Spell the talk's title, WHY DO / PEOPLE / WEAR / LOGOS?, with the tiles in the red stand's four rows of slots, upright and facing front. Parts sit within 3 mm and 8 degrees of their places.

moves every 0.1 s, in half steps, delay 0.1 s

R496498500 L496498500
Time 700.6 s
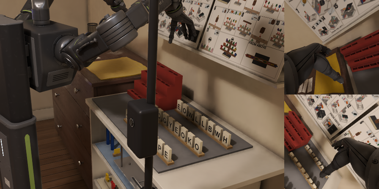C522 R534573579500600500572500570081t513490603i518589604m503590605r489590602l476588586e480550501 L483584667500600500429500430080t513510603i518411604m503410605r489410602l476412586e396528680

B498501494
B493502479
L496498498 B487504461
R494496495 B482506447
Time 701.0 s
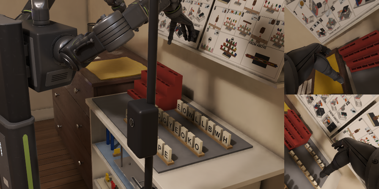C522 R532573570499600500576501565081t513490603i518589604m503590605r489590602l476588586e473550495 L485584662500600499425499434080t513510603i518411604m503410605r489410602l476412586e399528678

B481507442
B482506446
B487505459
B493503479
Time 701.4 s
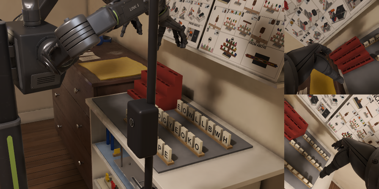C522 R520572545500600500584500554081t513490603i518589604m503590605r489590602l476588586e452549481 L488583642500600500416500446080t513510603i518411604m503410605r489410602l476412586e406528673

hold
hold
hold
hold
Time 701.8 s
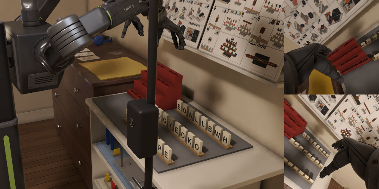C522 R520573545499600500585501553081t513490603i518589604m503590605r489590602l476588586e450549480 L489584642500600500415499447080t513510603i518411604m503410605r489410602l476412586e406528673

hold
hold
hold
hold
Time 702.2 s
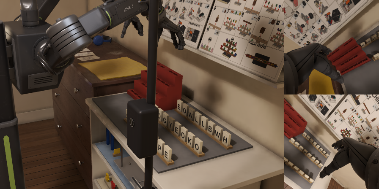C522 R520573545500600500585500553081t513490603i518589604m503590605r489590602l476588586e450549480 L488584642500600500415500447080t513510603i518411604m503410605r489410602l476412586e406528673

hold
hold
hold
R496492500 L497494501
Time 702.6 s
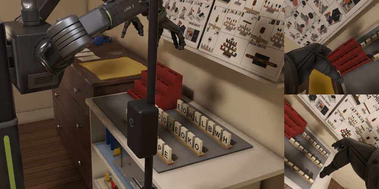C522 R520573545500600500585500553081t513490603i518589604m503590605r489590602l476588586e450549480 L488584642500600500415500447080t513510603i518411604m503410605r489410602l476412586e406528673

R497482501e502482501 L497482501e503484499
R497466501e502466501 L497466501e503466499
R497448501e502450501 L496448500e502450501
R496436500e503444504 L496436500e500446500
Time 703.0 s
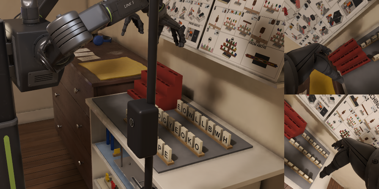C522 R520568545500600500585500553081t513490603i518589604m503590605r489590602l476588586e450545480 L489579642500600500415500447080t513510603i518411604m503410605r489410602l476412586e406523673

R496434500e503442504 L496434500e500446500
R497440501e501444503 L497440501e501446498
R497446501e502446501 L497446501e503448499
R497444501e502446501 L497446501e501448498
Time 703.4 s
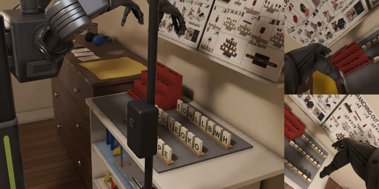C522 R520557545500600500585500553081t513490603i518589604m503590605r489590602l476588586e450535481 L489568642500600500415500447080t513510603i518411604m503410605r489410602l476412586e406514673

R497444501e502448501 L497446501e500448500
R496446500e502450501 L496446503e502448501
R495446502e502448501 L496446503e502448501
R495448502e502448501 L497448501e503448499
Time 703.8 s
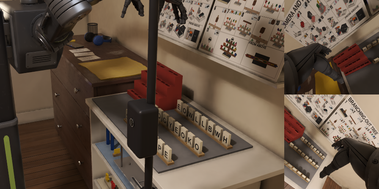C522 R520548545500600500585500553081t513490603i518589604m503590605r489590602l476588586e450526481 L489559642500600500415500447080t513510603i518411604m503410605r489410602l476412586e406505673

R497448501e502448501 L497448501e503448499
R497452501e503450499 L496454500e503450499
R497462501e501458498 L496464500e504454500
L496480500
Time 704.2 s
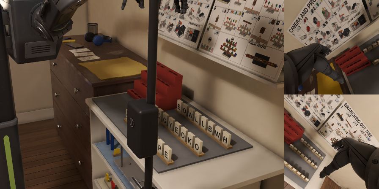C522 R520540545500600500585500553081t513490603i518589604m503590605r489590602l476588586e450517481 L489551642500600500415500447080t513510603i518411604m503410605r489410602l476412586e406496673

hold
hold
hold
hold
hold
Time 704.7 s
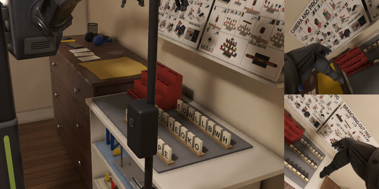C522 R520539545500600500585500553081t513490603i518589604m503590605r489590602l476588586e450516480 L489551642500600500415500447080t513510603i518411604m503410605r489410602l476412586e406495673

R496498500
R501508507500496500500
R507524521500490500500e526518501
R516548536501482498500e544536501
R521570553502476496500e563558504
R523594567504470495500e574578507
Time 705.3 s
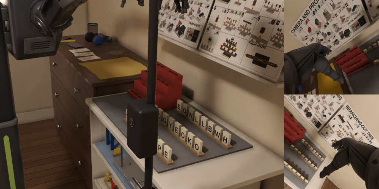C522 R522545549500600500581500558081t513490603i518589604m503590605r489590602l476588586e456521481 L488550642500600500415500447080t513510603i518411604m503410605r489410602l476412586e406495673

R522612579509466495500e580604510
R514628585514466494500e574630512
R505640587521468493500e564656515
R496644582527472491500e538680514
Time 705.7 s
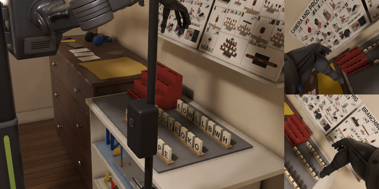C522 R526564562502600505568495573081t513490603i518589604m503590605r489590602l476588586e469541483 L489551642500600500415500447080t513510603i518411604m503410605r489410602l476412586e406495673

R486646571532478489500e509694518
R479644552535488488500e472702517
R473640527536502486500e429698514
R468634502533514487500e393684515
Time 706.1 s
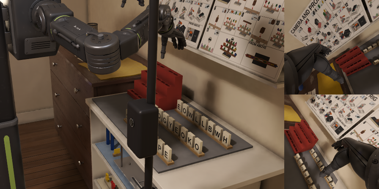C522 R525589574506597524558477578081t513490603i518589604m503590605r489590602l476588586e467574485 L489551642500600500415500447080t513510603i518411604m503410605r489410602l476412586e406494673

R464626474527526486500e362660515
R461618448518534486500e341632516
R456610425509540486500e328602519
R453600408501542489500e327572523
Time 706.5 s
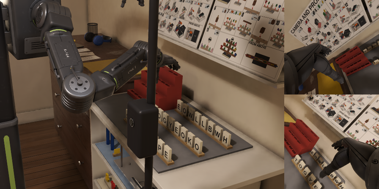C522 R520611570519591537566461564081t513490603i518589604m503590605r489590602l476588586e441599488 L488550642500600500415500447080t513510603i518411604m503410605r489410602l476412586e406494673

R450586400494540490500e337546525
R450574400488538492500
R451558409485534495500
R456544425484528497500
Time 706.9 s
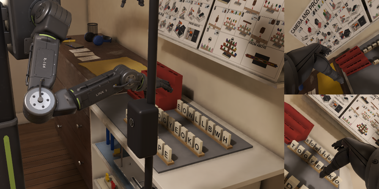C522 R512626553532590529577458548081t513490603i518589604m503590605r489590602l476588586e414605492 L488550642500600500415500447080t513510603i518411604m503410605r489410602l476412586e406494673

R466528446487520498500
R480516468492510498500
hold
hold
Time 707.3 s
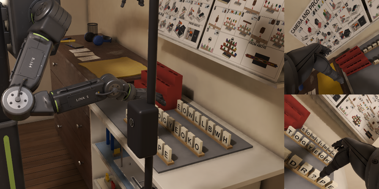C522 R507631543536592519582460541081t513490603i518589604m503590605r489590602l476588586e405604494 L488550642500600500415500447080t513510603i518411604m503410605r489410602l476412586e406495673

R497498501
hold
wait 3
R497498501
R495496502
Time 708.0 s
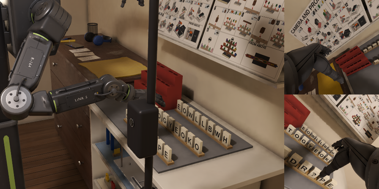C522 R507631543536592518582460542081t513490603i518589604m503590605r489590602l476588586e405604494 L489550642500600500415500447080t513510603i518411604m503410605r489410602l476412586e406494673

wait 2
R497498501
hold
Rt500501501i500499501m500498500r500498500l500499501
R507502512t500507501i500493501m500493500r500493500l500495503
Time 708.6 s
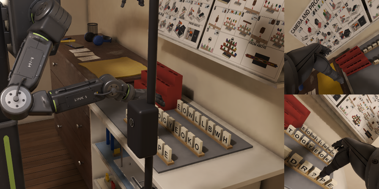C522 R507631543536592518582460542081t513490603i518589604m503589605r489590602l476588586e405604494 L489550642500600500415500447080t513510603i518411604m503410605r489410602l476412586e406494673

R520506527t500511501i500488501m500488500r500488500l500491504
R541514553t500514501i500490500m500488500r500488500l501491504
R559520575t500513500m500488500r500488500l501492503
R573524593t500505500i500493499m500495500r500495500l500492502
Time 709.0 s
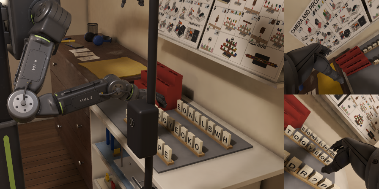C522 R513633550536592518582460542059t513504605i518576606m503575605r490575602l477578591e412611500 L488550642500600500415500447080t513510603i518411604m503410605r489410602l476412586e406494673

R579526603t500505500i500496500m500495500r500495500
R582526606i500496500m500496500r500497500
R581526608t500507500m500498500
R582526606t499500500m500499500r500499500
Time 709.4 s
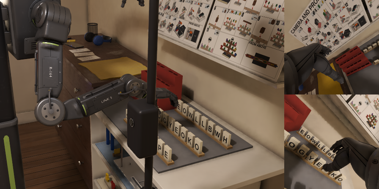C522 R527638568535592518582460542049t513509605i518571605m503570605r490570602l477572592e428621515 L489551642500600500415500447080t513510603i518411604m503410605r489410602l476412586e406494673

R584526607t500505500i500497500m500498500
R584528607t500498500i500499500m500499500
R582530606 L497498501
R574532600
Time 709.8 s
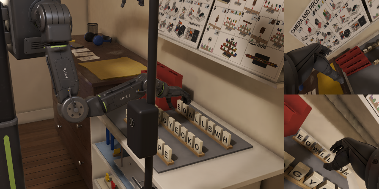C522 R542644586535592518582460542046t513510605i517569605m503569605r490570602l477572592e443623532 L489551642500600500415500447080t513510603i518411604m503410605r489410602l476412586e406494673

R565532590e572486577
R547532567e555486556
R529532541500502500500e536488535
R513524520
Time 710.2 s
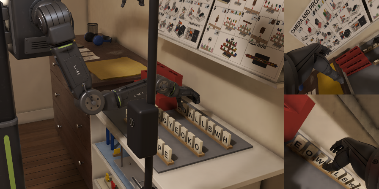C522 R552650599535592518582461542048t513509605i518569605m503569605r490570602l477572592e453621543 L489550642500600500415500447080t513510603i518411604m503410605r489410602l476412586e406494673

hold
hold
hold
hold
hold
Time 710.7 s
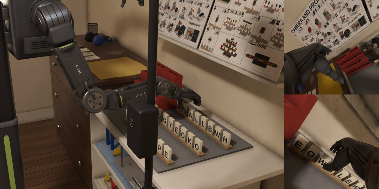C522 R552651600535592518582460541048t513509605i518569605m503569605r490570602l477572592e454621544 L489550642500600500415500447080t513510603i518411604m503410605r489410602l476412586e406494673

hold
R499498497
hold
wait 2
Rt500503500r500497500l500497500
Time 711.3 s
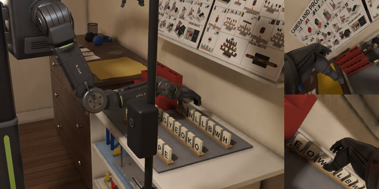C522 R553651599535592518582460541048t513509605i518569605m503569605r490570602l477571592e454621544 L489550642500600500415500447080t513510603i518411604m503410605r489410602l476412586e406494673

Rt500516500r499489500l499487501
Rt500523500r499485497l499485501
Rt501522499r499485496l500485500
Rt501515498r501485495l502486498
Rr502486494l504487497
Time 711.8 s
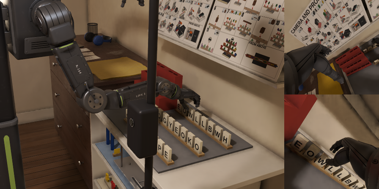C522 R553651599535592518582460541026t513531605i518569605m503569605r488554599l476555592e454621544 L489550642500600500415500447080t513510603i518411604m503410605r489410602l476412586e406494673

Rr502487493l505488496
Rt500501500r502488492l505488495
Rr501489491l504489494
Rr501490490l504489493
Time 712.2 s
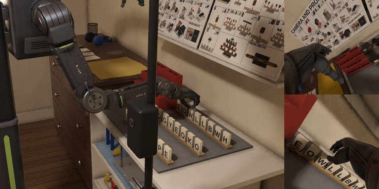C522 R553651599535592518582460541021t513536603i518569605m503569605r492537590l481539587e454621544 L489550642500600500415500447080t513510603i518411604m503410605r489410602l476412586e406494673

Rr500490490l504491492
Rr502492489l503493493
Rr501493489l503496494
R498500499r501497495l502498497
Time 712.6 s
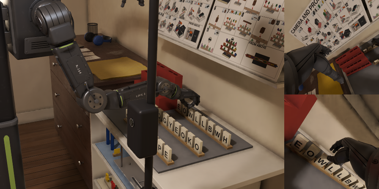C522 R553651599535592518582460541021t513536604i518569605m503569605r492526578l484527578e454621544 L489550642500600500415500447080t513510603i518411604m503410605r489410602l476412586e406494673

R497510501r500497495l502500498
R496522500r500498496l502500498
R494530499
R492530498r500499497l502500498
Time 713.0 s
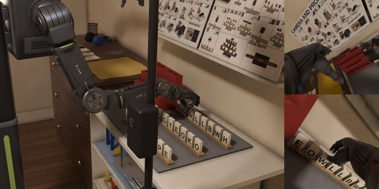C522 R552654599535592518582461541021t513536604i518569605m503569605r493523572l485525575e453621544 L489550642500600500415500447080t513510603i518411604m503410605r489410602l476412586e406494673

R493524497r500500497l502500498
R493516497
R495508497r500500497l502500498e503498493
hold
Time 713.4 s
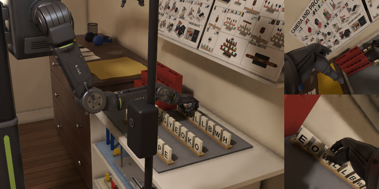C522 R552658599535592518582460541021t513536604i518569605m503569605r493523569l485525572e453621544 L489550642500600500415500447080t513510603i518411604m503410605r489410602l476412586e406494673

Rr500500497l502500498
hold
Rr500500498l502500498
Rt502510496i500494500m500495500r500500498
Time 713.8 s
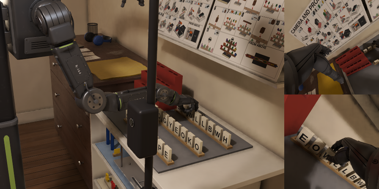C522 R551658599535592518582460541021t513536604i518569605m503569605r493523566l485524570e453621543 L489550642500600500415500447080t513510603i518411604m503410605r489410602l476412586e406494673

Rt503515493l502500498
Rt503514493r500501498
Rt503512493i500495500m500495500
Rt503513491r500501498l501500498
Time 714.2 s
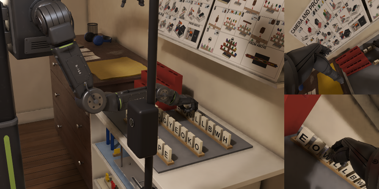C522 R551658599535592518582460541007t516546599i518566606m503566606r493524564l485524568e453621543 L489550642500600500415500447080t513510603i518411604m503410605r489410602l476412586e406494673

Rt502513491
Rt502513490i500493499r499500498
Rt501513490r499501498l502501498
hold
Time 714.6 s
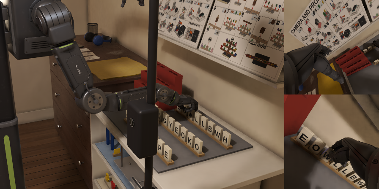C522 R551658599535592518582461541005t516549597i518568606m503566606r493524562l485524566e453621543 L489550642500600500415500447080t513510603i518411604m503410605r489410602l476412586e406494673

Rt501513490r500501498
hold
hold
R497478501
R497454501
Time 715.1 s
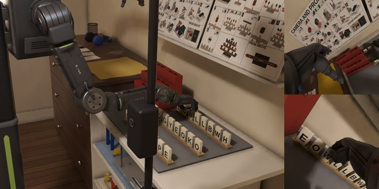C522 R551658599535592518582461541005t516550596i518568606m503567606r493525560l485525565e453621543 L489550642500600500415500447080t513510603i518411604m503410605r489410602l476412586e406494673

R496418498
R494390499499498497500
R488370507
R481366522
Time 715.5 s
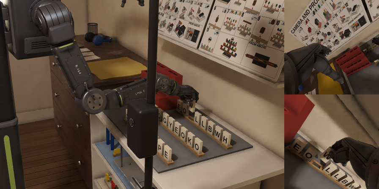C522 R551641599536592518582460542005t516550596i518569606m503567607r493525560l485525565e454621541 L489550642500600500415500447080t513510603i518411604m503410605r489410602l476412586e406494673

R469374545500498500500
R456386568e525490536
R446404589500498500500e527488540
R438422601e536482535
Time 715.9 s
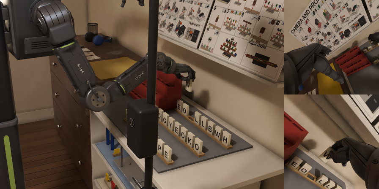C522 R545622609536592518581460542005t516550596i518569606m503567607r493525560l485525565e457619546 L489550642500600500415500447080t513510603i518411604m503410605r489410602l476412586e406494673

R433440610500498500500e538478536
R433452616500496500500e540476542
R433468621e543470545
R433478625e547466550
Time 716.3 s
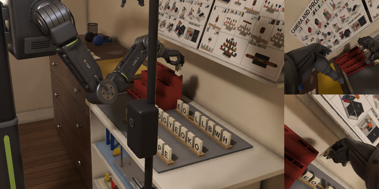C522 R534613628536592518581460543005t516550596i518569606m503567607r493525560l485525565e464616553 L489550642500600500415500447080t513510603i518411604m503410605r489410602l476412586e406494673

R434490626498498499500e537464562
R439498626e514472580
R441504627500496500500e492476594
R442506630e480476601
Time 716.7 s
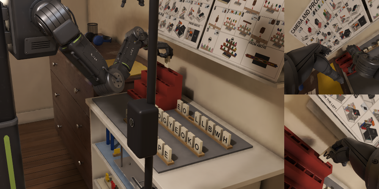C522 R523612650536592517580460544005t516550596i518569606m503567607r493525560l485525565e467611565 L489550642500600500415500447080t513510603i518411604m503410605r489410602l476412586e406494673

R444506633501496498500e485464599
R447506632e503446595
R455504625e518428587
R466504610500498500500e524420578
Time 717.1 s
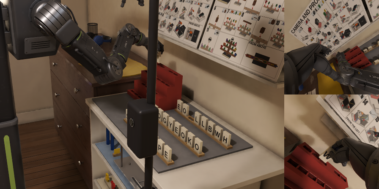C522 R514614673537591517579459545005t516550596i518569606m503567607r493525560l485525565e467602582 L488550643500600500415500447080t513510603i518411604m503410605r489410602l476412586e406494673

R479510579e521432557
R490516548e514452536
R495514520502498501500e508476515
hold
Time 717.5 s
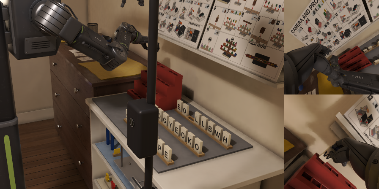C522 R512616684537591517579459546005t516550596i518569606m503567607r493525560l485525565e469593590 L488550643500600500415500447080t513510603i518411604m503410605r489410602l476412586e406494673

hold
hold
hold
hold
R501502498499496502500
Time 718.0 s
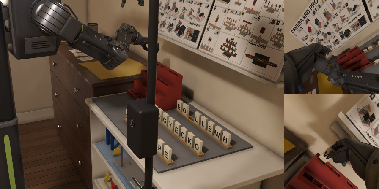C522 R512616684536591518579459546005t516550596i518569606m503567607r493525560l485525565e470593590 L488550643500600500415500447080t513510603i518411604m503410605r489410602l476412586e406494673

R503506495498494504500e512494494
R503510495e514492494
R500512496e513490495
R499512497e510492498
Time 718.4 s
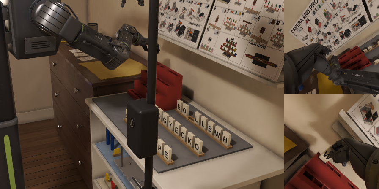C522 R512618684535592518578461549005t516550596i518569606m503567607r493525560l485525565e471592589 L488550642500600500415500447080t513510603i518411604m503410605r489410602l476412586e406494673

R499512497e507492499
R499514497e506492501
R498516499e505492503
R500510500e504492502
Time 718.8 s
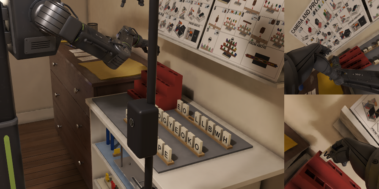C522 R512620684535592518578461549005t516551595i518569606m503568607r493525560l485525565e473591588 L488550642500600500415500447080t513510603i518411604m503410605r489410602l476412586e406494673

hold
hold
Rt503511492r500501498l501500498
hold
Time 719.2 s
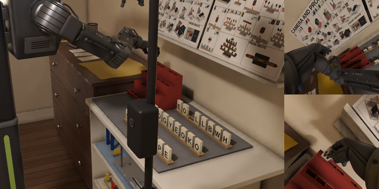C522 R513621684534592518578461548005t516551595i518569606m503568607r493526560l485525565e473591588 L488550642500600500415500447080t513510603i518411604m503410605r489410602l476412586e406494673

Rt502501500i500497500m500499499l501502500
Rt499485507i500501499m500503499r499501498l501501498
Ri499502499
Rt497485507i499503499m500503499l501500497
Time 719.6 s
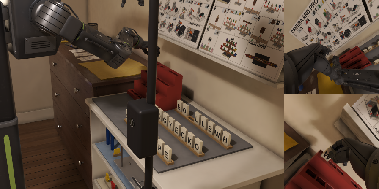C522 R513621684534592518578461549016t516541600i518570605m503570606r492527557l485525562e473591588 L488550643500600500415500447080t513510603i518411604m503410605r489410602l476412586e406494673

Rt497493503i500501500m500500499
Rt498499501l501500498
Ri501498501m500498500l501500498
hold
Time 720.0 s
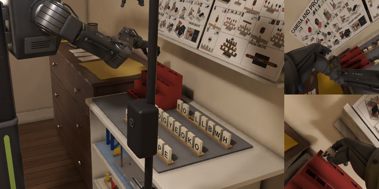C522 R513621684534592518578461549022t513536603i518571605m503570605r492527557l484525560e473591588 L488550642500600500415500447080t513510603i518411604m503410605r489410602l476412586e406494673

Ri500499500l501501498
hold
Rl501501498
Rl501501498
hold
Rl501501498
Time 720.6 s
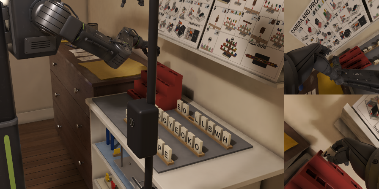C522 R513621684534592518578461549020t513536603i518570605m503569605r492527556l484527557e473591588 L488550642500600500415500447080t513510603i518411604m503410605r489410602l476412586e406494673

Rl501501498
R497486496e508490502
R498470495l501501498e519478498
R504462478e532482480
R513470451l501501498e538496454
R524486418500502500500l501501498e544514423
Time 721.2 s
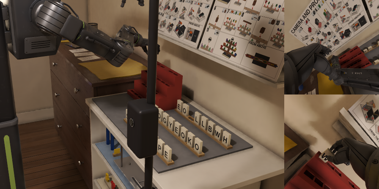C522 R513617682535592518578461548020t513536603i518570605m503569605r492527556l484527555e477589585 L488550643500600500415500447080t513510603i518411604m503410605r489410602l476412586e406494673

R534500392
R543510379l501501498
R549516372500502500500
R550518373
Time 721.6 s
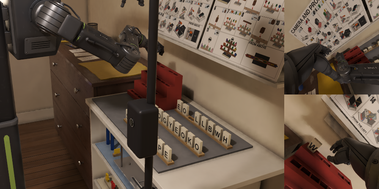C522 R519617665535592518579461548020t513536603i518570605m503569605r492527556l483528553e485593567 L488550642500600500415500447080t513510603i518411604m503410605r489410602l476412586e406494673

R552520374500502500500
R554522375
R556524376500502500500
R556524376500502500500
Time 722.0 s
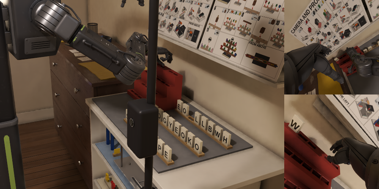C522 R528620644535592518579460547020t513536603i518570605m503569605r492527557l484528553e487595546 L488550642500600500415500447080t513510603i518411604m503410605r489410602l476412586e406494673

R555524378500504500500
R554526379e497478396
R556528380e496472403
R558528381500502500500
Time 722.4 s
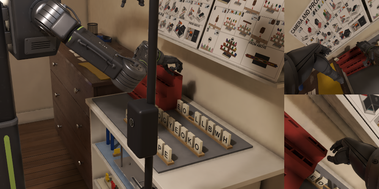C522 R538625623535592518580460546020t513536603i518570605m503569605r492527557l484528553e487592528 L489550642500600500415500447080t513510603i518411604m503410605r489410602l476412586e406494673

R558528381502502501500
R557528383
R559528384500502500500
R559530384500502500500
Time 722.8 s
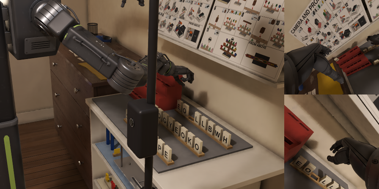C522 R548630602535592519580461545020t513536603i518570605m503569605r492527557l484528553e484587513 L489550642500600500415500447080t513510603i518411604m503410605r489410602l476412586e406494673

R559532384e489470450
R559532384500502500500e490472457
R559532384500504500500e492476467
R559532384e493482474
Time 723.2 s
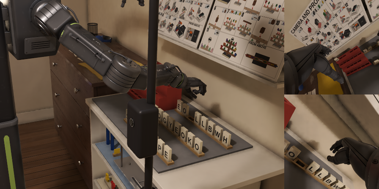C522 R559636583535592518581461544020t513536603i518570605m503569605r492527557l484528553e482582505 L489550642500600500415500447080t513510603i518411604m503410605r489410602l476412586e406494673

R559534387e496486485
R559536387e501490494
R559536388501502498500e507492503
R553536395e512494512
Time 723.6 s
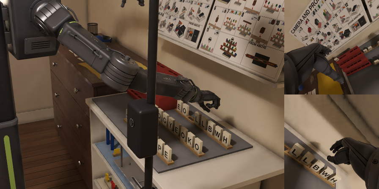C522 R570642563535592518581461543020t513536603i518570605m503569605r492527557l484528553e482580503 L489550642500600500415500447080t513510603i518411604m503410605r489410602l476412586e406494673

R548536405
R535534428500502500500
R522530455
R510522476
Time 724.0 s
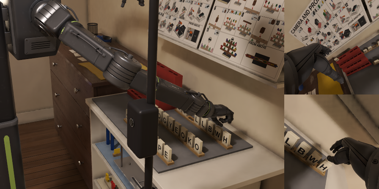C522 R578649547535592519581460542020t513536603i518570605m503569605r492527557l484528553e484581507 L489550642500600500415500447080t513510603i518411604m503410605r489410602l476412586e406494673

hold
hold
hold
hold
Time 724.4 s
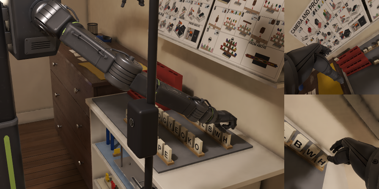C522 R579651545535592518582460542020t513536603i518570605m503569605r492527557l484528553e484582508 L489550642500600500415500447080t513510603i518411604m503410605r489410602l476412586e406494673

hold
hold
R496496503
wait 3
R495510502
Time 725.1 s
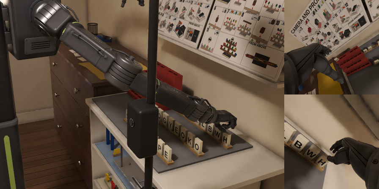C522 R579651546535592518582460542020t513536603i518570605m503569605r492527557l484528553e484582508 L489550642500600500415500447080t513510603i518411604m503410605r489410602l476412586e406494673

R495522502
R493532501
R492530498
R492524498
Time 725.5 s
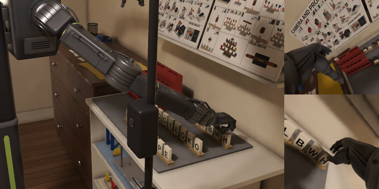C522 R578655546535592518582460542020t513536603i518570605m503569605r492527557l484528553e484586511 L489550642500600500415500447080t513510603i518411604m503410605r489410602l476412586e406494673

R492516498
R494506499
hold
hold
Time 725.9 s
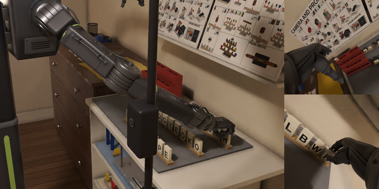C522 R578658545535592518582460542020t513536603i518570605m503569605r492527557l484528553e483588512 L489550642500600500415500447080t513510603i518411604m503410605r489410602l476412586e406494673

hold
Rt503514493i500495500m500496500
hold
Rt503514493m500496500
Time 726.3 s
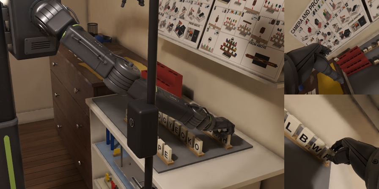C522 R578658545535592518582460542009t515545599i518567605m503566605r492527557l484528553e483588512 L489550642500600500415500447080t513510603i518411604m503410605r489410602l476412586e406494673

Rt503513492i500496500m500496500
Rt503513491
Rt502512491
Rt501510493
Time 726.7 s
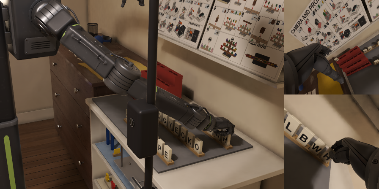C522 R578658545535592518582460542006t517550597i518569605m503567606r492527557l484528553e483588512 L489550642500600500415500447080t513510603i518411604m503410605r489410602l476412586e406494673

Rt501508494i500494500m500494499
hold
hold
R497478501
R497456501
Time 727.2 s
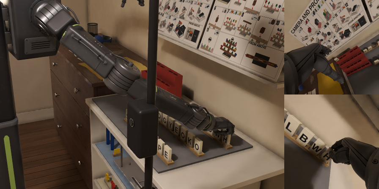C522 R578658545535592518582460542006t517549596i518568606m503567606r492527557l484528553e483587511 L489550642500600500415500447080t513510603i518411604m503410605r489410602l476412586e406494673

R497422496
R495400497
R482396518
R467404544
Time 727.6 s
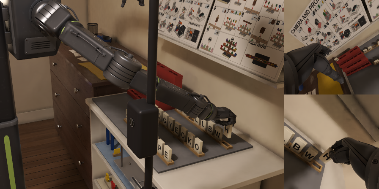C522 R578643546536592518582460542005t517550596i518569606m503566606r492527557l484528553e483576502 L489550642500600500415500447080t513510603i518411604m503410605r489410602l476412586e406494673

R454422577500498500500
R444436597
R438446610
R435452615500498500500
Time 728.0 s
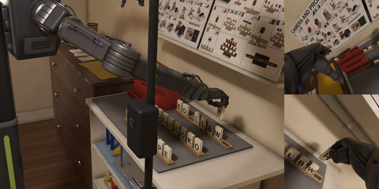C522 R569631560536592518581460542005t517550596i518569606m503566606r492527557l484528553e483569498 L489550642500600500415500447080t513510603i518411604m503410605r489410602l476412586e406494673

R437456616e514498518
R436458618500496500500e523502531
R438458619
R436460618
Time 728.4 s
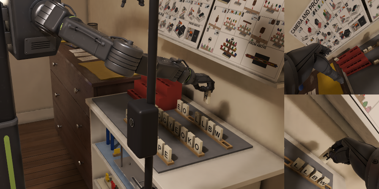C522 R559624580536592518581460543005t517550596i518569606m503566606r492527557l484528553e486569502 L489550642500600500415500447080t513510603i518411604m503410605r489410602l476412586e406494673

R436462618500498500500
R436466618
R437466621500498500500
R437470621e530522581
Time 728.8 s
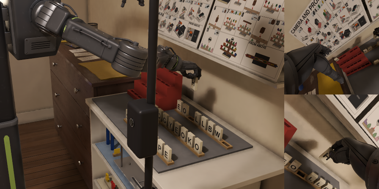C522 R550619598536592518581460544005t517550596i518569606m503566606r492527557l484528553e489572509 L489550642500600500415500447080t513510603i518411604m503410605r489410602l476412586e406494673

R437472621500498500500e529520587
R437476621498498499500e526520597
R437480621498498499500e521524604
R436482622e516520610
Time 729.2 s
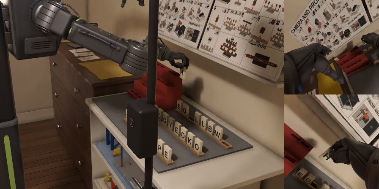C522 R539614621535592518580460545005t517550596i518569606m503566606r492527557l484528553e495577527 L489550642500600500415500447080t513510603i518411604m503410605r489410602l476412586e406494673

R436488622500498500500
R436492622501498498500
R438498623
R440500624501498498500e485514624
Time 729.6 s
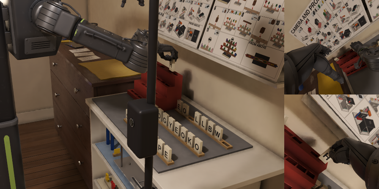C522 R528613642535592518580460546005t517550596i518569606m503566606r492527557l484528553e495581547 L489550642500600500415500447080t513510603i518411604m503410605r489410602l476412586e406494673

R443500626e478506627
R448500626500498500500
R457502617500498500500
R467502604
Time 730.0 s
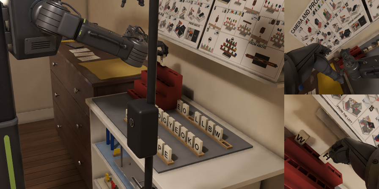C522 R520614664535592518579461546005t517550596i518569606m503566606r492527557l484528553e490582569 L489550642500600500415500447080t513510603i518411604m503410605r489410602l476412586e406494673

R479508576501498498500
R488514548
R494514522
hold
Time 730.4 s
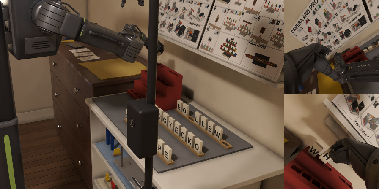C522 R517616675536592518579460547005t517550596i518569606m503566606r492527557l484528553e485582579 L488550643500600500415500447080t513510603i518411604m503410605r489410602l476412586e406494673

hold
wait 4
R499498497
R500498496
hold
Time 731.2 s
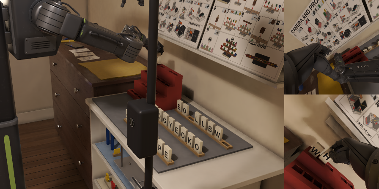C522 R517616675536592518579460547005t517550596i518569606m503566606r492527557l484528553e485582579 L488550642500600500415500447080t513510603i518411604m503410605r489410602l476412586e406494673

hold
hold
R499500497
R499502497497494501500
R500504496497488501500
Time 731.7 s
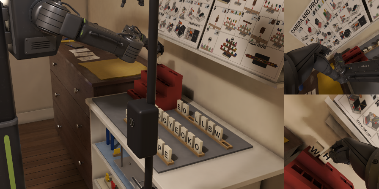C522 R517616675535592518578460548005t517550596i518569606m503566606r492527557l484528553e486582579 L488550642500600500415500447080t513510603i518411604m503410605r489410602l476412586e406494673

R500506496497488501500
R500510496500492500500
R498512499
R498512499e498500504
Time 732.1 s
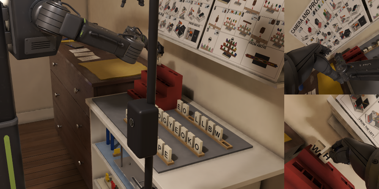C522 R517618674534592520576461552005t517550596i518569606m503566606r492527557l484528553e486583577 L488550642500600500415500447080t513510603i518411604m503410605r489410602l476412586e406494673

R498512499e499498506
R498512499
R498510499
hold
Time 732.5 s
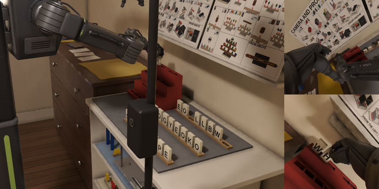C522 R517620675534592520576461552005t517550596i518569606m503566606r492527557l484528553e486583577 L488550642500600500415500447080t513510603i518411604m503410605r489410602l476412586e406494673

hold
Rt498495503i500501499m500501500
Rt496486507i500502499m500502500
Rt496486507i499503499m500503500
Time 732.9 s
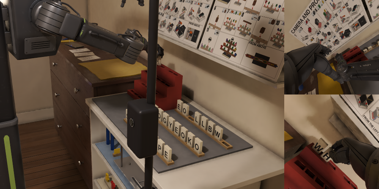C522 R517621675534592520576461552010t516546599i518570605m503567606r492527557l484528553e486583577 L488550642500600500415500447080t513510603i518411604m503410605r489410602l476412586e406494673

Rt496485506i499502500m500502500
Rt499494502i500499500
Rt500499501
R499498497t501503499m500500499
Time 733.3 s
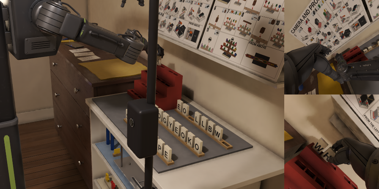C522 R517621675534592520576461552024t513534604i517570605m503569606r492527557l484528553e486583577 L488550642500600500415500447080t513510603i518411604m503410605r489410602l476412586e406494673

hold
hold
R498482499t500501500
R498466495
R500462473
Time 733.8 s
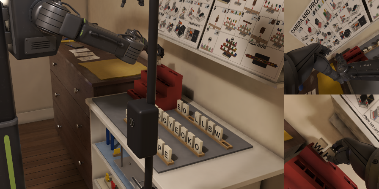C522 R517620675534592520576461552021t514536603i518570605m503569605r492527557l484528553e486582577 L488550642500600500415500447080t513510603i518411604m503410605r489410602l476412586e406494673

R504474446500502500500
R509496413
R512516393500504500500e527512402
R513530377500504500500e523514389
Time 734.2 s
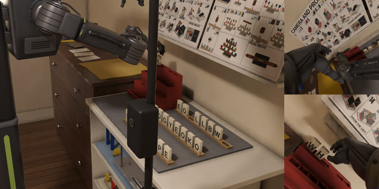C522 R518616665534592520576461552020t514537603i518570605m503569605r492527557l484528553e491583565 L488550643500600500415500447080t513510603i518411604m503410605r489410602l476412586e406494673

R513538373502506501500e516514384
R513540373e508512382
R513542373499504502500e501510383
R512544375499504502500e495504386
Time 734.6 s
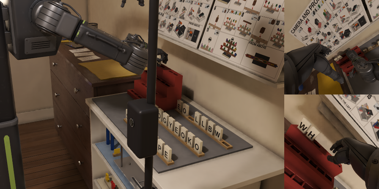C522 R521622644535592520577460549020t514537603i518570605m503569605r492527557l484528553e493585545 L489550642500600500415500447080t513510603i518411604m503410605r489410602l476412586e406494673

R512544375500506500500e488502387
R512544375e484494390
R512544375500506500500
R512544375
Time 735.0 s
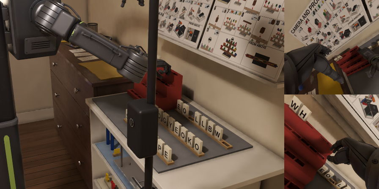C522 R523629623535592519579460547020t514537603i518570605m503569605r492527557l484528553e490585526 L489550642500600500415500447080t513510603i518411604m503410605r489410602l476412586e406494673

R511544376499504502500
R511544376500504500500
R510546378502506501500
R510546378e468470424
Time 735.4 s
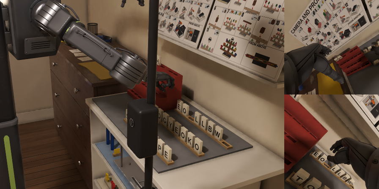C522 R526637601535592519580460545020t514537603i518570605m503569605r492527557l484528553e485582509 L489550642500600500415500447080t513510603i518411604m503410605r489410602l476412586e406494673

R511546381500504500500e469468432
R509546391500504500500e473470445
R508544406
R505540436500504500500
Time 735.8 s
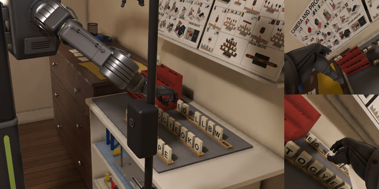C522 R528645581536592518581460543020t514537603i518570605m503569605r492527557l484528553e480576498 L489550642500600500415500447080t513510603i518411604m503410605r489410602l476412586e406494673

R501534461
R500522482
hold
hold
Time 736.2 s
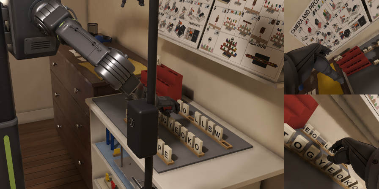C522 R529651574536592518582460542020t514537603i518570605m503569605r492527557l484528553e478577497 L489550642500600500415500447080t513510603i518411604m503410605r489410602l476412586e406494673

hold
hold
hold
R496498503
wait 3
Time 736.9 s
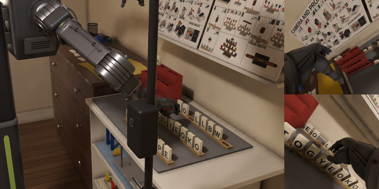C522 R528651574536592518582460541020t514537603i518570605m503569605r492527557l484528553e478577497 L489550642500600500415500447080t513510603i518411604m503410605r489410602l476412586e406494673

R496508503
R496520503
R495530502
R494532499
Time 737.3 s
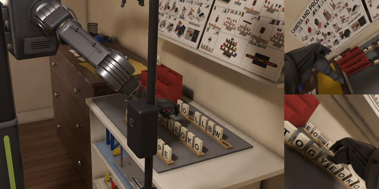C522 R528654575536592518582460541020t514537603i518570605m503569605r492527557l484528553e478579498 L489550642500600500415500447080t513510603i518411604m503410605r489410602l476412586e406494673

R492524498
R493516497
hold
hold
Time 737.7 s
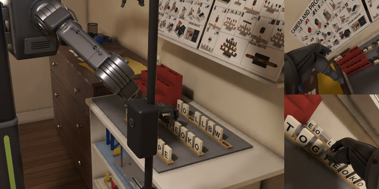C522 R528658574536592518582460541020t514537603i518570605m503569605r492527557l484528553e478581499 L489550642500600500415500447080t513510603i518411604m503410605r489410602l476412586e406494673

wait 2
Rt503514493i500496500m500496500
hold
Rt503514493m500496501
Rt502512492i500497501m500496500
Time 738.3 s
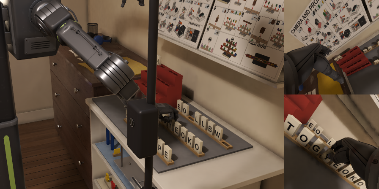C522 R527658574536592518582460542008t516546599i518568605m503567605r492527557l484528553e478581499 L489550642500600500415500447080t513510603i518411604m503410605r489410602l476412586e406494673

Rt502513491
Rt502513490m501494499
Rt502512490m501494499
Rt502512490
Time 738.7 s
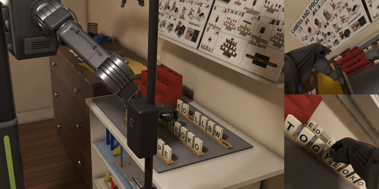C522 R527658574536592518582460542005t517551596i518570606m503568606r492527557l484528553e478581499 L489550642500600500415500447080t513510603i518411604m503410605r489410602l476412586e406494673

Rt502512490
hold
hold
R497480501
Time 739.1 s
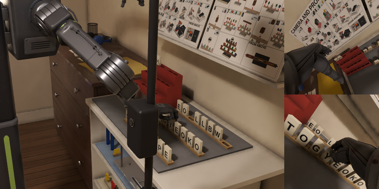C522 R527658574536592518582460542005t517553594i518571606m504569606r492527557l484528553e478581499 L489550642500600500415500447080t513510603i518411604m503410605r489410602l476412586e406494673

R499458502
R504426502500500500500
R509402504
R513386520500498500500
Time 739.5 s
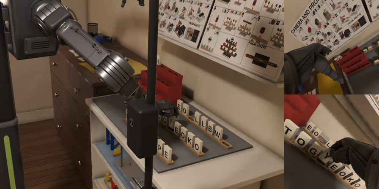C522 R528650574536592518582460542005t518553594i518571606m504569606r492527557l484528553e478575495 L489550642500600500415500447080t513510603i518411604m503410605r489410602l476412586e406494673

R512384539
R504402569
R496420596500496500500e536504544
R487440614
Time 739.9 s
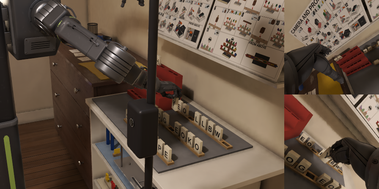C522 R530632582535592518581460542005t518553594i518571606m504569606r492527557l484528553e481572497 L489550642500600500415500447080t513510603i518411604m503410605r489410602l476412586e406494673

R482452625
R481458626498498499500
R480458628498496499500
R481458626e540526610
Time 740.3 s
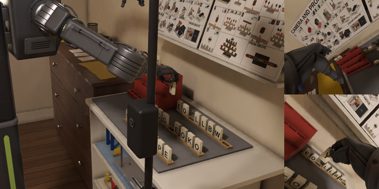C522 R528624603535592518581461544004t518553594i518571606m504569606r492527557l484528553e489578512 L489550642500600500415500447080t513510603i518411604m503410605r489410602l476412586e406494673

R479460625e535520615
R478462627501498498500e528516620
R479464630501496498500e520514623
R479470630e512510626
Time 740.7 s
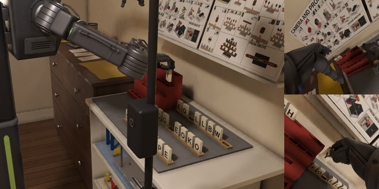C522 R525618624535592518580461545004t518553594i518572606m504569606r492527557l484528553e494581532 L489550642500600500415500447080t513510603i518411604m503410605r489410602l476412586e406494673

R481474631e505506631
R483480632501498498500
R485484628499496497500
R489492619
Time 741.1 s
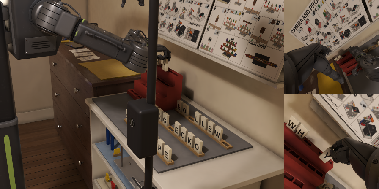C522 R522614647535592518579461547004t518553594i518572606m504569606r492527557l484528553e494582555 L489550642500600500415500447080t513510603i518411604m503410605r489410602l476412586e406494673

R494498604
R497510574
R499518544
R500516518e492500521
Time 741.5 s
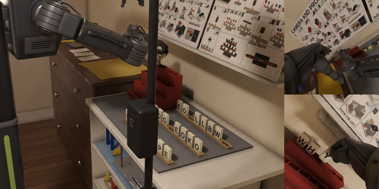C522 R521614664535592518578461548004t518553594i518572606m504569606r492527557l484528553e490582569 L488550643500600500415500447080t513510603i518411604m503410605r489410602l476412586e406494673

hold
hold
R499500497
hold
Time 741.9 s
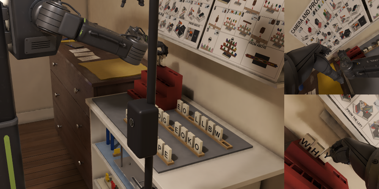C522 R522616666535592518578460548004t518553594i518572606m504569606r492527557l484528553e490582570 L488550642500600500415500447080t513510603i518411604m503410605r489410602l476412586e406494673

hold
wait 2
R500500496
hold
hold
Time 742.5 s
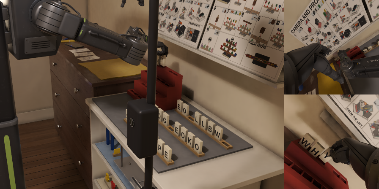C522 R522616665535592518578460548004t518553594i518572606m504569606r492527557l484528553e490582569 L488550642500600500415500447080t513510603i518411604m503410605r489410602l476412586e406494673

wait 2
R496498498500496500500
R495502496500492500500
R495506496500490500500
R495510496500492500500
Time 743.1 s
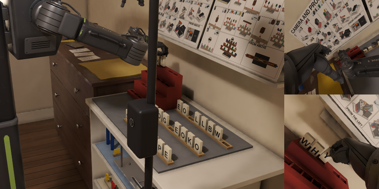C522 R522616665535592519577460550004t518553594i518572606m504569606r492527557l484528553e491582568 L488550642500600500415500447080t513510603i518411604m503410605r489410602l476412586e406494673

R497512496
R499512497
R498512499
R498512499
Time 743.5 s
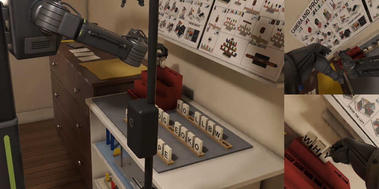C522 R522619665534592520576460552004t518553594i518572606m504569606r492527557l484528553e490583567 L488550642500600500415500447080t513510603i518411604m503410605r489410602l476412586e406494673

R498512499
hold
hold
hold
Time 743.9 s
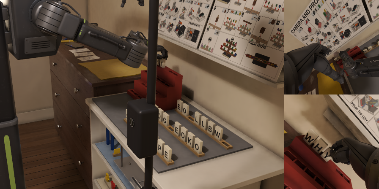C522 R522620665534592520576460552004t518554593i518572606m504569606r492527557l484528553e490584567 L488550642500600500415500447080t513510603i518411604m503410605r489410602l476412586e406494673

Rt497487508i500500499m500502499
Rt496486508m499503499
hold
Rt497487505m499500499
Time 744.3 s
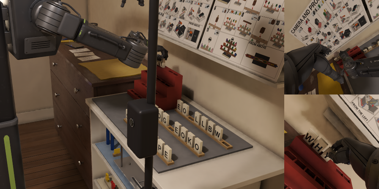C522 R522621665534592520576460552017t515542601i518572605m503571606r492527557l484528553e490584567 L489550642500600500415500447080t513510603i518411604m503410605r489410602l476412586e406494673

Rt499494503m500498500
Rt499497502
hold
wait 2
R498480499
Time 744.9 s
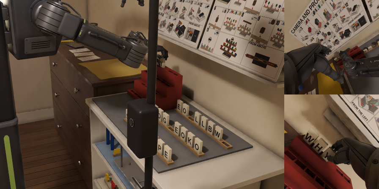C522 R522621665534592520576460552022t513536604i518572605m503569605r492527557l484528553e490584567 L488550642500600500415500447080t513510603i518411604m503410605r489410602l476412586e406494673

R496464494
R492462471
R486478442
R480500408500502500500e518504417
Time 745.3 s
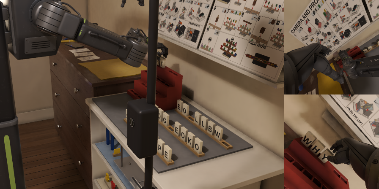C522 R521616662534592520576460552022t513536604i518572605m503569605r492527557l484528553e492582563 L488550643500600500415500447080t513510603i518411604m503410605r489410602l476412586e406494673

R475518386500504500500e514510398
R473530373e507512385
R470536370499504502500e499514384
R470538370499504502500e491510382
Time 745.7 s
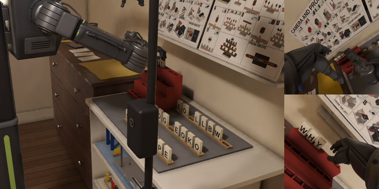C522 R517619644535591520576460550022t513536604i518572605m503569605r492527557l484528553e493584545 L489550642500600500415500447080t513510603i518411604m503410605r489410602l476412586e406494673

R470542370499506502500e483506383
R470544370e478500385
R470544370499506502500e474494385
R470544370e468488387
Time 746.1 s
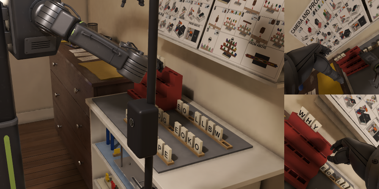C522 R513626622535592519578460548022t513536604i518572605m503569605r492527557l484528553e490585524 L489550642500600500415500447080t513510603i518411604m503410605r489410602l476412586e406494673

R470544370502506501500e462480390
R469544372
R471544372500504500500
R470546374499504502500
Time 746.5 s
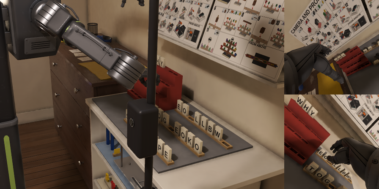C522 R508633599535592519579460546022t513536604i518572605m503569605r492527557l484528553e483581505 L489550642500600500415500447080t513510603i518411604m503410605r489410602l476412586e406494673

R470546374499504502500
R470548374500506500500
R471546377500504500500
R474546385500504500500
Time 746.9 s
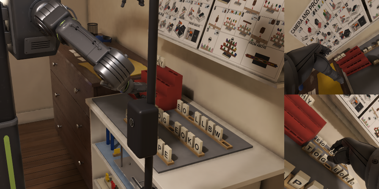C522 R503641578536592519581460543022t513536604i518572605m503569605r492527557l484528553e475573492 L489550642500600500415500447080t513510603i518411604m503410605r489410602l476412586e406494673

R476544402
R483542430500504500500
R488536456
R494522481
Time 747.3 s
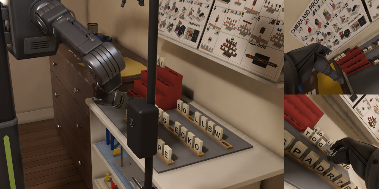C522 R500649562536592518581460542022t513536604i518572605m503569605r492527557l484528553e471569487 L489550642500600500415500447080t513510603i518411604m503410605r489410602l476412586e406494673

hold
hold
R497500501
hold
R497502501
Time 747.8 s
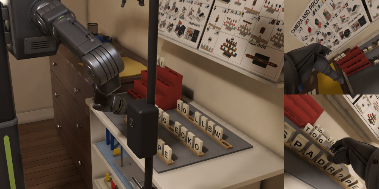C522 R499651560536592518582460541022t513536604i518572605m503569605r492527557l484528553e471570487 L489550642500600500415500447080t513510603i518411604m503410605r489410602l476412586e406494673

R497512501
R496524500
R494530499
R492530498
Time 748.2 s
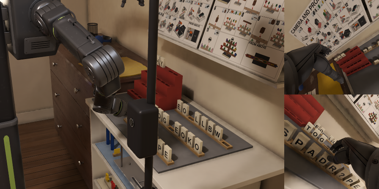C522 R499654560536592518582460541022t513536604i518572605m503569605r492527557l484528553e471572488 L489550642500600500415500447080t513510603i518411604m503410605r489410602l476412586e406494673

R492524498
R492516498
hold
R496502500
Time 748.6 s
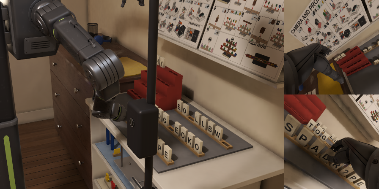C522 R498658560536592518582460541022t513536604i518572605m503569605r492527557l484528553e471575489 L489550642500600500415500447080t513510603i518411604m503410605r489410602l476412586e406494673

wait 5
R497498501
hold
hold
Rt503515493i500495500m500495500
hold
Rt503513493m500495500
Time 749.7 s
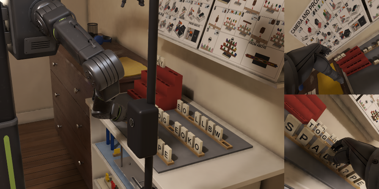C522 R498658560536592518582460541013t515543601i518569605m503567606r492527557l484528553e471575489 L489550642500600500415500447080t513510603i518411604m503410605r489410602l476412586e406494673

Rt502510493i500496501m501495500
Rt503512491
Rt503513490
Rt502512490i500496500
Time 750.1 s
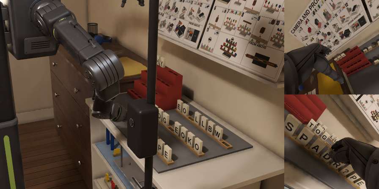C522 R498658560536592518582460541006t517550596i518569606m504567607r492527557l484528553e471575489 L489550642500600500415500447080t513510603i518411604m503410605r489410602l476412586e406494673

Rt502512490
Rt501512490
hold
hold
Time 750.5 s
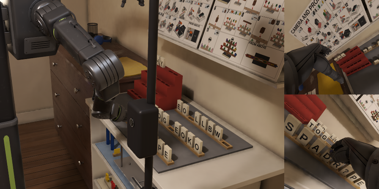C522 R498658560536592518582460541005t517553594i518571606m504569607r492527557l484528553e471575489 L489550642500600500415500447080t513510603i518411604m503410605r489410602l476412586e406494673

R497478501
R503458504
R523440511
R548436525500498500500
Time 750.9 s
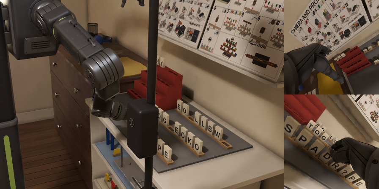C522 R499654560536592518582460541005t517553594i518571606m504569607r492527557l484528553e471571487 L489550642500600500415500447080t513510603i518411604m503410605r489410602l476412586e406494673

R566436552
R572436577500496500500e529496523
R562436601500496500500e538516541
R549436615e545526553
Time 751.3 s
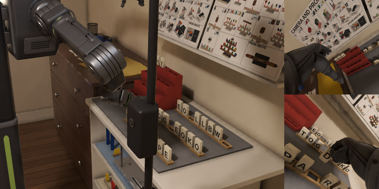C522 R510644569535592518581460543005t517553594i518571606m504569607r492527557l484528553e475570490 L489550642500600500415500447080t513510603i518411604m503410605r489410602l476412586e406494673

R536438622498496499500
R531438624499496497500
R529440623499496497500
R527440624501496498500
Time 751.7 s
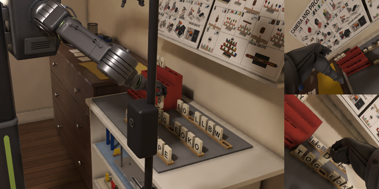C522 R517633590535592518580461545004t517553594i518571606m504569607r492527557l484528553e483576502 L489550642500600500415500447080t513510603i518411604m503410605r489410602l476412586e406494673

R525440623500496500500
R524440625500496500500e547512605
R524442625498496499500
R525444628499496497500
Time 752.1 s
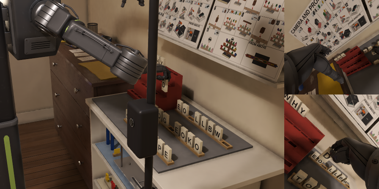C522 R522624611534592519579461547004t517553594i518572606m504569607r492527557l484528553e491579519 L489550642500600500415500447080t513510603i518411604m503410605r489410602l476412586e406494673

R527448628501496498500
R527452627501496498500
R526464620501496498500e517492615
R526476606501496498500
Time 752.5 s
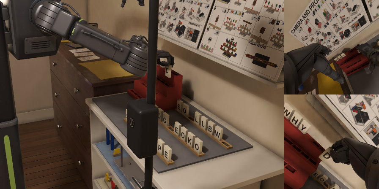C522 R527615633534592519578461549004t517553594i518572606m504569607r492527557l484528553e496579539 L489550642500600500415500447080t513510603i518411604m503410605r489410602l476412586e406494673

R521496577
R513512546501498498500
R504516520
hold
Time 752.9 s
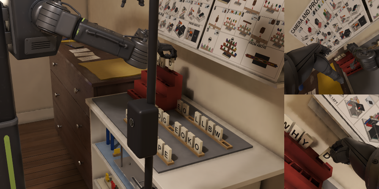C522 R531615646534592519577461550004t517553594i518572606m504569607r492527557l484528553e496579550 L489550642500600500415500447080t513510603i518411604m503410605r489410602l476412586e406494673

hold
R498500499
hold
hold
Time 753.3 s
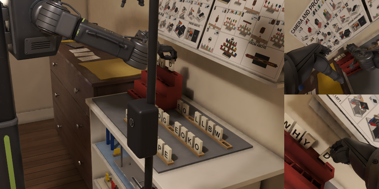C522 R531616646535592520577460550004t517553594i518572606m504569607r492527557l484528553e496579550 L489550642500600500415500447080t513510603i518411604m503410605r489410602l476412586e406494673

R496502498
R497506496
R497510496
R497512496
R496514498
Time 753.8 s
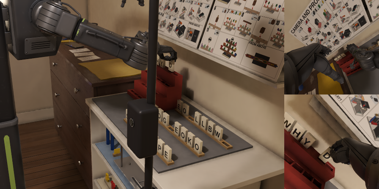C522 R531617646535592520577460550004t517553594i518572606m504569607r492527557l484528553e495580549 L489550642500600500415500447080t513510603i518411604m503410605r489410602l476412586e406494673

R497514501
R497512501
R498512499
R498508499
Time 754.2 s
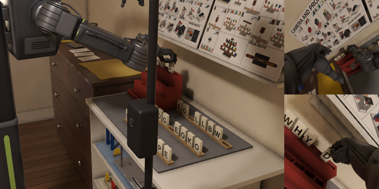C522 R531620646535592520577460550004t517553594i518572606m504569607r492527557l484528553e495582550 L489550642500600500415500447080t513510603i518411604m503410605r489410602l476412586e406494673

hold
hold
hold
Rt500499501i500499499m500501499
Rt497486508m499503499
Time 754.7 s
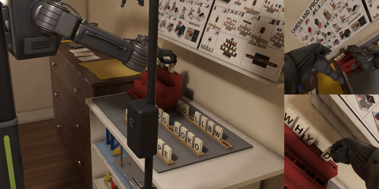C522 R531621646535592520577460550004t517554593i518572606m504569607r492527557l484528553e494582550 L488550642500600500415500447080t513510603i518411604m503410605r489410602l476412586e406494673

hold
Rt497486507m499502499
Rt498490504m500498499
Rt499496502
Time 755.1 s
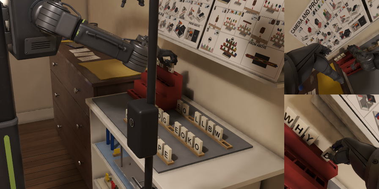C522 R531621646535592520577460550020t514539601i518571605m503572606r492527557l484528553e494582550 L489550642500600500415500447080t513510603i518411604m503410605r489410602l476412586e406494673

hold
hold
hold
R498480499
R498464495
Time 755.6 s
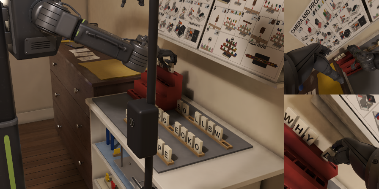C522 R531620646535592520577460550021t514537603i518571605m503569605r492527557l484528553e495582550 L489550642500600500415500447080t513510603i518411604m503410605r489410602l476412586e406494673

R504464473500502500500
R513482446e507484453
R524514414500504500500e502492428
R530542397502506501500e494500412
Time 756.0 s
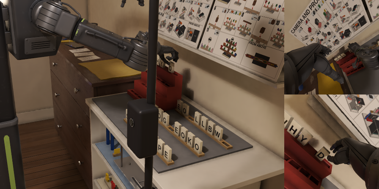C522 R533617639535592519577460549021t514537603i518571605m503569605r492527557l484528553e496579543 L488550642500600500415500447080t513510603i518411604m503410605r489410602l476412586e406494673

R536570393502506501500
R539586401502506501500
R542600414502508501500
R541606424
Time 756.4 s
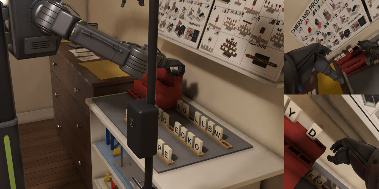C522 R540630621535592519580460545021t514537603i518571605m503569605r492527557l484528553e493582529 L489550642500600500415500447080t513510603i518411604m503410605r489410602l476412586e406494673

R539604434499508502500e481530484
R533594445500506500500e485528495
R523574462500506500500
R510556478
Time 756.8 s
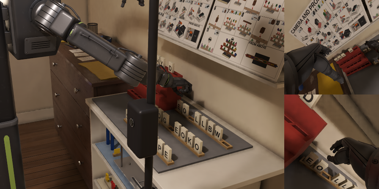C522 R546647611535592518581460542021t514537603i518571605m503569605r492527557l484528553e489587527 L489550642500600500415500447080t513510603i518411604m503410605r489410602l476412586e406494673

R503530493
hold
hold
hold
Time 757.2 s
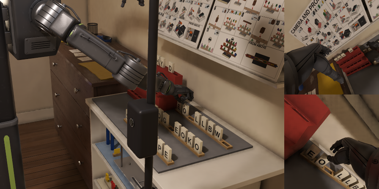C522 R547651610535592518582460542021t514537603i518571605m503569605r492527557l484528553e488589528 L489550642500600500415500447080t513510603i518411604m503410605r489410602l476412586e406494673

R498510499
R496522498
R495532497
R492530498
R492524498
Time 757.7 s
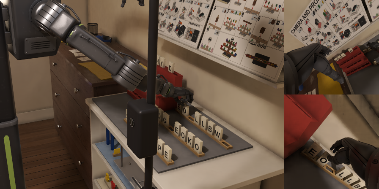C522 R547655610535592518582460542021t514537603i518571605m503569605r492527557l484528553e487592529 L489550642500600500415500447080t513510603i518411604m503410605r489410602l476412586e406494673

R494514499
R495508497
hold
hold
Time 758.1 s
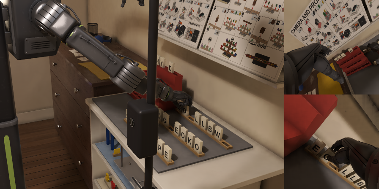C522 R546658610535592518582460542021t514537603i518571605m503569605r492527557l484528553e486593529 L489550642500600500415500447080t513510603i518411604m503410605r489410602l476412586e406494673

hold
Rt501508497i500496500m500496500
Rt503514493
Rt503514493i500496500m500496500
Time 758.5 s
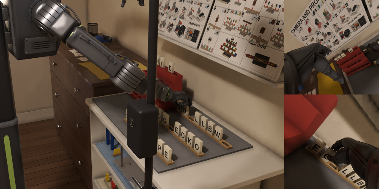C522 R546658610535592518582460542012t515543600i518568605m503567605r492527557l484528553e486593529 L489550642500600500415500447080t513510603i518411604m503410605r489410602l476412586e406494673

Rt503511493i500496500m500496500
Rt503512492i500497501
Rt502513491m501496500
Rt502512490
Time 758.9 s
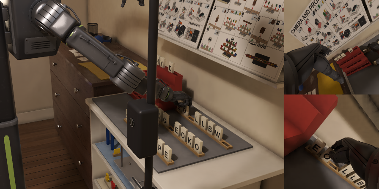C522 R546658610535592518582460542006t517550596i518569606m503567606r492527557l484528553e486593529 L489550642500600500415500447080t513510603i518411604m503410605r489410602l476412586e406494673

Rt501512490
Rt501512490
hold
hold
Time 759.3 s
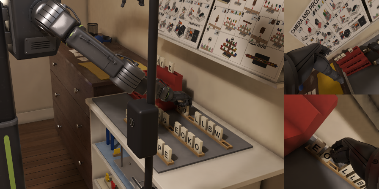C522 R546658610535592518582460542005t517553594i518571606m504569606r492527557l484528553e486593529 L489550642500600500415500447080t513510603i518411604m503410605r489410602l476412586e406494673

R497478501
R497454501
R499416497e520456472
R499392497500498500500e524442465
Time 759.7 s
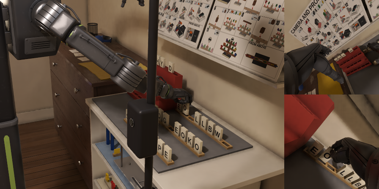C522 R546652610536592518582460542005t517553594i518571606m504569606r492527557l484528553e488590527 L489550642500600500415500447080t513510603i518411604m503410605r489410602l476412586e406494673

R493374510500496500500e527438473
R482370529498494499500e526442488
R473372547498492499500
R469376560498492499500
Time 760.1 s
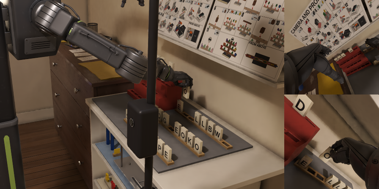C522 R544631613536592518580460544005t517553594i518571606m504569606r492527557l484528553e492580523 L489550642500600500415500447080t513510603i518411604m503410605r489410602l476412586e406494673

R464392569498492499500
R461412577498492499500
R462442588e519488571
R466468593498494499500
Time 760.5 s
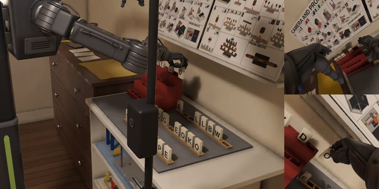C522 R539615626535592519578460548005t517553594i518571606m504569606r492527557l484528553e496576531 L489550642500600500415500447080t513510603i518411604m503410605r489410602l476412586e406494673

R474496576
R484512552500496500500
R492514525
hold
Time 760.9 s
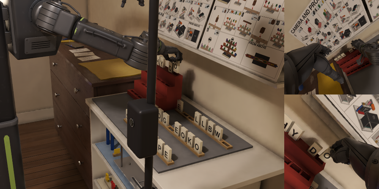C522 R536615637535592519577460550005t517553594i518571606m504569606r492527557l484528553e496577540 L489550642500600500415500447080t513510603i518411604m503410605r489410602l476412586e406494673

hold
hold
hold
hold
R496504500498502499500
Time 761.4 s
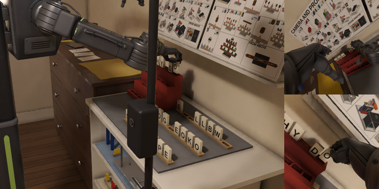C522 R536616637535592520577460550005t517553594i518571606m504569606r492527557l484528553e496578541 L489550642500600500415500447080t513510603i518411604m503410605r489410602l476412586e406494673

R495508497498506499500
R494512499
R496512498499504497500
R498512499
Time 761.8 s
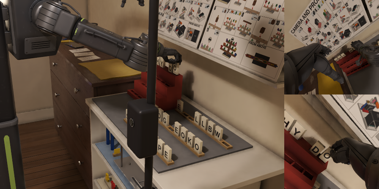C522 R535618637536592518578460548005t517553594i518571606m504569606r492527557l484528553e496579542 L489550642500600500415500447080t513510603i518411604m503410605r489410602l476412586e406494673

R498512499
R498512499500500500500
R497512501
R497510501
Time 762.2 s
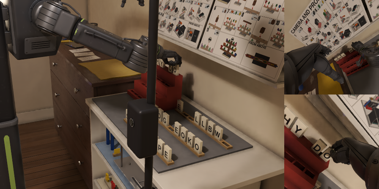C522 R535620637536592518578460548005t517553594i518571606m504569606r492527557l484528553e495580542 L489550642500600500415500447080t513510603i518411604m503410605r489410602l476412586e406494673

hold
hold
Rt501506496i500496500m500496499
Rt498486508i500500499m500501499
Rm499502499
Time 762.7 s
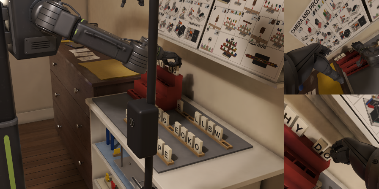C522 R535621637536592518578460548005t517554593i518572606m503570606r492527557l484528553e495580542 L489550642500600500415500447080t513510603i518411604m503410605r489410602l476412586e406494673

Rt498486508
Rt498489505m500500499
Rt499495502m500498499
R496498498t499498501m501498500
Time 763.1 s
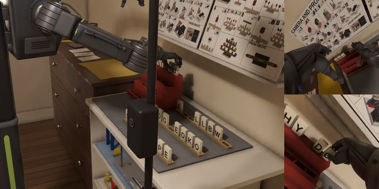C522 R535621637536592518578460548021t514537603i518572605m503571605r492527557l484528553e495580542 L489550642500600500415500447080t513510603i518411604m503410605r489410602l476412586e406494673

hold
hold
hold
R498480499
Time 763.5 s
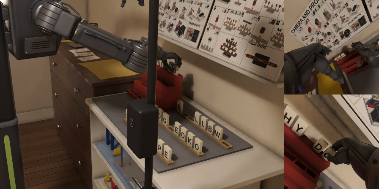C522 R535621637536592518578460548021t514537603i518572605m504569605r492527557l484528553e495581542 L489550642500600500415500447080t513510603i518411604m503410605r489410602l476412586e406494673

R494464495
R479466479e506482478
R458484458500502500500e501490461
R439512433e492504438
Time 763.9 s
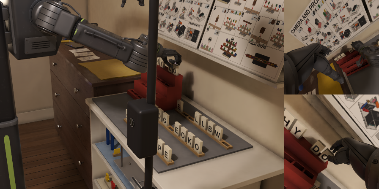C522 R534617635536592518578460548021t514537603i518572605m504569605r492527557l484528553e496578538 L489550642500600500415500447080t513510603i518411604m503410605r489410602l476412586e406494673

R424534414502504501500e482516422
R417552404e473522418
R415558401e468520415
R415562401501504503500e464518418
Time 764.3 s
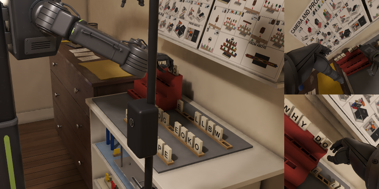C522 R521622621536591518579460546021t514537603i518572605m504569605r492527557l484528553e492581525 L489550642500600500415500447080t513510603i518411604m503410605r489410602l476412586e406494673

R415562401e462514422
R414564403e459514424
R414564403500504500500e459510429
R414566403
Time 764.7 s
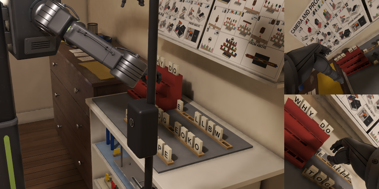C522 R507633604536592518580460544021t514537603i518572605m504569605r492527557l484528553e485584511 L489550642500600500415500447080t513510603i518411604m503410605r489410602l476412586e406494673

R416566404502504501500
R423564411
R431558422501502503500
R451552445499502502500
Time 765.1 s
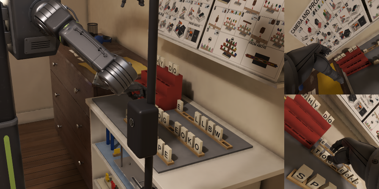C522 R494644588536591519581460542021t514537603i518572605m504569605r492527557l484528553e478585501 L489550642500600500415500447080t513510603i518411604m503410605r489410602l476412586e406494673

R469542467
R485528486
hold
hold
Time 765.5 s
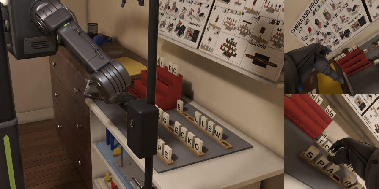C522 R489651582535592518582460542021t514537603i518572605m504569605r492527557l484528553e475586500 L489550642500600500415500447080t513510603i518411604m503410605r489410602l476412586e406494673

hold
hold
R497510501
R497522501
R496532500
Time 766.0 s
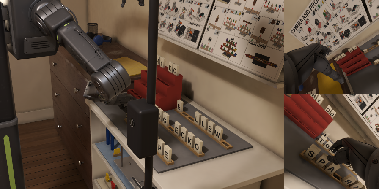C522 R489652582535592518582460542021t514537603i518572605m504569605r492527557l484528553e475587500 L489550642500600500415500447080t513510603i518411604m503410605r489410602l476412586e406494673

R495532497
R493524497
R492516498
R494508499
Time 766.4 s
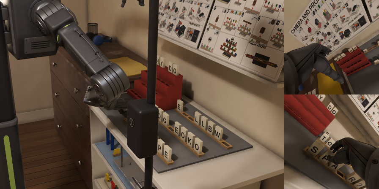C522 R488657581535592518582460542021t514537603i518572605m504569605r492527557l484528553e474589501 L489550642500600500415500447080t513510603i518411604m503410605r489410602l476412586e406494673

hold
hold
hold
Rt502509496i500495500m500495500
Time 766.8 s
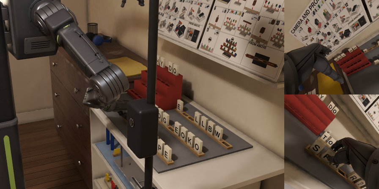C522 R488658581535592518582460542021t514537603i518572605m504569605r492527557l484528553e474590501 L489550642500600500415500447080t513510603i518411604m503410605r489410602l476412586e406494673

Rt503514493
Rt503514493
Rt502512492i500496500m500495500
Rt502513491m499495499
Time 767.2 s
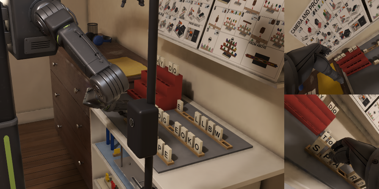C522 R488658581535592518582460542007t516548598i518568605m504566606r492527557l484528553e474590501 L489550642500600500415500447080t513510603i518411604m503410605r489410602l476412586e406494673

Rt502513491i500497501
Rt502512490m499495499
Rt502512490
Rt502512490
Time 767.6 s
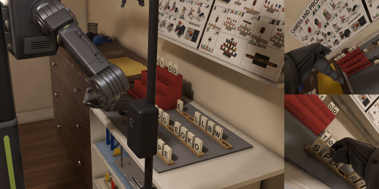C522 R488658581535592518582460542005t517552595i518570606m503568606r492527557l484528553e474590501 L489550642500600500415500447080t513510603i518411604m503410605r489410602l476412586e406494673

Rt501511491
hold
hold
R497480501
R502462501
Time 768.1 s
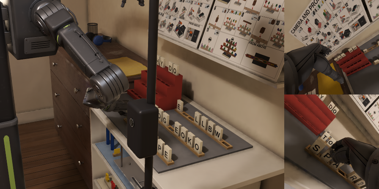C522 R488658581535592518582461542005t517552594i518571606m502569606r492527557l484528553e474589501 L489550642500600500415500447080t513510603i518411604m503410605r489410602l476412586e406494673

R520448510
R540446524
R555448551
R559450580501498498500
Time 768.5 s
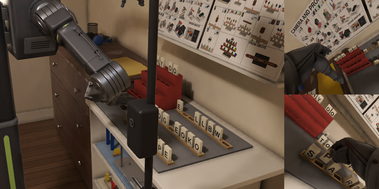C522 R492650583535592518582461542005t517552594i518571606m502568606r492527557l484528553e476586501 L489550642500600500415500447080t513510603i518411604m503410605r489410602l476412586e406494673

R548452603
R532454618501496498500
R516456623
R508458626498496499500
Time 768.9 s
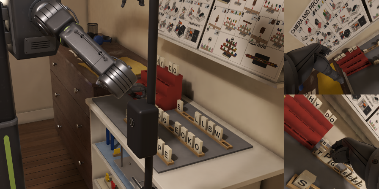C522 R500642601535592518581460543005t517553594i518571606m502568606r492527557l484528553e482591513 L489550642500600500415500447080t513510603i518411604m503410605r489410602l476412586e406494673

R503458626e527528613
R502460628498496499500e525520619
R501460627e519514621
R498460628501496498500e502520619
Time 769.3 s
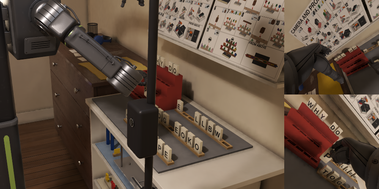C522 R502636623535592518580461545004t517553594i518571606m502568606r492527557l484528553e486595533 L489550642500600500415500447080t513510603i518411604m503410605r489410602l476412586e406494673

R498460628e488526616
R498464628501496498500e483520618
R499466626
R501468627501496498500
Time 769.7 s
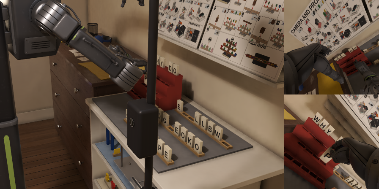C522 R502630645535592518579460546004t517553594i518571606m502568606r492527557l484528553e484598554 L488550642500600500415500447080t513510603i518411604m503410605r489410602l476412586e406494673

R501472627
R502476628501496498500
R503486617e471470610
R504494602
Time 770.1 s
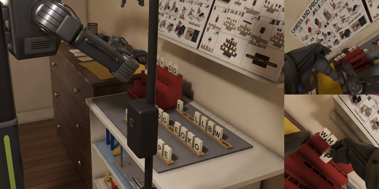C522 R502626667535592518578460548004t517553594i518571606m502568606r492527557l484528553e479595574 L489550642500600500415500447080t513510603i518411604m503410605r489410602l476412586e406494673

R504508571501498498500
R502516541
R501516516
hold
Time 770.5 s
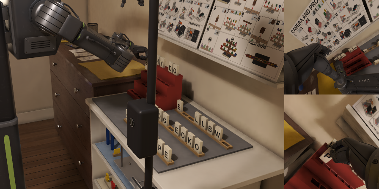C522 R503627679535592518578460549004t517553594i518571606m502568606r492527557l484528553e475593583 L488550643500600500415500447080t513510603i518411604m503410605r489410602l476412586e406494673

hold
hold
hold
hold
hold
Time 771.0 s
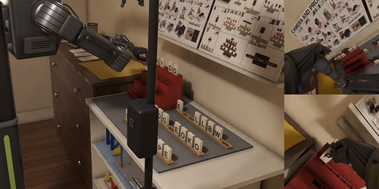C522 R503628680536591519578460549004t517553594i518571606m502568606r492527557l484528553e475593583 L488550642500600500415500447080t513510603i518411604m503410605r489410602l476412586e406494673

R499500497
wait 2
R499502497502498501500
R500506496505494504500
R500510496507492508500
R500512496
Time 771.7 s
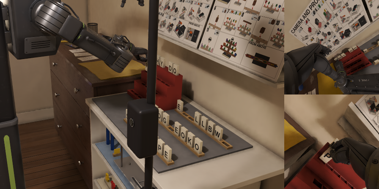C522 R503629679533592522577460550004t517553594i518571606m502568606r492527557l484528553e476594582 L488550643500600500415500447080t513510603i518411604m503410605r489410602l476412586e406494673

R499512497504496502500
R496512498502498496500
R496512498503498495500
R496512498503500495500
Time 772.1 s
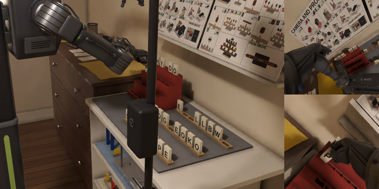C522 R503631679533591524576459551004t517553594i518571606m502569606r492527557l484528553e476595581 L488550642500600500415500447080t513510603i518411604m503410605r489410602l476412586e406494673

R497514496
hold
R499504497501500498500
R499502497
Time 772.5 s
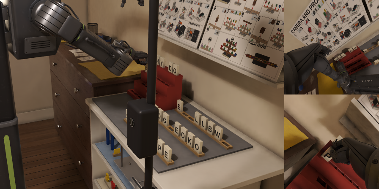C522 R503633679534591525575458550004t517554593i518572606m502569606r492527557l484528553e475596581 L488550642500600500415500447080t513510603i518411604m503410605r489410602l476412586e406494673

hold
hold
Rt498487508i500500499m502501499
Rt498486508m502502499
Rt498486508m502503499
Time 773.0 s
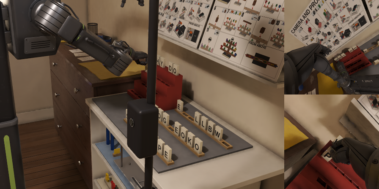C522 R503633679535590525575457550008t516550596i518572605m503569606r492527557l484528553e475596580 L488550642500600500415500447080t513510603i518411604m503410605r489410602l476412586e406494673

Rt498488505m501501499
Rt499497502m500499500
Rt500501500m499497500
Rm499498500
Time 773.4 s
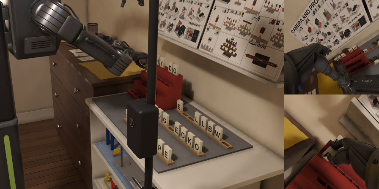C522 R503633679535590525575457550021t514537602i518572605m504570605r492527557l484528553e475596580 L488550642500600500415500447080t513510603i518411604m503410605r489410602l476412586e406494673

Rt500502499
Rt499499500
Rt499498501
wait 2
R498480499t500499501
R501466494
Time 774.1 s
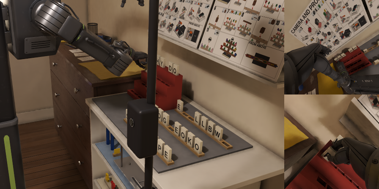C522 R503633679535590525575457550020t514538602i518572605m503568605r492527557l484528553e475596580 L488550642500600500415500447080t513510603i518411604m503410605r489410602l476412586e406494673

R504460473
R513472446500502500500e534496452
R521488415499504502500t499499500
R533500391
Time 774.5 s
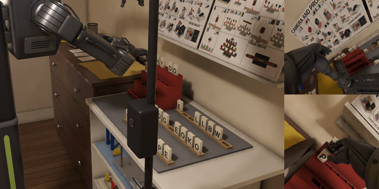C522 R504628674535590525576457550021t514537603i518572605m503568605r492527557l484528553e480595573 L488550643500600500415500447080t513510603i518411604m503410605r489410602l476412586e406494673

R541510380497506501500
R545514375e530504388
R547518376497506501500e525496388
R549520377499506502500e521490388
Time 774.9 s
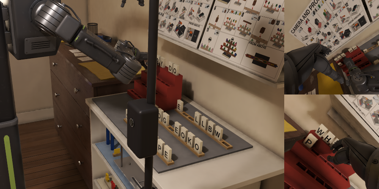C522 R511629654535591523577458548021t513536603i518572605m503568605r492527557l484528553e485596554 L489550642500600500415500447080t513510603i518411604m503410605r489410602l476412586e406494673

R550522380499506502500e513488391
R554524379497506501500e507484394
R557526383497506501500e503482402
R561532392497506501500e500480413
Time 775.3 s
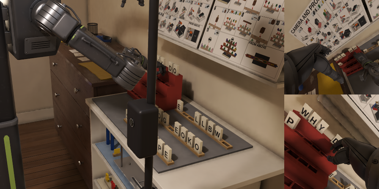C522 R520633633535591521579459546021t513536603i518572605m503568605r492527557l484528553e487594535 L489550642500600500415500447080t513510603i518411604m503410605r489410602l476412586e406494673

R571544417499506502500e498486444
R580556445498506499500
R579562478498506499500
R572564499498506499500
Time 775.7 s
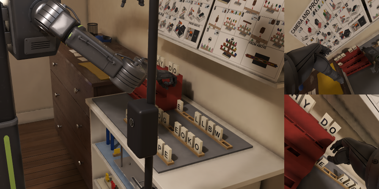C522 R533641620535592520581460543022t513536603i518572605m503568605r492527557l484528553e486593529 L489550642500600500415500447080t513510603i518411604m503410605r489410602l476412586e406494673

R549556508
R527542509
R508524506
hold
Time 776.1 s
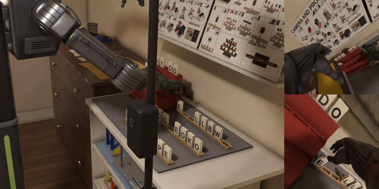C522 R542650620535592518582460542022t513536603i518572605m503568605r492527557l484528553e485596534 L489550642500600500415500447080t513510603i518411604m503410605r489410602l476412586e406494673

hold
hold
hold
hold
hold
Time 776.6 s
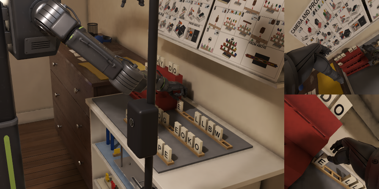C522 R542651621536592518582460542022t513536603i518572605m503568605r492527557l484528553e485596534 L489550642500600500415500447080t513510603i518411604m503410605r489410602l476412586e406494673

hold
R496496503
hold
hold
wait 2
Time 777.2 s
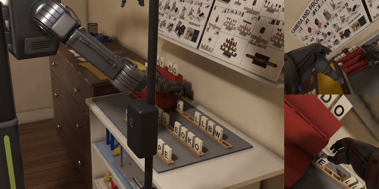C522 R542651621536592518582460542022t513536603i518572605m503568605r492527557l484528553e485596535 L489550642500600500415500447080t513510603i518411604m503410605r489410602l476412586e406494673

R496512498
R496524498
R495532497
R495530497
R492524498
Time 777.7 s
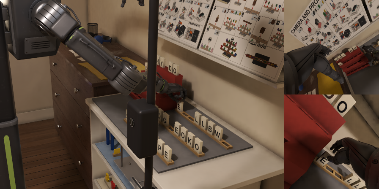C522 R542655621536592518582460542022t513536603i518572605m503568605r492527557l484528553e484598536 L489550642500600500415500447080t513510603i518411604m503410605r489410602l476412586e406494673

R492516498e499502506
hold
hold
R498500499
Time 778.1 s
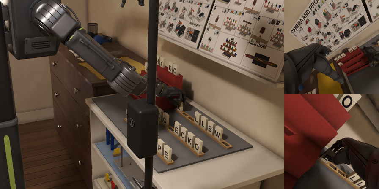C522 R541658621536592518582460542022t513536603i518572605m503568605r492527557l484528553e484598536 L489550642500600500415500447080t513510603i518411604m503410605r489410602l476412586e406494673

hold
hold
Rt502509496i500495500m500496500
Rt503514493
Rt503514493i500495500
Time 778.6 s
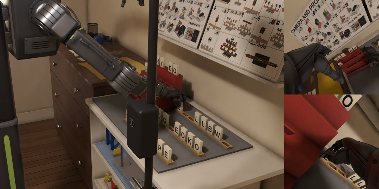C522 R541658621536592518582460542012t514543600i518569605m503566605r492527557l484528553e484598536 L489550642500600500415500447080t513510603i518411604m503410605r489410602l476412586e406494673

Rt503512493i500496501m500496501
Rt503512492m500496501
Rt503512490i500496500
Rt503512490i500493499
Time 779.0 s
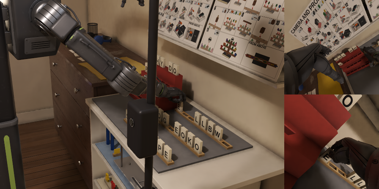C522 R541658621536592518582460542005t517550596i518569606m503567607r492527557l484528553e484598536 L489550642500600500415500447080t513510603i518411604m503410605r489410602l476412586e406494673

Rt502512490
Rm500495499
Rt501510492
hold
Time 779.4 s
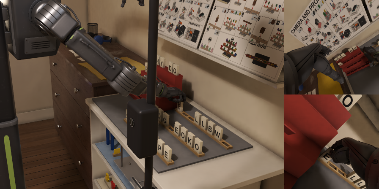C522 R541658621536592518582460542005t517552595i518570606m503568607r492527557l484528553e484598536 L489550642500600500415500447080t513510603i518411604m503410605r489410602l476412586e406494673

hold
R498480499
R496458498
R489426495
R482402491
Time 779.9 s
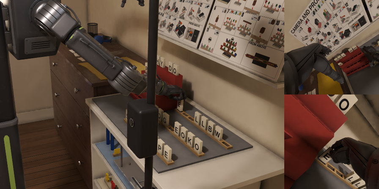C522 R540652620536592518582460541005t517552595i518570605m503568607r492527557l484528553e485596534 L489550642500600500415500447080t513510603i518411604m503410605r489410602l476412586e406494673

R474384485500498500500e524452454
R465380485498496499500e524448456
R457388497
R449404518497496501500
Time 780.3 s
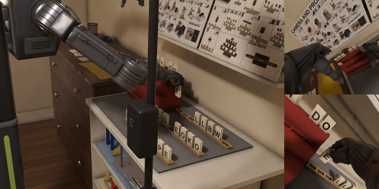C522 R536633618536591518581460543005t517552594i518570605m503568607r492527557l484528553e489588526 L489550642500600500415500447080t513510603i518411604m503410605r489410602l476412586e406494673

R443430553497496501500
R437454583498496499500
R437474607498494499500e507518597
R436486618e502518610
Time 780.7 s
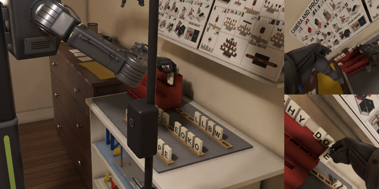C522 R526624630535592518580460545005t517552594i518570605m503568607r492527557l484528553e490589535 L489550642500600500415500447080t513510603i518411604m503410605r489410602l476412586e406494673

R439494621500496500500e494516617
R440498620500496500500e484516619
R442500621501494498500e478512618
R445504618499494497500e472508618
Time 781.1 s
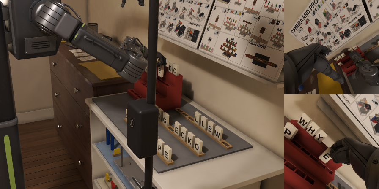C522 R516623651535592519579461547005t517552594i518570605m503568607r492527557l484528553e488592555 L489550642500600500415500447080t513510603i518411604m503410605r489410602l476412586e406494673

R449508609e467504609
R456512594500496500500
R470518567
R481522540
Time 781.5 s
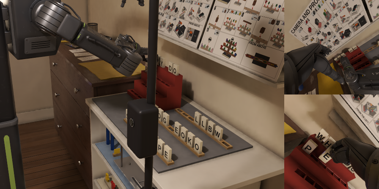C522 R509625668535592519578460549005t517552594i518570605m503568607r492527557l484528553e483592572 L488550643500600500415500447080t513510603i518411604m503410605r489410602l476412586e406494673

R492518516501498498500
hold
hold
hold
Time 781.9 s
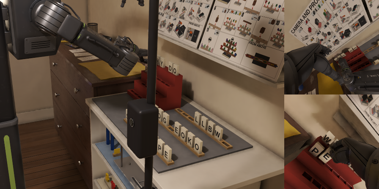C522 R508628670535592519577460550005t517552594i518570605m503568607r492527557l484528553e481593574 L488550642500600500415500447080t513510603i518411604m503410605r489410602l476412586e406494673

hold
hold
hold
R499498497
hold
R499500497
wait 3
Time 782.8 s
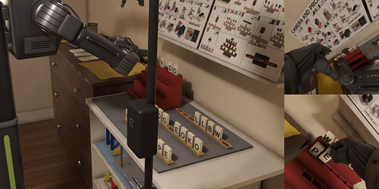C522 R508628670535592519577460550005t517552594i518570605m503568607r492527557l484528553e481593573 L488550642500600500415500447080t513510603i518411604m503410605r489410602l476412586e406494673

hold
R498500499500502500500
R498504499502504501500
R498508499
R498512499
R496514498502502496500
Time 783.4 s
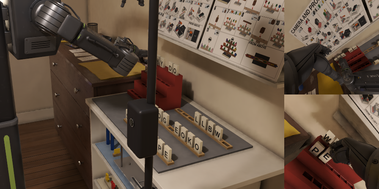C522 R508629670535592520578460548005t517552594i518570605m503568607r492527557l484528553e480594574 L488550642500600500415500447080t513510603i518411604m503410605r489410602l476412586e406494673

R495514497503502495500
R495512497503500495500
R496512498502500496500
R499510497
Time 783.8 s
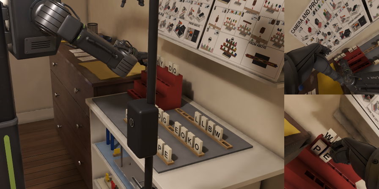C522 R508632670537590520577457547005t517552594i518570605m503568607r492527557l484528553e479595574 L488550642500600500415500447080t513510603i518411604m503410605r489410602l476412586e406494673

R499506497501500498500
hold
hold
R498500499
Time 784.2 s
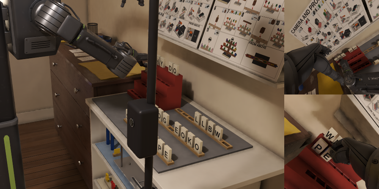C522 R508633670538590521577456547004t517552594i518570605m503568607r492527557l484528553e479596574 L488550642500600500415500447080t513510603i518411604m503410605r489410602l476412586e406494673

hold
Rt497487508i499499500m500503499
Rt497486508m501503499
Rt497486508
Rt498488505m500501499
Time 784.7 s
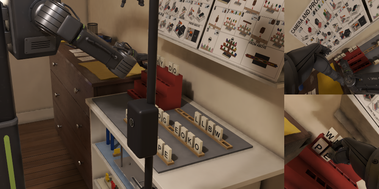C522 R508633670538590521577456547017t514540601i517570605m504571606r492527557l484528553e479596574 L488550642500600500415500447080t513510603i518411604m503410605r489410602l476412586e406494673

Rt499496502m500498499
hold
hold
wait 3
R499480497
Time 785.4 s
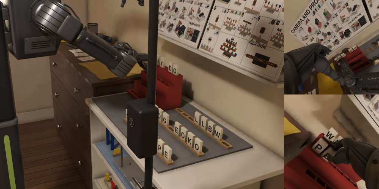C522 R508633670538590521577457547021t514536603i517569605m504569605r492527557l484528553e479596574 L488550642500600500415500447080t513510603i518411604m503410605r489410602l476412586e406494673

R499464493
R503464470e524488474
R506480443
R511502408499502502500
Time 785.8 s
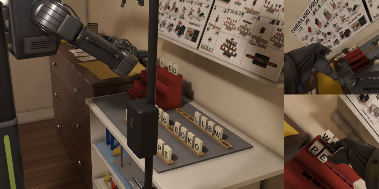C522 R508628666538590521577456547020t514536603i517569605m504569605r492527557l484528553e482595570 L488550643500600500415500447080t513510603i518411604m503410605r489410602l476412586e406494673

R515518383499504502500
R516530370e520510381
R518536367501504503500e514504375
R518538367501504503500e508498377
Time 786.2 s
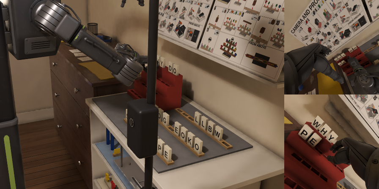C522 R511631648538590520578457546020t514536603i517569605m504569605r492527557l484528553e485596556 L488550642500600500415500447080t513510603i518411604m503410605r489410602l476412586e406494673

R516540366498504504500e499494377
R516540366498504504500e494488379
R515542367498504504500e491480382
R515542367499504502500e486476387
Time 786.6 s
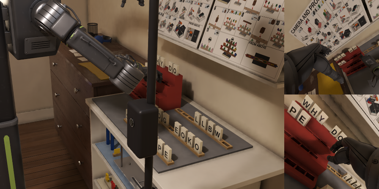C522 R514639623537591519580459544020t514536603i517569605m504569605r492527557l484528553e485595529 L489550642500600500415500447080t513510603i518411604m503410605r489410602l476412586e406494673

R515542369499504502500e481472393
R515542378499504502500e479470405
R511540394499504502500
R508538424499504502500
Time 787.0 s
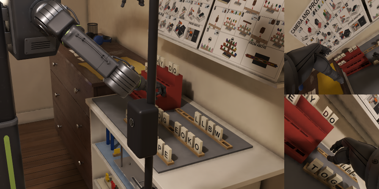C522 R517646602536591519581460542020t514536603i517569605m504569605r492527557l484528553e482590512 L489550642500600500415500447080t513510603i518411604m503410605r489410602l476412586e406494673

R504534455
R501524480
hold
R498502499
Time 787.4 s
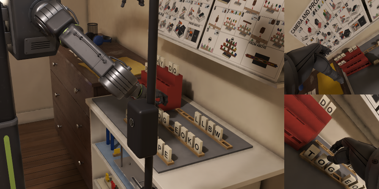C522 R518651596536592518582460541020t514536603i517569605m504569605r492527557l484528553e480589509 L489550642500600500415500447080t513510603i518411604m503410605r489410602l476412586e406494673

hold
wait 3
R496498503
hold
hold
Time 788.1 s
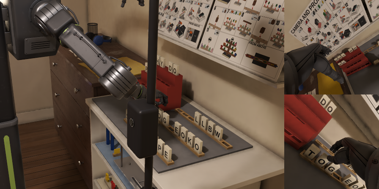C522 R518651596536592518582460541020t514536603i517569605m504569605r492527557l484528553e480590509 L489550642500600500415500447080t513510603i518411604m503410605r489410602l476412586e406494673

hold
R497510501
R497522501
R497530501
R493530501
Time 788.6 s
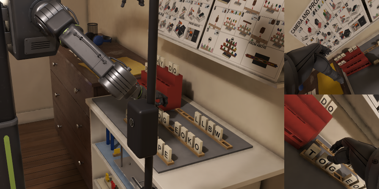C522 R518653596536592518582460541020t514536603i517569605m504569605r492527557l484528553e479591510 L489550642500600500415500447080t513510603i518411604m503410605r489410602l476412586e406494673

R492524498
R492516498
hold
hold
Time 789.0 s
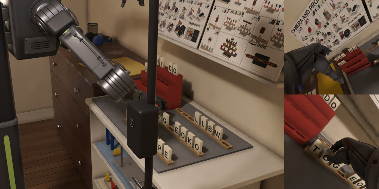C522 R517658596536592518582460541020t514536603i517569605m504569605r492527557l484528553e478593510 L489550642500600500415500447080t513510603i518411604m503410605r489410602l476412586e406494673

hold
Rt502509496i500494500m500495500
Rt503514493m499496500
Rt503514493i500494500m500496500
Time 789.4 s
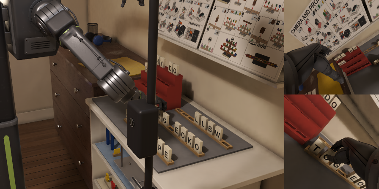C522 R517658596536592518582460541010t515543600i517565606m504566605r492527557l484528553e478593510 L489550642500600500415500447080t513510603i518411604m503410605r489410602l476412586e406494673

Rt503513492i500495500m500496500
Rt502513491i501494499
Rt502513491
Rt501513490
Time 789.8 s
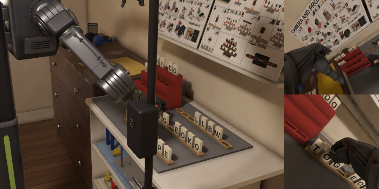C522 R517658596536592518582460541006t516548597i518567606m503566606r492527557l484528553e478593510 L489550642500600500415500447080t513510603i518411604m503410605r489410602l476412586e406494673

Rt501513490
Ri500492500
Rt501512490
hold
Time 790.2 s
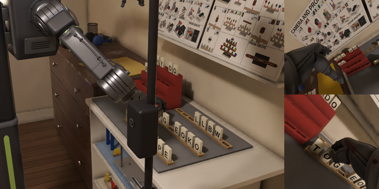C522 R517658596536592518582460541005t516550596i518569606m503567606r492527557l484528553e478593510 L489550642500600500415500447080t513510603i518411604m503410605r489410602l476412586e406494673

hold
R497482501
R497460501
R503430499e517464484
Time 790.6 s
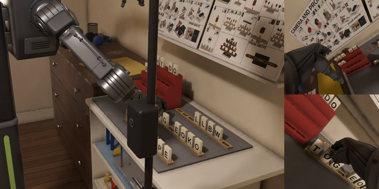C522 R517655596536592518582460541005t516551595i519569606m503568606r492527557l484528553e479592510 L489550642500600500415500447080t513510603i518411604m503410605r489410602l476412586e406494673

R508406502500498500500e520452481
R513392511e524450487
R514392527500496500500e524460501
R506412556e527486531
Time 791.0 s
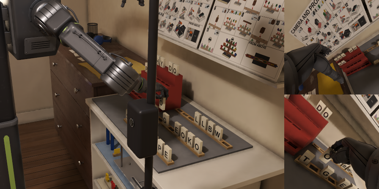C522 R519639597535592518582460542005t516551595i519569606m503568606r492527557l484528553e482584507 L489550642500600500415500447080t513510603i518411604m503410605r489410602l476412586e406494673

R497434585498496499500e530510561
R487454609498496499500e530526590
R482466620498496499500e527532604
R480470624499496497500e523530613
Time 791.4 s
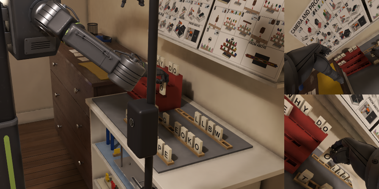C522 R518630614535592518581460544005t516551595i519569606m503568606r492527557l484528553e487587520 L489550642500600500415500447080t513510603i518411604m503410605r489410602l476412586e406494673

R479474625501496498500e518526620
R481476626501496498500
R481478626500496500500
R483484627499496497500
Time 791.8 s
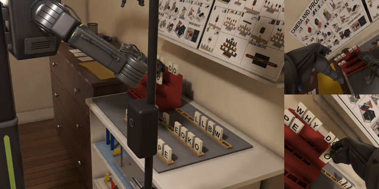C522 R516626635535592519579460546005t516551595i519569606m503568606r492527557l484528553e490591540 L489550642500600500415500447080t513510603i518411604m503410605r489410602l476412586e406494673

R482490625499496497500e490504622
R484496616501496498500
R485502599500496500500
R489510568
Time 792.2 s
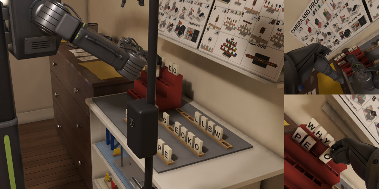C522 R513625656535592518578460548005t516551595i519569606m503568606r492527557l484528553e487592560 L489550642500600500415500447080t513510603i518411604m503410605r489410602l476412586e406494673

R492518539
R496516513501498498500
R499510502
hold
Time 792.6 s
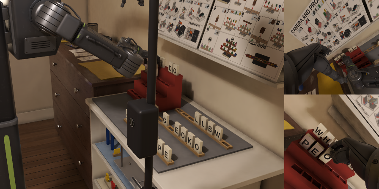C522 R512628661535592519577460549005t516551595i519569606m503568606r492527557l484528553e485592565 L488550642500600500415500447080t513510603i518411604m503410605r489410602l476412586e406494673

hold
hold
hold
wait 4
R498502499502504501500
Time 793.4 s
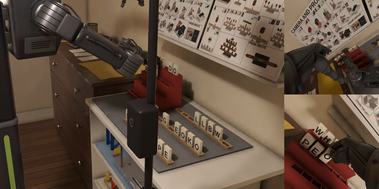C522 R513628661535592519577460549005t516551595i519569606m503568606r492527557l484528553e485593565 L488550642500600500415500447080t513510603i518411604m503410605r489410602l476412586e406494673

R498506499505512503500
R497510501507514503500
R497512501506512501500
R497512501
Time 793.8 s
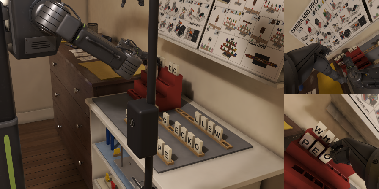C522 R513629661535591520581460543005t516551595i519569606m503568606r492527557l484528553e484594566 L488550642500600500415500447080t513510603i518411604m503410605r489410602l476412586e406494673

R496512498502502496500
R496512498503500495500
R496512498
R496512498502500496500
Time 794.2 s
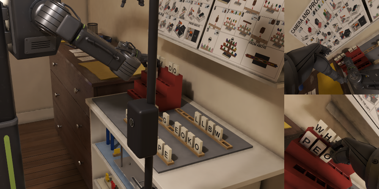C522 R512632661537590520580457541005t516551595i519569606m503568606r492527557l484528553e483596566 L488550642500600500415500447080t513510603i518411604m503410605r489410602l476412586e406494673

R496508498
hold
hold
hold
Rt498487507i498503499m500502499
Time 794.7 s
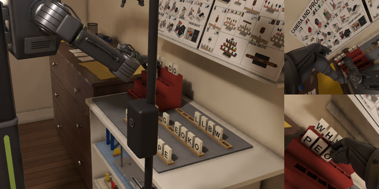C522 R512633661538590521580456541005t516551594i519569606m503568606r492527557l484528553e482596566 L488550642500600500415500447080t513510603i518411604m503410605r489410602l476412586e406494673

Rt499486508m500503499
Rt500485508i497503499
Rt499489504i499501499m500501499
Rt499497502i501499500m500499500
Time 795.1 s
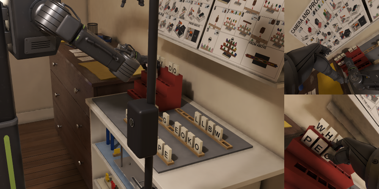C522 R512633661538590521580457541021t515538602i516572605m503571605r492527557l484528553e482596566 L488550642500600500415500447080t513510603i518411604m503410605r489410602l476412586e406494673

Rm500498500
Rt499502500
hold
Ri500499500
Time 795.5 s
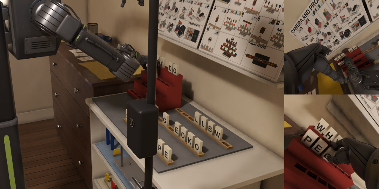C522 R512633661538590521580457541021t514536603i517571605m503569605r492527557l484528553e482596566 L488550642500600500415500447080t513510603i518411604m503410605r489410602l476412586e406494673

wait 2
R498482499e509490500
R499466493e515484496
R499464470
R500474440
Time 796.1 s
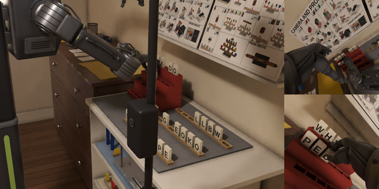C522 R512630660538590521580456541020t514537603i517570605m503569605r492527557l484528553e484595565 L488550642500600500415500447080t513510603i518411604m503410605r489410602l476412586e406494673

R501492407
R502506381e518500389
R502514368e514496375
R502518363499500502500e507490370
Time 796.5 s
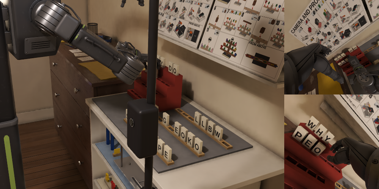C522 R513628645538590521580456541020t514537603i517570605m503569605r492527557l484528553e487595547 L488550642500600500415500447080t513510603i518411604m503410605r489410602l476412586e406494673

R502518363e500484371
R501520365e493478372
R501520365497502501500e485470375
R501520365e480462377
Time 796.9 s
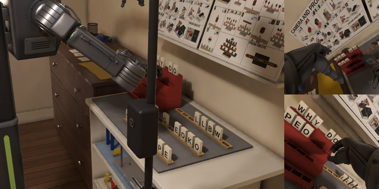C522 R513632622538590521580457541020t514537603i517570605m503569605r492527557l484528553e486591525 L489550642500600500415500447080t513510603i518411604m503410605r489410602l476412586e406494673

R502522363e475454381
R500522362
R499522364499500502500
R501520365
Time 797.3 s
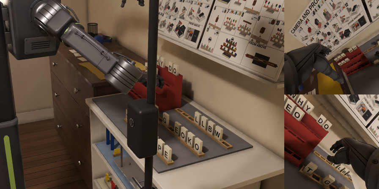C522 R514635598538590520580457541020t514537603i517570605m503569605r492527557l484528553e481583504 L489550642500600500415500447080t513510603i518411604m503410605r489410602l476412586e406494673

R500520367498502504500
R500520367
R500522367
R500522367497500501500
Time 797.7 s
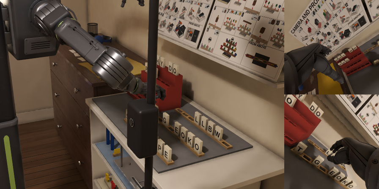C522 R514639575537591520581459541020t514537603i517570605m503569605r492527557l484528553e474570489 L489550642500600500415500447080t513510603i518411604m503410605r489410602l476412586e406495673

R500522367
R500524367
R500524367
R499526369
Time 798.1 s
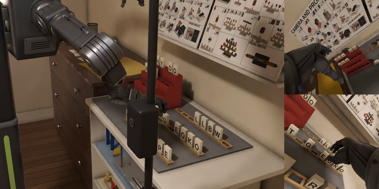C522 R514643552536591519581459541020t514537603i517570605m503569605r492527557l484528553e469558482 L489550642500600500415500447080t513510603i518411604m503410605r489410602l476412586e406495673

R499526377499502502500
R498528394
R499528424
R499528453497500501500
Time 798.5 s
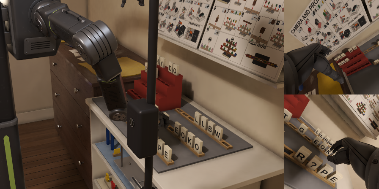C522 R515648532536592519582460541020t514537603i517570605m503569605r492527557l484528553e466552480 L489550642500600500415500447080t513510603i518411604m503410605r489410602l476412586e406495673

R499518479
hold
hold
hold
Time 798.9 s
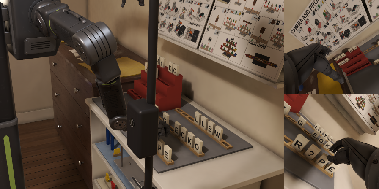C522 R515651528535592518582460542020t514537603i517570605m503569605r492527557l484528553e466553480 L489550642500600500415500447080t513510603i518411604m503410605r489410602l476412586e406495673

hold
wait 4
R498510504
R498522504
R496532503
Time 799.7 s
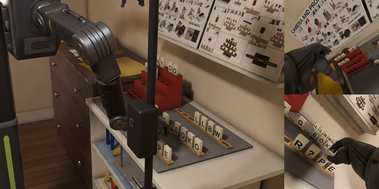C522 R515652528535592518582460542020t514537603i517570605m503569605r492527557l484528553e467555481 L489550642500600500415500447080t513510603i518411604m503410605r489410602l476412586e406495673

R494532499
R492524498
R492516498
hold
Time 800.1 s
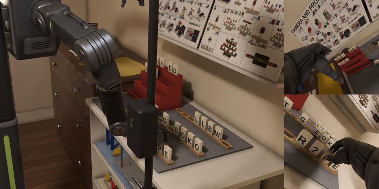C522 R514657528535592518582460542020t514537603i517570605m503569605r492527557l484528553e467559481 L489550642500600500415500447080t513510603i518411604m503410605r489410602l476412586e406495673

hold
hold
Rt502509496i500495500m500495500
Rt503514493m500496500
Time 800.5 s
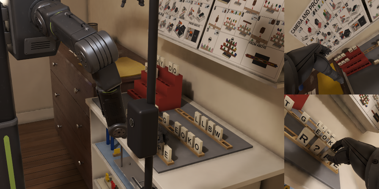C522 R514658528535592518582460542020t514537603i517570605m503569605r492527557l484528553e467560481 L489550642500600500415500447080t513510603i518411604m503410605r489410602l476412586e406495673

Rt503514493m500496500
Rt503512492i500496500m500496500
Rt502513491i501496500
Rt502513491
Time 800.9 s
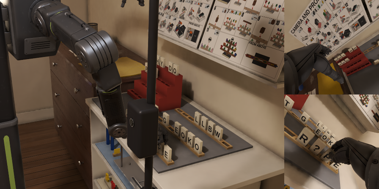C522 R514658528535592518582461542006t516548598i518567605m503566606r492527557l484528553e467560481 L489550642500600500415500447080t513510603i518411604m503410605r489410602l476412586e406495673

Rt502513490
hold
Rt501512490
Rt500512490
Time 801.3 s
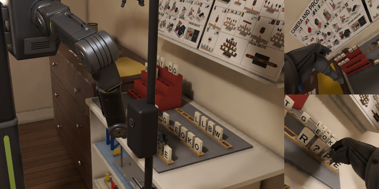C522 R514658528535592518582461542005t517551596i518569605m503568606r492527557l484528553e467560481 L489550642500600500415500447080t513510603i518411604m503410605r489410602l476412586e406495673

hold
hold
R498480499
R502462501
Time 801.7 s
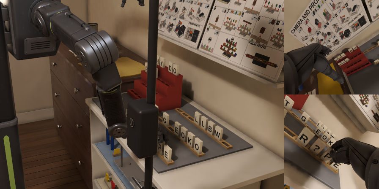C522 R514658528535592518582461542005t516552594i518570605m503569606r492527557l484528553e467559481 L489550642500600500415500447080t513510603i518411604m503410605r489410602l476412586e406495673

R519448511
R539444525
R552448554
R553452583501498498500
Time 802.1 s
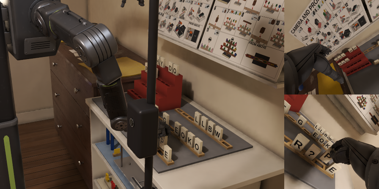C522 R518650530535592518582461542005t516552594i518570605m503569606r492527557l484528553e467554481 L488550642500600500415500447080t513510603i518411604m503410605r489410602l476412586e406495673

R538458610
R520460623501496498500
R504462629
R494462631
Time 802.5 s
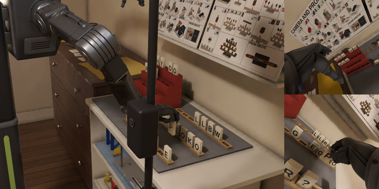C522 R525643548535592518581460542005t516552594i518570605m503569606r492527557l484528553e470559483 L489550642500600500415500447080t513510603i518411604m503410605r489410602l476412586e406495673

R492464632e534554539
R490466631498498499500e539556548
R490466631498496499500e543558559
R485468631e544560566
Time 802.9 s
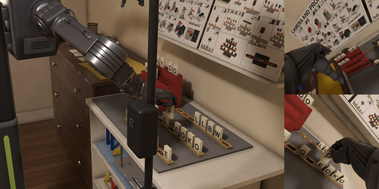C522 R524637570535592518581460543005t516552594i518570605m503569606r492527557l484528553e476569491 L489550642500600500415500447080t513510603i518411604m503410605r489410602l476412586e406494673

R485466631
R484466630501498498500
R485468631501496498500
R485470633
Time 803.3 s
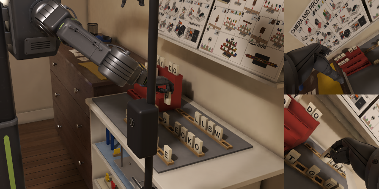C522 R522632593535592518580460544005t516552594i518570605m503569607r492527557l484528553e483579504 L489550642500600500415500447080t513510603i518411604m503410605r489410602l476412586e406495673

R485472633e537544611
R483472632499498497500
R483474632499498497500
R483476632
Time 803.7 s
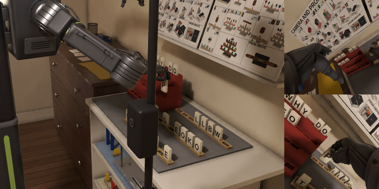C522 R520628616536592519579460546005t516552594i519570605m503569607r492527557l484528553e489587524 L489550642500600500415500447080t513510603i518411604m503410605r489410602l476412586e406494673

R485480633500498500500e513522629
R485484631500496500500e507514628
R488492621e501508618
R491500607e492508603
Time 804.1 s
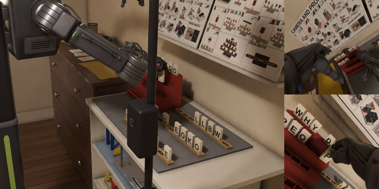C522 R518625638535592518579460547005t516552594i519570605m503569607r492527557l484528553e490590545 L489550642500600500415500447080t513510603i518411604m503410605r489410602l476412586e406494673

R493510574501498498500e488508574
R496518545e489508546
R498516519
hold
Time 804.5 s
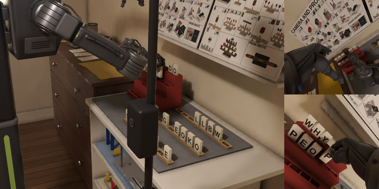C522 R517627651535592519578460548005t516552594i519570605m503569607r492527557l484528553e489591556 L488550643500600500415500447080t513510603i518411604m503410605r489410602l476412586e406494673

hold
hold
hold
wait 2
R497500496
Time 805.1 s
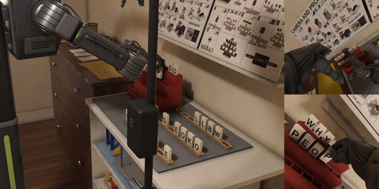C522 R517628651535592519578460548005t516552594i519570605m503569607r492527557l484528553e489591556 L489550642500600500415500447080t513510603i518411604m503410605r489410602l476412586e406494673

hold
hold
R498498499
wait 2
R497500501501506498500
R494504504504514495500
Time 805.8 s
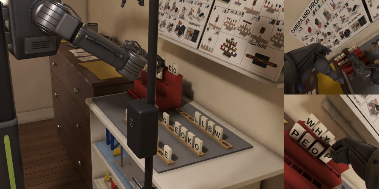C522 R517628651536592519578460548005t516552594i519570605m503569607r492527557l484528553e488591556 L489550642500600500415500447080t513510603i518411604m503410605r489410602l476412586e406494673

R493508505506518492500
R494508504505514494500
R497508501
R498508499
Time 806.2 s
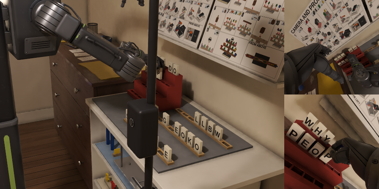C522 R517629652540590518580456540005t516552594i519570605m503569607r492527557l484528553e486594558 L488550642500600500415500447080t513510603i518411604m503410605r489410602l476412586e406494673

R498510499501500498500
R496512498502500496500
R495512497503500495500
R495512497503500495500
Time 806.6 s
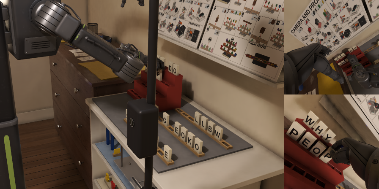C522 R517631652541589519580455539005t515552594i519570605m503569607r492527557l484528553e485595558 L489550642500600500415500447080t513510603i518411604m503410605r489410602l476412586e406494673

R496512498
R498510499
R498506499
hold
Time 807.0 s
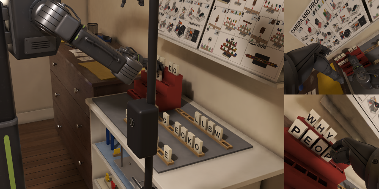C522 R517633652543588520579453539005t515552594i519570605m503569607r492527557l484528553e485596558 L488550642500600500415500447080t513510603i518411604m503410605r489410602l476412586e406494673

hold
Rt499488507i499499500m500501499
Rt500486508m500502499
Rt501485508m500503499
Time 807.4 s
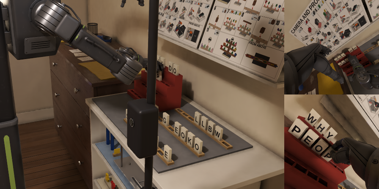C522 R516633652543588520579453539012t515546598i518570605m503570606r492527557l484528553e484596558 L488550642500600500415500447080t513510603i518411604m503410605r489410602l476412586e406494673

Rt500488505m500500499
Rt499496502m500498499
Rt498499501m500497500
hold
hold
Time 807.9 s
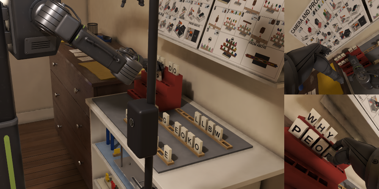C522 R516634652543588520579453539020t514537603i518569605m503569605r492527557l484528553e484596558 L488550642500600500415500447080t513510603i518411604m503410605r489410602l476412586e406494673

hold
R498480499
R499464493
R506462470e518482471
R514478440e522484442
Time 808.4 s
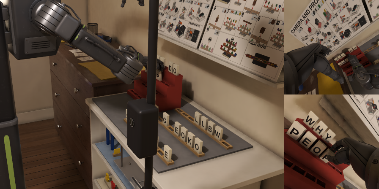C522 R517629651543588520579453539020t514537603i518569605m503569605r492527557l484528553e486595557 L488550642500600500415500447080t513510603i518411604m503410605r489410602l476412586e406494673

R523498407499500502500e519486409
R533514382e514486389
R544524372498500504500e507482379
R553532372498500504500e501476383
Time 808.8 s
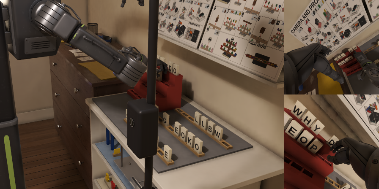C522 R522631633542589519580454539020t514537603i518569605m503569605r492527557l484528553e489592539 L489550642500600500415500447080t513510603i518411604m503410605r489410602l476412586e406494673

R563534379497500505500e498472394
R573538386497498505500e495470409
R580538394e495470424
R587540398500500504500e495472437
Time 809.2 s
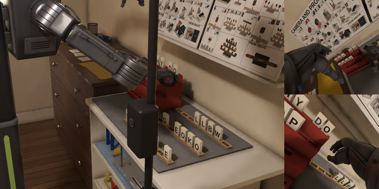C522 R534637613539590519580457540020t514537603i518569605m503569605r492527557l484528553e488587522 L489550642500600500415500447080t513510603i518411604m503410605r489410602l476412586e406494673

R590540401498500504500
R591540404498500504500
R586540410498500504500
R576538421498500504500
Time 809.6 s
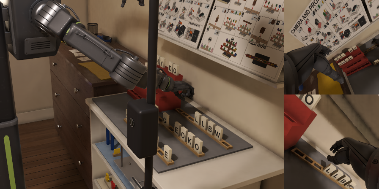C522 R550645596537591518581459541020t514537603i518569605m503569605r492527557l484528553e487584515 L489550642500600500415500447080t513510603i518411604m503410605r489410602l476412586e406495673

R551538445
R530534466499500502500
R511522486
hold
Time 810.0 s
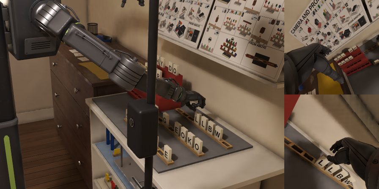C522 R557651589535592518582460541020t514537603i518569605m503569605r492527557l484528553e486585515 L489550642500600500415500447080t513510603i518411604m503410605r489410602l476412586e406495673

hold
R497498501
hold
R497500501
R497510501
R497522501
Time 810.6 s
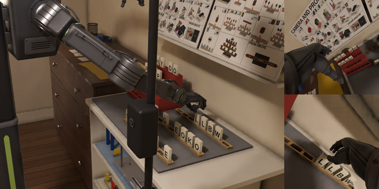C522 R558651588535592518582460541020t514537603i518569605m503569605r492527557l484528553e486586515 L489550642500600500415500447080t513510603i518411604m503410605r489410602l476412586e406495673

R496530500
R494532499e497516516
R492524498
R492516498
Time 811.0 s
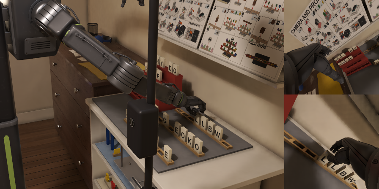C522 R557657588535592518582460541020t514537603i518569605m503569605r492527557l484528553e485588517 L489550642500600500415500447080t513510603i518411604m503410605r489410602l476412586e406494673

hold
hold
hold
hold
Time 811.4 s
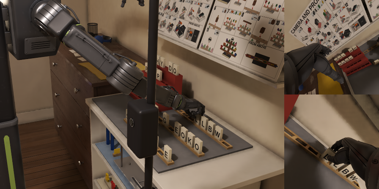C522 R557658588535592518582460541020t514537603i518569605m503569605r492527557l484528553e485589517 L489550642500600500415500447080t513510603i518411604m503410605r489410602l476412586e406494673

hold
hold
R497496501
hold
hold
R497498501
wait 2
Rt503514494i500494500m500495500
Rt503514493
Rt503514493i500494500m500495500
Rt502513492i500494500m500495500
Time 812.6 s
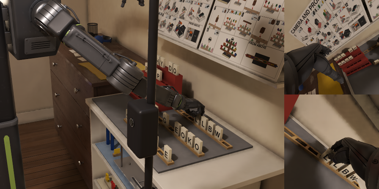C522 R557658588535592518582460541008t516546599i518566606m503566606r492527557l484528553e485589517 L489550642500600500415500447080t513510603i518411604m503410605r489410602l476412586e406494673

Rt502513491
hold
Rt501511492i500493499
Rt501510493i500492499
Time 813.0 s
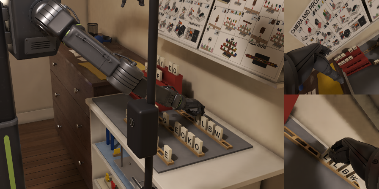C522 R557658588535592518582460541005t516549597i518567606m503566606r492527557l484528553e485589517 L489550642500600500415500447080t513510603i518411604m503410605r489410602l476412586e406494673

Rt501509494
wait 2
R497480501
R494462504
R483440516
R468428533500498500500
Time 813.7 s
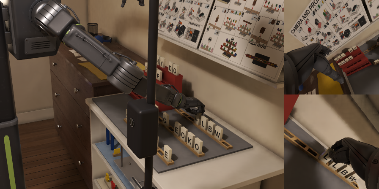C522 R556655589535592518582460541005t517549597i518567606m503566606r492527557l484528553e486586515 L489550642500600500415500447080t513510603i518411604m503410605r489410602l476412586e406494673

R453422555
R439422571498496499500
R432426580498496499500e517484519
R429426583499496497500e518486527
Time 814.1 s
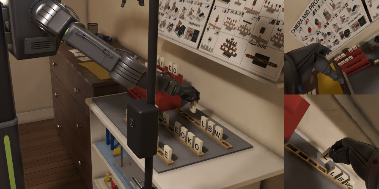C522 R549642598535592518581460542005t517549597i518567606m503566606r492527557l484528553e488582515 L489550642500600500415500447080t513510603i518411604m503410605r489410602l476412586e406494673

R428428585498496499500
R428432589500496500500
R430440593500494500500
R431448600
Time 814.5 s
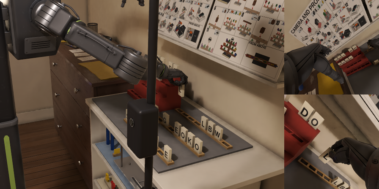C522 R537630613536592518580460544005t517549597i518567606m503566606r492527557l484528553e491582522 L489550642500600500415500447080t513510603i518411604m503410605r489410602l476412586e406494673

R435464606498496499500e515516589
R440478611498496499500e511518601
R448494608498496499500e505518600
R456504594499496497500e498520590
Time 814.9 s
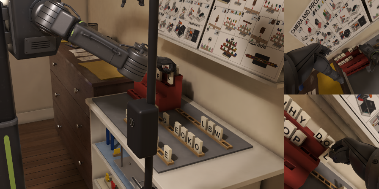C522 R527624631535592518579460546005t517549597i518567606m503566606r492527557l484528553e493585538 L489550642500600500415500447080t513510603i518411604m503410605r489410602l476412586e406494673

R470514566
R482522538
R491518514500498500500
hold
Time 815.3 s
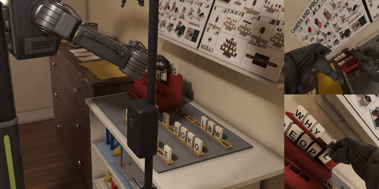C522 R522627642536591518578460548005t517549597i518567606m503566606r492527557l484528553e492588547 L488550642500600500415500447080t513510603i518411604m503410605r489410602l476412586e406494673

hold
hold
hold
hold
hold
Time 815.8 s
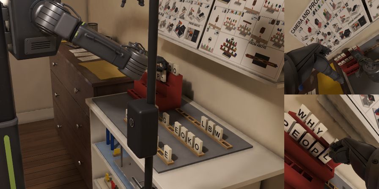C522 R522628642536592519578460548005t517549597i518567606m503566606r492527557l484528553e492588547 L489550642500600500415500447080t513510603i518411604m503410605r489410602l476412586e406494673

R500502500499498502500
R502504501
R502508501499498502500
R500510500500498500500
R496512498501498498500
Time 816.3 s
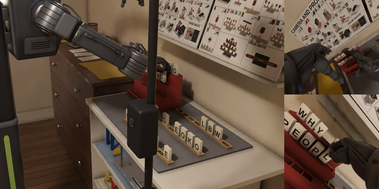C522 R522629642534592519578461549005t517549597i518567606m503566606r492527557l484528553e491588547 L489550642500600500415500447080t513510603i518411604m503410605r489410602l476412586e406494673

R495512497503498495500
R495512497503500495500
R496514498
R496512500502500496500
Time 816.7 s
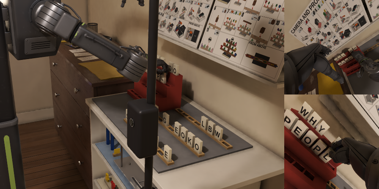C522 R522632642537591520576458549005t517549597i518567606m503566606r492527557l484528553e490590546 L489550642500600500415500447080t513510603i518411604m503410605r489410602l476412586e406494673

hold
hold
hold
hold
Rt497485507i500502500m500504500
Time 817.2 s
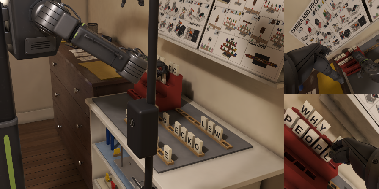C522 R522632642538590521576457549005t517549597i518568606m503566606r492527557l484528553e490590546 L488550642500600500415500447080t513510603i518411604m503410605r489410602l476412586e406494673

Ri500503500m500505500
Rt496485506i500503500m500505500
Rt497490503i500502500m500502500
Rt499498501i500499500m500500499
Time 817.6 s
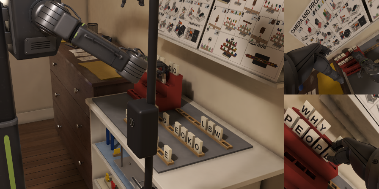C522 R522633642537590521576457549024t513534604i518570606m503570606r492527557l484528553e490591546 L489550642500600500415500447080t513510603i518411604m503410605r489410602l476412586e406494673

Rt501502500m500498499
Rt501504499
Rm500499500
hold
hold
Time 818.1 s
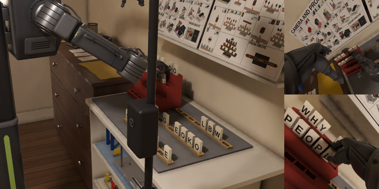C522 R522633642537590521576457549020t514536604i518569606m503568606r492527557l484528553e490591546 L489550642500600500415500447080t513510603i518411604m503410605r489410602l476412586e406494673

R498482499i500501500
R500466496
R501464476m500501500
R504474451500502500500e510480456
R508496419499502502500e504482427
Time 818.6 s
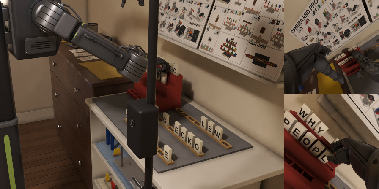C522 R522628640538590521576457549021t514536603i518570606m503569606r492527557l484528553e491588542 L489550642500600500415500447080t513510603i518411604m503410605r489410602l476412586e406494673

R513512395501504503500e498482408
R516524381501504503500e489484395
R517530377e483482394
R517532377499504502500e478478398
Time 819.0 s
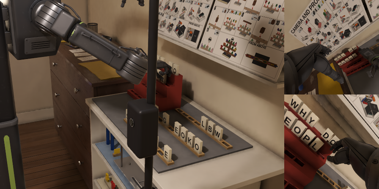C522 R525630623537591520577458547021t514536603i518570606m503569606r492527557l484528553e490585525 L489550642500600500415500447080t513510603i518411604m503410605r489410602l476412586e406494673

R517534377499504502500e474476403
R517534377499506502500e471472408
R515536376e469468414
R515536376499504502500
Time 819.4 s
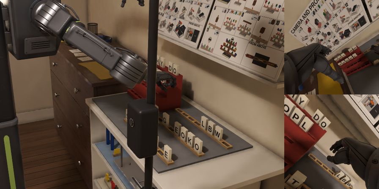C522 R528636601537591519579459545021t514536603i518570606m503569606r492527557l484528553e485581509 L489550642500600500415500447080t513510603i518411604m503410605r489410602l476412586e406494673

R515536376501504503500
R516536379501506503500
R516536381
R513538391499504502500
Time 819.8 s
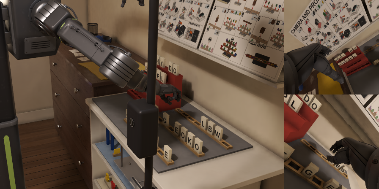C522 R531643580536591519581459543021t514536603i518570606m503569606r492527557l484528553e479575496 L489550642500600500415500447080t513510603i518411604m503410605r489410602l476412586e406494673

R512536406499504502500
R507534435
R503530461
R499520484
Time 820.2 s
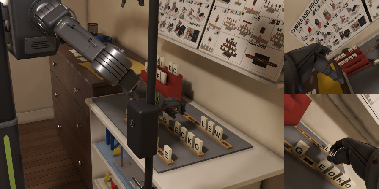C522 R533649565535592518582460542021t514536603i518570606m503569606r492527557l484528553e476572492 L489550642500600500415500447080t513510603i518411604m503410605r489410602l476412586e406494673

hold
R498502499
hold
hold
R497510501
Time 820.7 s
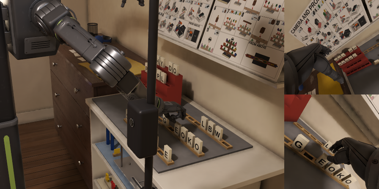C522 R534651564535592518582460542021t514536603i518570606m503569606r492527557l484528553e476573492 L489550642500600500415500447080t513510603i518411604m503410605r489410602l476412586e406494673

R497522501
R496532500
R495532497e505518513
R494524499
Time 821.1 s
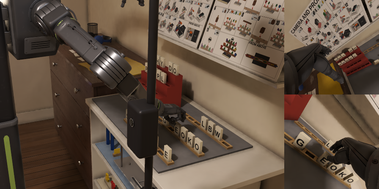C522 R533655564535592518582460542021t514536603i518570606m503569606r492527557l484528553e476576493 L489550642500600500415500447080t513510603i518411604m503410605r489410602l476412586e406494673

R495514497
R494506499
hold
hold
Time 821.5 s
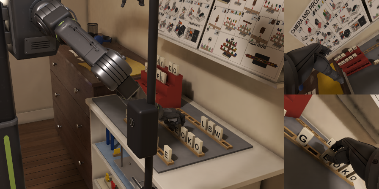C522 R533658563535592518582460541021t514536603i518570606m503569606r492527557l484528553e476577494 L489550642500600500415500447080t513510603i518411604m503410605r489410602l476412586e406494673

hold
Rt502510496i500495500m500495500
Rt503515493i500493500
Rt503514493m500495500
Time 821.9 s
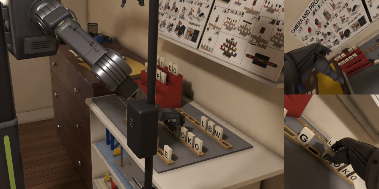C522 R533658563535592518582460542014t514541602i518568606m503567606r492527557l484528553e476577494 L489550642500600500415500447080t513510603i518411604m503410605r489410602l476412586e406494673

Rt502512493i500494500m500495500
Rt502513491i500493499
Rt502513491m500495499
Rt502513491
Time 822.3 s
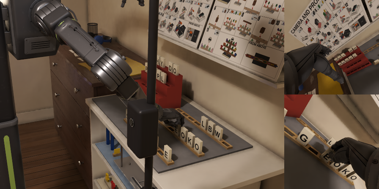C522 R533658563535592518582460542006t516548598i518566606m503565606r492527557l484528553e476577494 L489550642500600500415500447080t513510603i518411604m503410605r489410602l476412586e406494673

Rt501513490
hold
hold
R498480499
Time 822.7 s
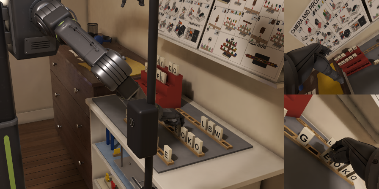C522 R533658563535592518582460542005t516549597i518568606m503566606r492527557l484528553e476577494 L489550642500600500415500447080t513510603i518411604m503410605r489410602l476412586e406494673

R498460504
R499440524
R499432548
R499428580500498500500
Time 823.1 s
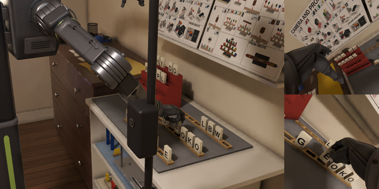C522 R533652565535592518582460541005t516549596i518568606m503566606r492527557l484528553e477573493 L489550642500600500415500447080t513510603i518411604m503410605r489410602l476412586e406494673

R498430601
R492436616499496497500
R488440621499496497500e539522561
R485444624499494497500
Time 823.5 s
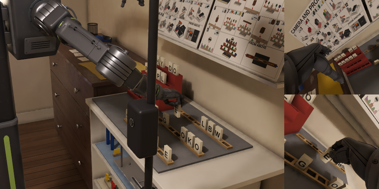C522 R533640582536592518581460543005t516550596i518568606m503566606r492527557l484528553e482576500 L489550642500600500415500447080t513510603i518411604m503410605r489410602l476412586e406494673

R485444624
R482448625498496499500
R482448625500496500500
R481454626499496497500e535522602
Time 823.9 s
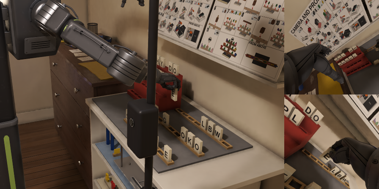C522 R530631603536592518580460545005t516550596i518568606m503566606r492527557l484528553e488580514 L489550642500600500415500447080t513510603i518411604m503410605r489410602l476412586e406494673

R481460626501496498500e532518609
R480474619499496497500
R482486607
R486502575500496500500
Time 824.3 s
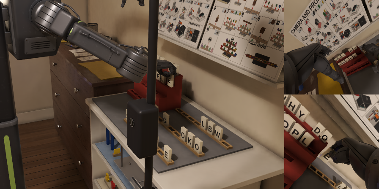C522 R528626625536591519579460547005t516550596i518568606m503566606r492527557l484528553e493584532 L489550642500600500415500447080t513510603i518411604m503410605r489410602l476412586e406494673

R489514546
R493516519
hold
R498502499501500498500
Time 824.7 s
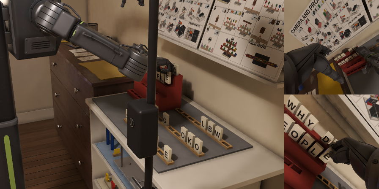C522 R526628633535592519578460548005t516550596i518568606m503566606r492527557l484528553e492586537 L489550642500600500415500447080t513510603i518411604m503410605r489410602l476412586e406494673

hold
hold
hold
R498502499499500502500
R500506500
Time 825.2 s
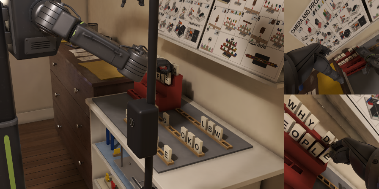C522 R526628633536591519578459548005t516550596i518568606m503566606r492527557l484528553e492586537 L489550642500600500415500447080t513510603i518411604m503410605r489410602l476412586e406494673

R500510500
R497512501
R496514500501500498500
R494514499502500496500
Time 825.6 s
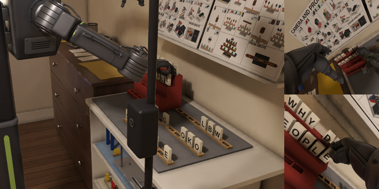C522 R527630633535592519578460548005t516550596i518568606m503566606r492527557l484528553e492587538 L489550642500600500415500447080t513510603i518411604m503410605r489410602l476412586e406494673

R494512499503500495500
R496512500
R496510498
R498506499501500498500
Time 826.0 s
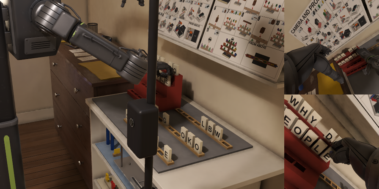C522 R526632633537591520577458547005t516550596i518568606m503566606r492527557l484528553e491589537 L489550642500600500415500447080t513510603i518411604m503410605r489410602l476412586e406494673

hold
hold
hold
Rt498486507i500502500m500502500
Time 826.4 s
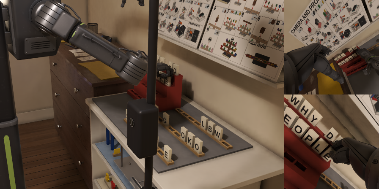C522 R526633632538590520577457547005t516550596i518568606m503566606r492527557l484528553e491589537 L489550642500600500415500447080t513510603i518411604m503410605r489410602l476412586e406494673

Rt498485507i500503500m500503500
Rt498485507i500504500m500504500
Rt498490504i500502500m500502500
Rt499499501i500499500m500501500
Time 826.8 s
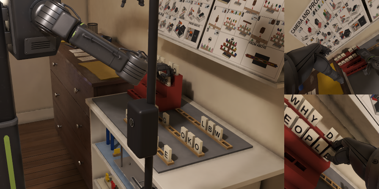C522 R526633632538590520577457547023t514534604i518571606m503569606r492527557l484528553e490589537 L489550642500600500415500447080t513510603i518411604m503410605r489410602l476412586e406494673

Rt500503499m500499500
Rm500498500
Ri500499500m500497500
Rt500502499
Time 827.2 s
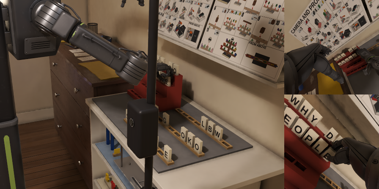C522 R526633632538590520577457547019t514537603i518570606m503567606r492527557l484528553e491589537 L489550642500600500415500447080t513510603i518411604m503410605r489410602l476412586e406494673

Rm500499500
Rm500501500
Rm500502500
Rt500499501
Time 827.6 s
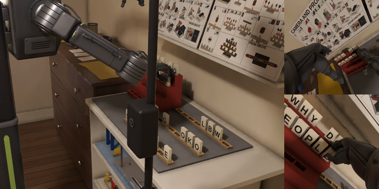C522 R526633632538590520577457547017t514538602i518569606m503567606r492527557l484528553e491589537 L489550642500600500415500447080t513510603i518411604m503410605r489410602l476412586e406494673

Rm500501499
R498496499
R498480499t500499500
R499464493e510480494
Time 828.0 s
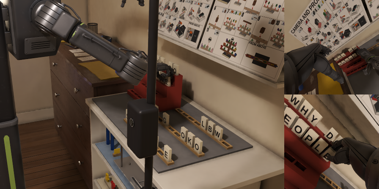C522 R526632632538590520577457547019t514537603i518569606m503568605r492527557l484528553e491589537 L489550642500600500415500447080t513510603i518411604m503410605r489410602l476412586e406494673

R508462470m500501500e511472472
R520474441500502500500e506470445
R539492410e499472424
R555508391501504503500e492472412
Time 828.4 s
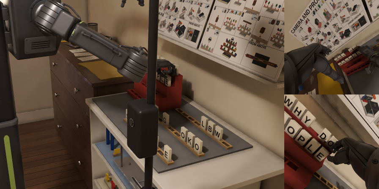C522 R530627624538590520577457547020t514537603i518569606m503569605r492527557l484528553e492584529 L488550642500600500415500447080t513510603i518411604m503410605r489410602l476412586e406494673

R566520383e485472411
R570528383e484472419
R572530384499504502500
R571532386
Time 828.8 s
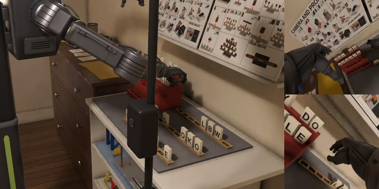C522 R542632604537591520579458545020t514537603i518569606m503569605r492527557l484528553e489579515 L489550642500600500415500447080t513510603i518411604m503410605r489410602l476412586e406495673

R573532386499504502500
R573534386
R574534385500504500500
R571536386500504500500e489490477
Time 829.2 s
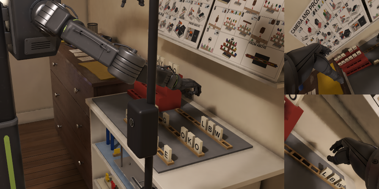C522 R555638585536591519580459544020t514537603i518569606m503569605r492527557l484528553e486577506 L489550642500600500415500447080t513510603i518411604m503410605r489410602l476412586e406495673

R573536386
R569538389499504502500
R566536396
R558536408499504502500
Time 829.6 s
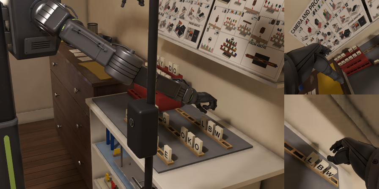C522 R567645566536592518581460543020t514537603i518569606m503569605r492527557l484528553e484577504 L489550642500600500415500447080t513510603i518411604m503410605r489410602l476412586e406494673

R541534433
R524532460
R508520484
hold
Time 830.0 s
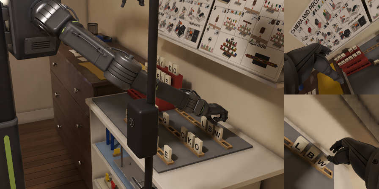C522 R573651556535592518582460542020t514537603i518569606m503569605r492527557l484528553e483582506 L489550642500600500415500447080t513510603i518411604m503410605r489410602l476412586e406494673

hold
R498498499
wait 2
R497510501
R497522501
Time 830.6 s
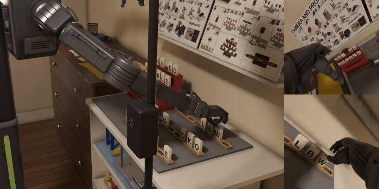C522 R573651556536592518582460542020t514537603i518569606m503569605r492527557l484528553e483583507 L489550642500600500415500447080t513510603i518411604m503410605r489410602l476412586e406494673

R495532502
R493532501
R492526498
R493516497
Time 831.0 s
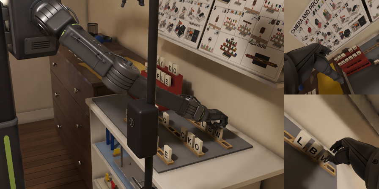C522 R573656556535592518582460542020t514537603i518569606m503569605r492527557l484528553e481588509 L489550642500600500415500447080t513510603i518411604m503410605r489410602l476412586e406494673

hold
hold
R496498500
hold
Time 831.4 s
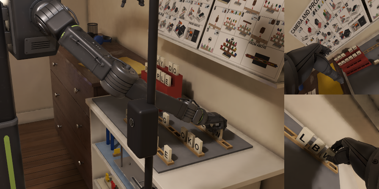C522 R573658556535592518582460542020t514537603i518569606m503569605r492527557l484528553e481589510 L489550642500600500415500447080t513510603i518411604m503410605r489410602l476412586e406494673

hold
Rt501508497i500495500m500495500
Rt503514493i500493499m500496500
Rt503514493m500496500
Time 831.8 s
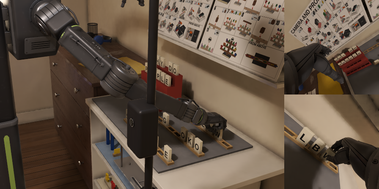C522 R572658556536592518582460542014t514540602i518567606m503567605r492527557l484528553e481589510 L489550642500600500415500447080t513510603i518411604m503410605r489410602l476412586e406494673

Rt503513492i500495500m500496500
Rt503513491m501496500
Rt502513491i499495500
Rt502513490
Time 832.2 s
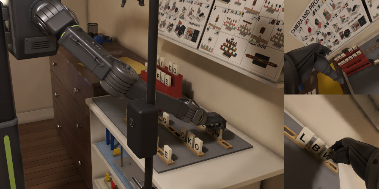C522 R573658556536592518582460542006t517548597i518567606m503566606r492527557l484528553e481589510 L489550642500600500415500447080t513510603i518411604m503410605r489410602l476412586e406494673

hold
Rt501513490
Rm500495499
hold
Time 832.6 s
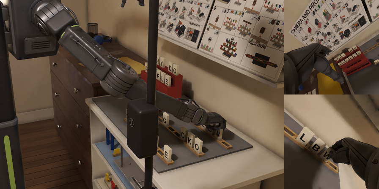C522 R572658556536592518582460542005t516550596i517569606m504567606r492527557l484528553e481589510 L489550642500600500415500447080t513510603i518411604m503410605r489410602l476412586e406494673

hold
R497478501
R496458500
R480436490
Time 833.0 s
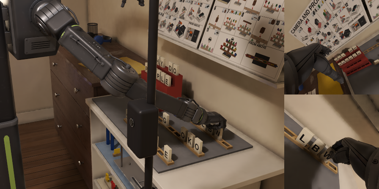C522 R573656556536592518582460542005t516551595i517569606m503567606r492527557l484528553e481587508 L489550642500600500415500447080t513510603i518411604m503410605r489410602l476412586e406494673

R460426485
R438430499
R423440527
R417456562e495462473
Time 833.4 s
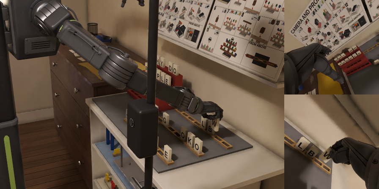C522 R564644556536592517582460541005t516551595i517569606m503567606r492527557l484528553e480575497 L489550642500600500415500447080t513510603i518411604m503410605r489410602l476412586e406494673

R417468589500496500500e502480492
R420476606e510500512
R422482611e514514522
R422486611
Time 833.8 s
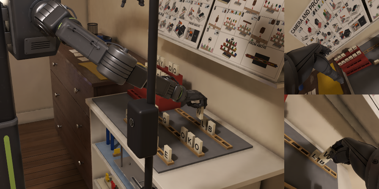C522 R551640572536592518581460542005t516551595i517569606m503567606r492527557l484528553e480574497 L489550642500600500415500447080t513510603i518411604m503410605r489410602l476412586e406494673

R424488612500498500500
R425488613500496500500
R426490615
R426490615e519544567
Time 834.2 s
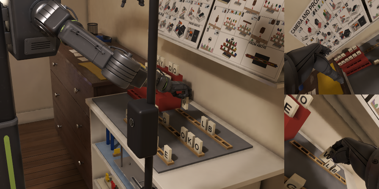C522 R539638591536592518581460543005t516551595i517569606m503567606r492527557l484528553e483580505 L489550642500600500415500447080t513510603i518411604m503410605r489410602l476412586e406495673

R428492616500498500500e519544576
R429492614500496500500e517544584
R431492615e514546591
R433492616e508546597
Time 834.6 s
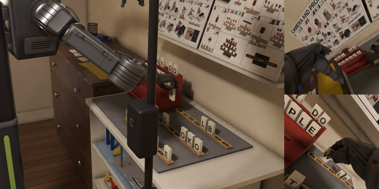C522 R527637611535592519580460545005t516551595i517569606m503567606r492527557l484528553e486588518 L489550642500600500415500447080t513510603i518411604m503410605r489410602l476412586e406494673

R433492616e505544605
R433494619501498498500e500542611
R435494620e493538615
R437496621499496497500e487532618
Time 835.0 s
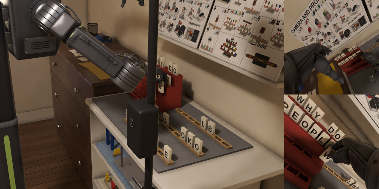C522 R516636631536591519579460545005t516551595i517569606m503567606r492527557l484528553e486595537 L489550642500600500415500447080t513510603i518411604m503410605r489410602l476412586e406494673

R438496619e480526619
R440498620e475520621
R442500619500498500500e470512621
R449504611
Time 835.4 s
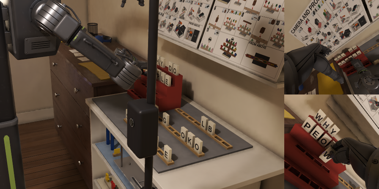C522 R506636652536591519579460547005t516551595i517569606m503567606r492527557l484528553e482599557 L489550642500600500415500447080t513510603i518411604m503410605r489410602l476412586e406494673

R457508597
R471514568500498500500
R482520542
R491516518
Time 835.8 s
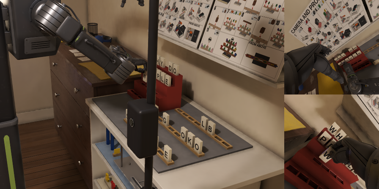C522 R500639666536592518578460547005t516551595i517569606m503567606r492527557l484528553e477600571 L488550643500600500415500447080t513510603i518411604m503410605r489410602l476412586e406494673

hold
hold
R499500497
hold
hold
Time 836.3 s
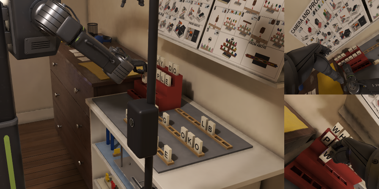C522 R500640667535592519578460548005t516551595i517569606m503567606r492527557l484528553e476600572 L488550642500600500415500447080t513510603i518411604m503410605r489410602l476412586e406494673

hold
R499498497
R500500496
hold
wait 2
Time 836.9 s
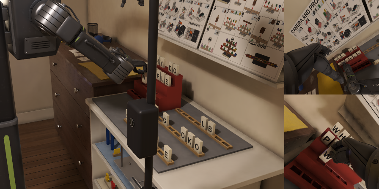C522 R500640666535592519578460548005t516551595i517569606m503567606r492527557l484528553e476601571 L488550642500600500415500447080t513510603i518411604m503410605r489410602l476412586e406494673

hold
R495500497499500502500
R493502497496500503500
R494504495
R495504496496500503500
R497508496
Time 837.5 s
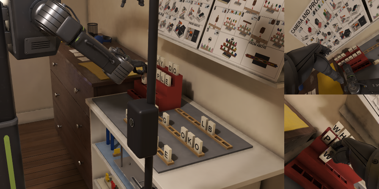C522 R499641666534592518579462548005t516551595i517569606m503567606r492527557l484528553e476601571 L488550642500600500415500447080t513510603i518411604m503410605r489410602l476412586e406494673

R496510498500500500500
R496512498502500496500
R496512498503500495500
R496512498503500495500
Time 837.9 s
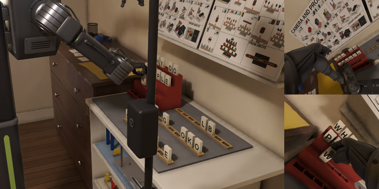C522 R499643666535592517579461548005t516551595i517569606m503567606r492527557l484528553e475602571 L488550642500600500415500447080t513510603i518411604m503410605r489410602l476412586e406494673

R496514498
R496512498502500496500
hold
hold
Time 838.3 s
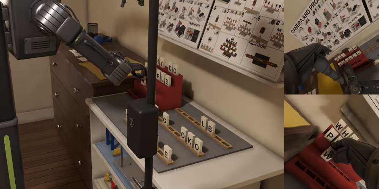C522 R499645666537591518578459548005t516551595i517569606m503567606r492527557l484528553e474603571 L488550642500600500415500447080t513510603i518411604m503410605r489410602l476412586e406494673

R499500497
hold
hold
Rt498487507i500500499m500499500
Rt498486507
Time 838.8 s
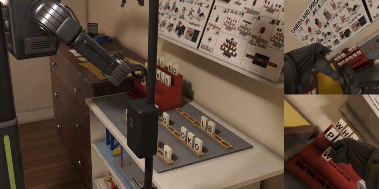C522 R499645666537591519578459548006t516550596i517570606m503568606r492527557l484528553e474603571 L488550642500600500415500447080t513510603i518411604m503410605r489410602l476412586e406494673

Rt499485507
Rt499488505m500501500
Rt499498501m500501500
hold
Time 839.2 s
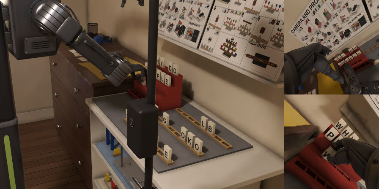C522 R499645666537591519578459548020t514536603i517569605m503568606r492527557l484528553e474603571 L488550642500600500415500447080t513510603i518411604m503410605r489410602l476412586e406494673

Rt500504499
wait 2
R498480499t500501500e511490501
R499464493m500501499e518486495
R505460467
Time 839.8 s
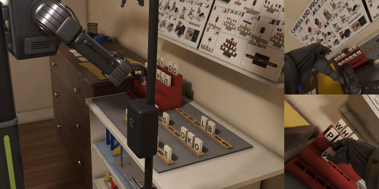C522 R499643665537591519578459548018t514538602i517569605m503568606r492527557l484528553e475602571 L488550642500600500415500447080t513510603i518411604m503410605r489410602l476412586e406494673

R509470435t499499500
R513484400t499498501
R515494378e531498386
R517500364500502500500e528492374
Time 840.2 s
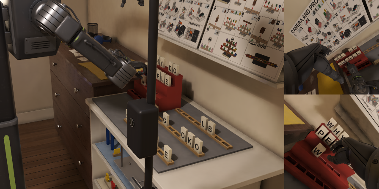C522 R501639652537591519578458548020t513537603i517569605m503569605r492527557l484528553e480602557 L488550642500600500415500447080t513510603i518411604m503410605r489410602l476412586e406494673

R518504362e521486370
R519506360499504502500e515480369
R518508362e507474370
R518508362e501464369
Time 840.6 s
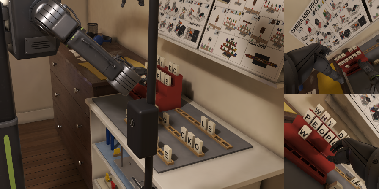C522 R504639631537591519578459546020t513536603i517569605m503569605r492527557l484528553e483600540 L489550642500600500415500447080t513510603i518411604m503410605r489410602l476412586e406494673

R518508362499502502500e494458370
R518506362e488448374
R519508360502502501500e482440378
R518508362500502500500e478432385
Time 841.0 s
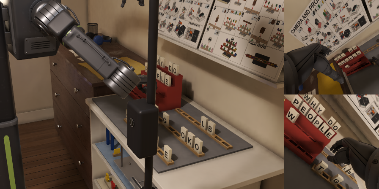C522 R508641604536591519579459545020t513536603i517569605m503569605r492527557l484528553e482590512 L489550642500600500415500447080t513510603i518411604m503410605r489410602l476412586e406494673

R518508362500502500500
R517508364
R517508364499504502500
R517508364
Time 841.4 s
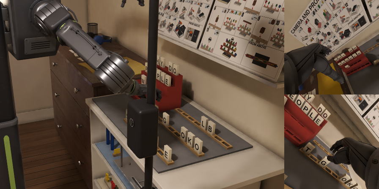C522 R511643581536591519580459544020t513536603i517569605m503569605r492527557l484528553e476577495 L489550642500600500415500447080t513510603i518411604m503410605r489410602l476412586e406494673

R517508364
R517508364500502500500
R517508364
R517510364500502500500
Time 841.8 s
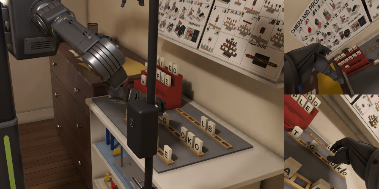C522 R515644557536591518580459543020t513536603i517569605m503569605r492527557l484528553e470563484 L489550642500600500415500447080t513510603i518411604m503410605r489410602l476412586e406495673

R517510364499502502500
R515512363
R516512366500504500500
R515514374
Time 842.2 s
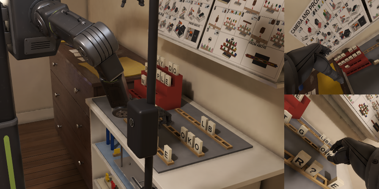C522 R518646534536592518581460543020t513536603i517569605m503569605r492527557l484528553e467552480 L489550642500600500415500447080t513510603i518411604m503410605r489410602l476412586e406495673

R514518389
R510522420
R505524449499502502500
R500516478
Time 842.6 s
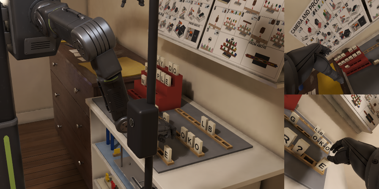C522 R520650518536592518581460542020t513536603i517569605m503569605r492527557l484528553e466551480 L489550642500600500415500447080t513510603i518411604m503410605r489410602l476412586e406495673

hold
R498500499500500500500
hold
hold
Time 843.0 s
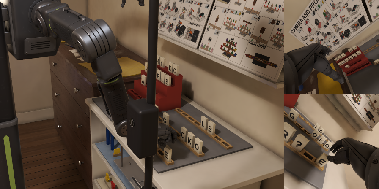C522 R520651517535592518582460541020t513536603i517569605m503569605r492527557l484528553e466552480 L489550642500600500415500447080t513510603i518411604m503410605r489410602l476412586e406495673

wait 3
R496498503
hold
R496498503
hold
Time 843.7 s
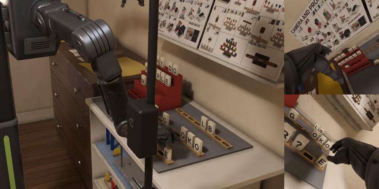C522 R520651517536592518582460541020t513536603i517569605m503569605r492527557l484528553e466552480 L489550642500600500415500447080t513510603i518411604m503410605r489410602l476412586e406495673

hold
R496510503
R496522503
R495530502
R494530499
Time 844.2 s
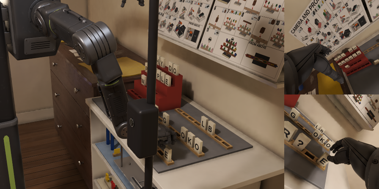C522 R520654517536592518582460541020t513536603i517569605m503569605r492527557l484528553e467555480 L489550642500600500415500447080t513510603i518411604m503410605r489410602l476412586e406495673

R492524498
R493516497
hold
hold
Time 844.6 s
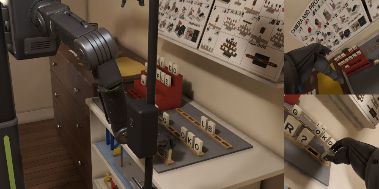C522 R519658517535592518582460541020t513536603i517569605m503569605r492527557l484528553e467558481 L489550642500600500415500447080t513510603i518411604m503410605r489410602l476412586e406495673

hold
Rt502510495i501496500m500495500
Rt503515493
Rt503514493
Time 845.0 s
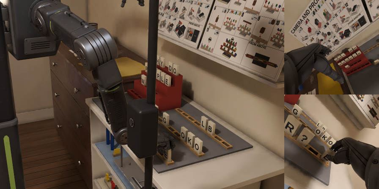C522 R519658517535592518582460541010t515544600i518567605m503565605r492527557l484528553e467558481 L489550642500600500415500447080t513510603i518411604m503410605r489410602l476412586e406495673

Rt503512493i500497501m500495500
Rt503513491
R497498501t503513490
Rt502513491
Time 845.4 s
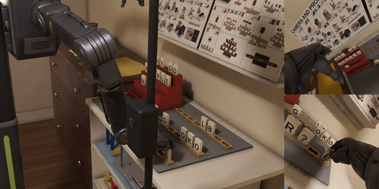C522 R519658517535592518582460541006t517550597i518569606m503567607r492527557l484528553e467558481 L489550642500600500415500447080t513510603i518411604m503410605r489410602l476412586e406495673

Rt502512490
Rt501512490
hold
hold
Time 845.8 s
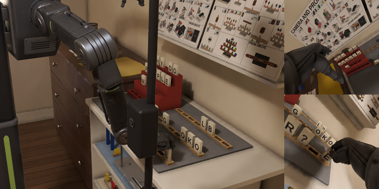C522 R519658517535592518582460541005t517551595i518570606m503568607r492527557l484528553e467558481 L489550642500600500415500447080t513510603i518411604m503410605r489410602l476412586e406495673

R497478501
R497456505
R501438530
R502432561
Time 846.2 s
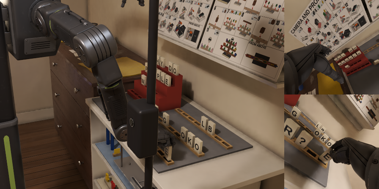C522 R519653518536592518582460541005t517552595i518570606m503568607r492527557l484528553e466553480 L489550642500600500415500447080t513510603i518411604m503410605r489410602l476412586e406495673

R500436596
R498444619500498500500
R494456632501496498500
R488464639
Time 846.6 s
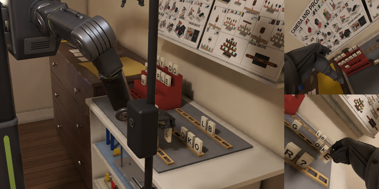C522 R520643536536592518582460542005t517552594i518570606m503568607r492527557l484528553e467551480 L489550642500600500415500447080t513510603i518411604m503410605r489410602l476412586e406495673

R483472641
R483478641500498500500
R480482642500496500500e534580541
R480484642e538584550
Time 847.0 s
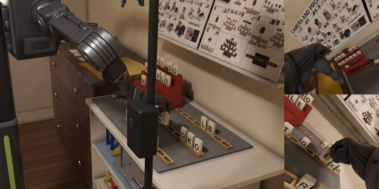C522 R517639560536592518581460543005t517552594i518570606m503568607r492527557l484528553e471562484 L489550642500600500415500447080t513510603i518411604m503410605r489410602l476412586e406494673

R478486642e541588562
R478490642498498499500e544590575
R478490642498498499500
R478490641
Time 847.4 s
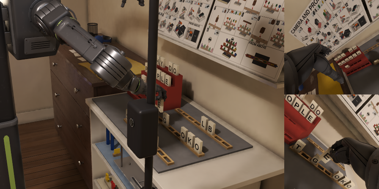C522 R514637585536592518580460544005t517552594i518571606m503568607r492527557l484528553e478577496 L489550642500600500415500447080t513510603i518411604m503410605r489410602l476412586e406494673

R477490640501496498500
R477492640
R476494642e526564626
R476494642500498500500
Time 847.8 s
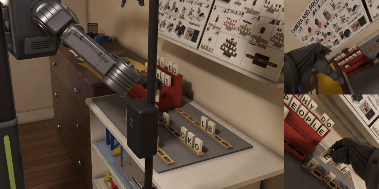C522 R511637609536592519580460545005t517552594i518571606m503568607r492527557l484528553e483591516 L489550642500600500415500447080t513510603i518411604m503410605r489410602l476412586e406494673

R476494642
R476494642500498500500
R476496642501498498500e497530639
R478498638501496498500
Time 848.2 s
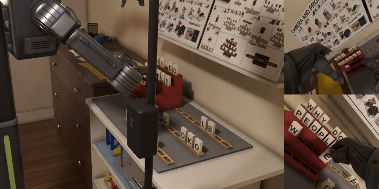C522 R507636633535592518579460546005t517552594i518571606m503568607r492527557l484528553e484598539 L489550642500600500415500447080t513510603i518411604m503410605r489410602l476412586e406494673

R479502630
R482506616
R484516583
R491522551
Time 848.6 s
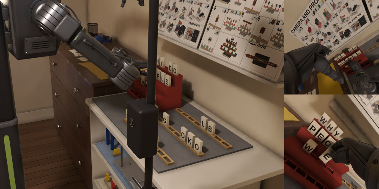C522 R504637654535592519579460547005t517552594i518571606m503568607r492527557l484528553e481601559 L488550643500600500415500447080t513510603i518411604m503410605r489410602l476412586e406494673

R497518521
hold
R498502499
hold
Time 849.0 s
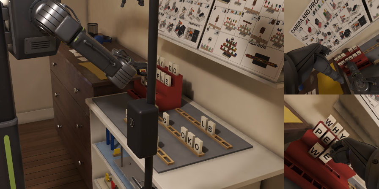C522 R504640657536591519578460547005t517552594i518571606m503568607r492527557l484528553e479601562 L488550642500600500415500447080t513510603i518411604m503410605r489410602l476412586e406494673

hold
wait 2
R499498497
R500500496
hold
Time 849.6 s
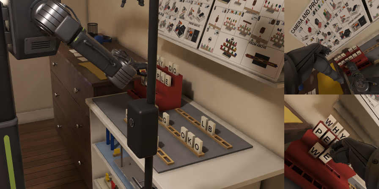C522 R504640657536591519578460547005t517552594i518571606m503568607r492527557l484528553e479602562 L488550642500600500415500447080t513510603i518411604m503410605r489410602l476412586e406494673

hold
hold
R498498499498498499500
R496498498498496499500
R495500497497492501500e509492495
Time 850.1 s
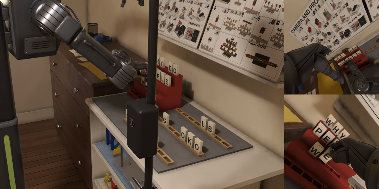C522 R504640657536592519578460548005t517552594i518571606m503568607r492527557l484528553e479601561 L488550642500600500415500447080t513510603i518411604m503410605r489410602l476412586e406494673

R495502497
R496504498
R496506498
R496510498501500498500
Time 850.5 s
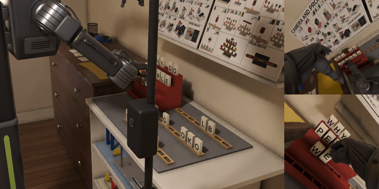C522 R503641656534592519577461551005t517552594i518571606m503568607r492527557l484528553e480601561 L489550642500600500415500447080t513510603i518411604m503410605r489410602l476412586e406494673

R496512498502500496500
R496512498503500495500
R496512498503500495500
R496512498
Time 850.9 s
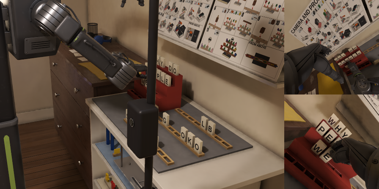C522 R503643656537591520576458550005t517552594i518571606m503568607r492527557l484528553e479602560 L488550642500600500415500447080t513510603i518411604m503410605r489410602l476412586e406494673

R496512498502500496500
hold
hold
hold
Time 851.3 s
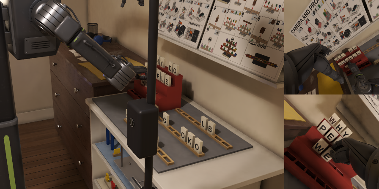C522 R503645656538590521575457550004t517553594i518571606m503568607r492527557l484528553e478603560 L488550642500600500415500447080t513510603i518411604m503410605r489410602l476412586e406494673

hold
Rt497486508i500500499m500503499
Rt498486508m501503499
Rt498486508
Rt498488505m500501499
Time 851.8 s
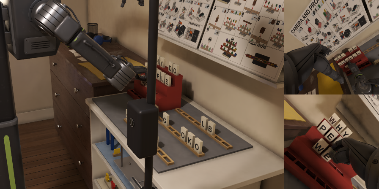C522 R503645656538590521575457550016t515542601i518571605m504570606r492527557l484528553e478603560 L488550642500600500415500447080t513510603i518411604m503410605r489410602l476412586e406494673

Rt499495502m500499499
Rt499498501m500498500
hold
Rm500499500
hold
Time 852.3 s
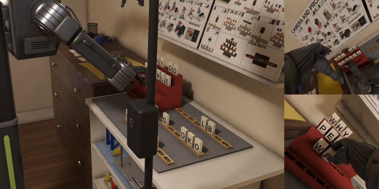C522 R503645656538590521575457550022t514536604i518571605m504569605r492527557l484528553e478603560 L488550642500600500415500447080t513510603i518411604m503410605r489410602l476412586e406494673

hold
R499480497
R499466493
R496462471e518488476
R493474446e519490451
R489488412499502502500e518496422
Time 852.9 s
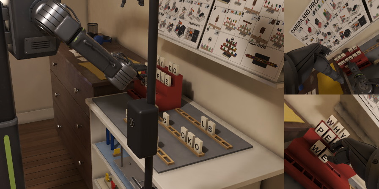C522 R503640654538590521575457550021t514536604i518571605m504569605r492527557l484528553e481601556 L488550643500600500415500447080t513510603i518411604m503410605r489410602l476412586e406494673

R486502387499504502500e510500401
R485510370499506502500e504498386
R485512366499506502500e499492382
R485514366501506503500e496484380
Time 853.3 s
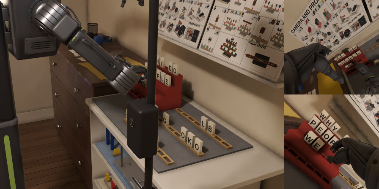C522 R501640635538590520576457548021t514536604i518571605m504569605r492527557l484528553e482601538 L489550642500600500415500447080t513510603i518411604m503410605r489410602l476412586e406494673

R484514368e491476380
R482516367501504503500e486468382
R483516365499506502500
R483516365499506502500
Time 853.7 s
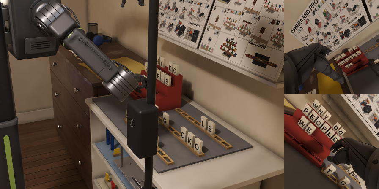C522 R498642613537591520578458546021t514536604i518571605m504569605r492527557l484528553e480596518 L489550642500600500415500447080t513510603i518411604m503410605r489410602l476412586e406494673

R483516365499506502500
R482516367499504502500
R484518368499504502500
R485520379499504502500
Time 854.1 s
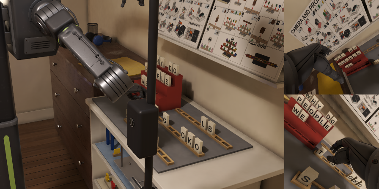C522 R496645589537591519580459544021t514536604i518571605m504569605r492527557l484528553e475586499 L489550642500600500415500447080t513510603i518411604m503410605r489410602l476412586e406494673

R486520396499504502500
R489524426499504502500
R493524454
R496520480
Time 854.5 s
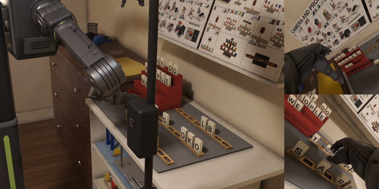C522 R494649573536591518581460542021t514536604i518571605m504569605r492527557l484528553e471579491 L489550642500600500415500447080t513510603i518411604m503410605r489410602l476412586e406494673

R497510492
hold
hold
hold
hold
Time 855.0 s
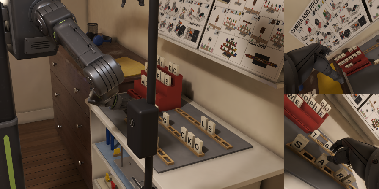C522 R494651571536592518582460542021t514536604i518571605m504569605r492527557l484528553e471579491 L489550642500600500415500447080t513510603i518411604m503410605r489410602l476412586e406494673

hold
R496498503
hold
R496498503
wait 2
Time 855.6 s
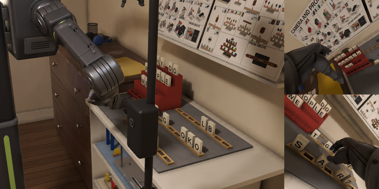C522 R494651571536592518582460542021t514536604i518571605m504569605r492527557l484528553e471579491 L489550642500600500415500447080t513510603i518411604m503410605r489410602l476412586e406494673

R499510502e505504507
R497522501
R497532501
R494532499
R492524498
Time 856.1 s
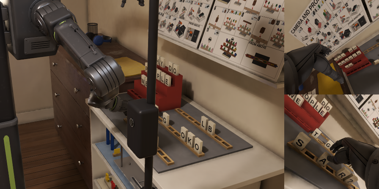C522 R494655571536592518582460542021t514536604i518571605m504569605r492527557l484528553e471582493 L489550642500600500415500447080t513510603i518411604m503410605r489410602l476412586e406494673

R492516498
R494508499
hold
hold
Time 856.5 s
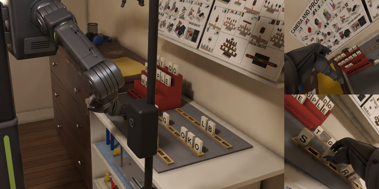C522 R493658571536592518582460542021t514536604i518571605m504569605r492527557l484528553e471583493 L489550642500600500415500447080t513510603i518411604m503410605r489410602l476412586e406494673

hold
Rt503515493i500495500m499496500
hold
Rt503514493m500496500
Rt502511493i500496500m500496500
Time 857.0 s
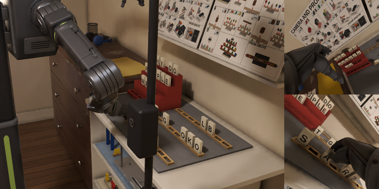C522 R493658571536592518582460542008t516547599i518568605m503567605r492527557l484528553e471583493 L489550642500600500415500447080t513510603i518411604m503410605r489410602l476412586e406494673

Rt502513491
Rt502513491
Rt502513490
hold
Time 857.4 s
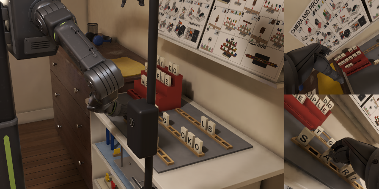C522 R493658571536592518582460542006t517550597i518569605m503568606r492527557l484528553e471583493 L489550642500600500415500447080t513510603i518411604m503410605r489410602l476412586e406494673

Rt501512490
Rt501512490
hold
hold
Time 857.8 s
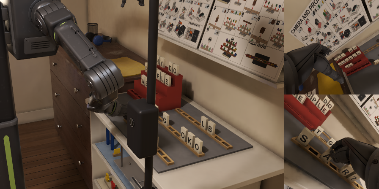C522 R493658571536592518582460542005t517552595i518571605m503569606r492527557l484528553e471583493 L489550642500600500415500447080t513510603i518411604m503410605r489410602l476412586e406494673

R498478499
R498460504
R507446526
R519446553
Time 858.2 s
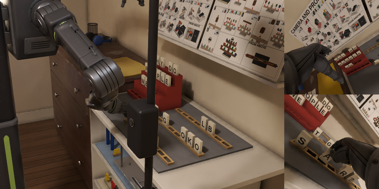C522 R493653572536592518582460541005t517553595i518571605m503569606r492527557l484528553e471581492 L489550642500600500415500447080t513510603i518411604m503410605r489410602l476412586e406494673

R529450587500498500500
R533456611e537538562
R531460628500496500500
R527464633501496498500
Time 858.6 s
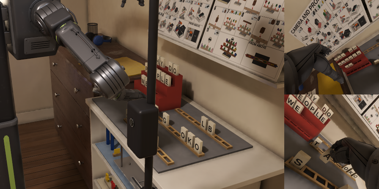C522 R498646586535592518582460542005t517553594i518571605m503569606r492527557l484528553e474584497 L489550642500600500415500447080t513510603i518411604m503410605r489410602l476412586e406494673

R523466636499496497500
R518470638499496497500
R517472639500496500500e528538620
R517476639500496500500e527528624
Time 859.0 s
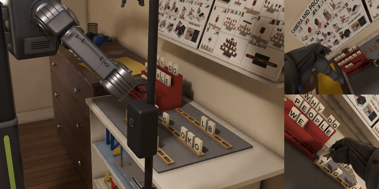C522 R503641612536592518580460544005t517553594i518571605m503569606r492527557l484528553e482595520 L489550642500600500415500447080t513510603i518411604m503410605r489410602l476412586e406494673

R519478640501494498500e520520628
R518482638e512516626
R516486628501496498500e504510620
R514492613e499504608
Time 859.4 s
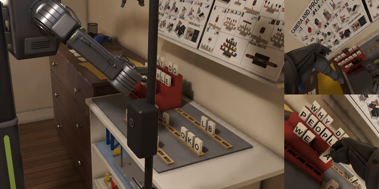C522 R507638636535592519579460547005t517553594i518571605m503569606r492527557l484528553e484598542 L489550642500600500415500447080t513510603i518411604m503410605r489410602l476412586e406494673

R509504582500498500500
R505516549500498500500
R501516521501498498500
hold
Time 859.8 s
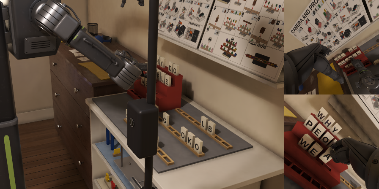C522 R508639647535592519578460548005t517553594i518571605m503569606r492527557l484528553e483599552 L488550642500600500415500447080t513510603i518411604m503410605r489410602l476412586e406494673

hold
hold
hold
hold
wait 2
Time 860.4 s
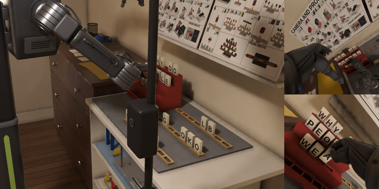C522 R508640647536591519578459548005t517553594i518571605m503569606r492527557l484528553e483599552 L489550642500600500415500447080t513510603i518411604m503410605r489410602l476412586e406494673

R499500497
hold
hold
R498498499
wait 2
R498500499
R496504500
R496508500
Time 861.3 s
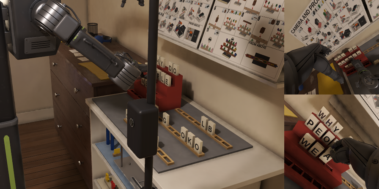C522 R508640647536591519578459548005t517553594i518571605m503569606r492527557l484528553e483599552 L489550642500600500415500447080t513510603i518411604m503410605r489410602l476412586e406494673

R496512500
R496512498501500498500
R495514497502500496500
R495512497503500495500
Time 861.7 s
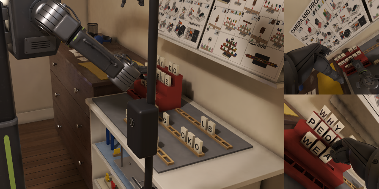C522 R508642647536591520578459548005t517553594i518571605m503569606r492527557l484528553e482600552 L489550642500600500415500447080t513510603i518411604m503410605r489410602l476412586e406494673

R495514497
R496512498502500496500
hold
hold
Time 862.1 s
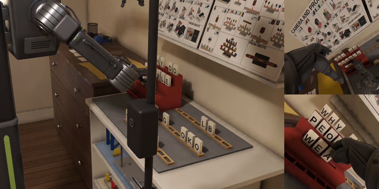C522 R508645647538590521577457547005t517553594i518571605m503569606r492527557l484528553e481602552 L488550642500600500415500447080t513510603i518411604m503410605r489410602l476412586e406494673

R498500499
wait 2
Rt498486508i499499500m501501499
Rm502503499
Rt498486508
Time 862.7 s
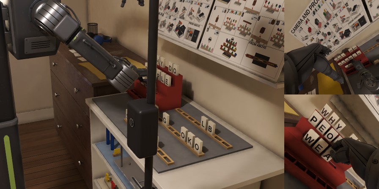C522 R508645647538590521577456547009t516549597i518571605m503569606r492527557l484528553e481602552 L488550642500600500415500447080t513510603i518411604m503410605r489410602l476412586e406494673

Rt498487505i500499500m501500499
Rt499495502m499498500
Rt499498501
hold
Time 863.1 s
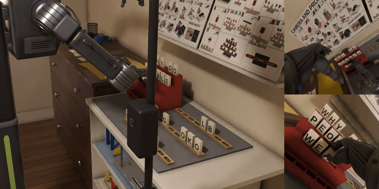C522 R508645647538590521577456547022t514535604i517570605m504570605r492527557l484528553e481602552 L489550642500600500415500447080t513510603i518411604m503410605r489410602l476412586e406494673

hold
hold
R498482499
R498466495
R498462472
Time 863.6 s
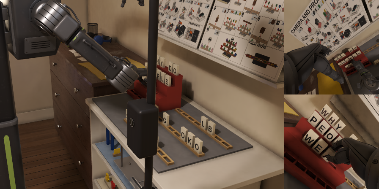C522 R508643647538590521577457547021t513536604i517570605m503569605r492527557l484528553e481601552 L489550642500600500415500447080t513510603i518411604m503410605r489410602l476412586e406494673

R496470445e516486448
R497486410e514486416
R495498386499502502500e509484395
R496506371501504503500e501480383
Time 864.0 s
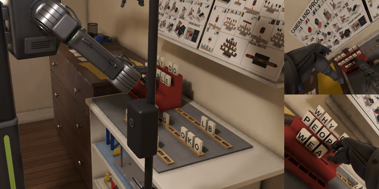C522 R507639634538590521577457547021t513536604i517570605m503569605r492527557l484528553e484599539 L488550642500600500415500447080t513510603i518411604m503410605r489410602l476412586e406494673

R494510366e494474379
R495512364499504502500e490466379
R492512365e484458381
R494512366499504502500e480450386
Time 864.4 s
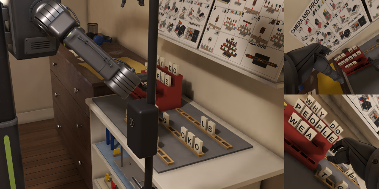C522 R507641611538590520578457545021t513536604i517570605m503569605r492527557l484528553e482594518 L489550642500600500415500447080t513510603i518411604m503410605r489410602l476412586e406494673

R492514365
R495514364499504502500
R494514366
R494512366499504502500
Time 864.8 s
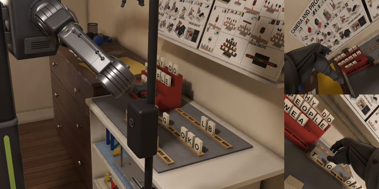C522 R506643588537591520579458544021t513536604i517570605m503569605r492527557l484528553e477583500 L489550642500600500415500447080t513510603i518411604m503410605r489410602l476412586e406494673

R493514368
R493514368498504504500
R492516369
R494516379
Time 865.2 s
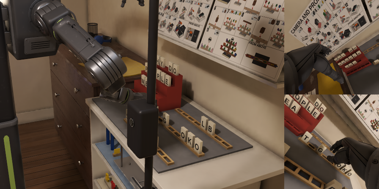C522 R505646565536591519581459542021t513536604i517570605m503569605r492527557l484528553e471570487 L489550642500600500415500447080t513510603i518411604m503410605r489410602l476412586e406494673

R493518395499502502500
R495522424
R496524454
R497518479500502500500
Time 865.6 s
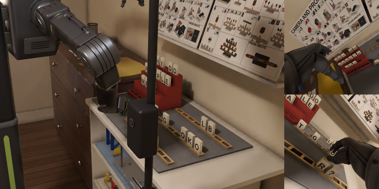C522 R504650550535592518581460542021t513536604i517570605m503569605r492527557l484528553e469562483 L489550642500600500415500447080t513510603i518411604m503410605r489410602l476412586e406494673

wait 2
R497500501
hold
R497500501
R499512502
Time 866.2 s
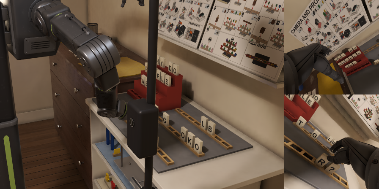C522 R504651549536592518582460541021t513536604i517570605m503569605r492527557l484528553e468563483 L489550642500600500415500447080t513510603i518411604m503410605r489410602l476412586e406494673

R497524501
R496532500
R494530499
R494524499
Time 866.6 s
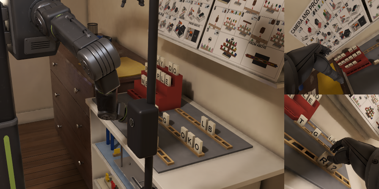C522 R504655549536592518582460541021t513536604i517570605m503569605r492527557l484528553e469567484 L489550642500600500415500447080t513510603i518411604m503410605r489410602l476412586e406494673

R492516498
hold
hold
hold
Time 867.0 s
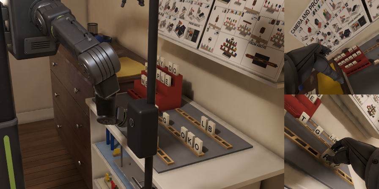C522 R504658549536592518582460541021t513536604i517570605m503569605r492527557l484528553e469569484 L489550642500600500415500447080t513510603i518411604m503410605r489410602l476412586e406494673

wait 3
R497498501
hold
hold
Rt503515493i500495500m500495500
hold
Rt503513493i500495500m500495500
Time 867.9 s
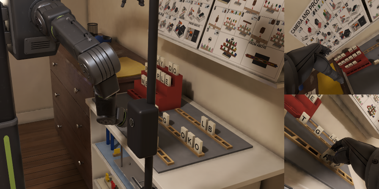C522 R503658549536592518582460541009t515545600i517567605m503566605r492527557l484528553e469569484 L489550642500600500415500447080t513510603i518411604m503410605r489410602l476412586e406494673

Rt502511493i501495500m500495500
Rt502513491
Rt502513491
Rt502513491
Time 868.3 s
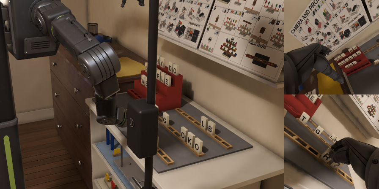C522 R504658549536592518582460541006t516549597i518568606m503566606r492527557l484528553e469569484 L489550642500600500415500447080t513510603i518411604m503410605r489410602l476412586e406494673

Rt501513490
hold
R497498501
hold
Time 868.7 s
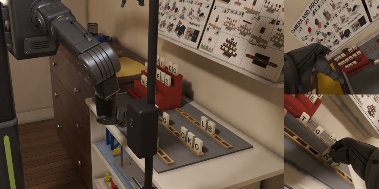C522 R503658549536592518582460541005t516551596i518569606m503567607r492527557l484528553e469569484 L489550642500600500415500447080t513510603i518411604m503410605r489410602l476412586e406494673

hold
R497478501
R497460505
R500448527
R502450555
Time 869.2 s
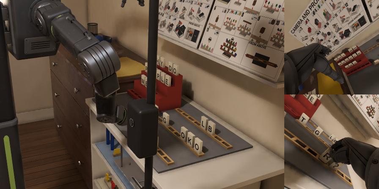C522 R503654550536592518582460541005t516551596i518569606m503568607r492527557l484528553e469565484 L489550642500600500415500447080t513510603i518411604m503410605r489410602l476412586e406494673

R506454592500498500500
R510460616e527546535
R511464632501496498500e534562550
R511468637499496497500e540568564
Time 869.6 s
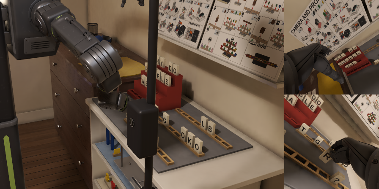C522 R505647565535592518582460542005t516551596i518569606m503568607r492527557l484528553e472572488 L489550642500600500415500447080t513510603i518411604m503410605r489410602l476412586e406495673

R509470638
R510470636498496499500
R510472636500496500500
R511474637500494500500
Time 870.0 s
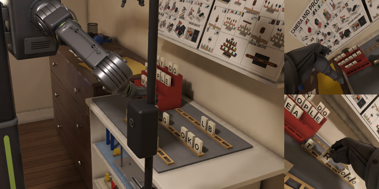C522 R507642588536592518581460544005t516551596i518569606m503568607r492527557l484528553e479584502 L489550642500600500415500447080t513510603i518411604m503410605r489410602l476412586e406494673

R511476639
R512478639501496498500e532546618
R512480639e528538625
R511484637501496498500e523530627
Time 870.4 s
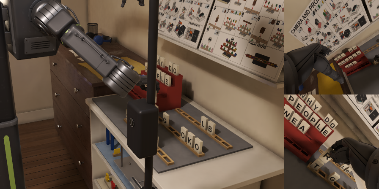C522 R510639612535592519580460546005t516551596i518569606m503568607r492527557l484528553e484593522 L489550642500600500415500447080t513510603i518411604m503410605r489410602l476412586e406494673

R510488627e513524620
R510494612501496498500
R507506581
R503518548
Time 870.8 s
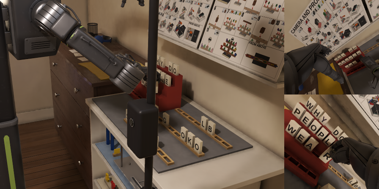C522 R512637634535592519578460547005t516551596i518569606m503568607r492527557l484528553e486596540 L489550642500600500415500447080t513510603i518411604m503410605r489410602l476412586e406494673

R499518520
hold
hold
hold
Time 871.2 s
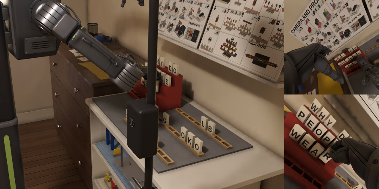C522 R513640638536591520578459547005t516551596i518569606m503568607r492527557l484528553e485598543 L488550642500600500415500447080t513510603i518411604m503410605r489410602l476412586e406494673

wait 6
R498500499
R499504497
R497510496502502501500
R497512496503502499500
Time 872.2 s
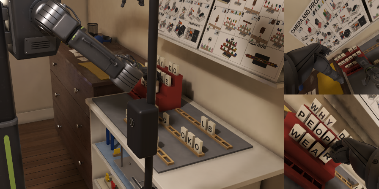C522 R513640638536591520578459547005t516551596i518569606m503568607r492527557l484528553e485598542 L489550642500600500415500447080t513510603i518411604m503410605r489410602l476412586e406494673

R496512498
R496512500503500495500
R494512499503500495500
R494514499503500495500
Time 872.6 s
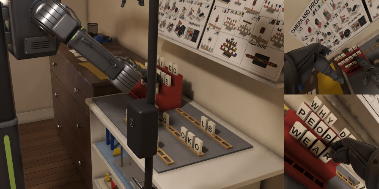C522 R513643637537591521578458546005t516551596i518569606m503568607r492527557l484528553e483599542 L489550642500600500415500447080t513510603i518411604m503410605r489410602l476412586e406494673

R496512498
R498508499
hold
hold
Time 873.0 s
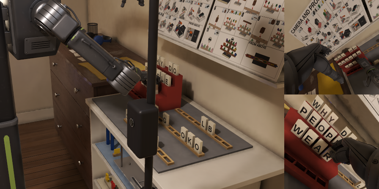C522 R512645637538590522577456546005t516551596i518570606m503568607r492527557l484528553e483600542 L489550642500600500415500447080t513510603i518411604m503410605r489410602l476412586e406494673

hold
Rt498486507i499500500m500503499
hold
Rt498485507
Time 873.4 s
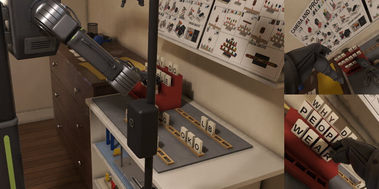C522 R512645637538590522577456546014t515543600i518570606m503569606r492527557l484528553e483600542 L489550642500600500415500447080t513510603i518411604m503410605r489410602l476412586e406494673

Rt499489504m500501499
Rt499498501m500499499
hold
Rm500499500
hold
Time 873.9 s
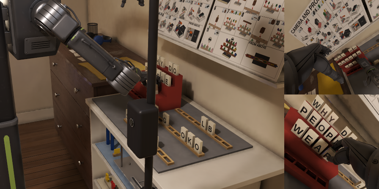C522 R512645637538590522577456546020t514537603i518570606m503569605r492527557l484528553e483600542 L489550642500600500415500447080t513510603i518411604m503410605r489410602l476412586e406494673

hold
R498480499
R501462494e513484491
R510454469e519474469
R522462442e519468443
R541476411500502500500e516462417
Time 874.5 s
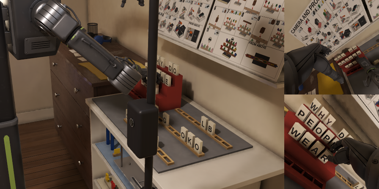C522 R513639635538590522577456546020t514537603i518570606m503569605r492527557l484528553e485597538 L488550642500600500415500447080t513510603i518411604m503410605r489410602l476412586e406494673

R560484394499502502500
R576498388499504502500
R585506393498504504500
R590516397e499458428
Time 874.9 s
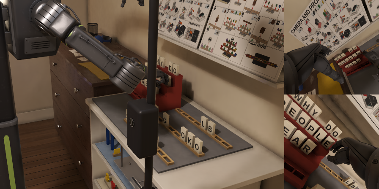C522 R524637617538590521578457545020t514537603i518570606m503569605r492527557l484528553e486590522 L489550642500600500415500447080t513510603i518411604m503410605r489410602l476412586e406494673

R594520399499504502500e497460441
R595522401499504502500e497466452
R595524401499504502500e496472462
R595526404499504502500
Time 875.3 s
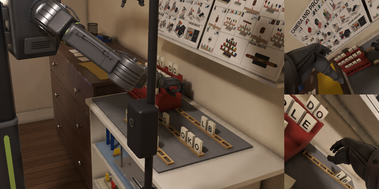C522 R540641600537591520580458544020t514537603i518570606m503569605r492527557l484528553e486583512 L489550642500600500415500447080t513510603i518411604m503410605r489410602l476412586e406494673

R595526406499504502500
R587526411499504502500
R576528421
R554528444499502502500
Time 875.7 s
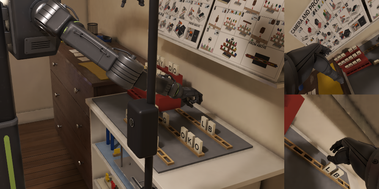C522 R557646584536591519581460542020t514537603i518570606m503569605r492527557l484528553e485582509 L489550642500600500415500447080t513510603i518411604m503410605r489410602l476412586e406494673

R533528465
R514518485
hold
hold
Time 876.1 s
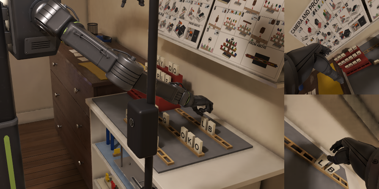C522 R563651578535592518582460542020t514537603i518570606m503569605r492527557l484528553e485583511 L489550642500600500415500447080t513510603i518411604m503410605r489410602l476412586e406494673

hold
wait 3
R496498503
hold
hold
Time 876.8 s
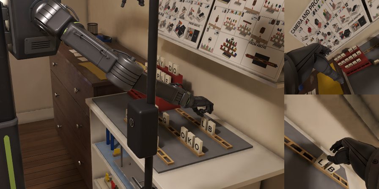C522 R563651578535592518582460542020t514537603i518570606m503569605r492527557l484528553e485584511 L489550642500600500415500447080t513510603i518411604m503410605r489410602l476412586e406494673

hold
R497510501
R496522500
R496532500
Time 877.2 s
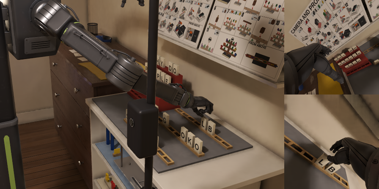C522 R563653578535592518582460542020t514537603i518570606m503569605r492527557l484528553e484585511 L489550642500600500415500447080t513510603i518411604m503410605r489410602l476412586e406494673

R494530499
R492524498
R493514497
hold
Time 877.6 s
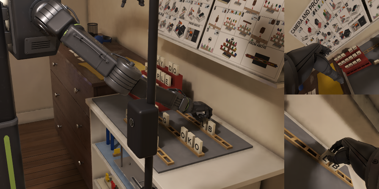C522 R562657578535592518582460542020t514537603i518570606m503569605r492527557l484528553e483588513 L489550642500600500415500447080t513510603i518411604m503410605r489410602l476412586e406494673

R496502500
hold
hold
hold
Rt502509496i500495499m500496500
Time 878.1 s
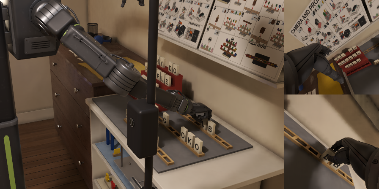C522 R562658578535592518582460542020t514537603i518570606m503569605r492527557l484528553e483589513 L489550642500600500415500447080t513510603i518411604m503410605r489410602l476412586e406494673

Rt503514493i500493499
Rt503514493i500494500m500496501
Rt503513492m500496500
Rt503513491
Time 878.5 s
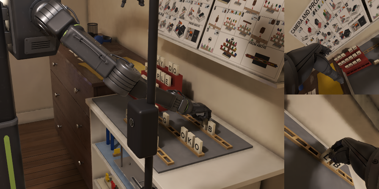C522 R562658578535592518582460542007t516547598i518567606m503566606r492527557l484528553e483589513 L489550642500600500415500447080t513510603i518411604m503410605r489410602l476412586e406494673

Rt502513491i501495500m500495500
Rt501513490
Rm500494499
Rt501513490i500493500
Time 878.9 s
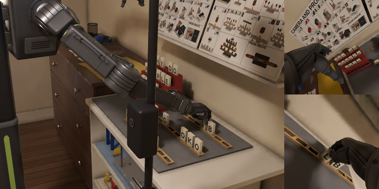C522 R562658578535592518582460542005t517550596i519569606m503567607r492527557l484528553e483589513 L489550642500600500415500447080t513510603i518411604m503410605r489410602l476412586e406494673

Rt500512490
hold
hold
R497478501
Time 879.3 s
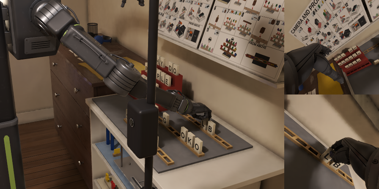C522 R562658578535592518582460542005t516552595i519570606m503568607r492527557l484528553e483589513 L489550642500600500415500447080t513510603i518411604m503410605r489410602l476412586e406494673

R494458504e513470486
R478444518e514462480
R454444535e511466483
R427448558e505478489
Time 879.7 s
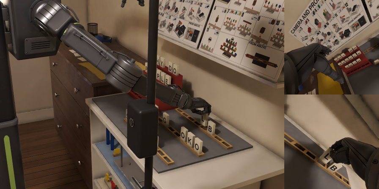C522 R559650580536592518582460541005t516552595i519570606m503568607r492527557l484528553e484583510 L489550642500600500415500447080t513510603i518411604m503410605r489410602l476412586e406494673

R410452576498498499500e504490500
R401458585e505502509
R398462591e506512521
R397464592500498500500e506520529
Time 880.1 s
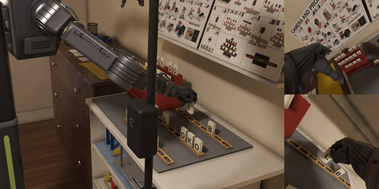C522 R544643594536592518581460542005t516552594i519570606m503568607r492527557l484528553e485583510 L489550642500600500415500447080t513510603i518411604m503410605r489410602l476412586e406494673

R397468592500496500500e507526541
R396472594e506532552
R396476594e505538563
R398482600500498500500e504542575
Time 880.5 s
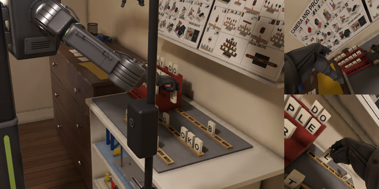C522 R526638609536592518581460543005t516552594i519570606m503568607r492527557l484528553e486588518 L489550642500600500415500447080t513510603i518411604m503410605r489410602l476412586e406494673

R400488601500496500500e500546587
R405496605e495548598
R406502606e487548605
R412510608498498499500e481546613
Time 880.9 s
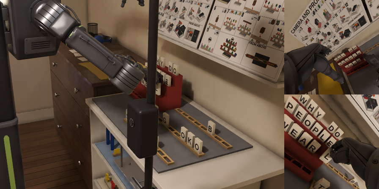C522 R510637627535592519580460545005t516552594i519570606m503568607r492527557l484528553e485596533 L489550642500600500415500447080t513510603i518411604m503410605r489410602l476412586e406494673

R415514612498496499500e473542616
R423520614e467538619
R426524615e459532620
R433530619501498498500e452524621
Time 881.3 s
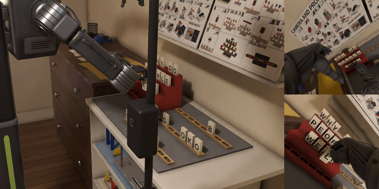C522 R497641647535592518579460546005t516552594i519570606m503568607r492527557l484528553e480603554 L489550642500600500415500447080t513510603i518411604m503410605r489410602l476412586e406494673

R438532619e447514619
R447536610501496498500
R456536596
R470538566
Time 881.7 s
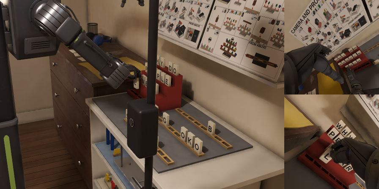C522 R488647666536591519578460547005t516552594i519570606m503568607r492527557l484528553e470605573 L488550643500600500415500447080t513510603i518411604m503410605r489410602l476412586e406494673

R483534539502498501500
R492524516
hold
hold
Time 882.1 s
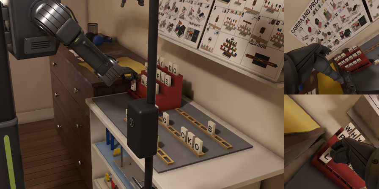C522 R485652672536591519578460548005t516552594i519570606m503568607r492527557l484528553e466605578 L488550643500600500415500447080t513510603i518411604m503410605r489410602l476412586e406494673

hold
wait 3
R502500496
hold
hold
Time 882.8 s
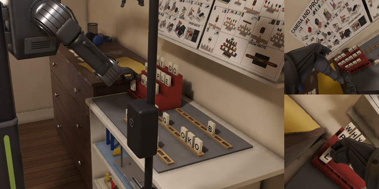C522 R485652672535591519578460548005t516552594i519570606m503568607r492527557l484528553e466606578 L488550643500600500415500447080t513510603i518411604m503410605r489410602l476412586e406494673

R499498497
R499498497
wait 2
R497502496504506502500
R496508498507510503500
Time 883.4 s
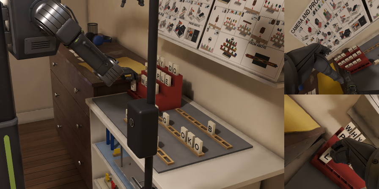C522 R486652671535591520578460547005t516552594i519570606m503568607r492527557l484528553e466606578 L488550642500600500415500447080t513510603i518411604m503410605r489410602l476412586e406494673

R496512498
R496512498504504500500
R496512498504502497500
R495512496503500495500
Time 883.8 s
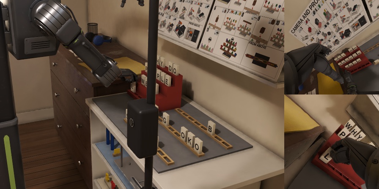C522 R485654671536591521580459543005t516552594i519570606m503569607r492527557l484528553e464607579 L488550643500600500415500447080t513510603i518411604m503410605r489410602l476412586e406494673

R497514496503500495500
R497512496
R498510499502500496500
hold
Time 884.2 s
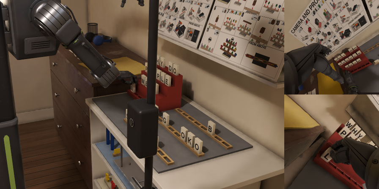C522 R485657671538590522579456542005t516552594i519570606m503569607r492527557l484528553e463608579 L488550642500600500415500447080t513510603i518411604m503410605r489410602l476412586e406494673

hold
R499500497
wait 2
Rt499486508i499501500m500501499
Rt500485508i499501499
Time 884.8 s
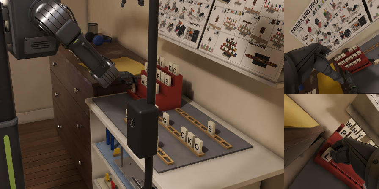C522 R485657671538590523579455542005t516552594i519570606m503569607r492527557l484528553e462608579 L488550642500600500415500447080t513510603i518411604m503410605r489410602l476412586e406494673

Rt501485508
Rt500489505
Rt498497502
hold
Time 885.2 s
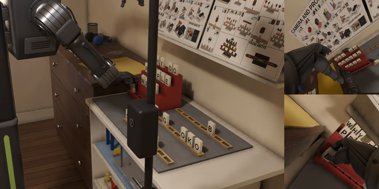C522 R485657671538590522579456542022t516536603i518571605m503570606r492527557l484528553e462608579 L488550643500600500415500447080t513510603i518411604m503410605r489410602l476412586e406494673

hold
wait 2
R499480497
R502462492e522490491
R511456468e539492466
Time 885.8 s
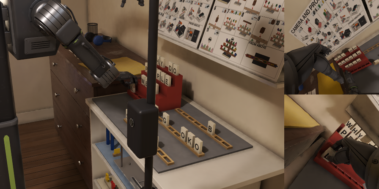C522 R485656671538590522579456542021t514536603i518571605m503570606r492527557l484528553e464607578 L488550643500600500415500447080t513510603i518411604m503410605r489410602l476412586e406494673

R526464437e550496438
R540476404499500502500e553502405
R550484382e538514381
R556490371499502502500e518522367
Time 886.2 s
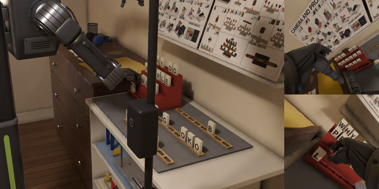C522 R490650660538590523579456542021t514536603i518571605m503570606r492527557l484528553e472607564 L488550643500600500415500447080t513510603i518411604m503410605r489410602l476412586e406494673

R557492368e513514364
R559492369498502499500e519494369
R559494369e526476373
R558498370e524464376
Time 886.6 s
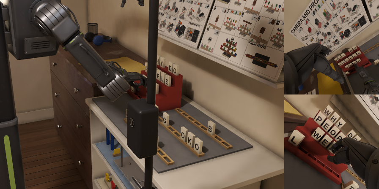C522 R500648638537590522580457542021t514536603i518571605m503570606r492527557l484528553e475608541 L488550642500600500415500447080t513510603i518411604m503410605r489410602l476412586e406494673

R558498370497502501500e521456379
R558496370e515448383
R558496370e510442387
R557496372e505436393
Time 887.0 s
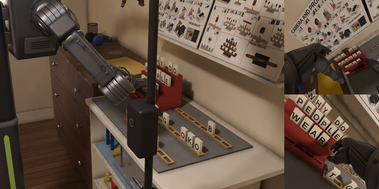C522 R510648616537591521580458542021t514536603i518571605m503570606r492527557l484528553e478599520 L489550642500600500415500447080t513510603i518411604m503410605r489410602l476412586e406494673

R557496372
R556496371497502501500
R557496372
R557498372
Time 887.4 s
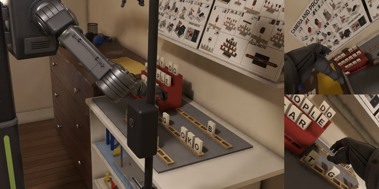C522 R520647594537591520581458542021t514536603i518571605m503570606r492527557l484528553e477587503 L489550642500600500415500447080t513510603i518411604m503410605r489410602l476412586e406494673

R557498372
R556500371499500502500
R555500373
R553502381497502501500
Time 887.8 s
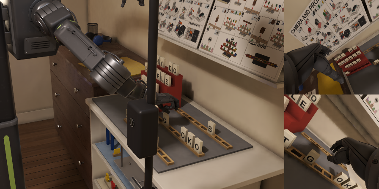C522 R530647571536591519581459542021t514536603i518571605m503570606r492527557l484528553e474576492 L489550642500600500415500447080t513510603i518411604m503410605r489410602l476412586e406494673

R546506396
R533514423497502501500
R520520450e501494498
R510516476
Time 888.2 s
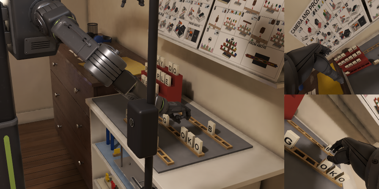C522 R538649555536592518582460542021t514536603i518571605m503570606r492527557l484528553e472571488 L489550642500600500415500447080t513510603i518411604m503410605r489410602l476412586e406494673

hold
hold
hold
hold
hold
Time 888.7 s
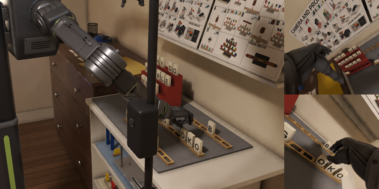C522 R539651553536592518582460541021t514536603i518571605m503570606r492527557l484528553e473571488 L489550642500600500415500447080t513510603i518411604m503410605r489410602l476412586e406494673

R496496503
R496496505
hold
hold
hold
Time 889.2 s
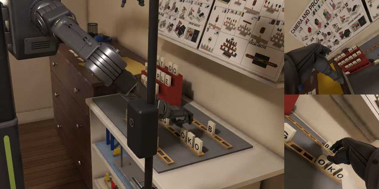C522 R539651553536592518582460541021t514536603i518571605m503570606r492527557l484528553e473571488 L489550642500600500415500447080t513510603i518411604m503410605r489410602l476412586e406494673

R497512501
R497524501
R496534500
R494532499
R492524498
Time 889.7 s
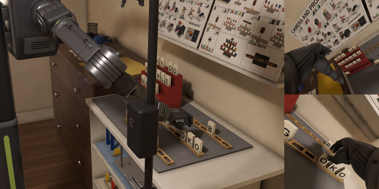C522 R539655553536592518582460541021t514536603i518571605m503570606r492527557l484528553e472574490 L489550642500600500415500447080t513510603i518411604m503410605r489410602l476412586e406494673

R492514498
R495506497
hold
hold
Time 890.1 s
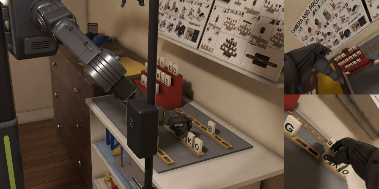C522 R538658553536592518582460541021t514536603i518571605m503570606r492527557l484528553e472576490 L489550642500600500415500447080t513510603i518411604m503410605r489410602l476412586e406494673

hold
Rt502509496i500494500m500495500
R497498501t503515493
Rt503514493m500495500
Rt502511493i500495500m500495499
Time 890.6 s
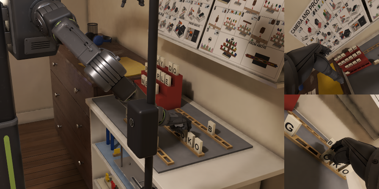C522 R538658553536592518582460541009t515545600i518567605m503566606r492527557l484528553e472576490 L489550642500600500415500447080t513510603i518411604m503410605r489410602l476412586e406494673

Rt502513491m501494499
Rt502513491
Rt502513490
hold
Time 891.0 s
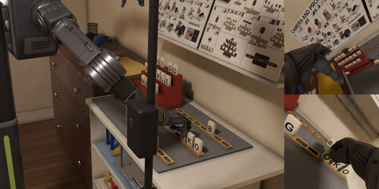C522 R538658553536592518582460541006t516549597i518568606m504566606r492527557l484528553e472576490 L489550642500600500415500447080t513510603i518411604m503410605r489410602l476412586e406494673

Rm500494499
Rt501511492
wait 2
R497480501
R496460505
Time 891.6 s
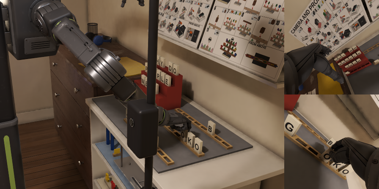C522 R538658553536592518582460541005t516550596i518569606m503567606r492527557l484528553e472575490 L489550642500600500415500447080t513510603i518411604m503410605r489410602l476412586e406494673

R489440523
R476432549
R462434577500498500500
R453440597
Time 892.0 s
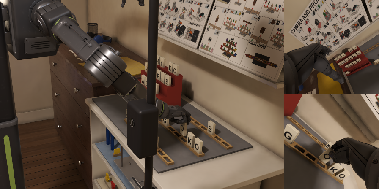C522 R536648557536592518582460541005t517550596i518569606m503567606r492527557l484528553e473571488 L489550642500600500415500447080t513510603i518411604m503410605r489410602l476412586e406494673

R448450612500496500500
R445458618
R443468621e527550551
R442478621500498500500e528560562
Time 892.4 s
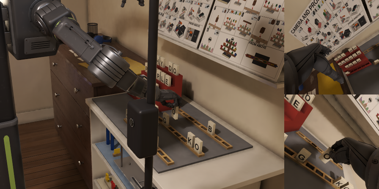C522 R528640576536592518581460543005t517550596i518569606m503567606r492527557l484528553e476576494 L489550642500600500415500447080t513510603i518411604m503410605r489410602l476412586e406494673

R442486623501496498500e526566575
R442494625e521574586
R442500625501496498500e516576595
R440504624e512574604
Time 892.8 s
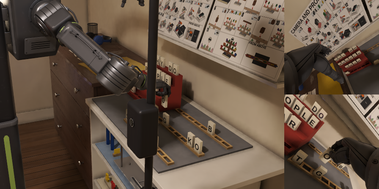C522 R518638597536591519580460544005t517550596i518569606m503567606r492527557l484528553e480588508 L489550642500600500415500447080t513510603i518411604m503410605r489410602l476412586e406494673

R441508622e507570610
R442510623498498499500e500564615
R442512623498496499500e493558619
R441514622e485550622
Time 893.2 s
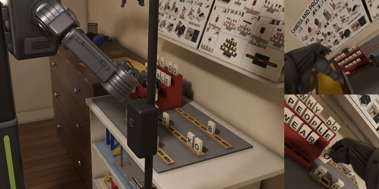C522 R509640618536592519580460545005t517550596i518569606m503567606r492527557l484528553e480600527 L489550642500600500415500447080t513510603i518411604m503410605r489410602l476412586e406494673

R442514623e481544622
R442518623500498500500e474536623
R442522623500496500500e467530622
R446524621e462520619
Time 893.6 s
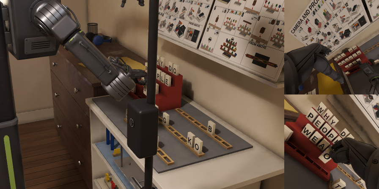C522 R499643640536592518579460546005t517550596i518569606m503567606r492527557l484528553e476607548 L489550642500600500415500447080t513510603i518411604m503410605r489410602l476412586e406494673

R451526610e460514610
R458528595501498498500e460508596
R470530566
R482530538
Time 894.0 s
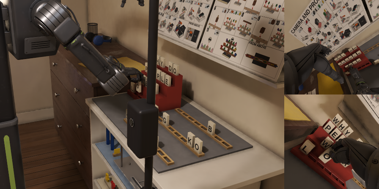C522 R491648659536591519578460547005t517550596i518569606m503567606r492527557l484528553e469609566 L488550643500600500415500447080t513510603i518411604m503410605r489410602l476412586e406494673

R493522514502498501500
hold
hold
hold
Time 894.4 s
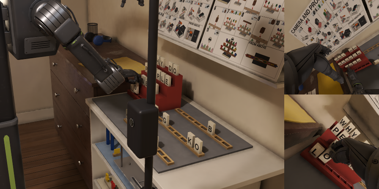C522 R490652662536591519578460548005t517550596i518569606m503567606r492527557l484528553e468609568 L488550642500600500415500447080t513510603i518411604m503410605r489410602l476412586e406494673

hold
R498498499
hold
hold
R499500497
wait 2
R499500497498500499500
R500502496496498500500
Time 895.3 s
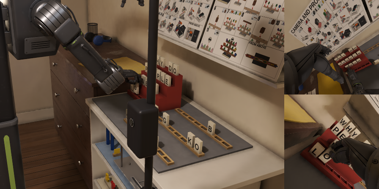C522 R490652662535591520578460548005t517550596i518569606m503567606r492527557l484528553e468609567 L488550642500600500415500447080t513510603i518411604m503410605r489410602l476412586e406494673

R500506496495496502500
R500510496
R499512497500498500500
R497512496502500496500
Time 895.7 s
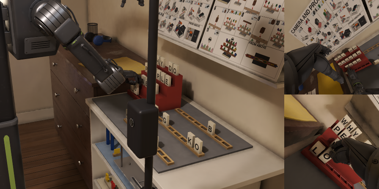C522 R490653661534592518578461550005t517550596i518569606m503567606r492527557l484528553e468609567 L488550642500600500415500447080t513510603i518411604m503410605r489410602l476412586e406494673

R495512497503500495500
R496512498503500495500
R496512498
hold
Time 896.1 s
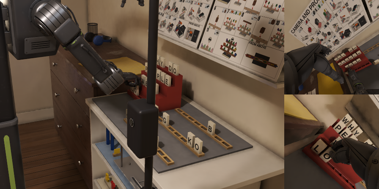C522 R490656661537591519576459550005t517550596i518569606m503567606r492527557l484528553e467610567 L488550642500600500415500447080t513510603i518411604m503410605r489410602l476412586e406494673

R498504499
hold
hold
hold
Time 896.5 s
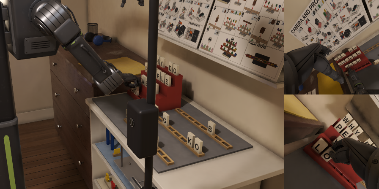C522 R490657661537591519576458549005t517551596i518569606m503567606r492527557l484528553e466610567 L488550642500600500415500447080t513510603i518411604m503410605r489410602l476412586e406494673

Rt498491505i500501499m500502500
Rt497486507i500502499
Rt498485507i500502499m500503500
Rt498485505i500501500m500501500
Rt499495502
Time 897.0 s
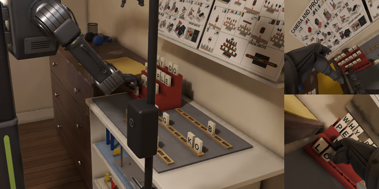C522 R490657661537591519576458550020t514538602i518571605m503569606r492527557l484528553e466610567 L488550642500600500415500447080t513510603i518411604m503410605r489410602l476412586e406494673

Rt499501500i500499500m500499499
Ri500499500
hold
hold
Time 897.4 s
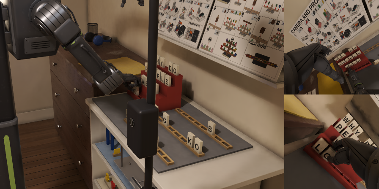C522 R490657661537591519576458550020t513536603i518570605m503568605r492527557l484528553e466610567 L488550642500600500415500447080t513510603i518411604m503410605r489410602l476412586e406494673

R499482497
R501466494
R508458475
R517464451e532490453
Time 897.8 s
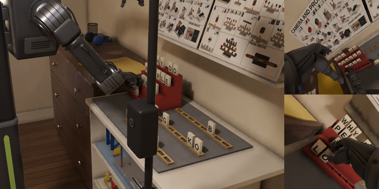C522 R490653660537591519576458550020t513537603i518570605m503568605r492527557l484528553e468610565 L488550643500600500415500447080t513510603i518411604m503410605r489410602l476412586e406494673

R529476421502502501500e538490425
R540484399502504501500e539488406
R547490385e534486392
R551492380500504500500e530480388
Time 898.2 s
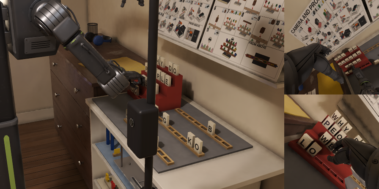C522 R496649645537591520577458548020t513537603i518570605m503568605r492527557l484528553e474608550 L488550642500600500415500447080t513510603i518411604m503410605r489410602l476412586e406494673

R552494379499504502500e526474386
R551496380501506503500e521468388
R551496380e517462391
R550496382502504501500e511456394
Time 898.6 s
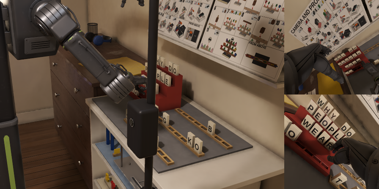C522 R506648624536591519579459546020t513537603i518570605m503568605r492527557l484528553e478603531 L489550642500600500415500447080t513510603i518411604m503410605r489410602l476412586e406494673

R551496380500504500500e506450396
R551496380499506502500e501446401
R551498380e499442406
R550500384501504503500e494442412
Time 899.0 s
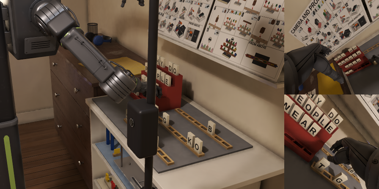C522 R515648604536592518580460544020t513537603i518570605m503568605r492527557l484528553e479594513 L489550642500600500415500447080t513510603i518411604m503410605r489410602l476412586e406494673

R547500394502504501500e492444425
R538504407500504500500
R527512435
R515518460
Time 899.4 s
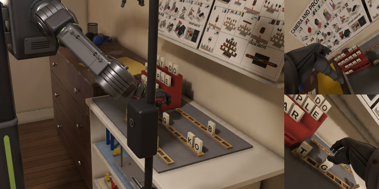C522 R522649587536592518581460542020t513537603i518570605m503568605r492527557l484528553e477586502 L489550642500600500415500447080t513510603i518411604m503410605r489410602l476412586e406494673

R507516481500502500500
hold
hold
hold
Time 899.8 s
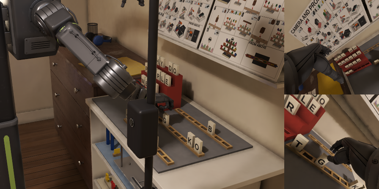C522 R523651585536592518582460541020t513537603i518570605m503568605r492527557l484528553e477585501 L489550642500600500415500447080t513510603i518411604m503410605r489410602l476412586e406494673

hold
hold
R496498503
hold
R496498503
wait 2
R497510501
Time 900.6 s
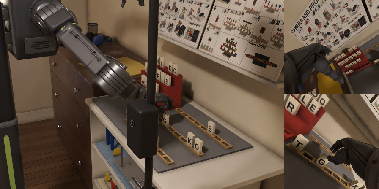C522 R523651585536592518582460541020t513537603i518570605m503568605r492527557l484528553e477586501 L489550642500600500415500447080t513510603i518411604m503410605r489410602l476412586e406494673

R497524501
R496532500
R494532499
R493524501
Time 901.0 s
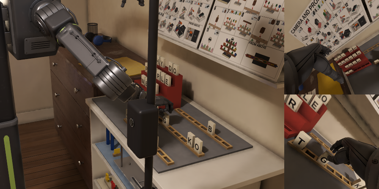C522 R523656585536592518582460541020t513537603i518570605m503568605r492527557l484528553e476588502 L489550642500600500415500447080t513510603i518411604m503410605r489410602l476412586e406494673

R494516499
R494506499
hold
hold
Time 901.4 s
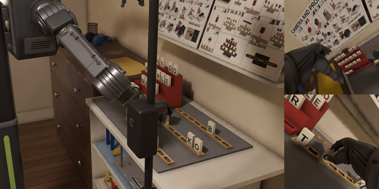C522 R522658585536592518582460541020t513537603i518570605m503568605r492527557l484528553e475590503 L489550642500600500415500447080t513510603i518411604m503410605r489410602l476412586e406494673

hold
Rt502509496i500496500m500495500
Rt503514493
Rt503514493i500496501
Rt503513492i500496501m500495500
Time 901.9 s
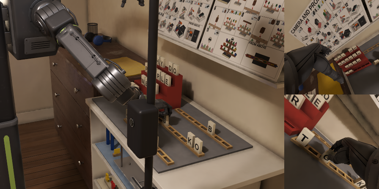C522 R522658585536592518582460541009t515545599i518567605m503565606r492527557l484528553e475590503 L489550642500600500415500447080t513510603i518411604m503410605r489410602l476412586e406494673

Rt503513491
Rt503513491i500494500
Rt503512491
Rt502512490
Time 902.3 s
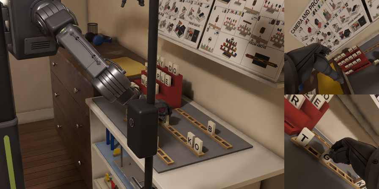C522 R522658585536592518582460541005t516549597i518568606m503567606r492527557l484528553e475590503 L489550642500600500415500447080t513510603i518411604m503410605r489410602l476412586e406494673

Rt502512490
Rt502512490
hold
hold
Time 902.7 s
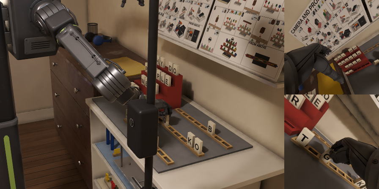C522 R522658585536592518582460541005t517551595i518569606m503567607r492527557l484528553e475590503 L489550642500600500415500447080t513510603i518411604m503410605r489410602l476412586e406494673

R497480501
R496458505
R490432522
R479418543500498500500e521480508
R469416574e525496530
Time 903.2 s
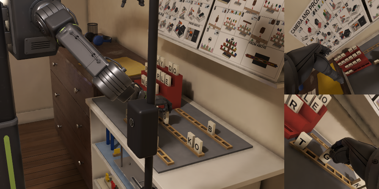C522 R521651587536592518582460541005t517551595i518569606m503567607r492527557l484528553e477587502 L489550642500600500415500447080t513510603i518411604m503410605r489410602l476412586e406494673

R458428595498496499500e527516553
R452452612498496499500e522542578
R448478621498496499500e516556595
R446498625498496499500e508564608
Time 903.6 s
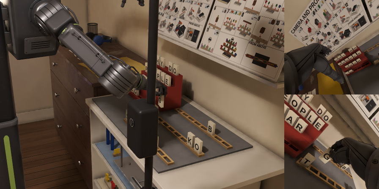C522 R515640603536592518581460543004t518551595i518570606m503567607r492527557l484528553e481592513 L489550642500600500415500447080t513510603i518411604m503410605r489410602l476412586e406494673

R443510626500496500500e501562616
R443516626501496498500e493556619
R443520626501496498500
R444524624499494497500
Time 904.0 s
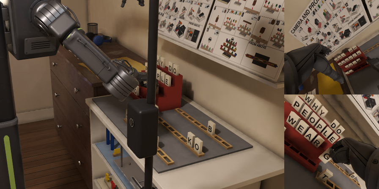C522 R506642624536592518580460545004t518551594i518570606m503567607r492527557l484528553e480602533 L489550642500600500415500447080t513510603i518411604m503410605r489410602l476412586e406494673

R445526622
R450530612e470526612
R457532597500496500500
R471532568
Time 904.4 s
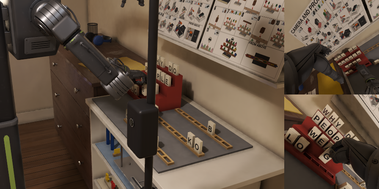C522 R497647645536591518579460547004t518551594i518570606m503567607r492527557l484528553e475607553 L488550642500600500415500447080t513510603i518411604m503410605r489410602l476412586e406494673

R483532540
R490522515
R496512503
hold
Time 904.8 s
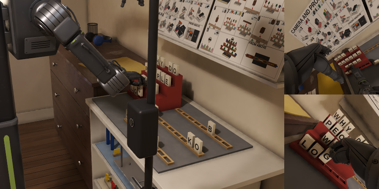C522 R494652652536592519578460548004t518551594i518570606m503567607r492527557l484528553e472609558 L488550642500600500415500447080t513510603i518411604m503410605r489410602l476412586e406494673

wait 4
R499498497
hold
hold
R499500497
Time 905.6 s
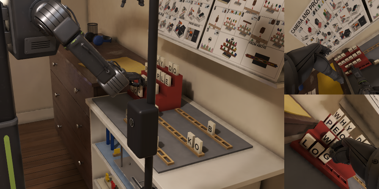C522 R495652652536592519578460548004t518551594i518570606m503567607r492527557l484528553e472609558 L488550642500600500415500447080t513510603i518411604m503410605r489410602l476412586e406494673

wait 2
R498498499500498500500
R499500497499494502500
R502502496498490504500
R502508496498490504500
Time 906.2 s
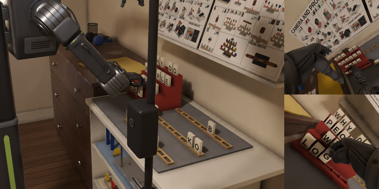C522 R495652652534592519577461550004t518551594i518570606m503567607r492527557l484528553e473608557 L488550642500600500415500447080t513510603i518411604m503410605r489410602l476412586e406494673

R499510497500494500500
R497512496
R495514497503500495500
R495514497
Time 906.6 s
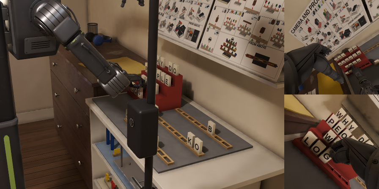C522 R495654652534592520575460552004t518552594i518570606m503567607r492527557l484528553e473609556 L488550642500600500415500447080t513510603i518411604m503410605r489410602l476412586e406494673

R496514498503500495500
R498510499
hold
hold
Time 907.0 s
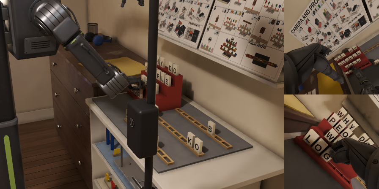C522 R495656652536591521575458552004t518552594i518570606m503567607r492527557l484528553e472610556 L488550642500600500415500447080t513510603i518411604m503410605r489410602l476412586e406494673

hold
Rt496487507i500501499m500499500
Rt496486507m500499500
Rt496486507
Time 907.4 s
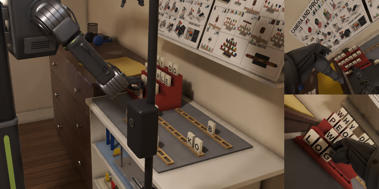C522 R495657652536591521575458552011t515544599i518570605m503567607r492527557l484528553e472610556 L488550642500600500415500447080t513510603i518411604m503410605r489410602l476412586e406494673

Rt497490505m500501500
Rt499497502m500502499
hold
Rt500501500
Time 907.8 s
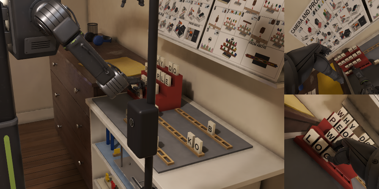C522 R495657652536591521575458552020t513537603i518571605m503568606r492527557l484528553e472610556 L488550642500600500415500447080t513510603i518411604m503410605r489410602l476412586e406494673

hold
hold
R498482499
R501466494
R509458473e525484472
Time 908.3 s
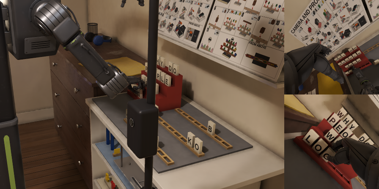C522 R495654651536591521575458552020t513537603i518571605m503568606r492527557l484528553e472609556 L488550642500600500415500447080t513510603i518411604m503410605r489410602l476412586e406494673

R520462445e531482446
R535474415500502500500e533478418
R543484392e529476399
R551490380500504500500e525468390
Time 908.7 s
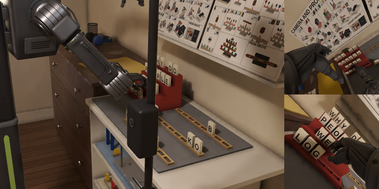C522 R500649639536591521575458551020t513537603i518571605m503568606r492527557l484528553e477606543 L488550642500600500415500447080t513510603i518411604m503410605r489410602l476412586e406494673

R552490379502504501500e519462387
R554492379501504503500e514456389
R552494379499504502500e509452393
R554496379500504500500e505448398
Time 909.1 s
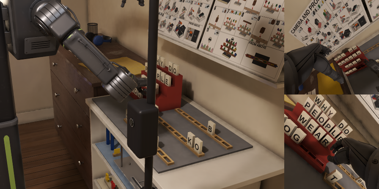C522 R509648618535591521576459550020t513537603i518571605m503568606r492527557l484528553e480599524 L489550642500600500415500447080t513510603i518411604m503410605r489410602l476412586e406494673

R554496379500504500500e500444404
R554496379500504500500e494440408
R554496379499504502500e491438413
R554496379500504500500e487436421
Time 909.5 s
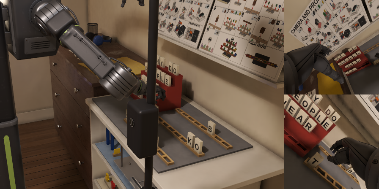C522 R519647598536591520578459548020t513537603i518571605m503568606r492527557l484528553e480588507 L489550642500600500415500447080t513510603i518411604m503410605r489410602l476412586e406494673

R554496379500506500500
R554496379
R554496379499504502500
R554498379499504502500
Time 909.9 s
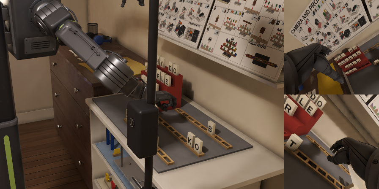C522 R528647577536591520579459546020t513537603i518571605m503568606r492527557l484528553e476578495 L489550642500600500415500447080t513510603i518411604m503410605r489410602l476412586e406494673

R554498379
R554498379500504500500
R554498379500504500500
R552500379500506500500
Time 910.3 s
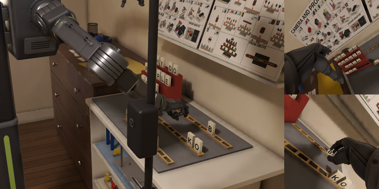C522 R538647556536592519580460544020t513537603i518571605m503568606r492527557l484528553e473569488 L489550642500600500415500447080t513510603i518411604m503410605r489410602l476412586e406494673

R553502381
R547506389500504500500
R540508404499504502500
R530514430
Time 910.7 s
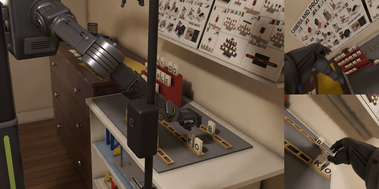C522 R547648537536592519581460542020t513537603i518571605m503568606r492527557l484528553e471565485 L489550642500600500415500447080t513510603i518411604m503410605r489410602l476412586e406494673

R516518457
R508514479e505512507
hold
hold
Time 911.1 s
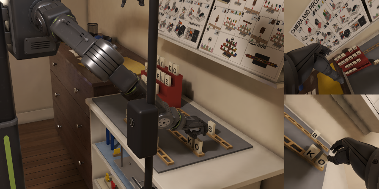C522 R550651531535592518582460542020t513537603i518571605m503568606r492527557l484528553e471567486 L489550642500600500415500447080t513510603i518411604m503410605r489410602l476412586e406494673

hold
R497498501
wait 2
R496498503
hold
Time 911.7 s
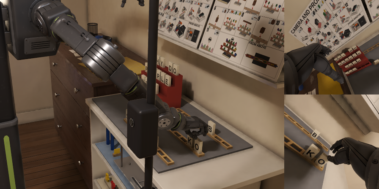C522 R550651531535592518582460542020t513537603i518571605m503568606r492527557l484528553e471567486 L489550642500600500415500447080t513510603i518411604m503410605r489410602l476412586e406494673

hold
R496496503
hold
hold
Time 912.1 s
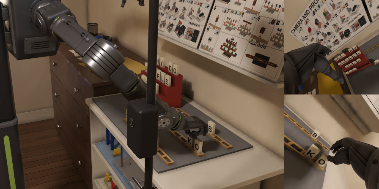C522 R549651531535592518582460542020t513537603i518571605m503568606r492527557l484528553e471567486 L489550642500600500415500447080t513510603i518411604m503410605r489410602l476412586e406494673

R497498501
R497506501
R497518501
R497528501
R496530500
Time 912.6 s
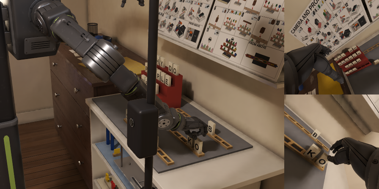C522 R549653531535592518582460542020t513537603i518571605m503568606r492527557l484528553e471569487 L489550642500600500415500447080t513510603i518411604m503410605r489410602l476412586e406494673

R494528499
R492520498
R492512498
hold
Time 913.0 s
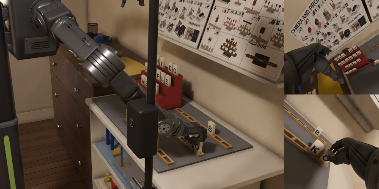C522 R549658531535592518582460542020t513537603i518571605m503568606r492527557l484528553e471572488 L489550642500600500415500447080t513510603i518411604m503410605r489410602l476412586e406494673

hold
hold
Rt502507497i500495500m500495499
Rt503514493
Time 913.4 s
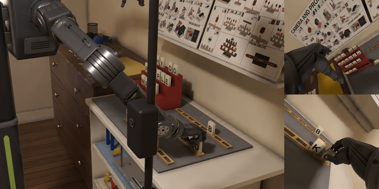C522 R549658531535592518582460542020t513537603i518571605m503568606r492527557l484528553e471572488 L489550642500600500415500447080t513510603i518411604m503410605r489410602l476412586e406494673

Rt503514493i500495500m500495500
Rt503513492i500496500m500496500
Rt503513491m500496500
Rt503513491m500495500
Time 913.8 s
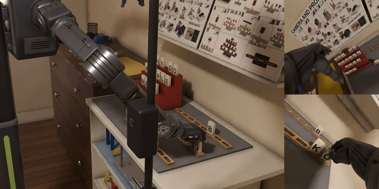C522 R549658531535592518582460542006t516548598i518567605m503566606r492527557l484528553e471572488 L489550642500600500415500447080t513510603i518411604m503410605r489410602l476412586e406494673

Rt502512490
Rt502512490
Rt502512490i500494500
Rt501511491
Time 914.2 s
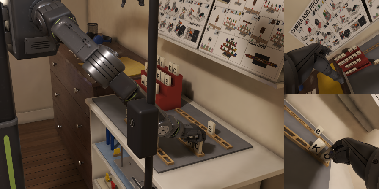C522 R549658531535592518582460542005t517551595i518569605m503567607r492527557l484528553e471572488 L489550642500600500415500447080t513510603i518411604m503410605r489410602l476412586e406494673

hold
hold
R497478501
R497454501
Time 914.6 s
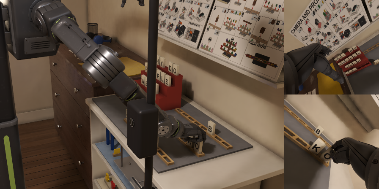C522 R549658531535592518582461542005t517552594i518570606m503568607r492527557l484528553e471572488 L489550642500600500415500447080t513510603i518411604m503410605r489410602l476412586e406494673

R499424497
R499406497
R490408520
R478424549501498498500
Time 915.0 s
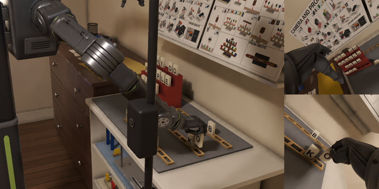C522 R549646530536592517582460542005t517552594i518570606m503568607r492527557l484528553e470560484 L489550642500600500415500447080t513510603i518411604m503410605r489410602l476412586e406494673

R462450584
R450468607
R443482621500496500500
R441490627
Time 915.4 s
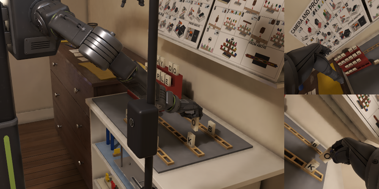C522 R543637545536591518581459542005t517552594i518570606m503568607r492527557l484528553e471559484 L489550642500600500415500447080t513510603i518411604m503410605r489410602l476412586e406494673

R440494629
R440496629
R439496626500496500500e526566544
R438498628e529570554
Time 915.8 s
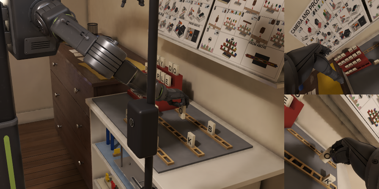C522 R533636566536592518581460543004t517552594i518570606m503568607r492527557l484528553e474569489 L489550642500600500415500447080t513510603i518411604m503410605r489410602l476412586e406494673

R438500628
R440502629500496500500
R441504627
R441506627
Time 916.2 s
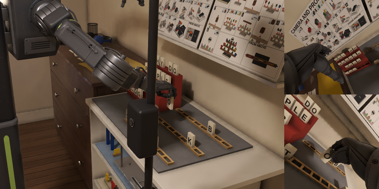C522 R523637588535592519580460545004t517552594i518570606m503568607r492527557l484528553e478583500 L489550642500600500415500447080t513510603i518411604m503410605r489410602l476412586e406494673

R439510626499498497500e516578601
R439512626499496497500
R442516625
R442522625
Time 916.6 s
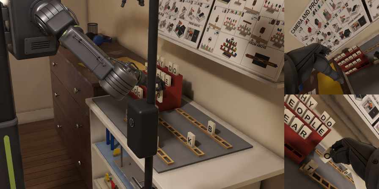C522 R513639610536591519579460546004t517552594i518570606m503568607r492527557l484528553e480596518 L489550642500600500415500447080t513510603i518411604m503410605r489410602l476412586e406494673

R442528623500498500500e488560621
R443532621e484550621
R449536611500498500500e479540612
R456540596e474534599
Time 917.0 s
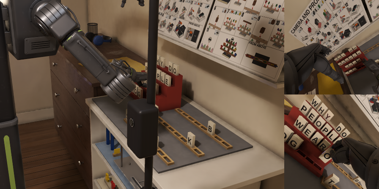C522 R504644631536592519579460547004t517552594i518570606m503568607r492527557l484528553e477605539 L489550642500600500415500447080t513510603i518411604m503410605r489410602l476412586e406494673

R470538567500498500500
R481534540
R490522515
R496512505
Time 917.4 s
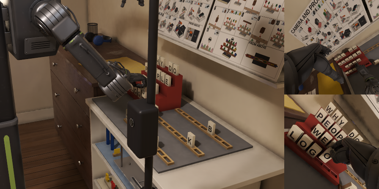C522 R499651643535592519578460548004t517552594i518570606m503568607r492527557l484528553e474609548 L488550643500600500415500447080t513510603i518411604m503410605r489410602l476412586e406494673

hold
hold
hold
hold
hold
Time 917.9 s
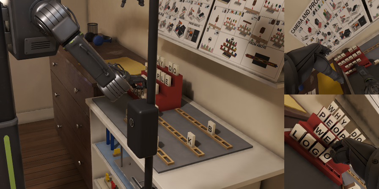C522 R499652643535592519578460548004t517552594i518570606m503568607r492527557l484528553e474609548 L488550642500600500415500447080t513510603i518411604m503410605r489410602l476412586e406494673

R499498497
hold
R499498497
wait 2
R499500497498498499500
R497504496498496499500
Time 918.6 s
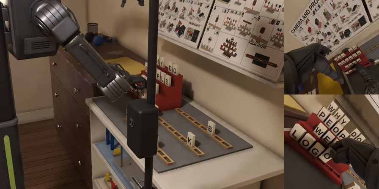C522 R499652643535592519578460548004t517552594i518570606m503568607r492527557l484528553e474609548 L488550642500600500415500447080t513510603i518411604m503410605r489410602l476412586e406494673

R497508496496494498500
R497512496
R496512498499498497500
R496514498502500496500
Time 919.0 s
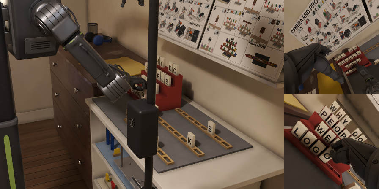C522 R499654642536592518576460551004t517552594i518570606m503568607r492527557l484528553e474609547 L489550642500600500415500447080t513510603i518411604m503410605r489410602l476412586e406494673

R495514497503500495500
R496514498
R496512498502500496500
hold
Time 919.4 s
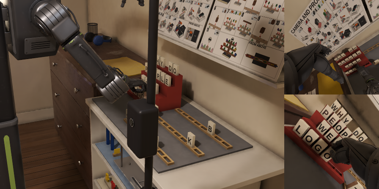C522 R499656642538590520575458550004t517552594i518570606m503568607r492527557l484528553e472610547 L488550642500600500415500447080t513510603i518411604m503410605r489410602l476412586e406494673

hold
R498500499
hold
hold
Rt497487508i500499500m501503499
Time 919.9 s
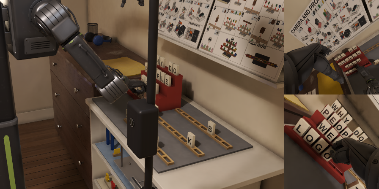C522 R499657642538590520575457550004t517552594i518570606m503568607r492527557l484528553e472611547 L488550642500600500415500447080t513510603i518411604m503410605r489410602l476412586e406494673

Rt497486508
Rt498486508m502503499
Rt499490504m500501499
Rt500499500m500499499
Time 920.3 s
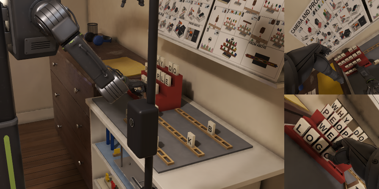C522 R499657642538590520575457550020t515538602i518570606m504571606r492527557l484528553e472611547 L489550642500600500415500447080t513510603i518411604m503410605r489410602l476412586e406494673

Rt500503498m499498499
Rt500505498
Rt501504498
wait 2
R498480499t500501499
R498464495
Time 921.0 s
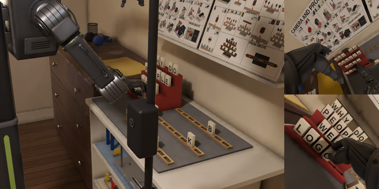C522 R499657642538590520575457550014t515543599i518570606m503569605r492527557l484528553e472610547 L489550642500600500415500447080t513510603i518411604m503410605r489410602l476412586e406494673

R491458473
R483466447502502501500t499498502e511488450
R472478415502504501500t499496503e505488425
R466486392501506503500t499496503e489496404
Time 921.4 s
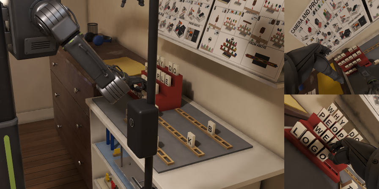C522 R497651637538590520576457549015t515542600i518570606m503569605r492527557l484528553e474609540 L488550642500600500415500447080t513510603i518411604m503410605r489410602l476412586e406494673

R460492376500508504500t499496502e463508384
R458494371500508504500t499497502e438512376
R458494371501508503500e422508373
R460496372501508503500e424492377
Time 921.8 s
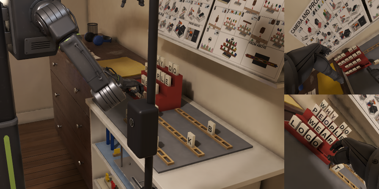C522 R491649616537591519578459546020t514537603i518570606m503569605r492527557l484528553e466610519 L489550642500600500415500447080t513510603i518411604m503410605r489410602l476412586e406494673

R462498381501508503500e432482389
R467500395501508503500e448472406
R474510425
R482518454
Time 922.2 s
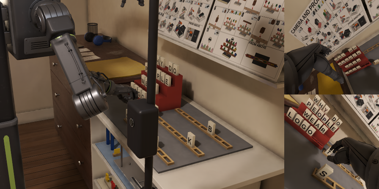C522 R485648597535592519581460542020t513537603i518570606m503569605r492527557l484528553e456606502 L488550642500600500415500447080t513510603i518411604m503410605r489410602l476412586e406494673

R491518478
hold
hold
hold
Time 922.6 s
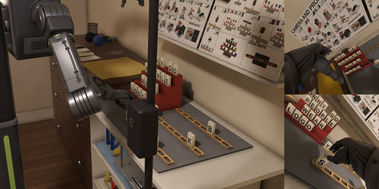C522 R484651592536592518582460542020t513537603i518570606m503569605r492527557l484528553e455605500 L489550642500600500415500447080t513510603i518411604m503410605r489410602l476412586e406495673

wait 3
R498500504
hold
hold
R497498501
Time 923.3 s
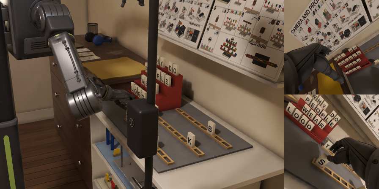C522 R484651593536592518582460542020t513537603i518570606m503569605r492527557l484528553e455605500 L489550642500600500415500447080t513510603i518411604m503410605r489410602l476412586e406494673

hold
hold
R496510498
R496522498
R494532499
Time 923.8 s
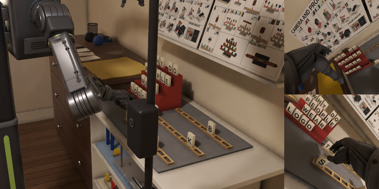C522 R483653592536592518582460542020t513537603i518570606m503569605r492527557l484528553e454606500 L489550642500600500415500447080t513510603i518411604m503410605r489410602l476412586e406494673

R494532499
R493524497
R495516497
hold
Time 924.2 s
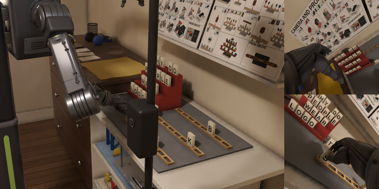C522 R483657592536592518582460542020t513537603i518570606m503569605r492527557l484528553e453607501 L489550642500600500415500447080t513510603i518411604m503410605r489410602l476412586e406494673

R496502500500502500500
hold
hold
hold
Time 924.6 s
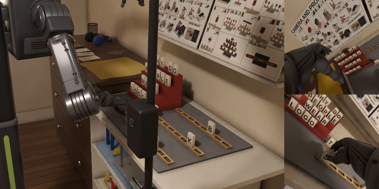C522 R482658592536592518582460541020t513537603i518570606m503569605r492527557l484528553e452607501 L489550642500600500415500447080t513510603i518411604m503410605r489410602l476412586e406494673

Rt503515493i500494500m500496501
hold
Rt503513493i500494499m500496500
Rt502511492i500493499m500495499
Rt502513491m500494499
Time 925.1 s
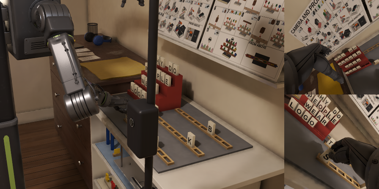C522 R482658592536592518582460541007t516547599i518567605m503566606r492527557l484528553e452607501 L489550642500600500415500447080t513510603i518411604m503410605r489410602l476412586e406494673

Rt502513491
Rt502513490
hold
hold
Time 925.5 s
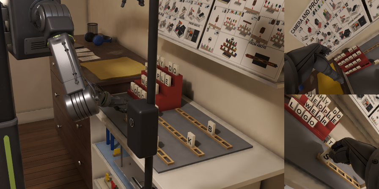C522 R482658592536592518582460541005t516549597i518567605m503566606r492527557l484528553e452607501 L489550642500600500415500447080t513510603i518411604m503410605r489410602l476412586e406494673

R498482499
R499466502
R506456516
R517460535
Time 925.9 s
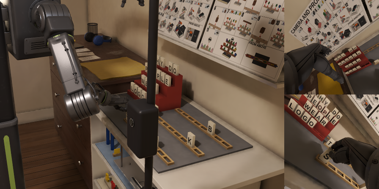C522 R483655592536592518582460541005t517550596i518568605m503567606r492527557l484528553e453606501 L489550642500600500415500447080t513510603i518411604m503410605r489410602l476412586e406494673

R531470564498498499500e526522552
R544480588498494499500e530532575
R551486605499494497500e535534593
R555488611499494497500
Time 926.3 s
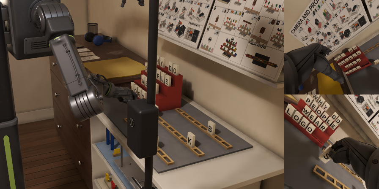C522 R488650603536592518581460543005t517550596i518568605m503567606r492527557l484528553e458611512 L489550642500600500415500447080t513510603i518411604m503410605r489410602l476412586e406494673

R556490614499494497500
R557492612499492497500
R550496604
R543500590500494500500
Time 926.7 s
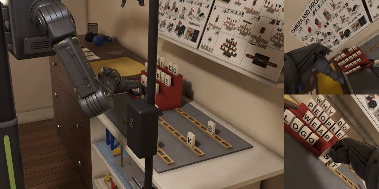C522 R498649623536591518579460546005t517550596i518568605m503567606r492527557l484528553e462615530 L489550642500600500415500447080t513510603i518411604m503410605r489410602l476412586e406494673

R528510562e517500562
R517518535
R505516513501498498500
hold
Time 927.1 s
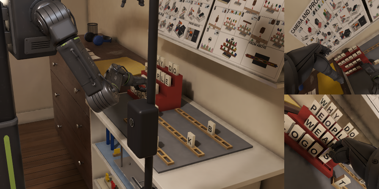C522 R504651633535592518578460548005t517550596i518568605m503566606r492527557l484528553e464615538 L489550642500600500415500447080t513510603i518411604m503410605r489410602l476412586e406494673

hold
hold
hold
R498500499
R501504498
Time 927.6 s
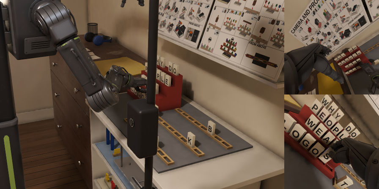C522 R504652633536591519578459548005t517550596i518568605m503566606r492527557l484528553e464615538 L489550642500600500415500447080t513510603i518411604m503410605r489410602l476412586e406494673

R501508498499498502500
R501510498
R500512500498500499500
R498512499500500496500
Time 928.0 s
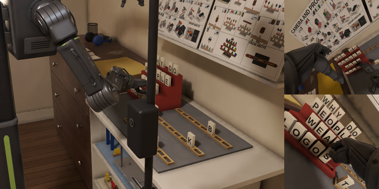C522 R504654633535592519578460549005t517550596i518568605m503566606r492527557l484528553e464615538 L489550642500600500415500447080t513510603i518411604m503410605r489410602l476412586e406494673

R496514500503500495500
R495512497503500495500
R496512498503500495500
R496510498
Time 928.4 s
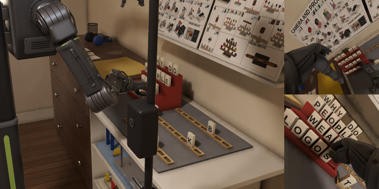C522 R504656633538590520576457548005t517550596i518568605m503567606r492527557l484528553e463616538 L488550642500600500415500447080t513510603i518411604m503410605r489410602l476412586e406494673

hold
hold
hold
Rt497486507i500502500m500502500
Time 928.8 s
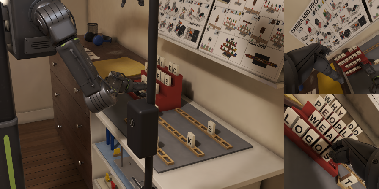C522 R504657633539590520576456548005t517550596i518568605m503567606r492527557l484528553e462617538 L488550642500600500415500447080t513510603i518411604m503410605r489410602l476412586e406494673

Ri500503500m500503500
Rt497485507i500503500m500503500
Rt498490504i500502500m500501500
Rt499497501i500499500
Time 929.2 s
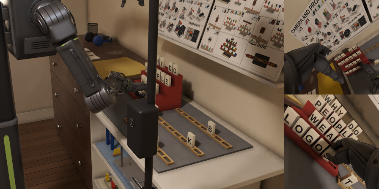C522 R504657633539590520576456548023t514535603i518571605m503569606r492527557l484528553e462617538 L489550642500600500415500447080t513510603i518411604m503410605r489410602l476412586e406494673

Rt500501500m500499499
hold
hold
hold
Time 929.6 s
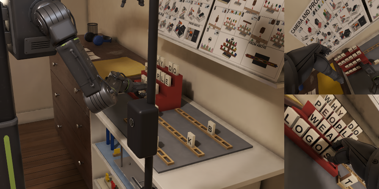C522 R504657633539590520576456548021t514536603i518570605m503568605r492527557l484528553e462617538 L489550642500600500415500447080t513510603i518411604m503410605r489410602l476412586e406494673

R498482499
R498466495
R501460474
R503464448
R503476415499502502500e512476419
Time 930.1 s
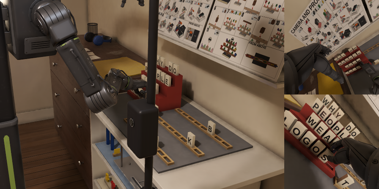C522 R504652631539590520576456548021t514536603i518570605m503568605r492527557l484528553e463615533 L489550642500600500415500447080t513510603i518411604m503410605r489410602l476412586e406494673

R504484391e509466398
R507490376501504503500e506456387
R507492370e500448385
R507494370501504503500e498438386
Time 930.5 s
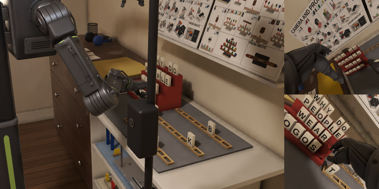C522 R505649613538590520577457547021t514536603i518570605m503568605r492527557l484528553e464609515 L489550642500600500415500447080t513510603i518411604m503410605r489410602l476412586e406494673

R507494370e497428392
R507496370499504502500e496420398
R507496370e495410404
R506496369499504502500e498402412
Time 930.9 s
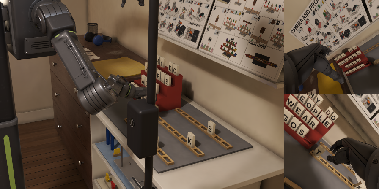C522 R506649590537591519579458545021t514536603i518570605m503568605r492527557l484528553e464595496 L489550642500600500415500447080t513510603i518411604m503410605r489410602l476412586e406494673

R505496371e500394422
R505496371499504502500e503388435
R506498372499504502500e507384448
R507498370499504502500
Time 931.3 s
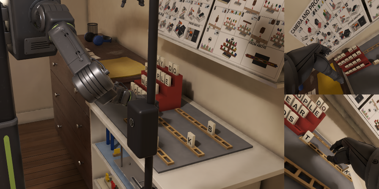C522 R508648568537591519580459544021t514536603i518570605m503568605r492527557l484528553e464576484 L489550642500600500415500447080t513510603i518411604m503410605r489410602l476412586e406494673

R506500372499504502500
R506502383499504502500
R505506398
R503512426
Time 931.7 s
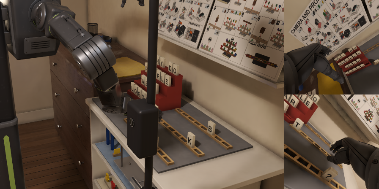C522 R509648547536592518581460542021t514536603i518570605m503568605r492527557l484528553e467559481 L489550642500600500415500447080t513510603i518411604m503410605r489410602l476412586e406494673

R500518453500502500500
R499516479
hold
hold
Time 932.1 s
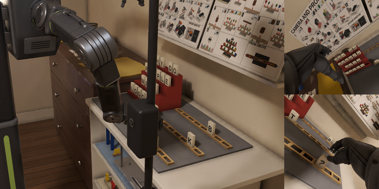C522 R510651539536592518582460542021t514536603i518570605m503568605r492527557l484528553e467558481 L489550642500600500415500447080t513510603i518411604m503410605r489410602l476412586e406494673

R498498499
hold
hold
R497510501
R497522501
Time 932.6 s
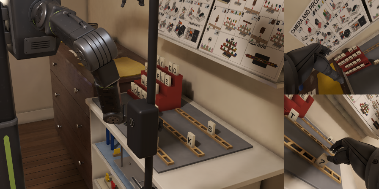C522 R510651539536592518582460542021t514536603i518570605m503568605r492527557l484528553e467558481 L489550642500600500415500447080t513510603i518411604m503410605r489410602l476412586e406494673

R496532500
R494530499
R494524499
R494514499
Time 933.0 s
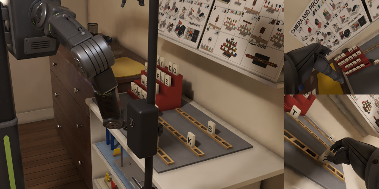C522 R509657538536592518582460542021t514536603i518570605m503568605r492527557l484528553e465564480 L489550642500600500415500447080t513510603i518411604m503410605r489410602l476412586e406494673

R494508499
hold
hold
hold
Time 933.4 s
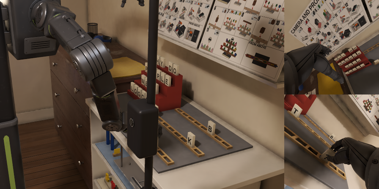C522 R509658538536592518582460542021t514536603i518570605m503568605r492527557l484528553e464565480 L489550642500600500415500447080t513510603i518411604m503410605r489410602l476412586e406494673

Rt502510496i500494500m500496500
Rt503515493
Rt503514493i500494500m500496500
Rt502512492i500495499m500496500
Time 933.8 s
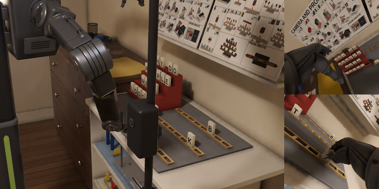C522 R509658538536592518582460542008t516546599i518566606m503566605r492527557l484528553e464565480 L489550642500600500415500447080t513510603i518411604m503410605r489410602l476412586e406494673

Rt502513491i500494499
Rt502513491m500496500
Rt501513491
Rt501513490i499493500
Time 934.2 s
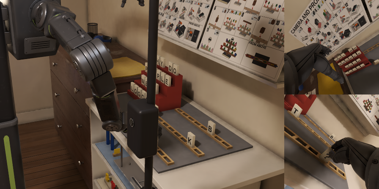C522 R509658538536592518582460542006t516549597i518568605m503566606r492527557l484528553e464565480 L489550642500600500415500447080t513510603i518411604m503410605r489410602l476412586e406494673

hold
hold
hold
R498478499
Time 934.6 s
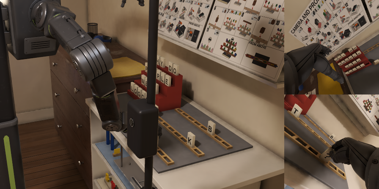C522 R509658538536592518582460542005t516550596i518569606m503567606r492527557l484528553e464565480 L489550642500600500415500447080t513510603i518411604m503410605r489410602l476412586e406494673

R497460505
R493448528
R488454556
R484462592500498500500
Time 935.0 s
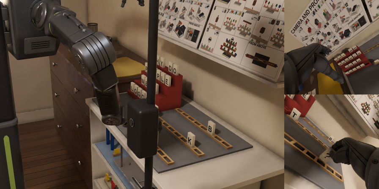C522 R508651542536592518582460541005t516551596i517569606m503567606r492527557l484528553e466560481 L489550642500600500415500447080t513510603i518411604m503410605r489410602l476412586e406494673

R481470617
R478474632500496500500
R476476637500496500500
R477476640501494498500
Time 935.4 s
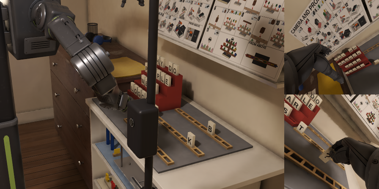C522 R505647563535592518581460543005t516551596i517569606m503567606r492527557l484528553e464574483 L489550642500600500415500447080t513510603i518411604m503410605r489410602l476412586e406494673

R477478640501494498500e495618560
R478480641e503616577
R478482641498496499500
R480484642498496499500
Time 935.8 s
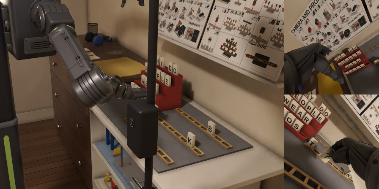C522 R502644587536592518580460545005t516551595i517569606m503567606r492527557l484528553e463594495 L489550642500600500415500447080t513510603i518411604m503410605r489410602l476412586e406494673

R486486640498494499500
R497496639501494498500
R511510632
R529528614501496498500e515542612
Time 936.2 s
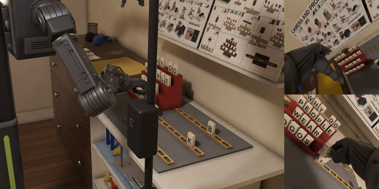C522 R501643611536592518579460547005t516551595i517569606m503567606r492527557l484528553e464609515 L489550642500600500415500447080t513510603i518411604m503410605r489410602l476412586e406494673

R540540591e517524593
R538542559
R525540532500498500500
R511526510
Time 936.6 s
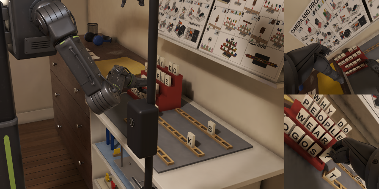C522 R508650624536592519578460548005t516551595i517569606m503567606r492527557l484528553e466613528 L489550642500600500415500447080t513510603i518411604m503410605r489410602l476412586e406494673

hold
hold
hold
R500500500
R500500500
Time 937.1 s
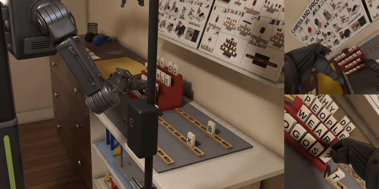C522 R508652624535592519578460549005t516551595i517569606m503567606r492527557l484528553e466613529 L488550642500600500415500447080t513510603i518411604m503410605r489410602l476412586e406494673

R500504500
R501508498497500501500
R501512498
R498512499
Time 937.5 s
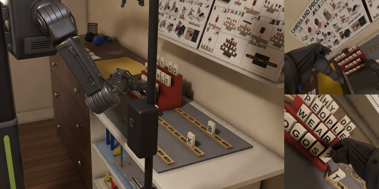C522 R509653624535592518578461549005t516551595i517569606m503567606r492527557l484528553e466613529 L489550642500600500415500447080t513510603i518411604m503410605r489410602l476412586e406494673

R496512498
R495512497502500496500
R496512498503500495500
R496514500
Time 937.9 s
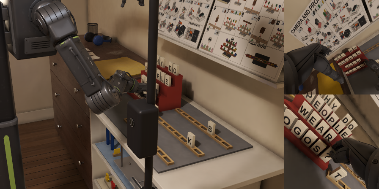C522 R508655623536592518577460549005t516551595i517569606m503567606r492527557l484528553e464614529 L489550642500600500415500447080t513510603i518411604m503410605r489410602l476412586e406494673

R496512500502500496500
hold
hold
hold
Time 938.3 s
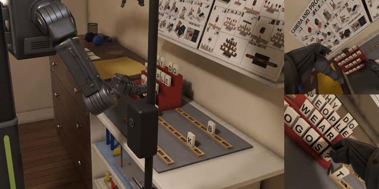C522 R508657623538591519577458549005t516551595i517569606m503568606r492527557l484528553e463614529 L489550642500600500415500447080t513510603i518411604m503410605r489410602l476412586e406494673

Rt501503498i500497499m500500499
Rt498486507i500502499m501503499
Ri501502499
Rt498485507m501503499
Rt499492503i500502500m500500499
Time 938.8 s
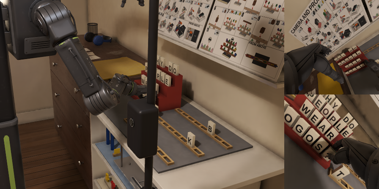C522 R508657623538591519577458549020t514538602i518571605m504570605r492527557l484528553e463614529 L489550642500600500415500447080t513510603i518411604m503410605r489410602l476412586e406494673

Rt500500501i500501500m500499499
Rt500503499m499498500
Rt500502500
Rt499500500
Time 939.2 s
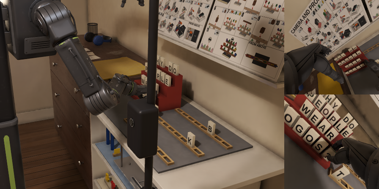C522 R508657623538591519577458549021t514537603i518572605m503569605r492527557l484528553e463614529 L489550642500600500415500447080t513510603i518411604m503410605r489410602l476412586e406494673

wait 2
R498480499
R495460496
R477444478500502500500
R456440458501504503500e499488455
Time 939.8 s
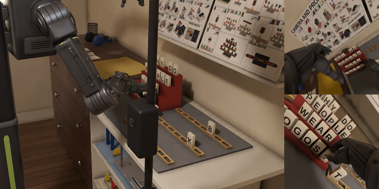C522 R507652623538591519577458549021t513537603i518572605m503569605r492527557l484528553e464614527 L489550642500600500415500447080t513510603i518411604m503410605r489410602l476412586e406494673

R433438436501506503500e490486438
R421438424503508504500e483484430
R420440421503510504500e469488432
R426448428502510505500e452498439
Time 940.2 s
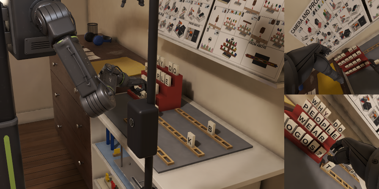C522 R495641611537591519579459545021t513537603i518572605m503569605r492527557l484528553e461611516 L488550642500600500415500447080t513510603i518411604m503410605r489410602l476412586e406494673

R442460445e444506455
R458472462501506503500e446512469
R477484478500504500500e463510484
hold
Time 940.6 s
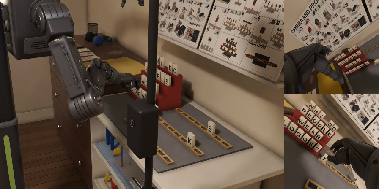C522 R487636603535592518582460542021t513537603i518572605m503569605r492527557l484528553e453612509 L488550642500600500415500447080t513510603i518411604m503410605r489410602l476412586e406494673

hold
hold
Rt499487502i500490501m500493501r499502515l501500512
R496498500t499475502i500495501m500499501r497531543l497518534
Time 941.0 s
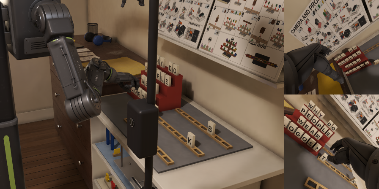C522 R487636603536592518582460541021t513535603i518570605m503567605r492527560l484528555e452612509 L489550642500600500415500447080t513510603i518411604m503410605r489410602l476412586e406494673

Rt500475502i500503500m500506500r496540542l494536538
Rt500474500i500513499m500514499r498549526l494547524
Rt500477500i499517500m500516500r500531507l495538504
Rt500479498i500516499m500517500r501524501l499522495
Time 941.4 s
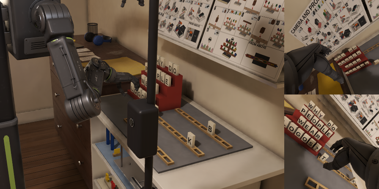C522 R487636603536592518582460541063t513503605i518579606m503578605r489575602l477573592e452613509 L489550642500600500415500447080t513510603i518411604m503410605r489410602l476412586e406494673

Rl500512495
Rt500493498
Rt500497499r500504499
Rl499505497
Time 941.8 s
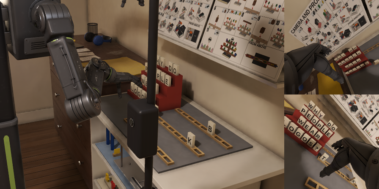C522 R487636603536592518582460541081t513490603i518588605m503589606r490588602l477584588e452613509 L489550642500600500415500447080t513510603i518411604m503410605r489410602l476412586e406494673

hold
Rr500501500
hold
hold
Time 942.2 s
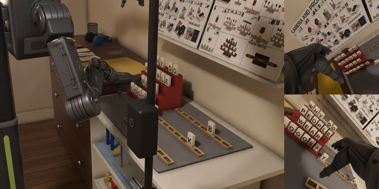C522 R487636603536592518582460541081t513489603i518588605m503589605r490590602l477585587e452613509 L489550642500600500415500447080t513510603i518411604m503410605r489410602l476412586e406494673

hold
hold
hold
hold
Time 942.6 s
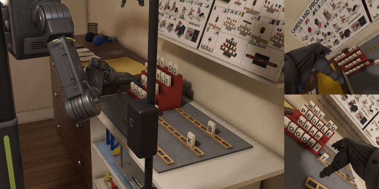C522 R487636603536592518582460541081t513490603i518588605m503589605r490590602l477585587e452613509 L489550642500600500415500447080t513510603i518411604m503410605r489410602l476412586e406494673

done
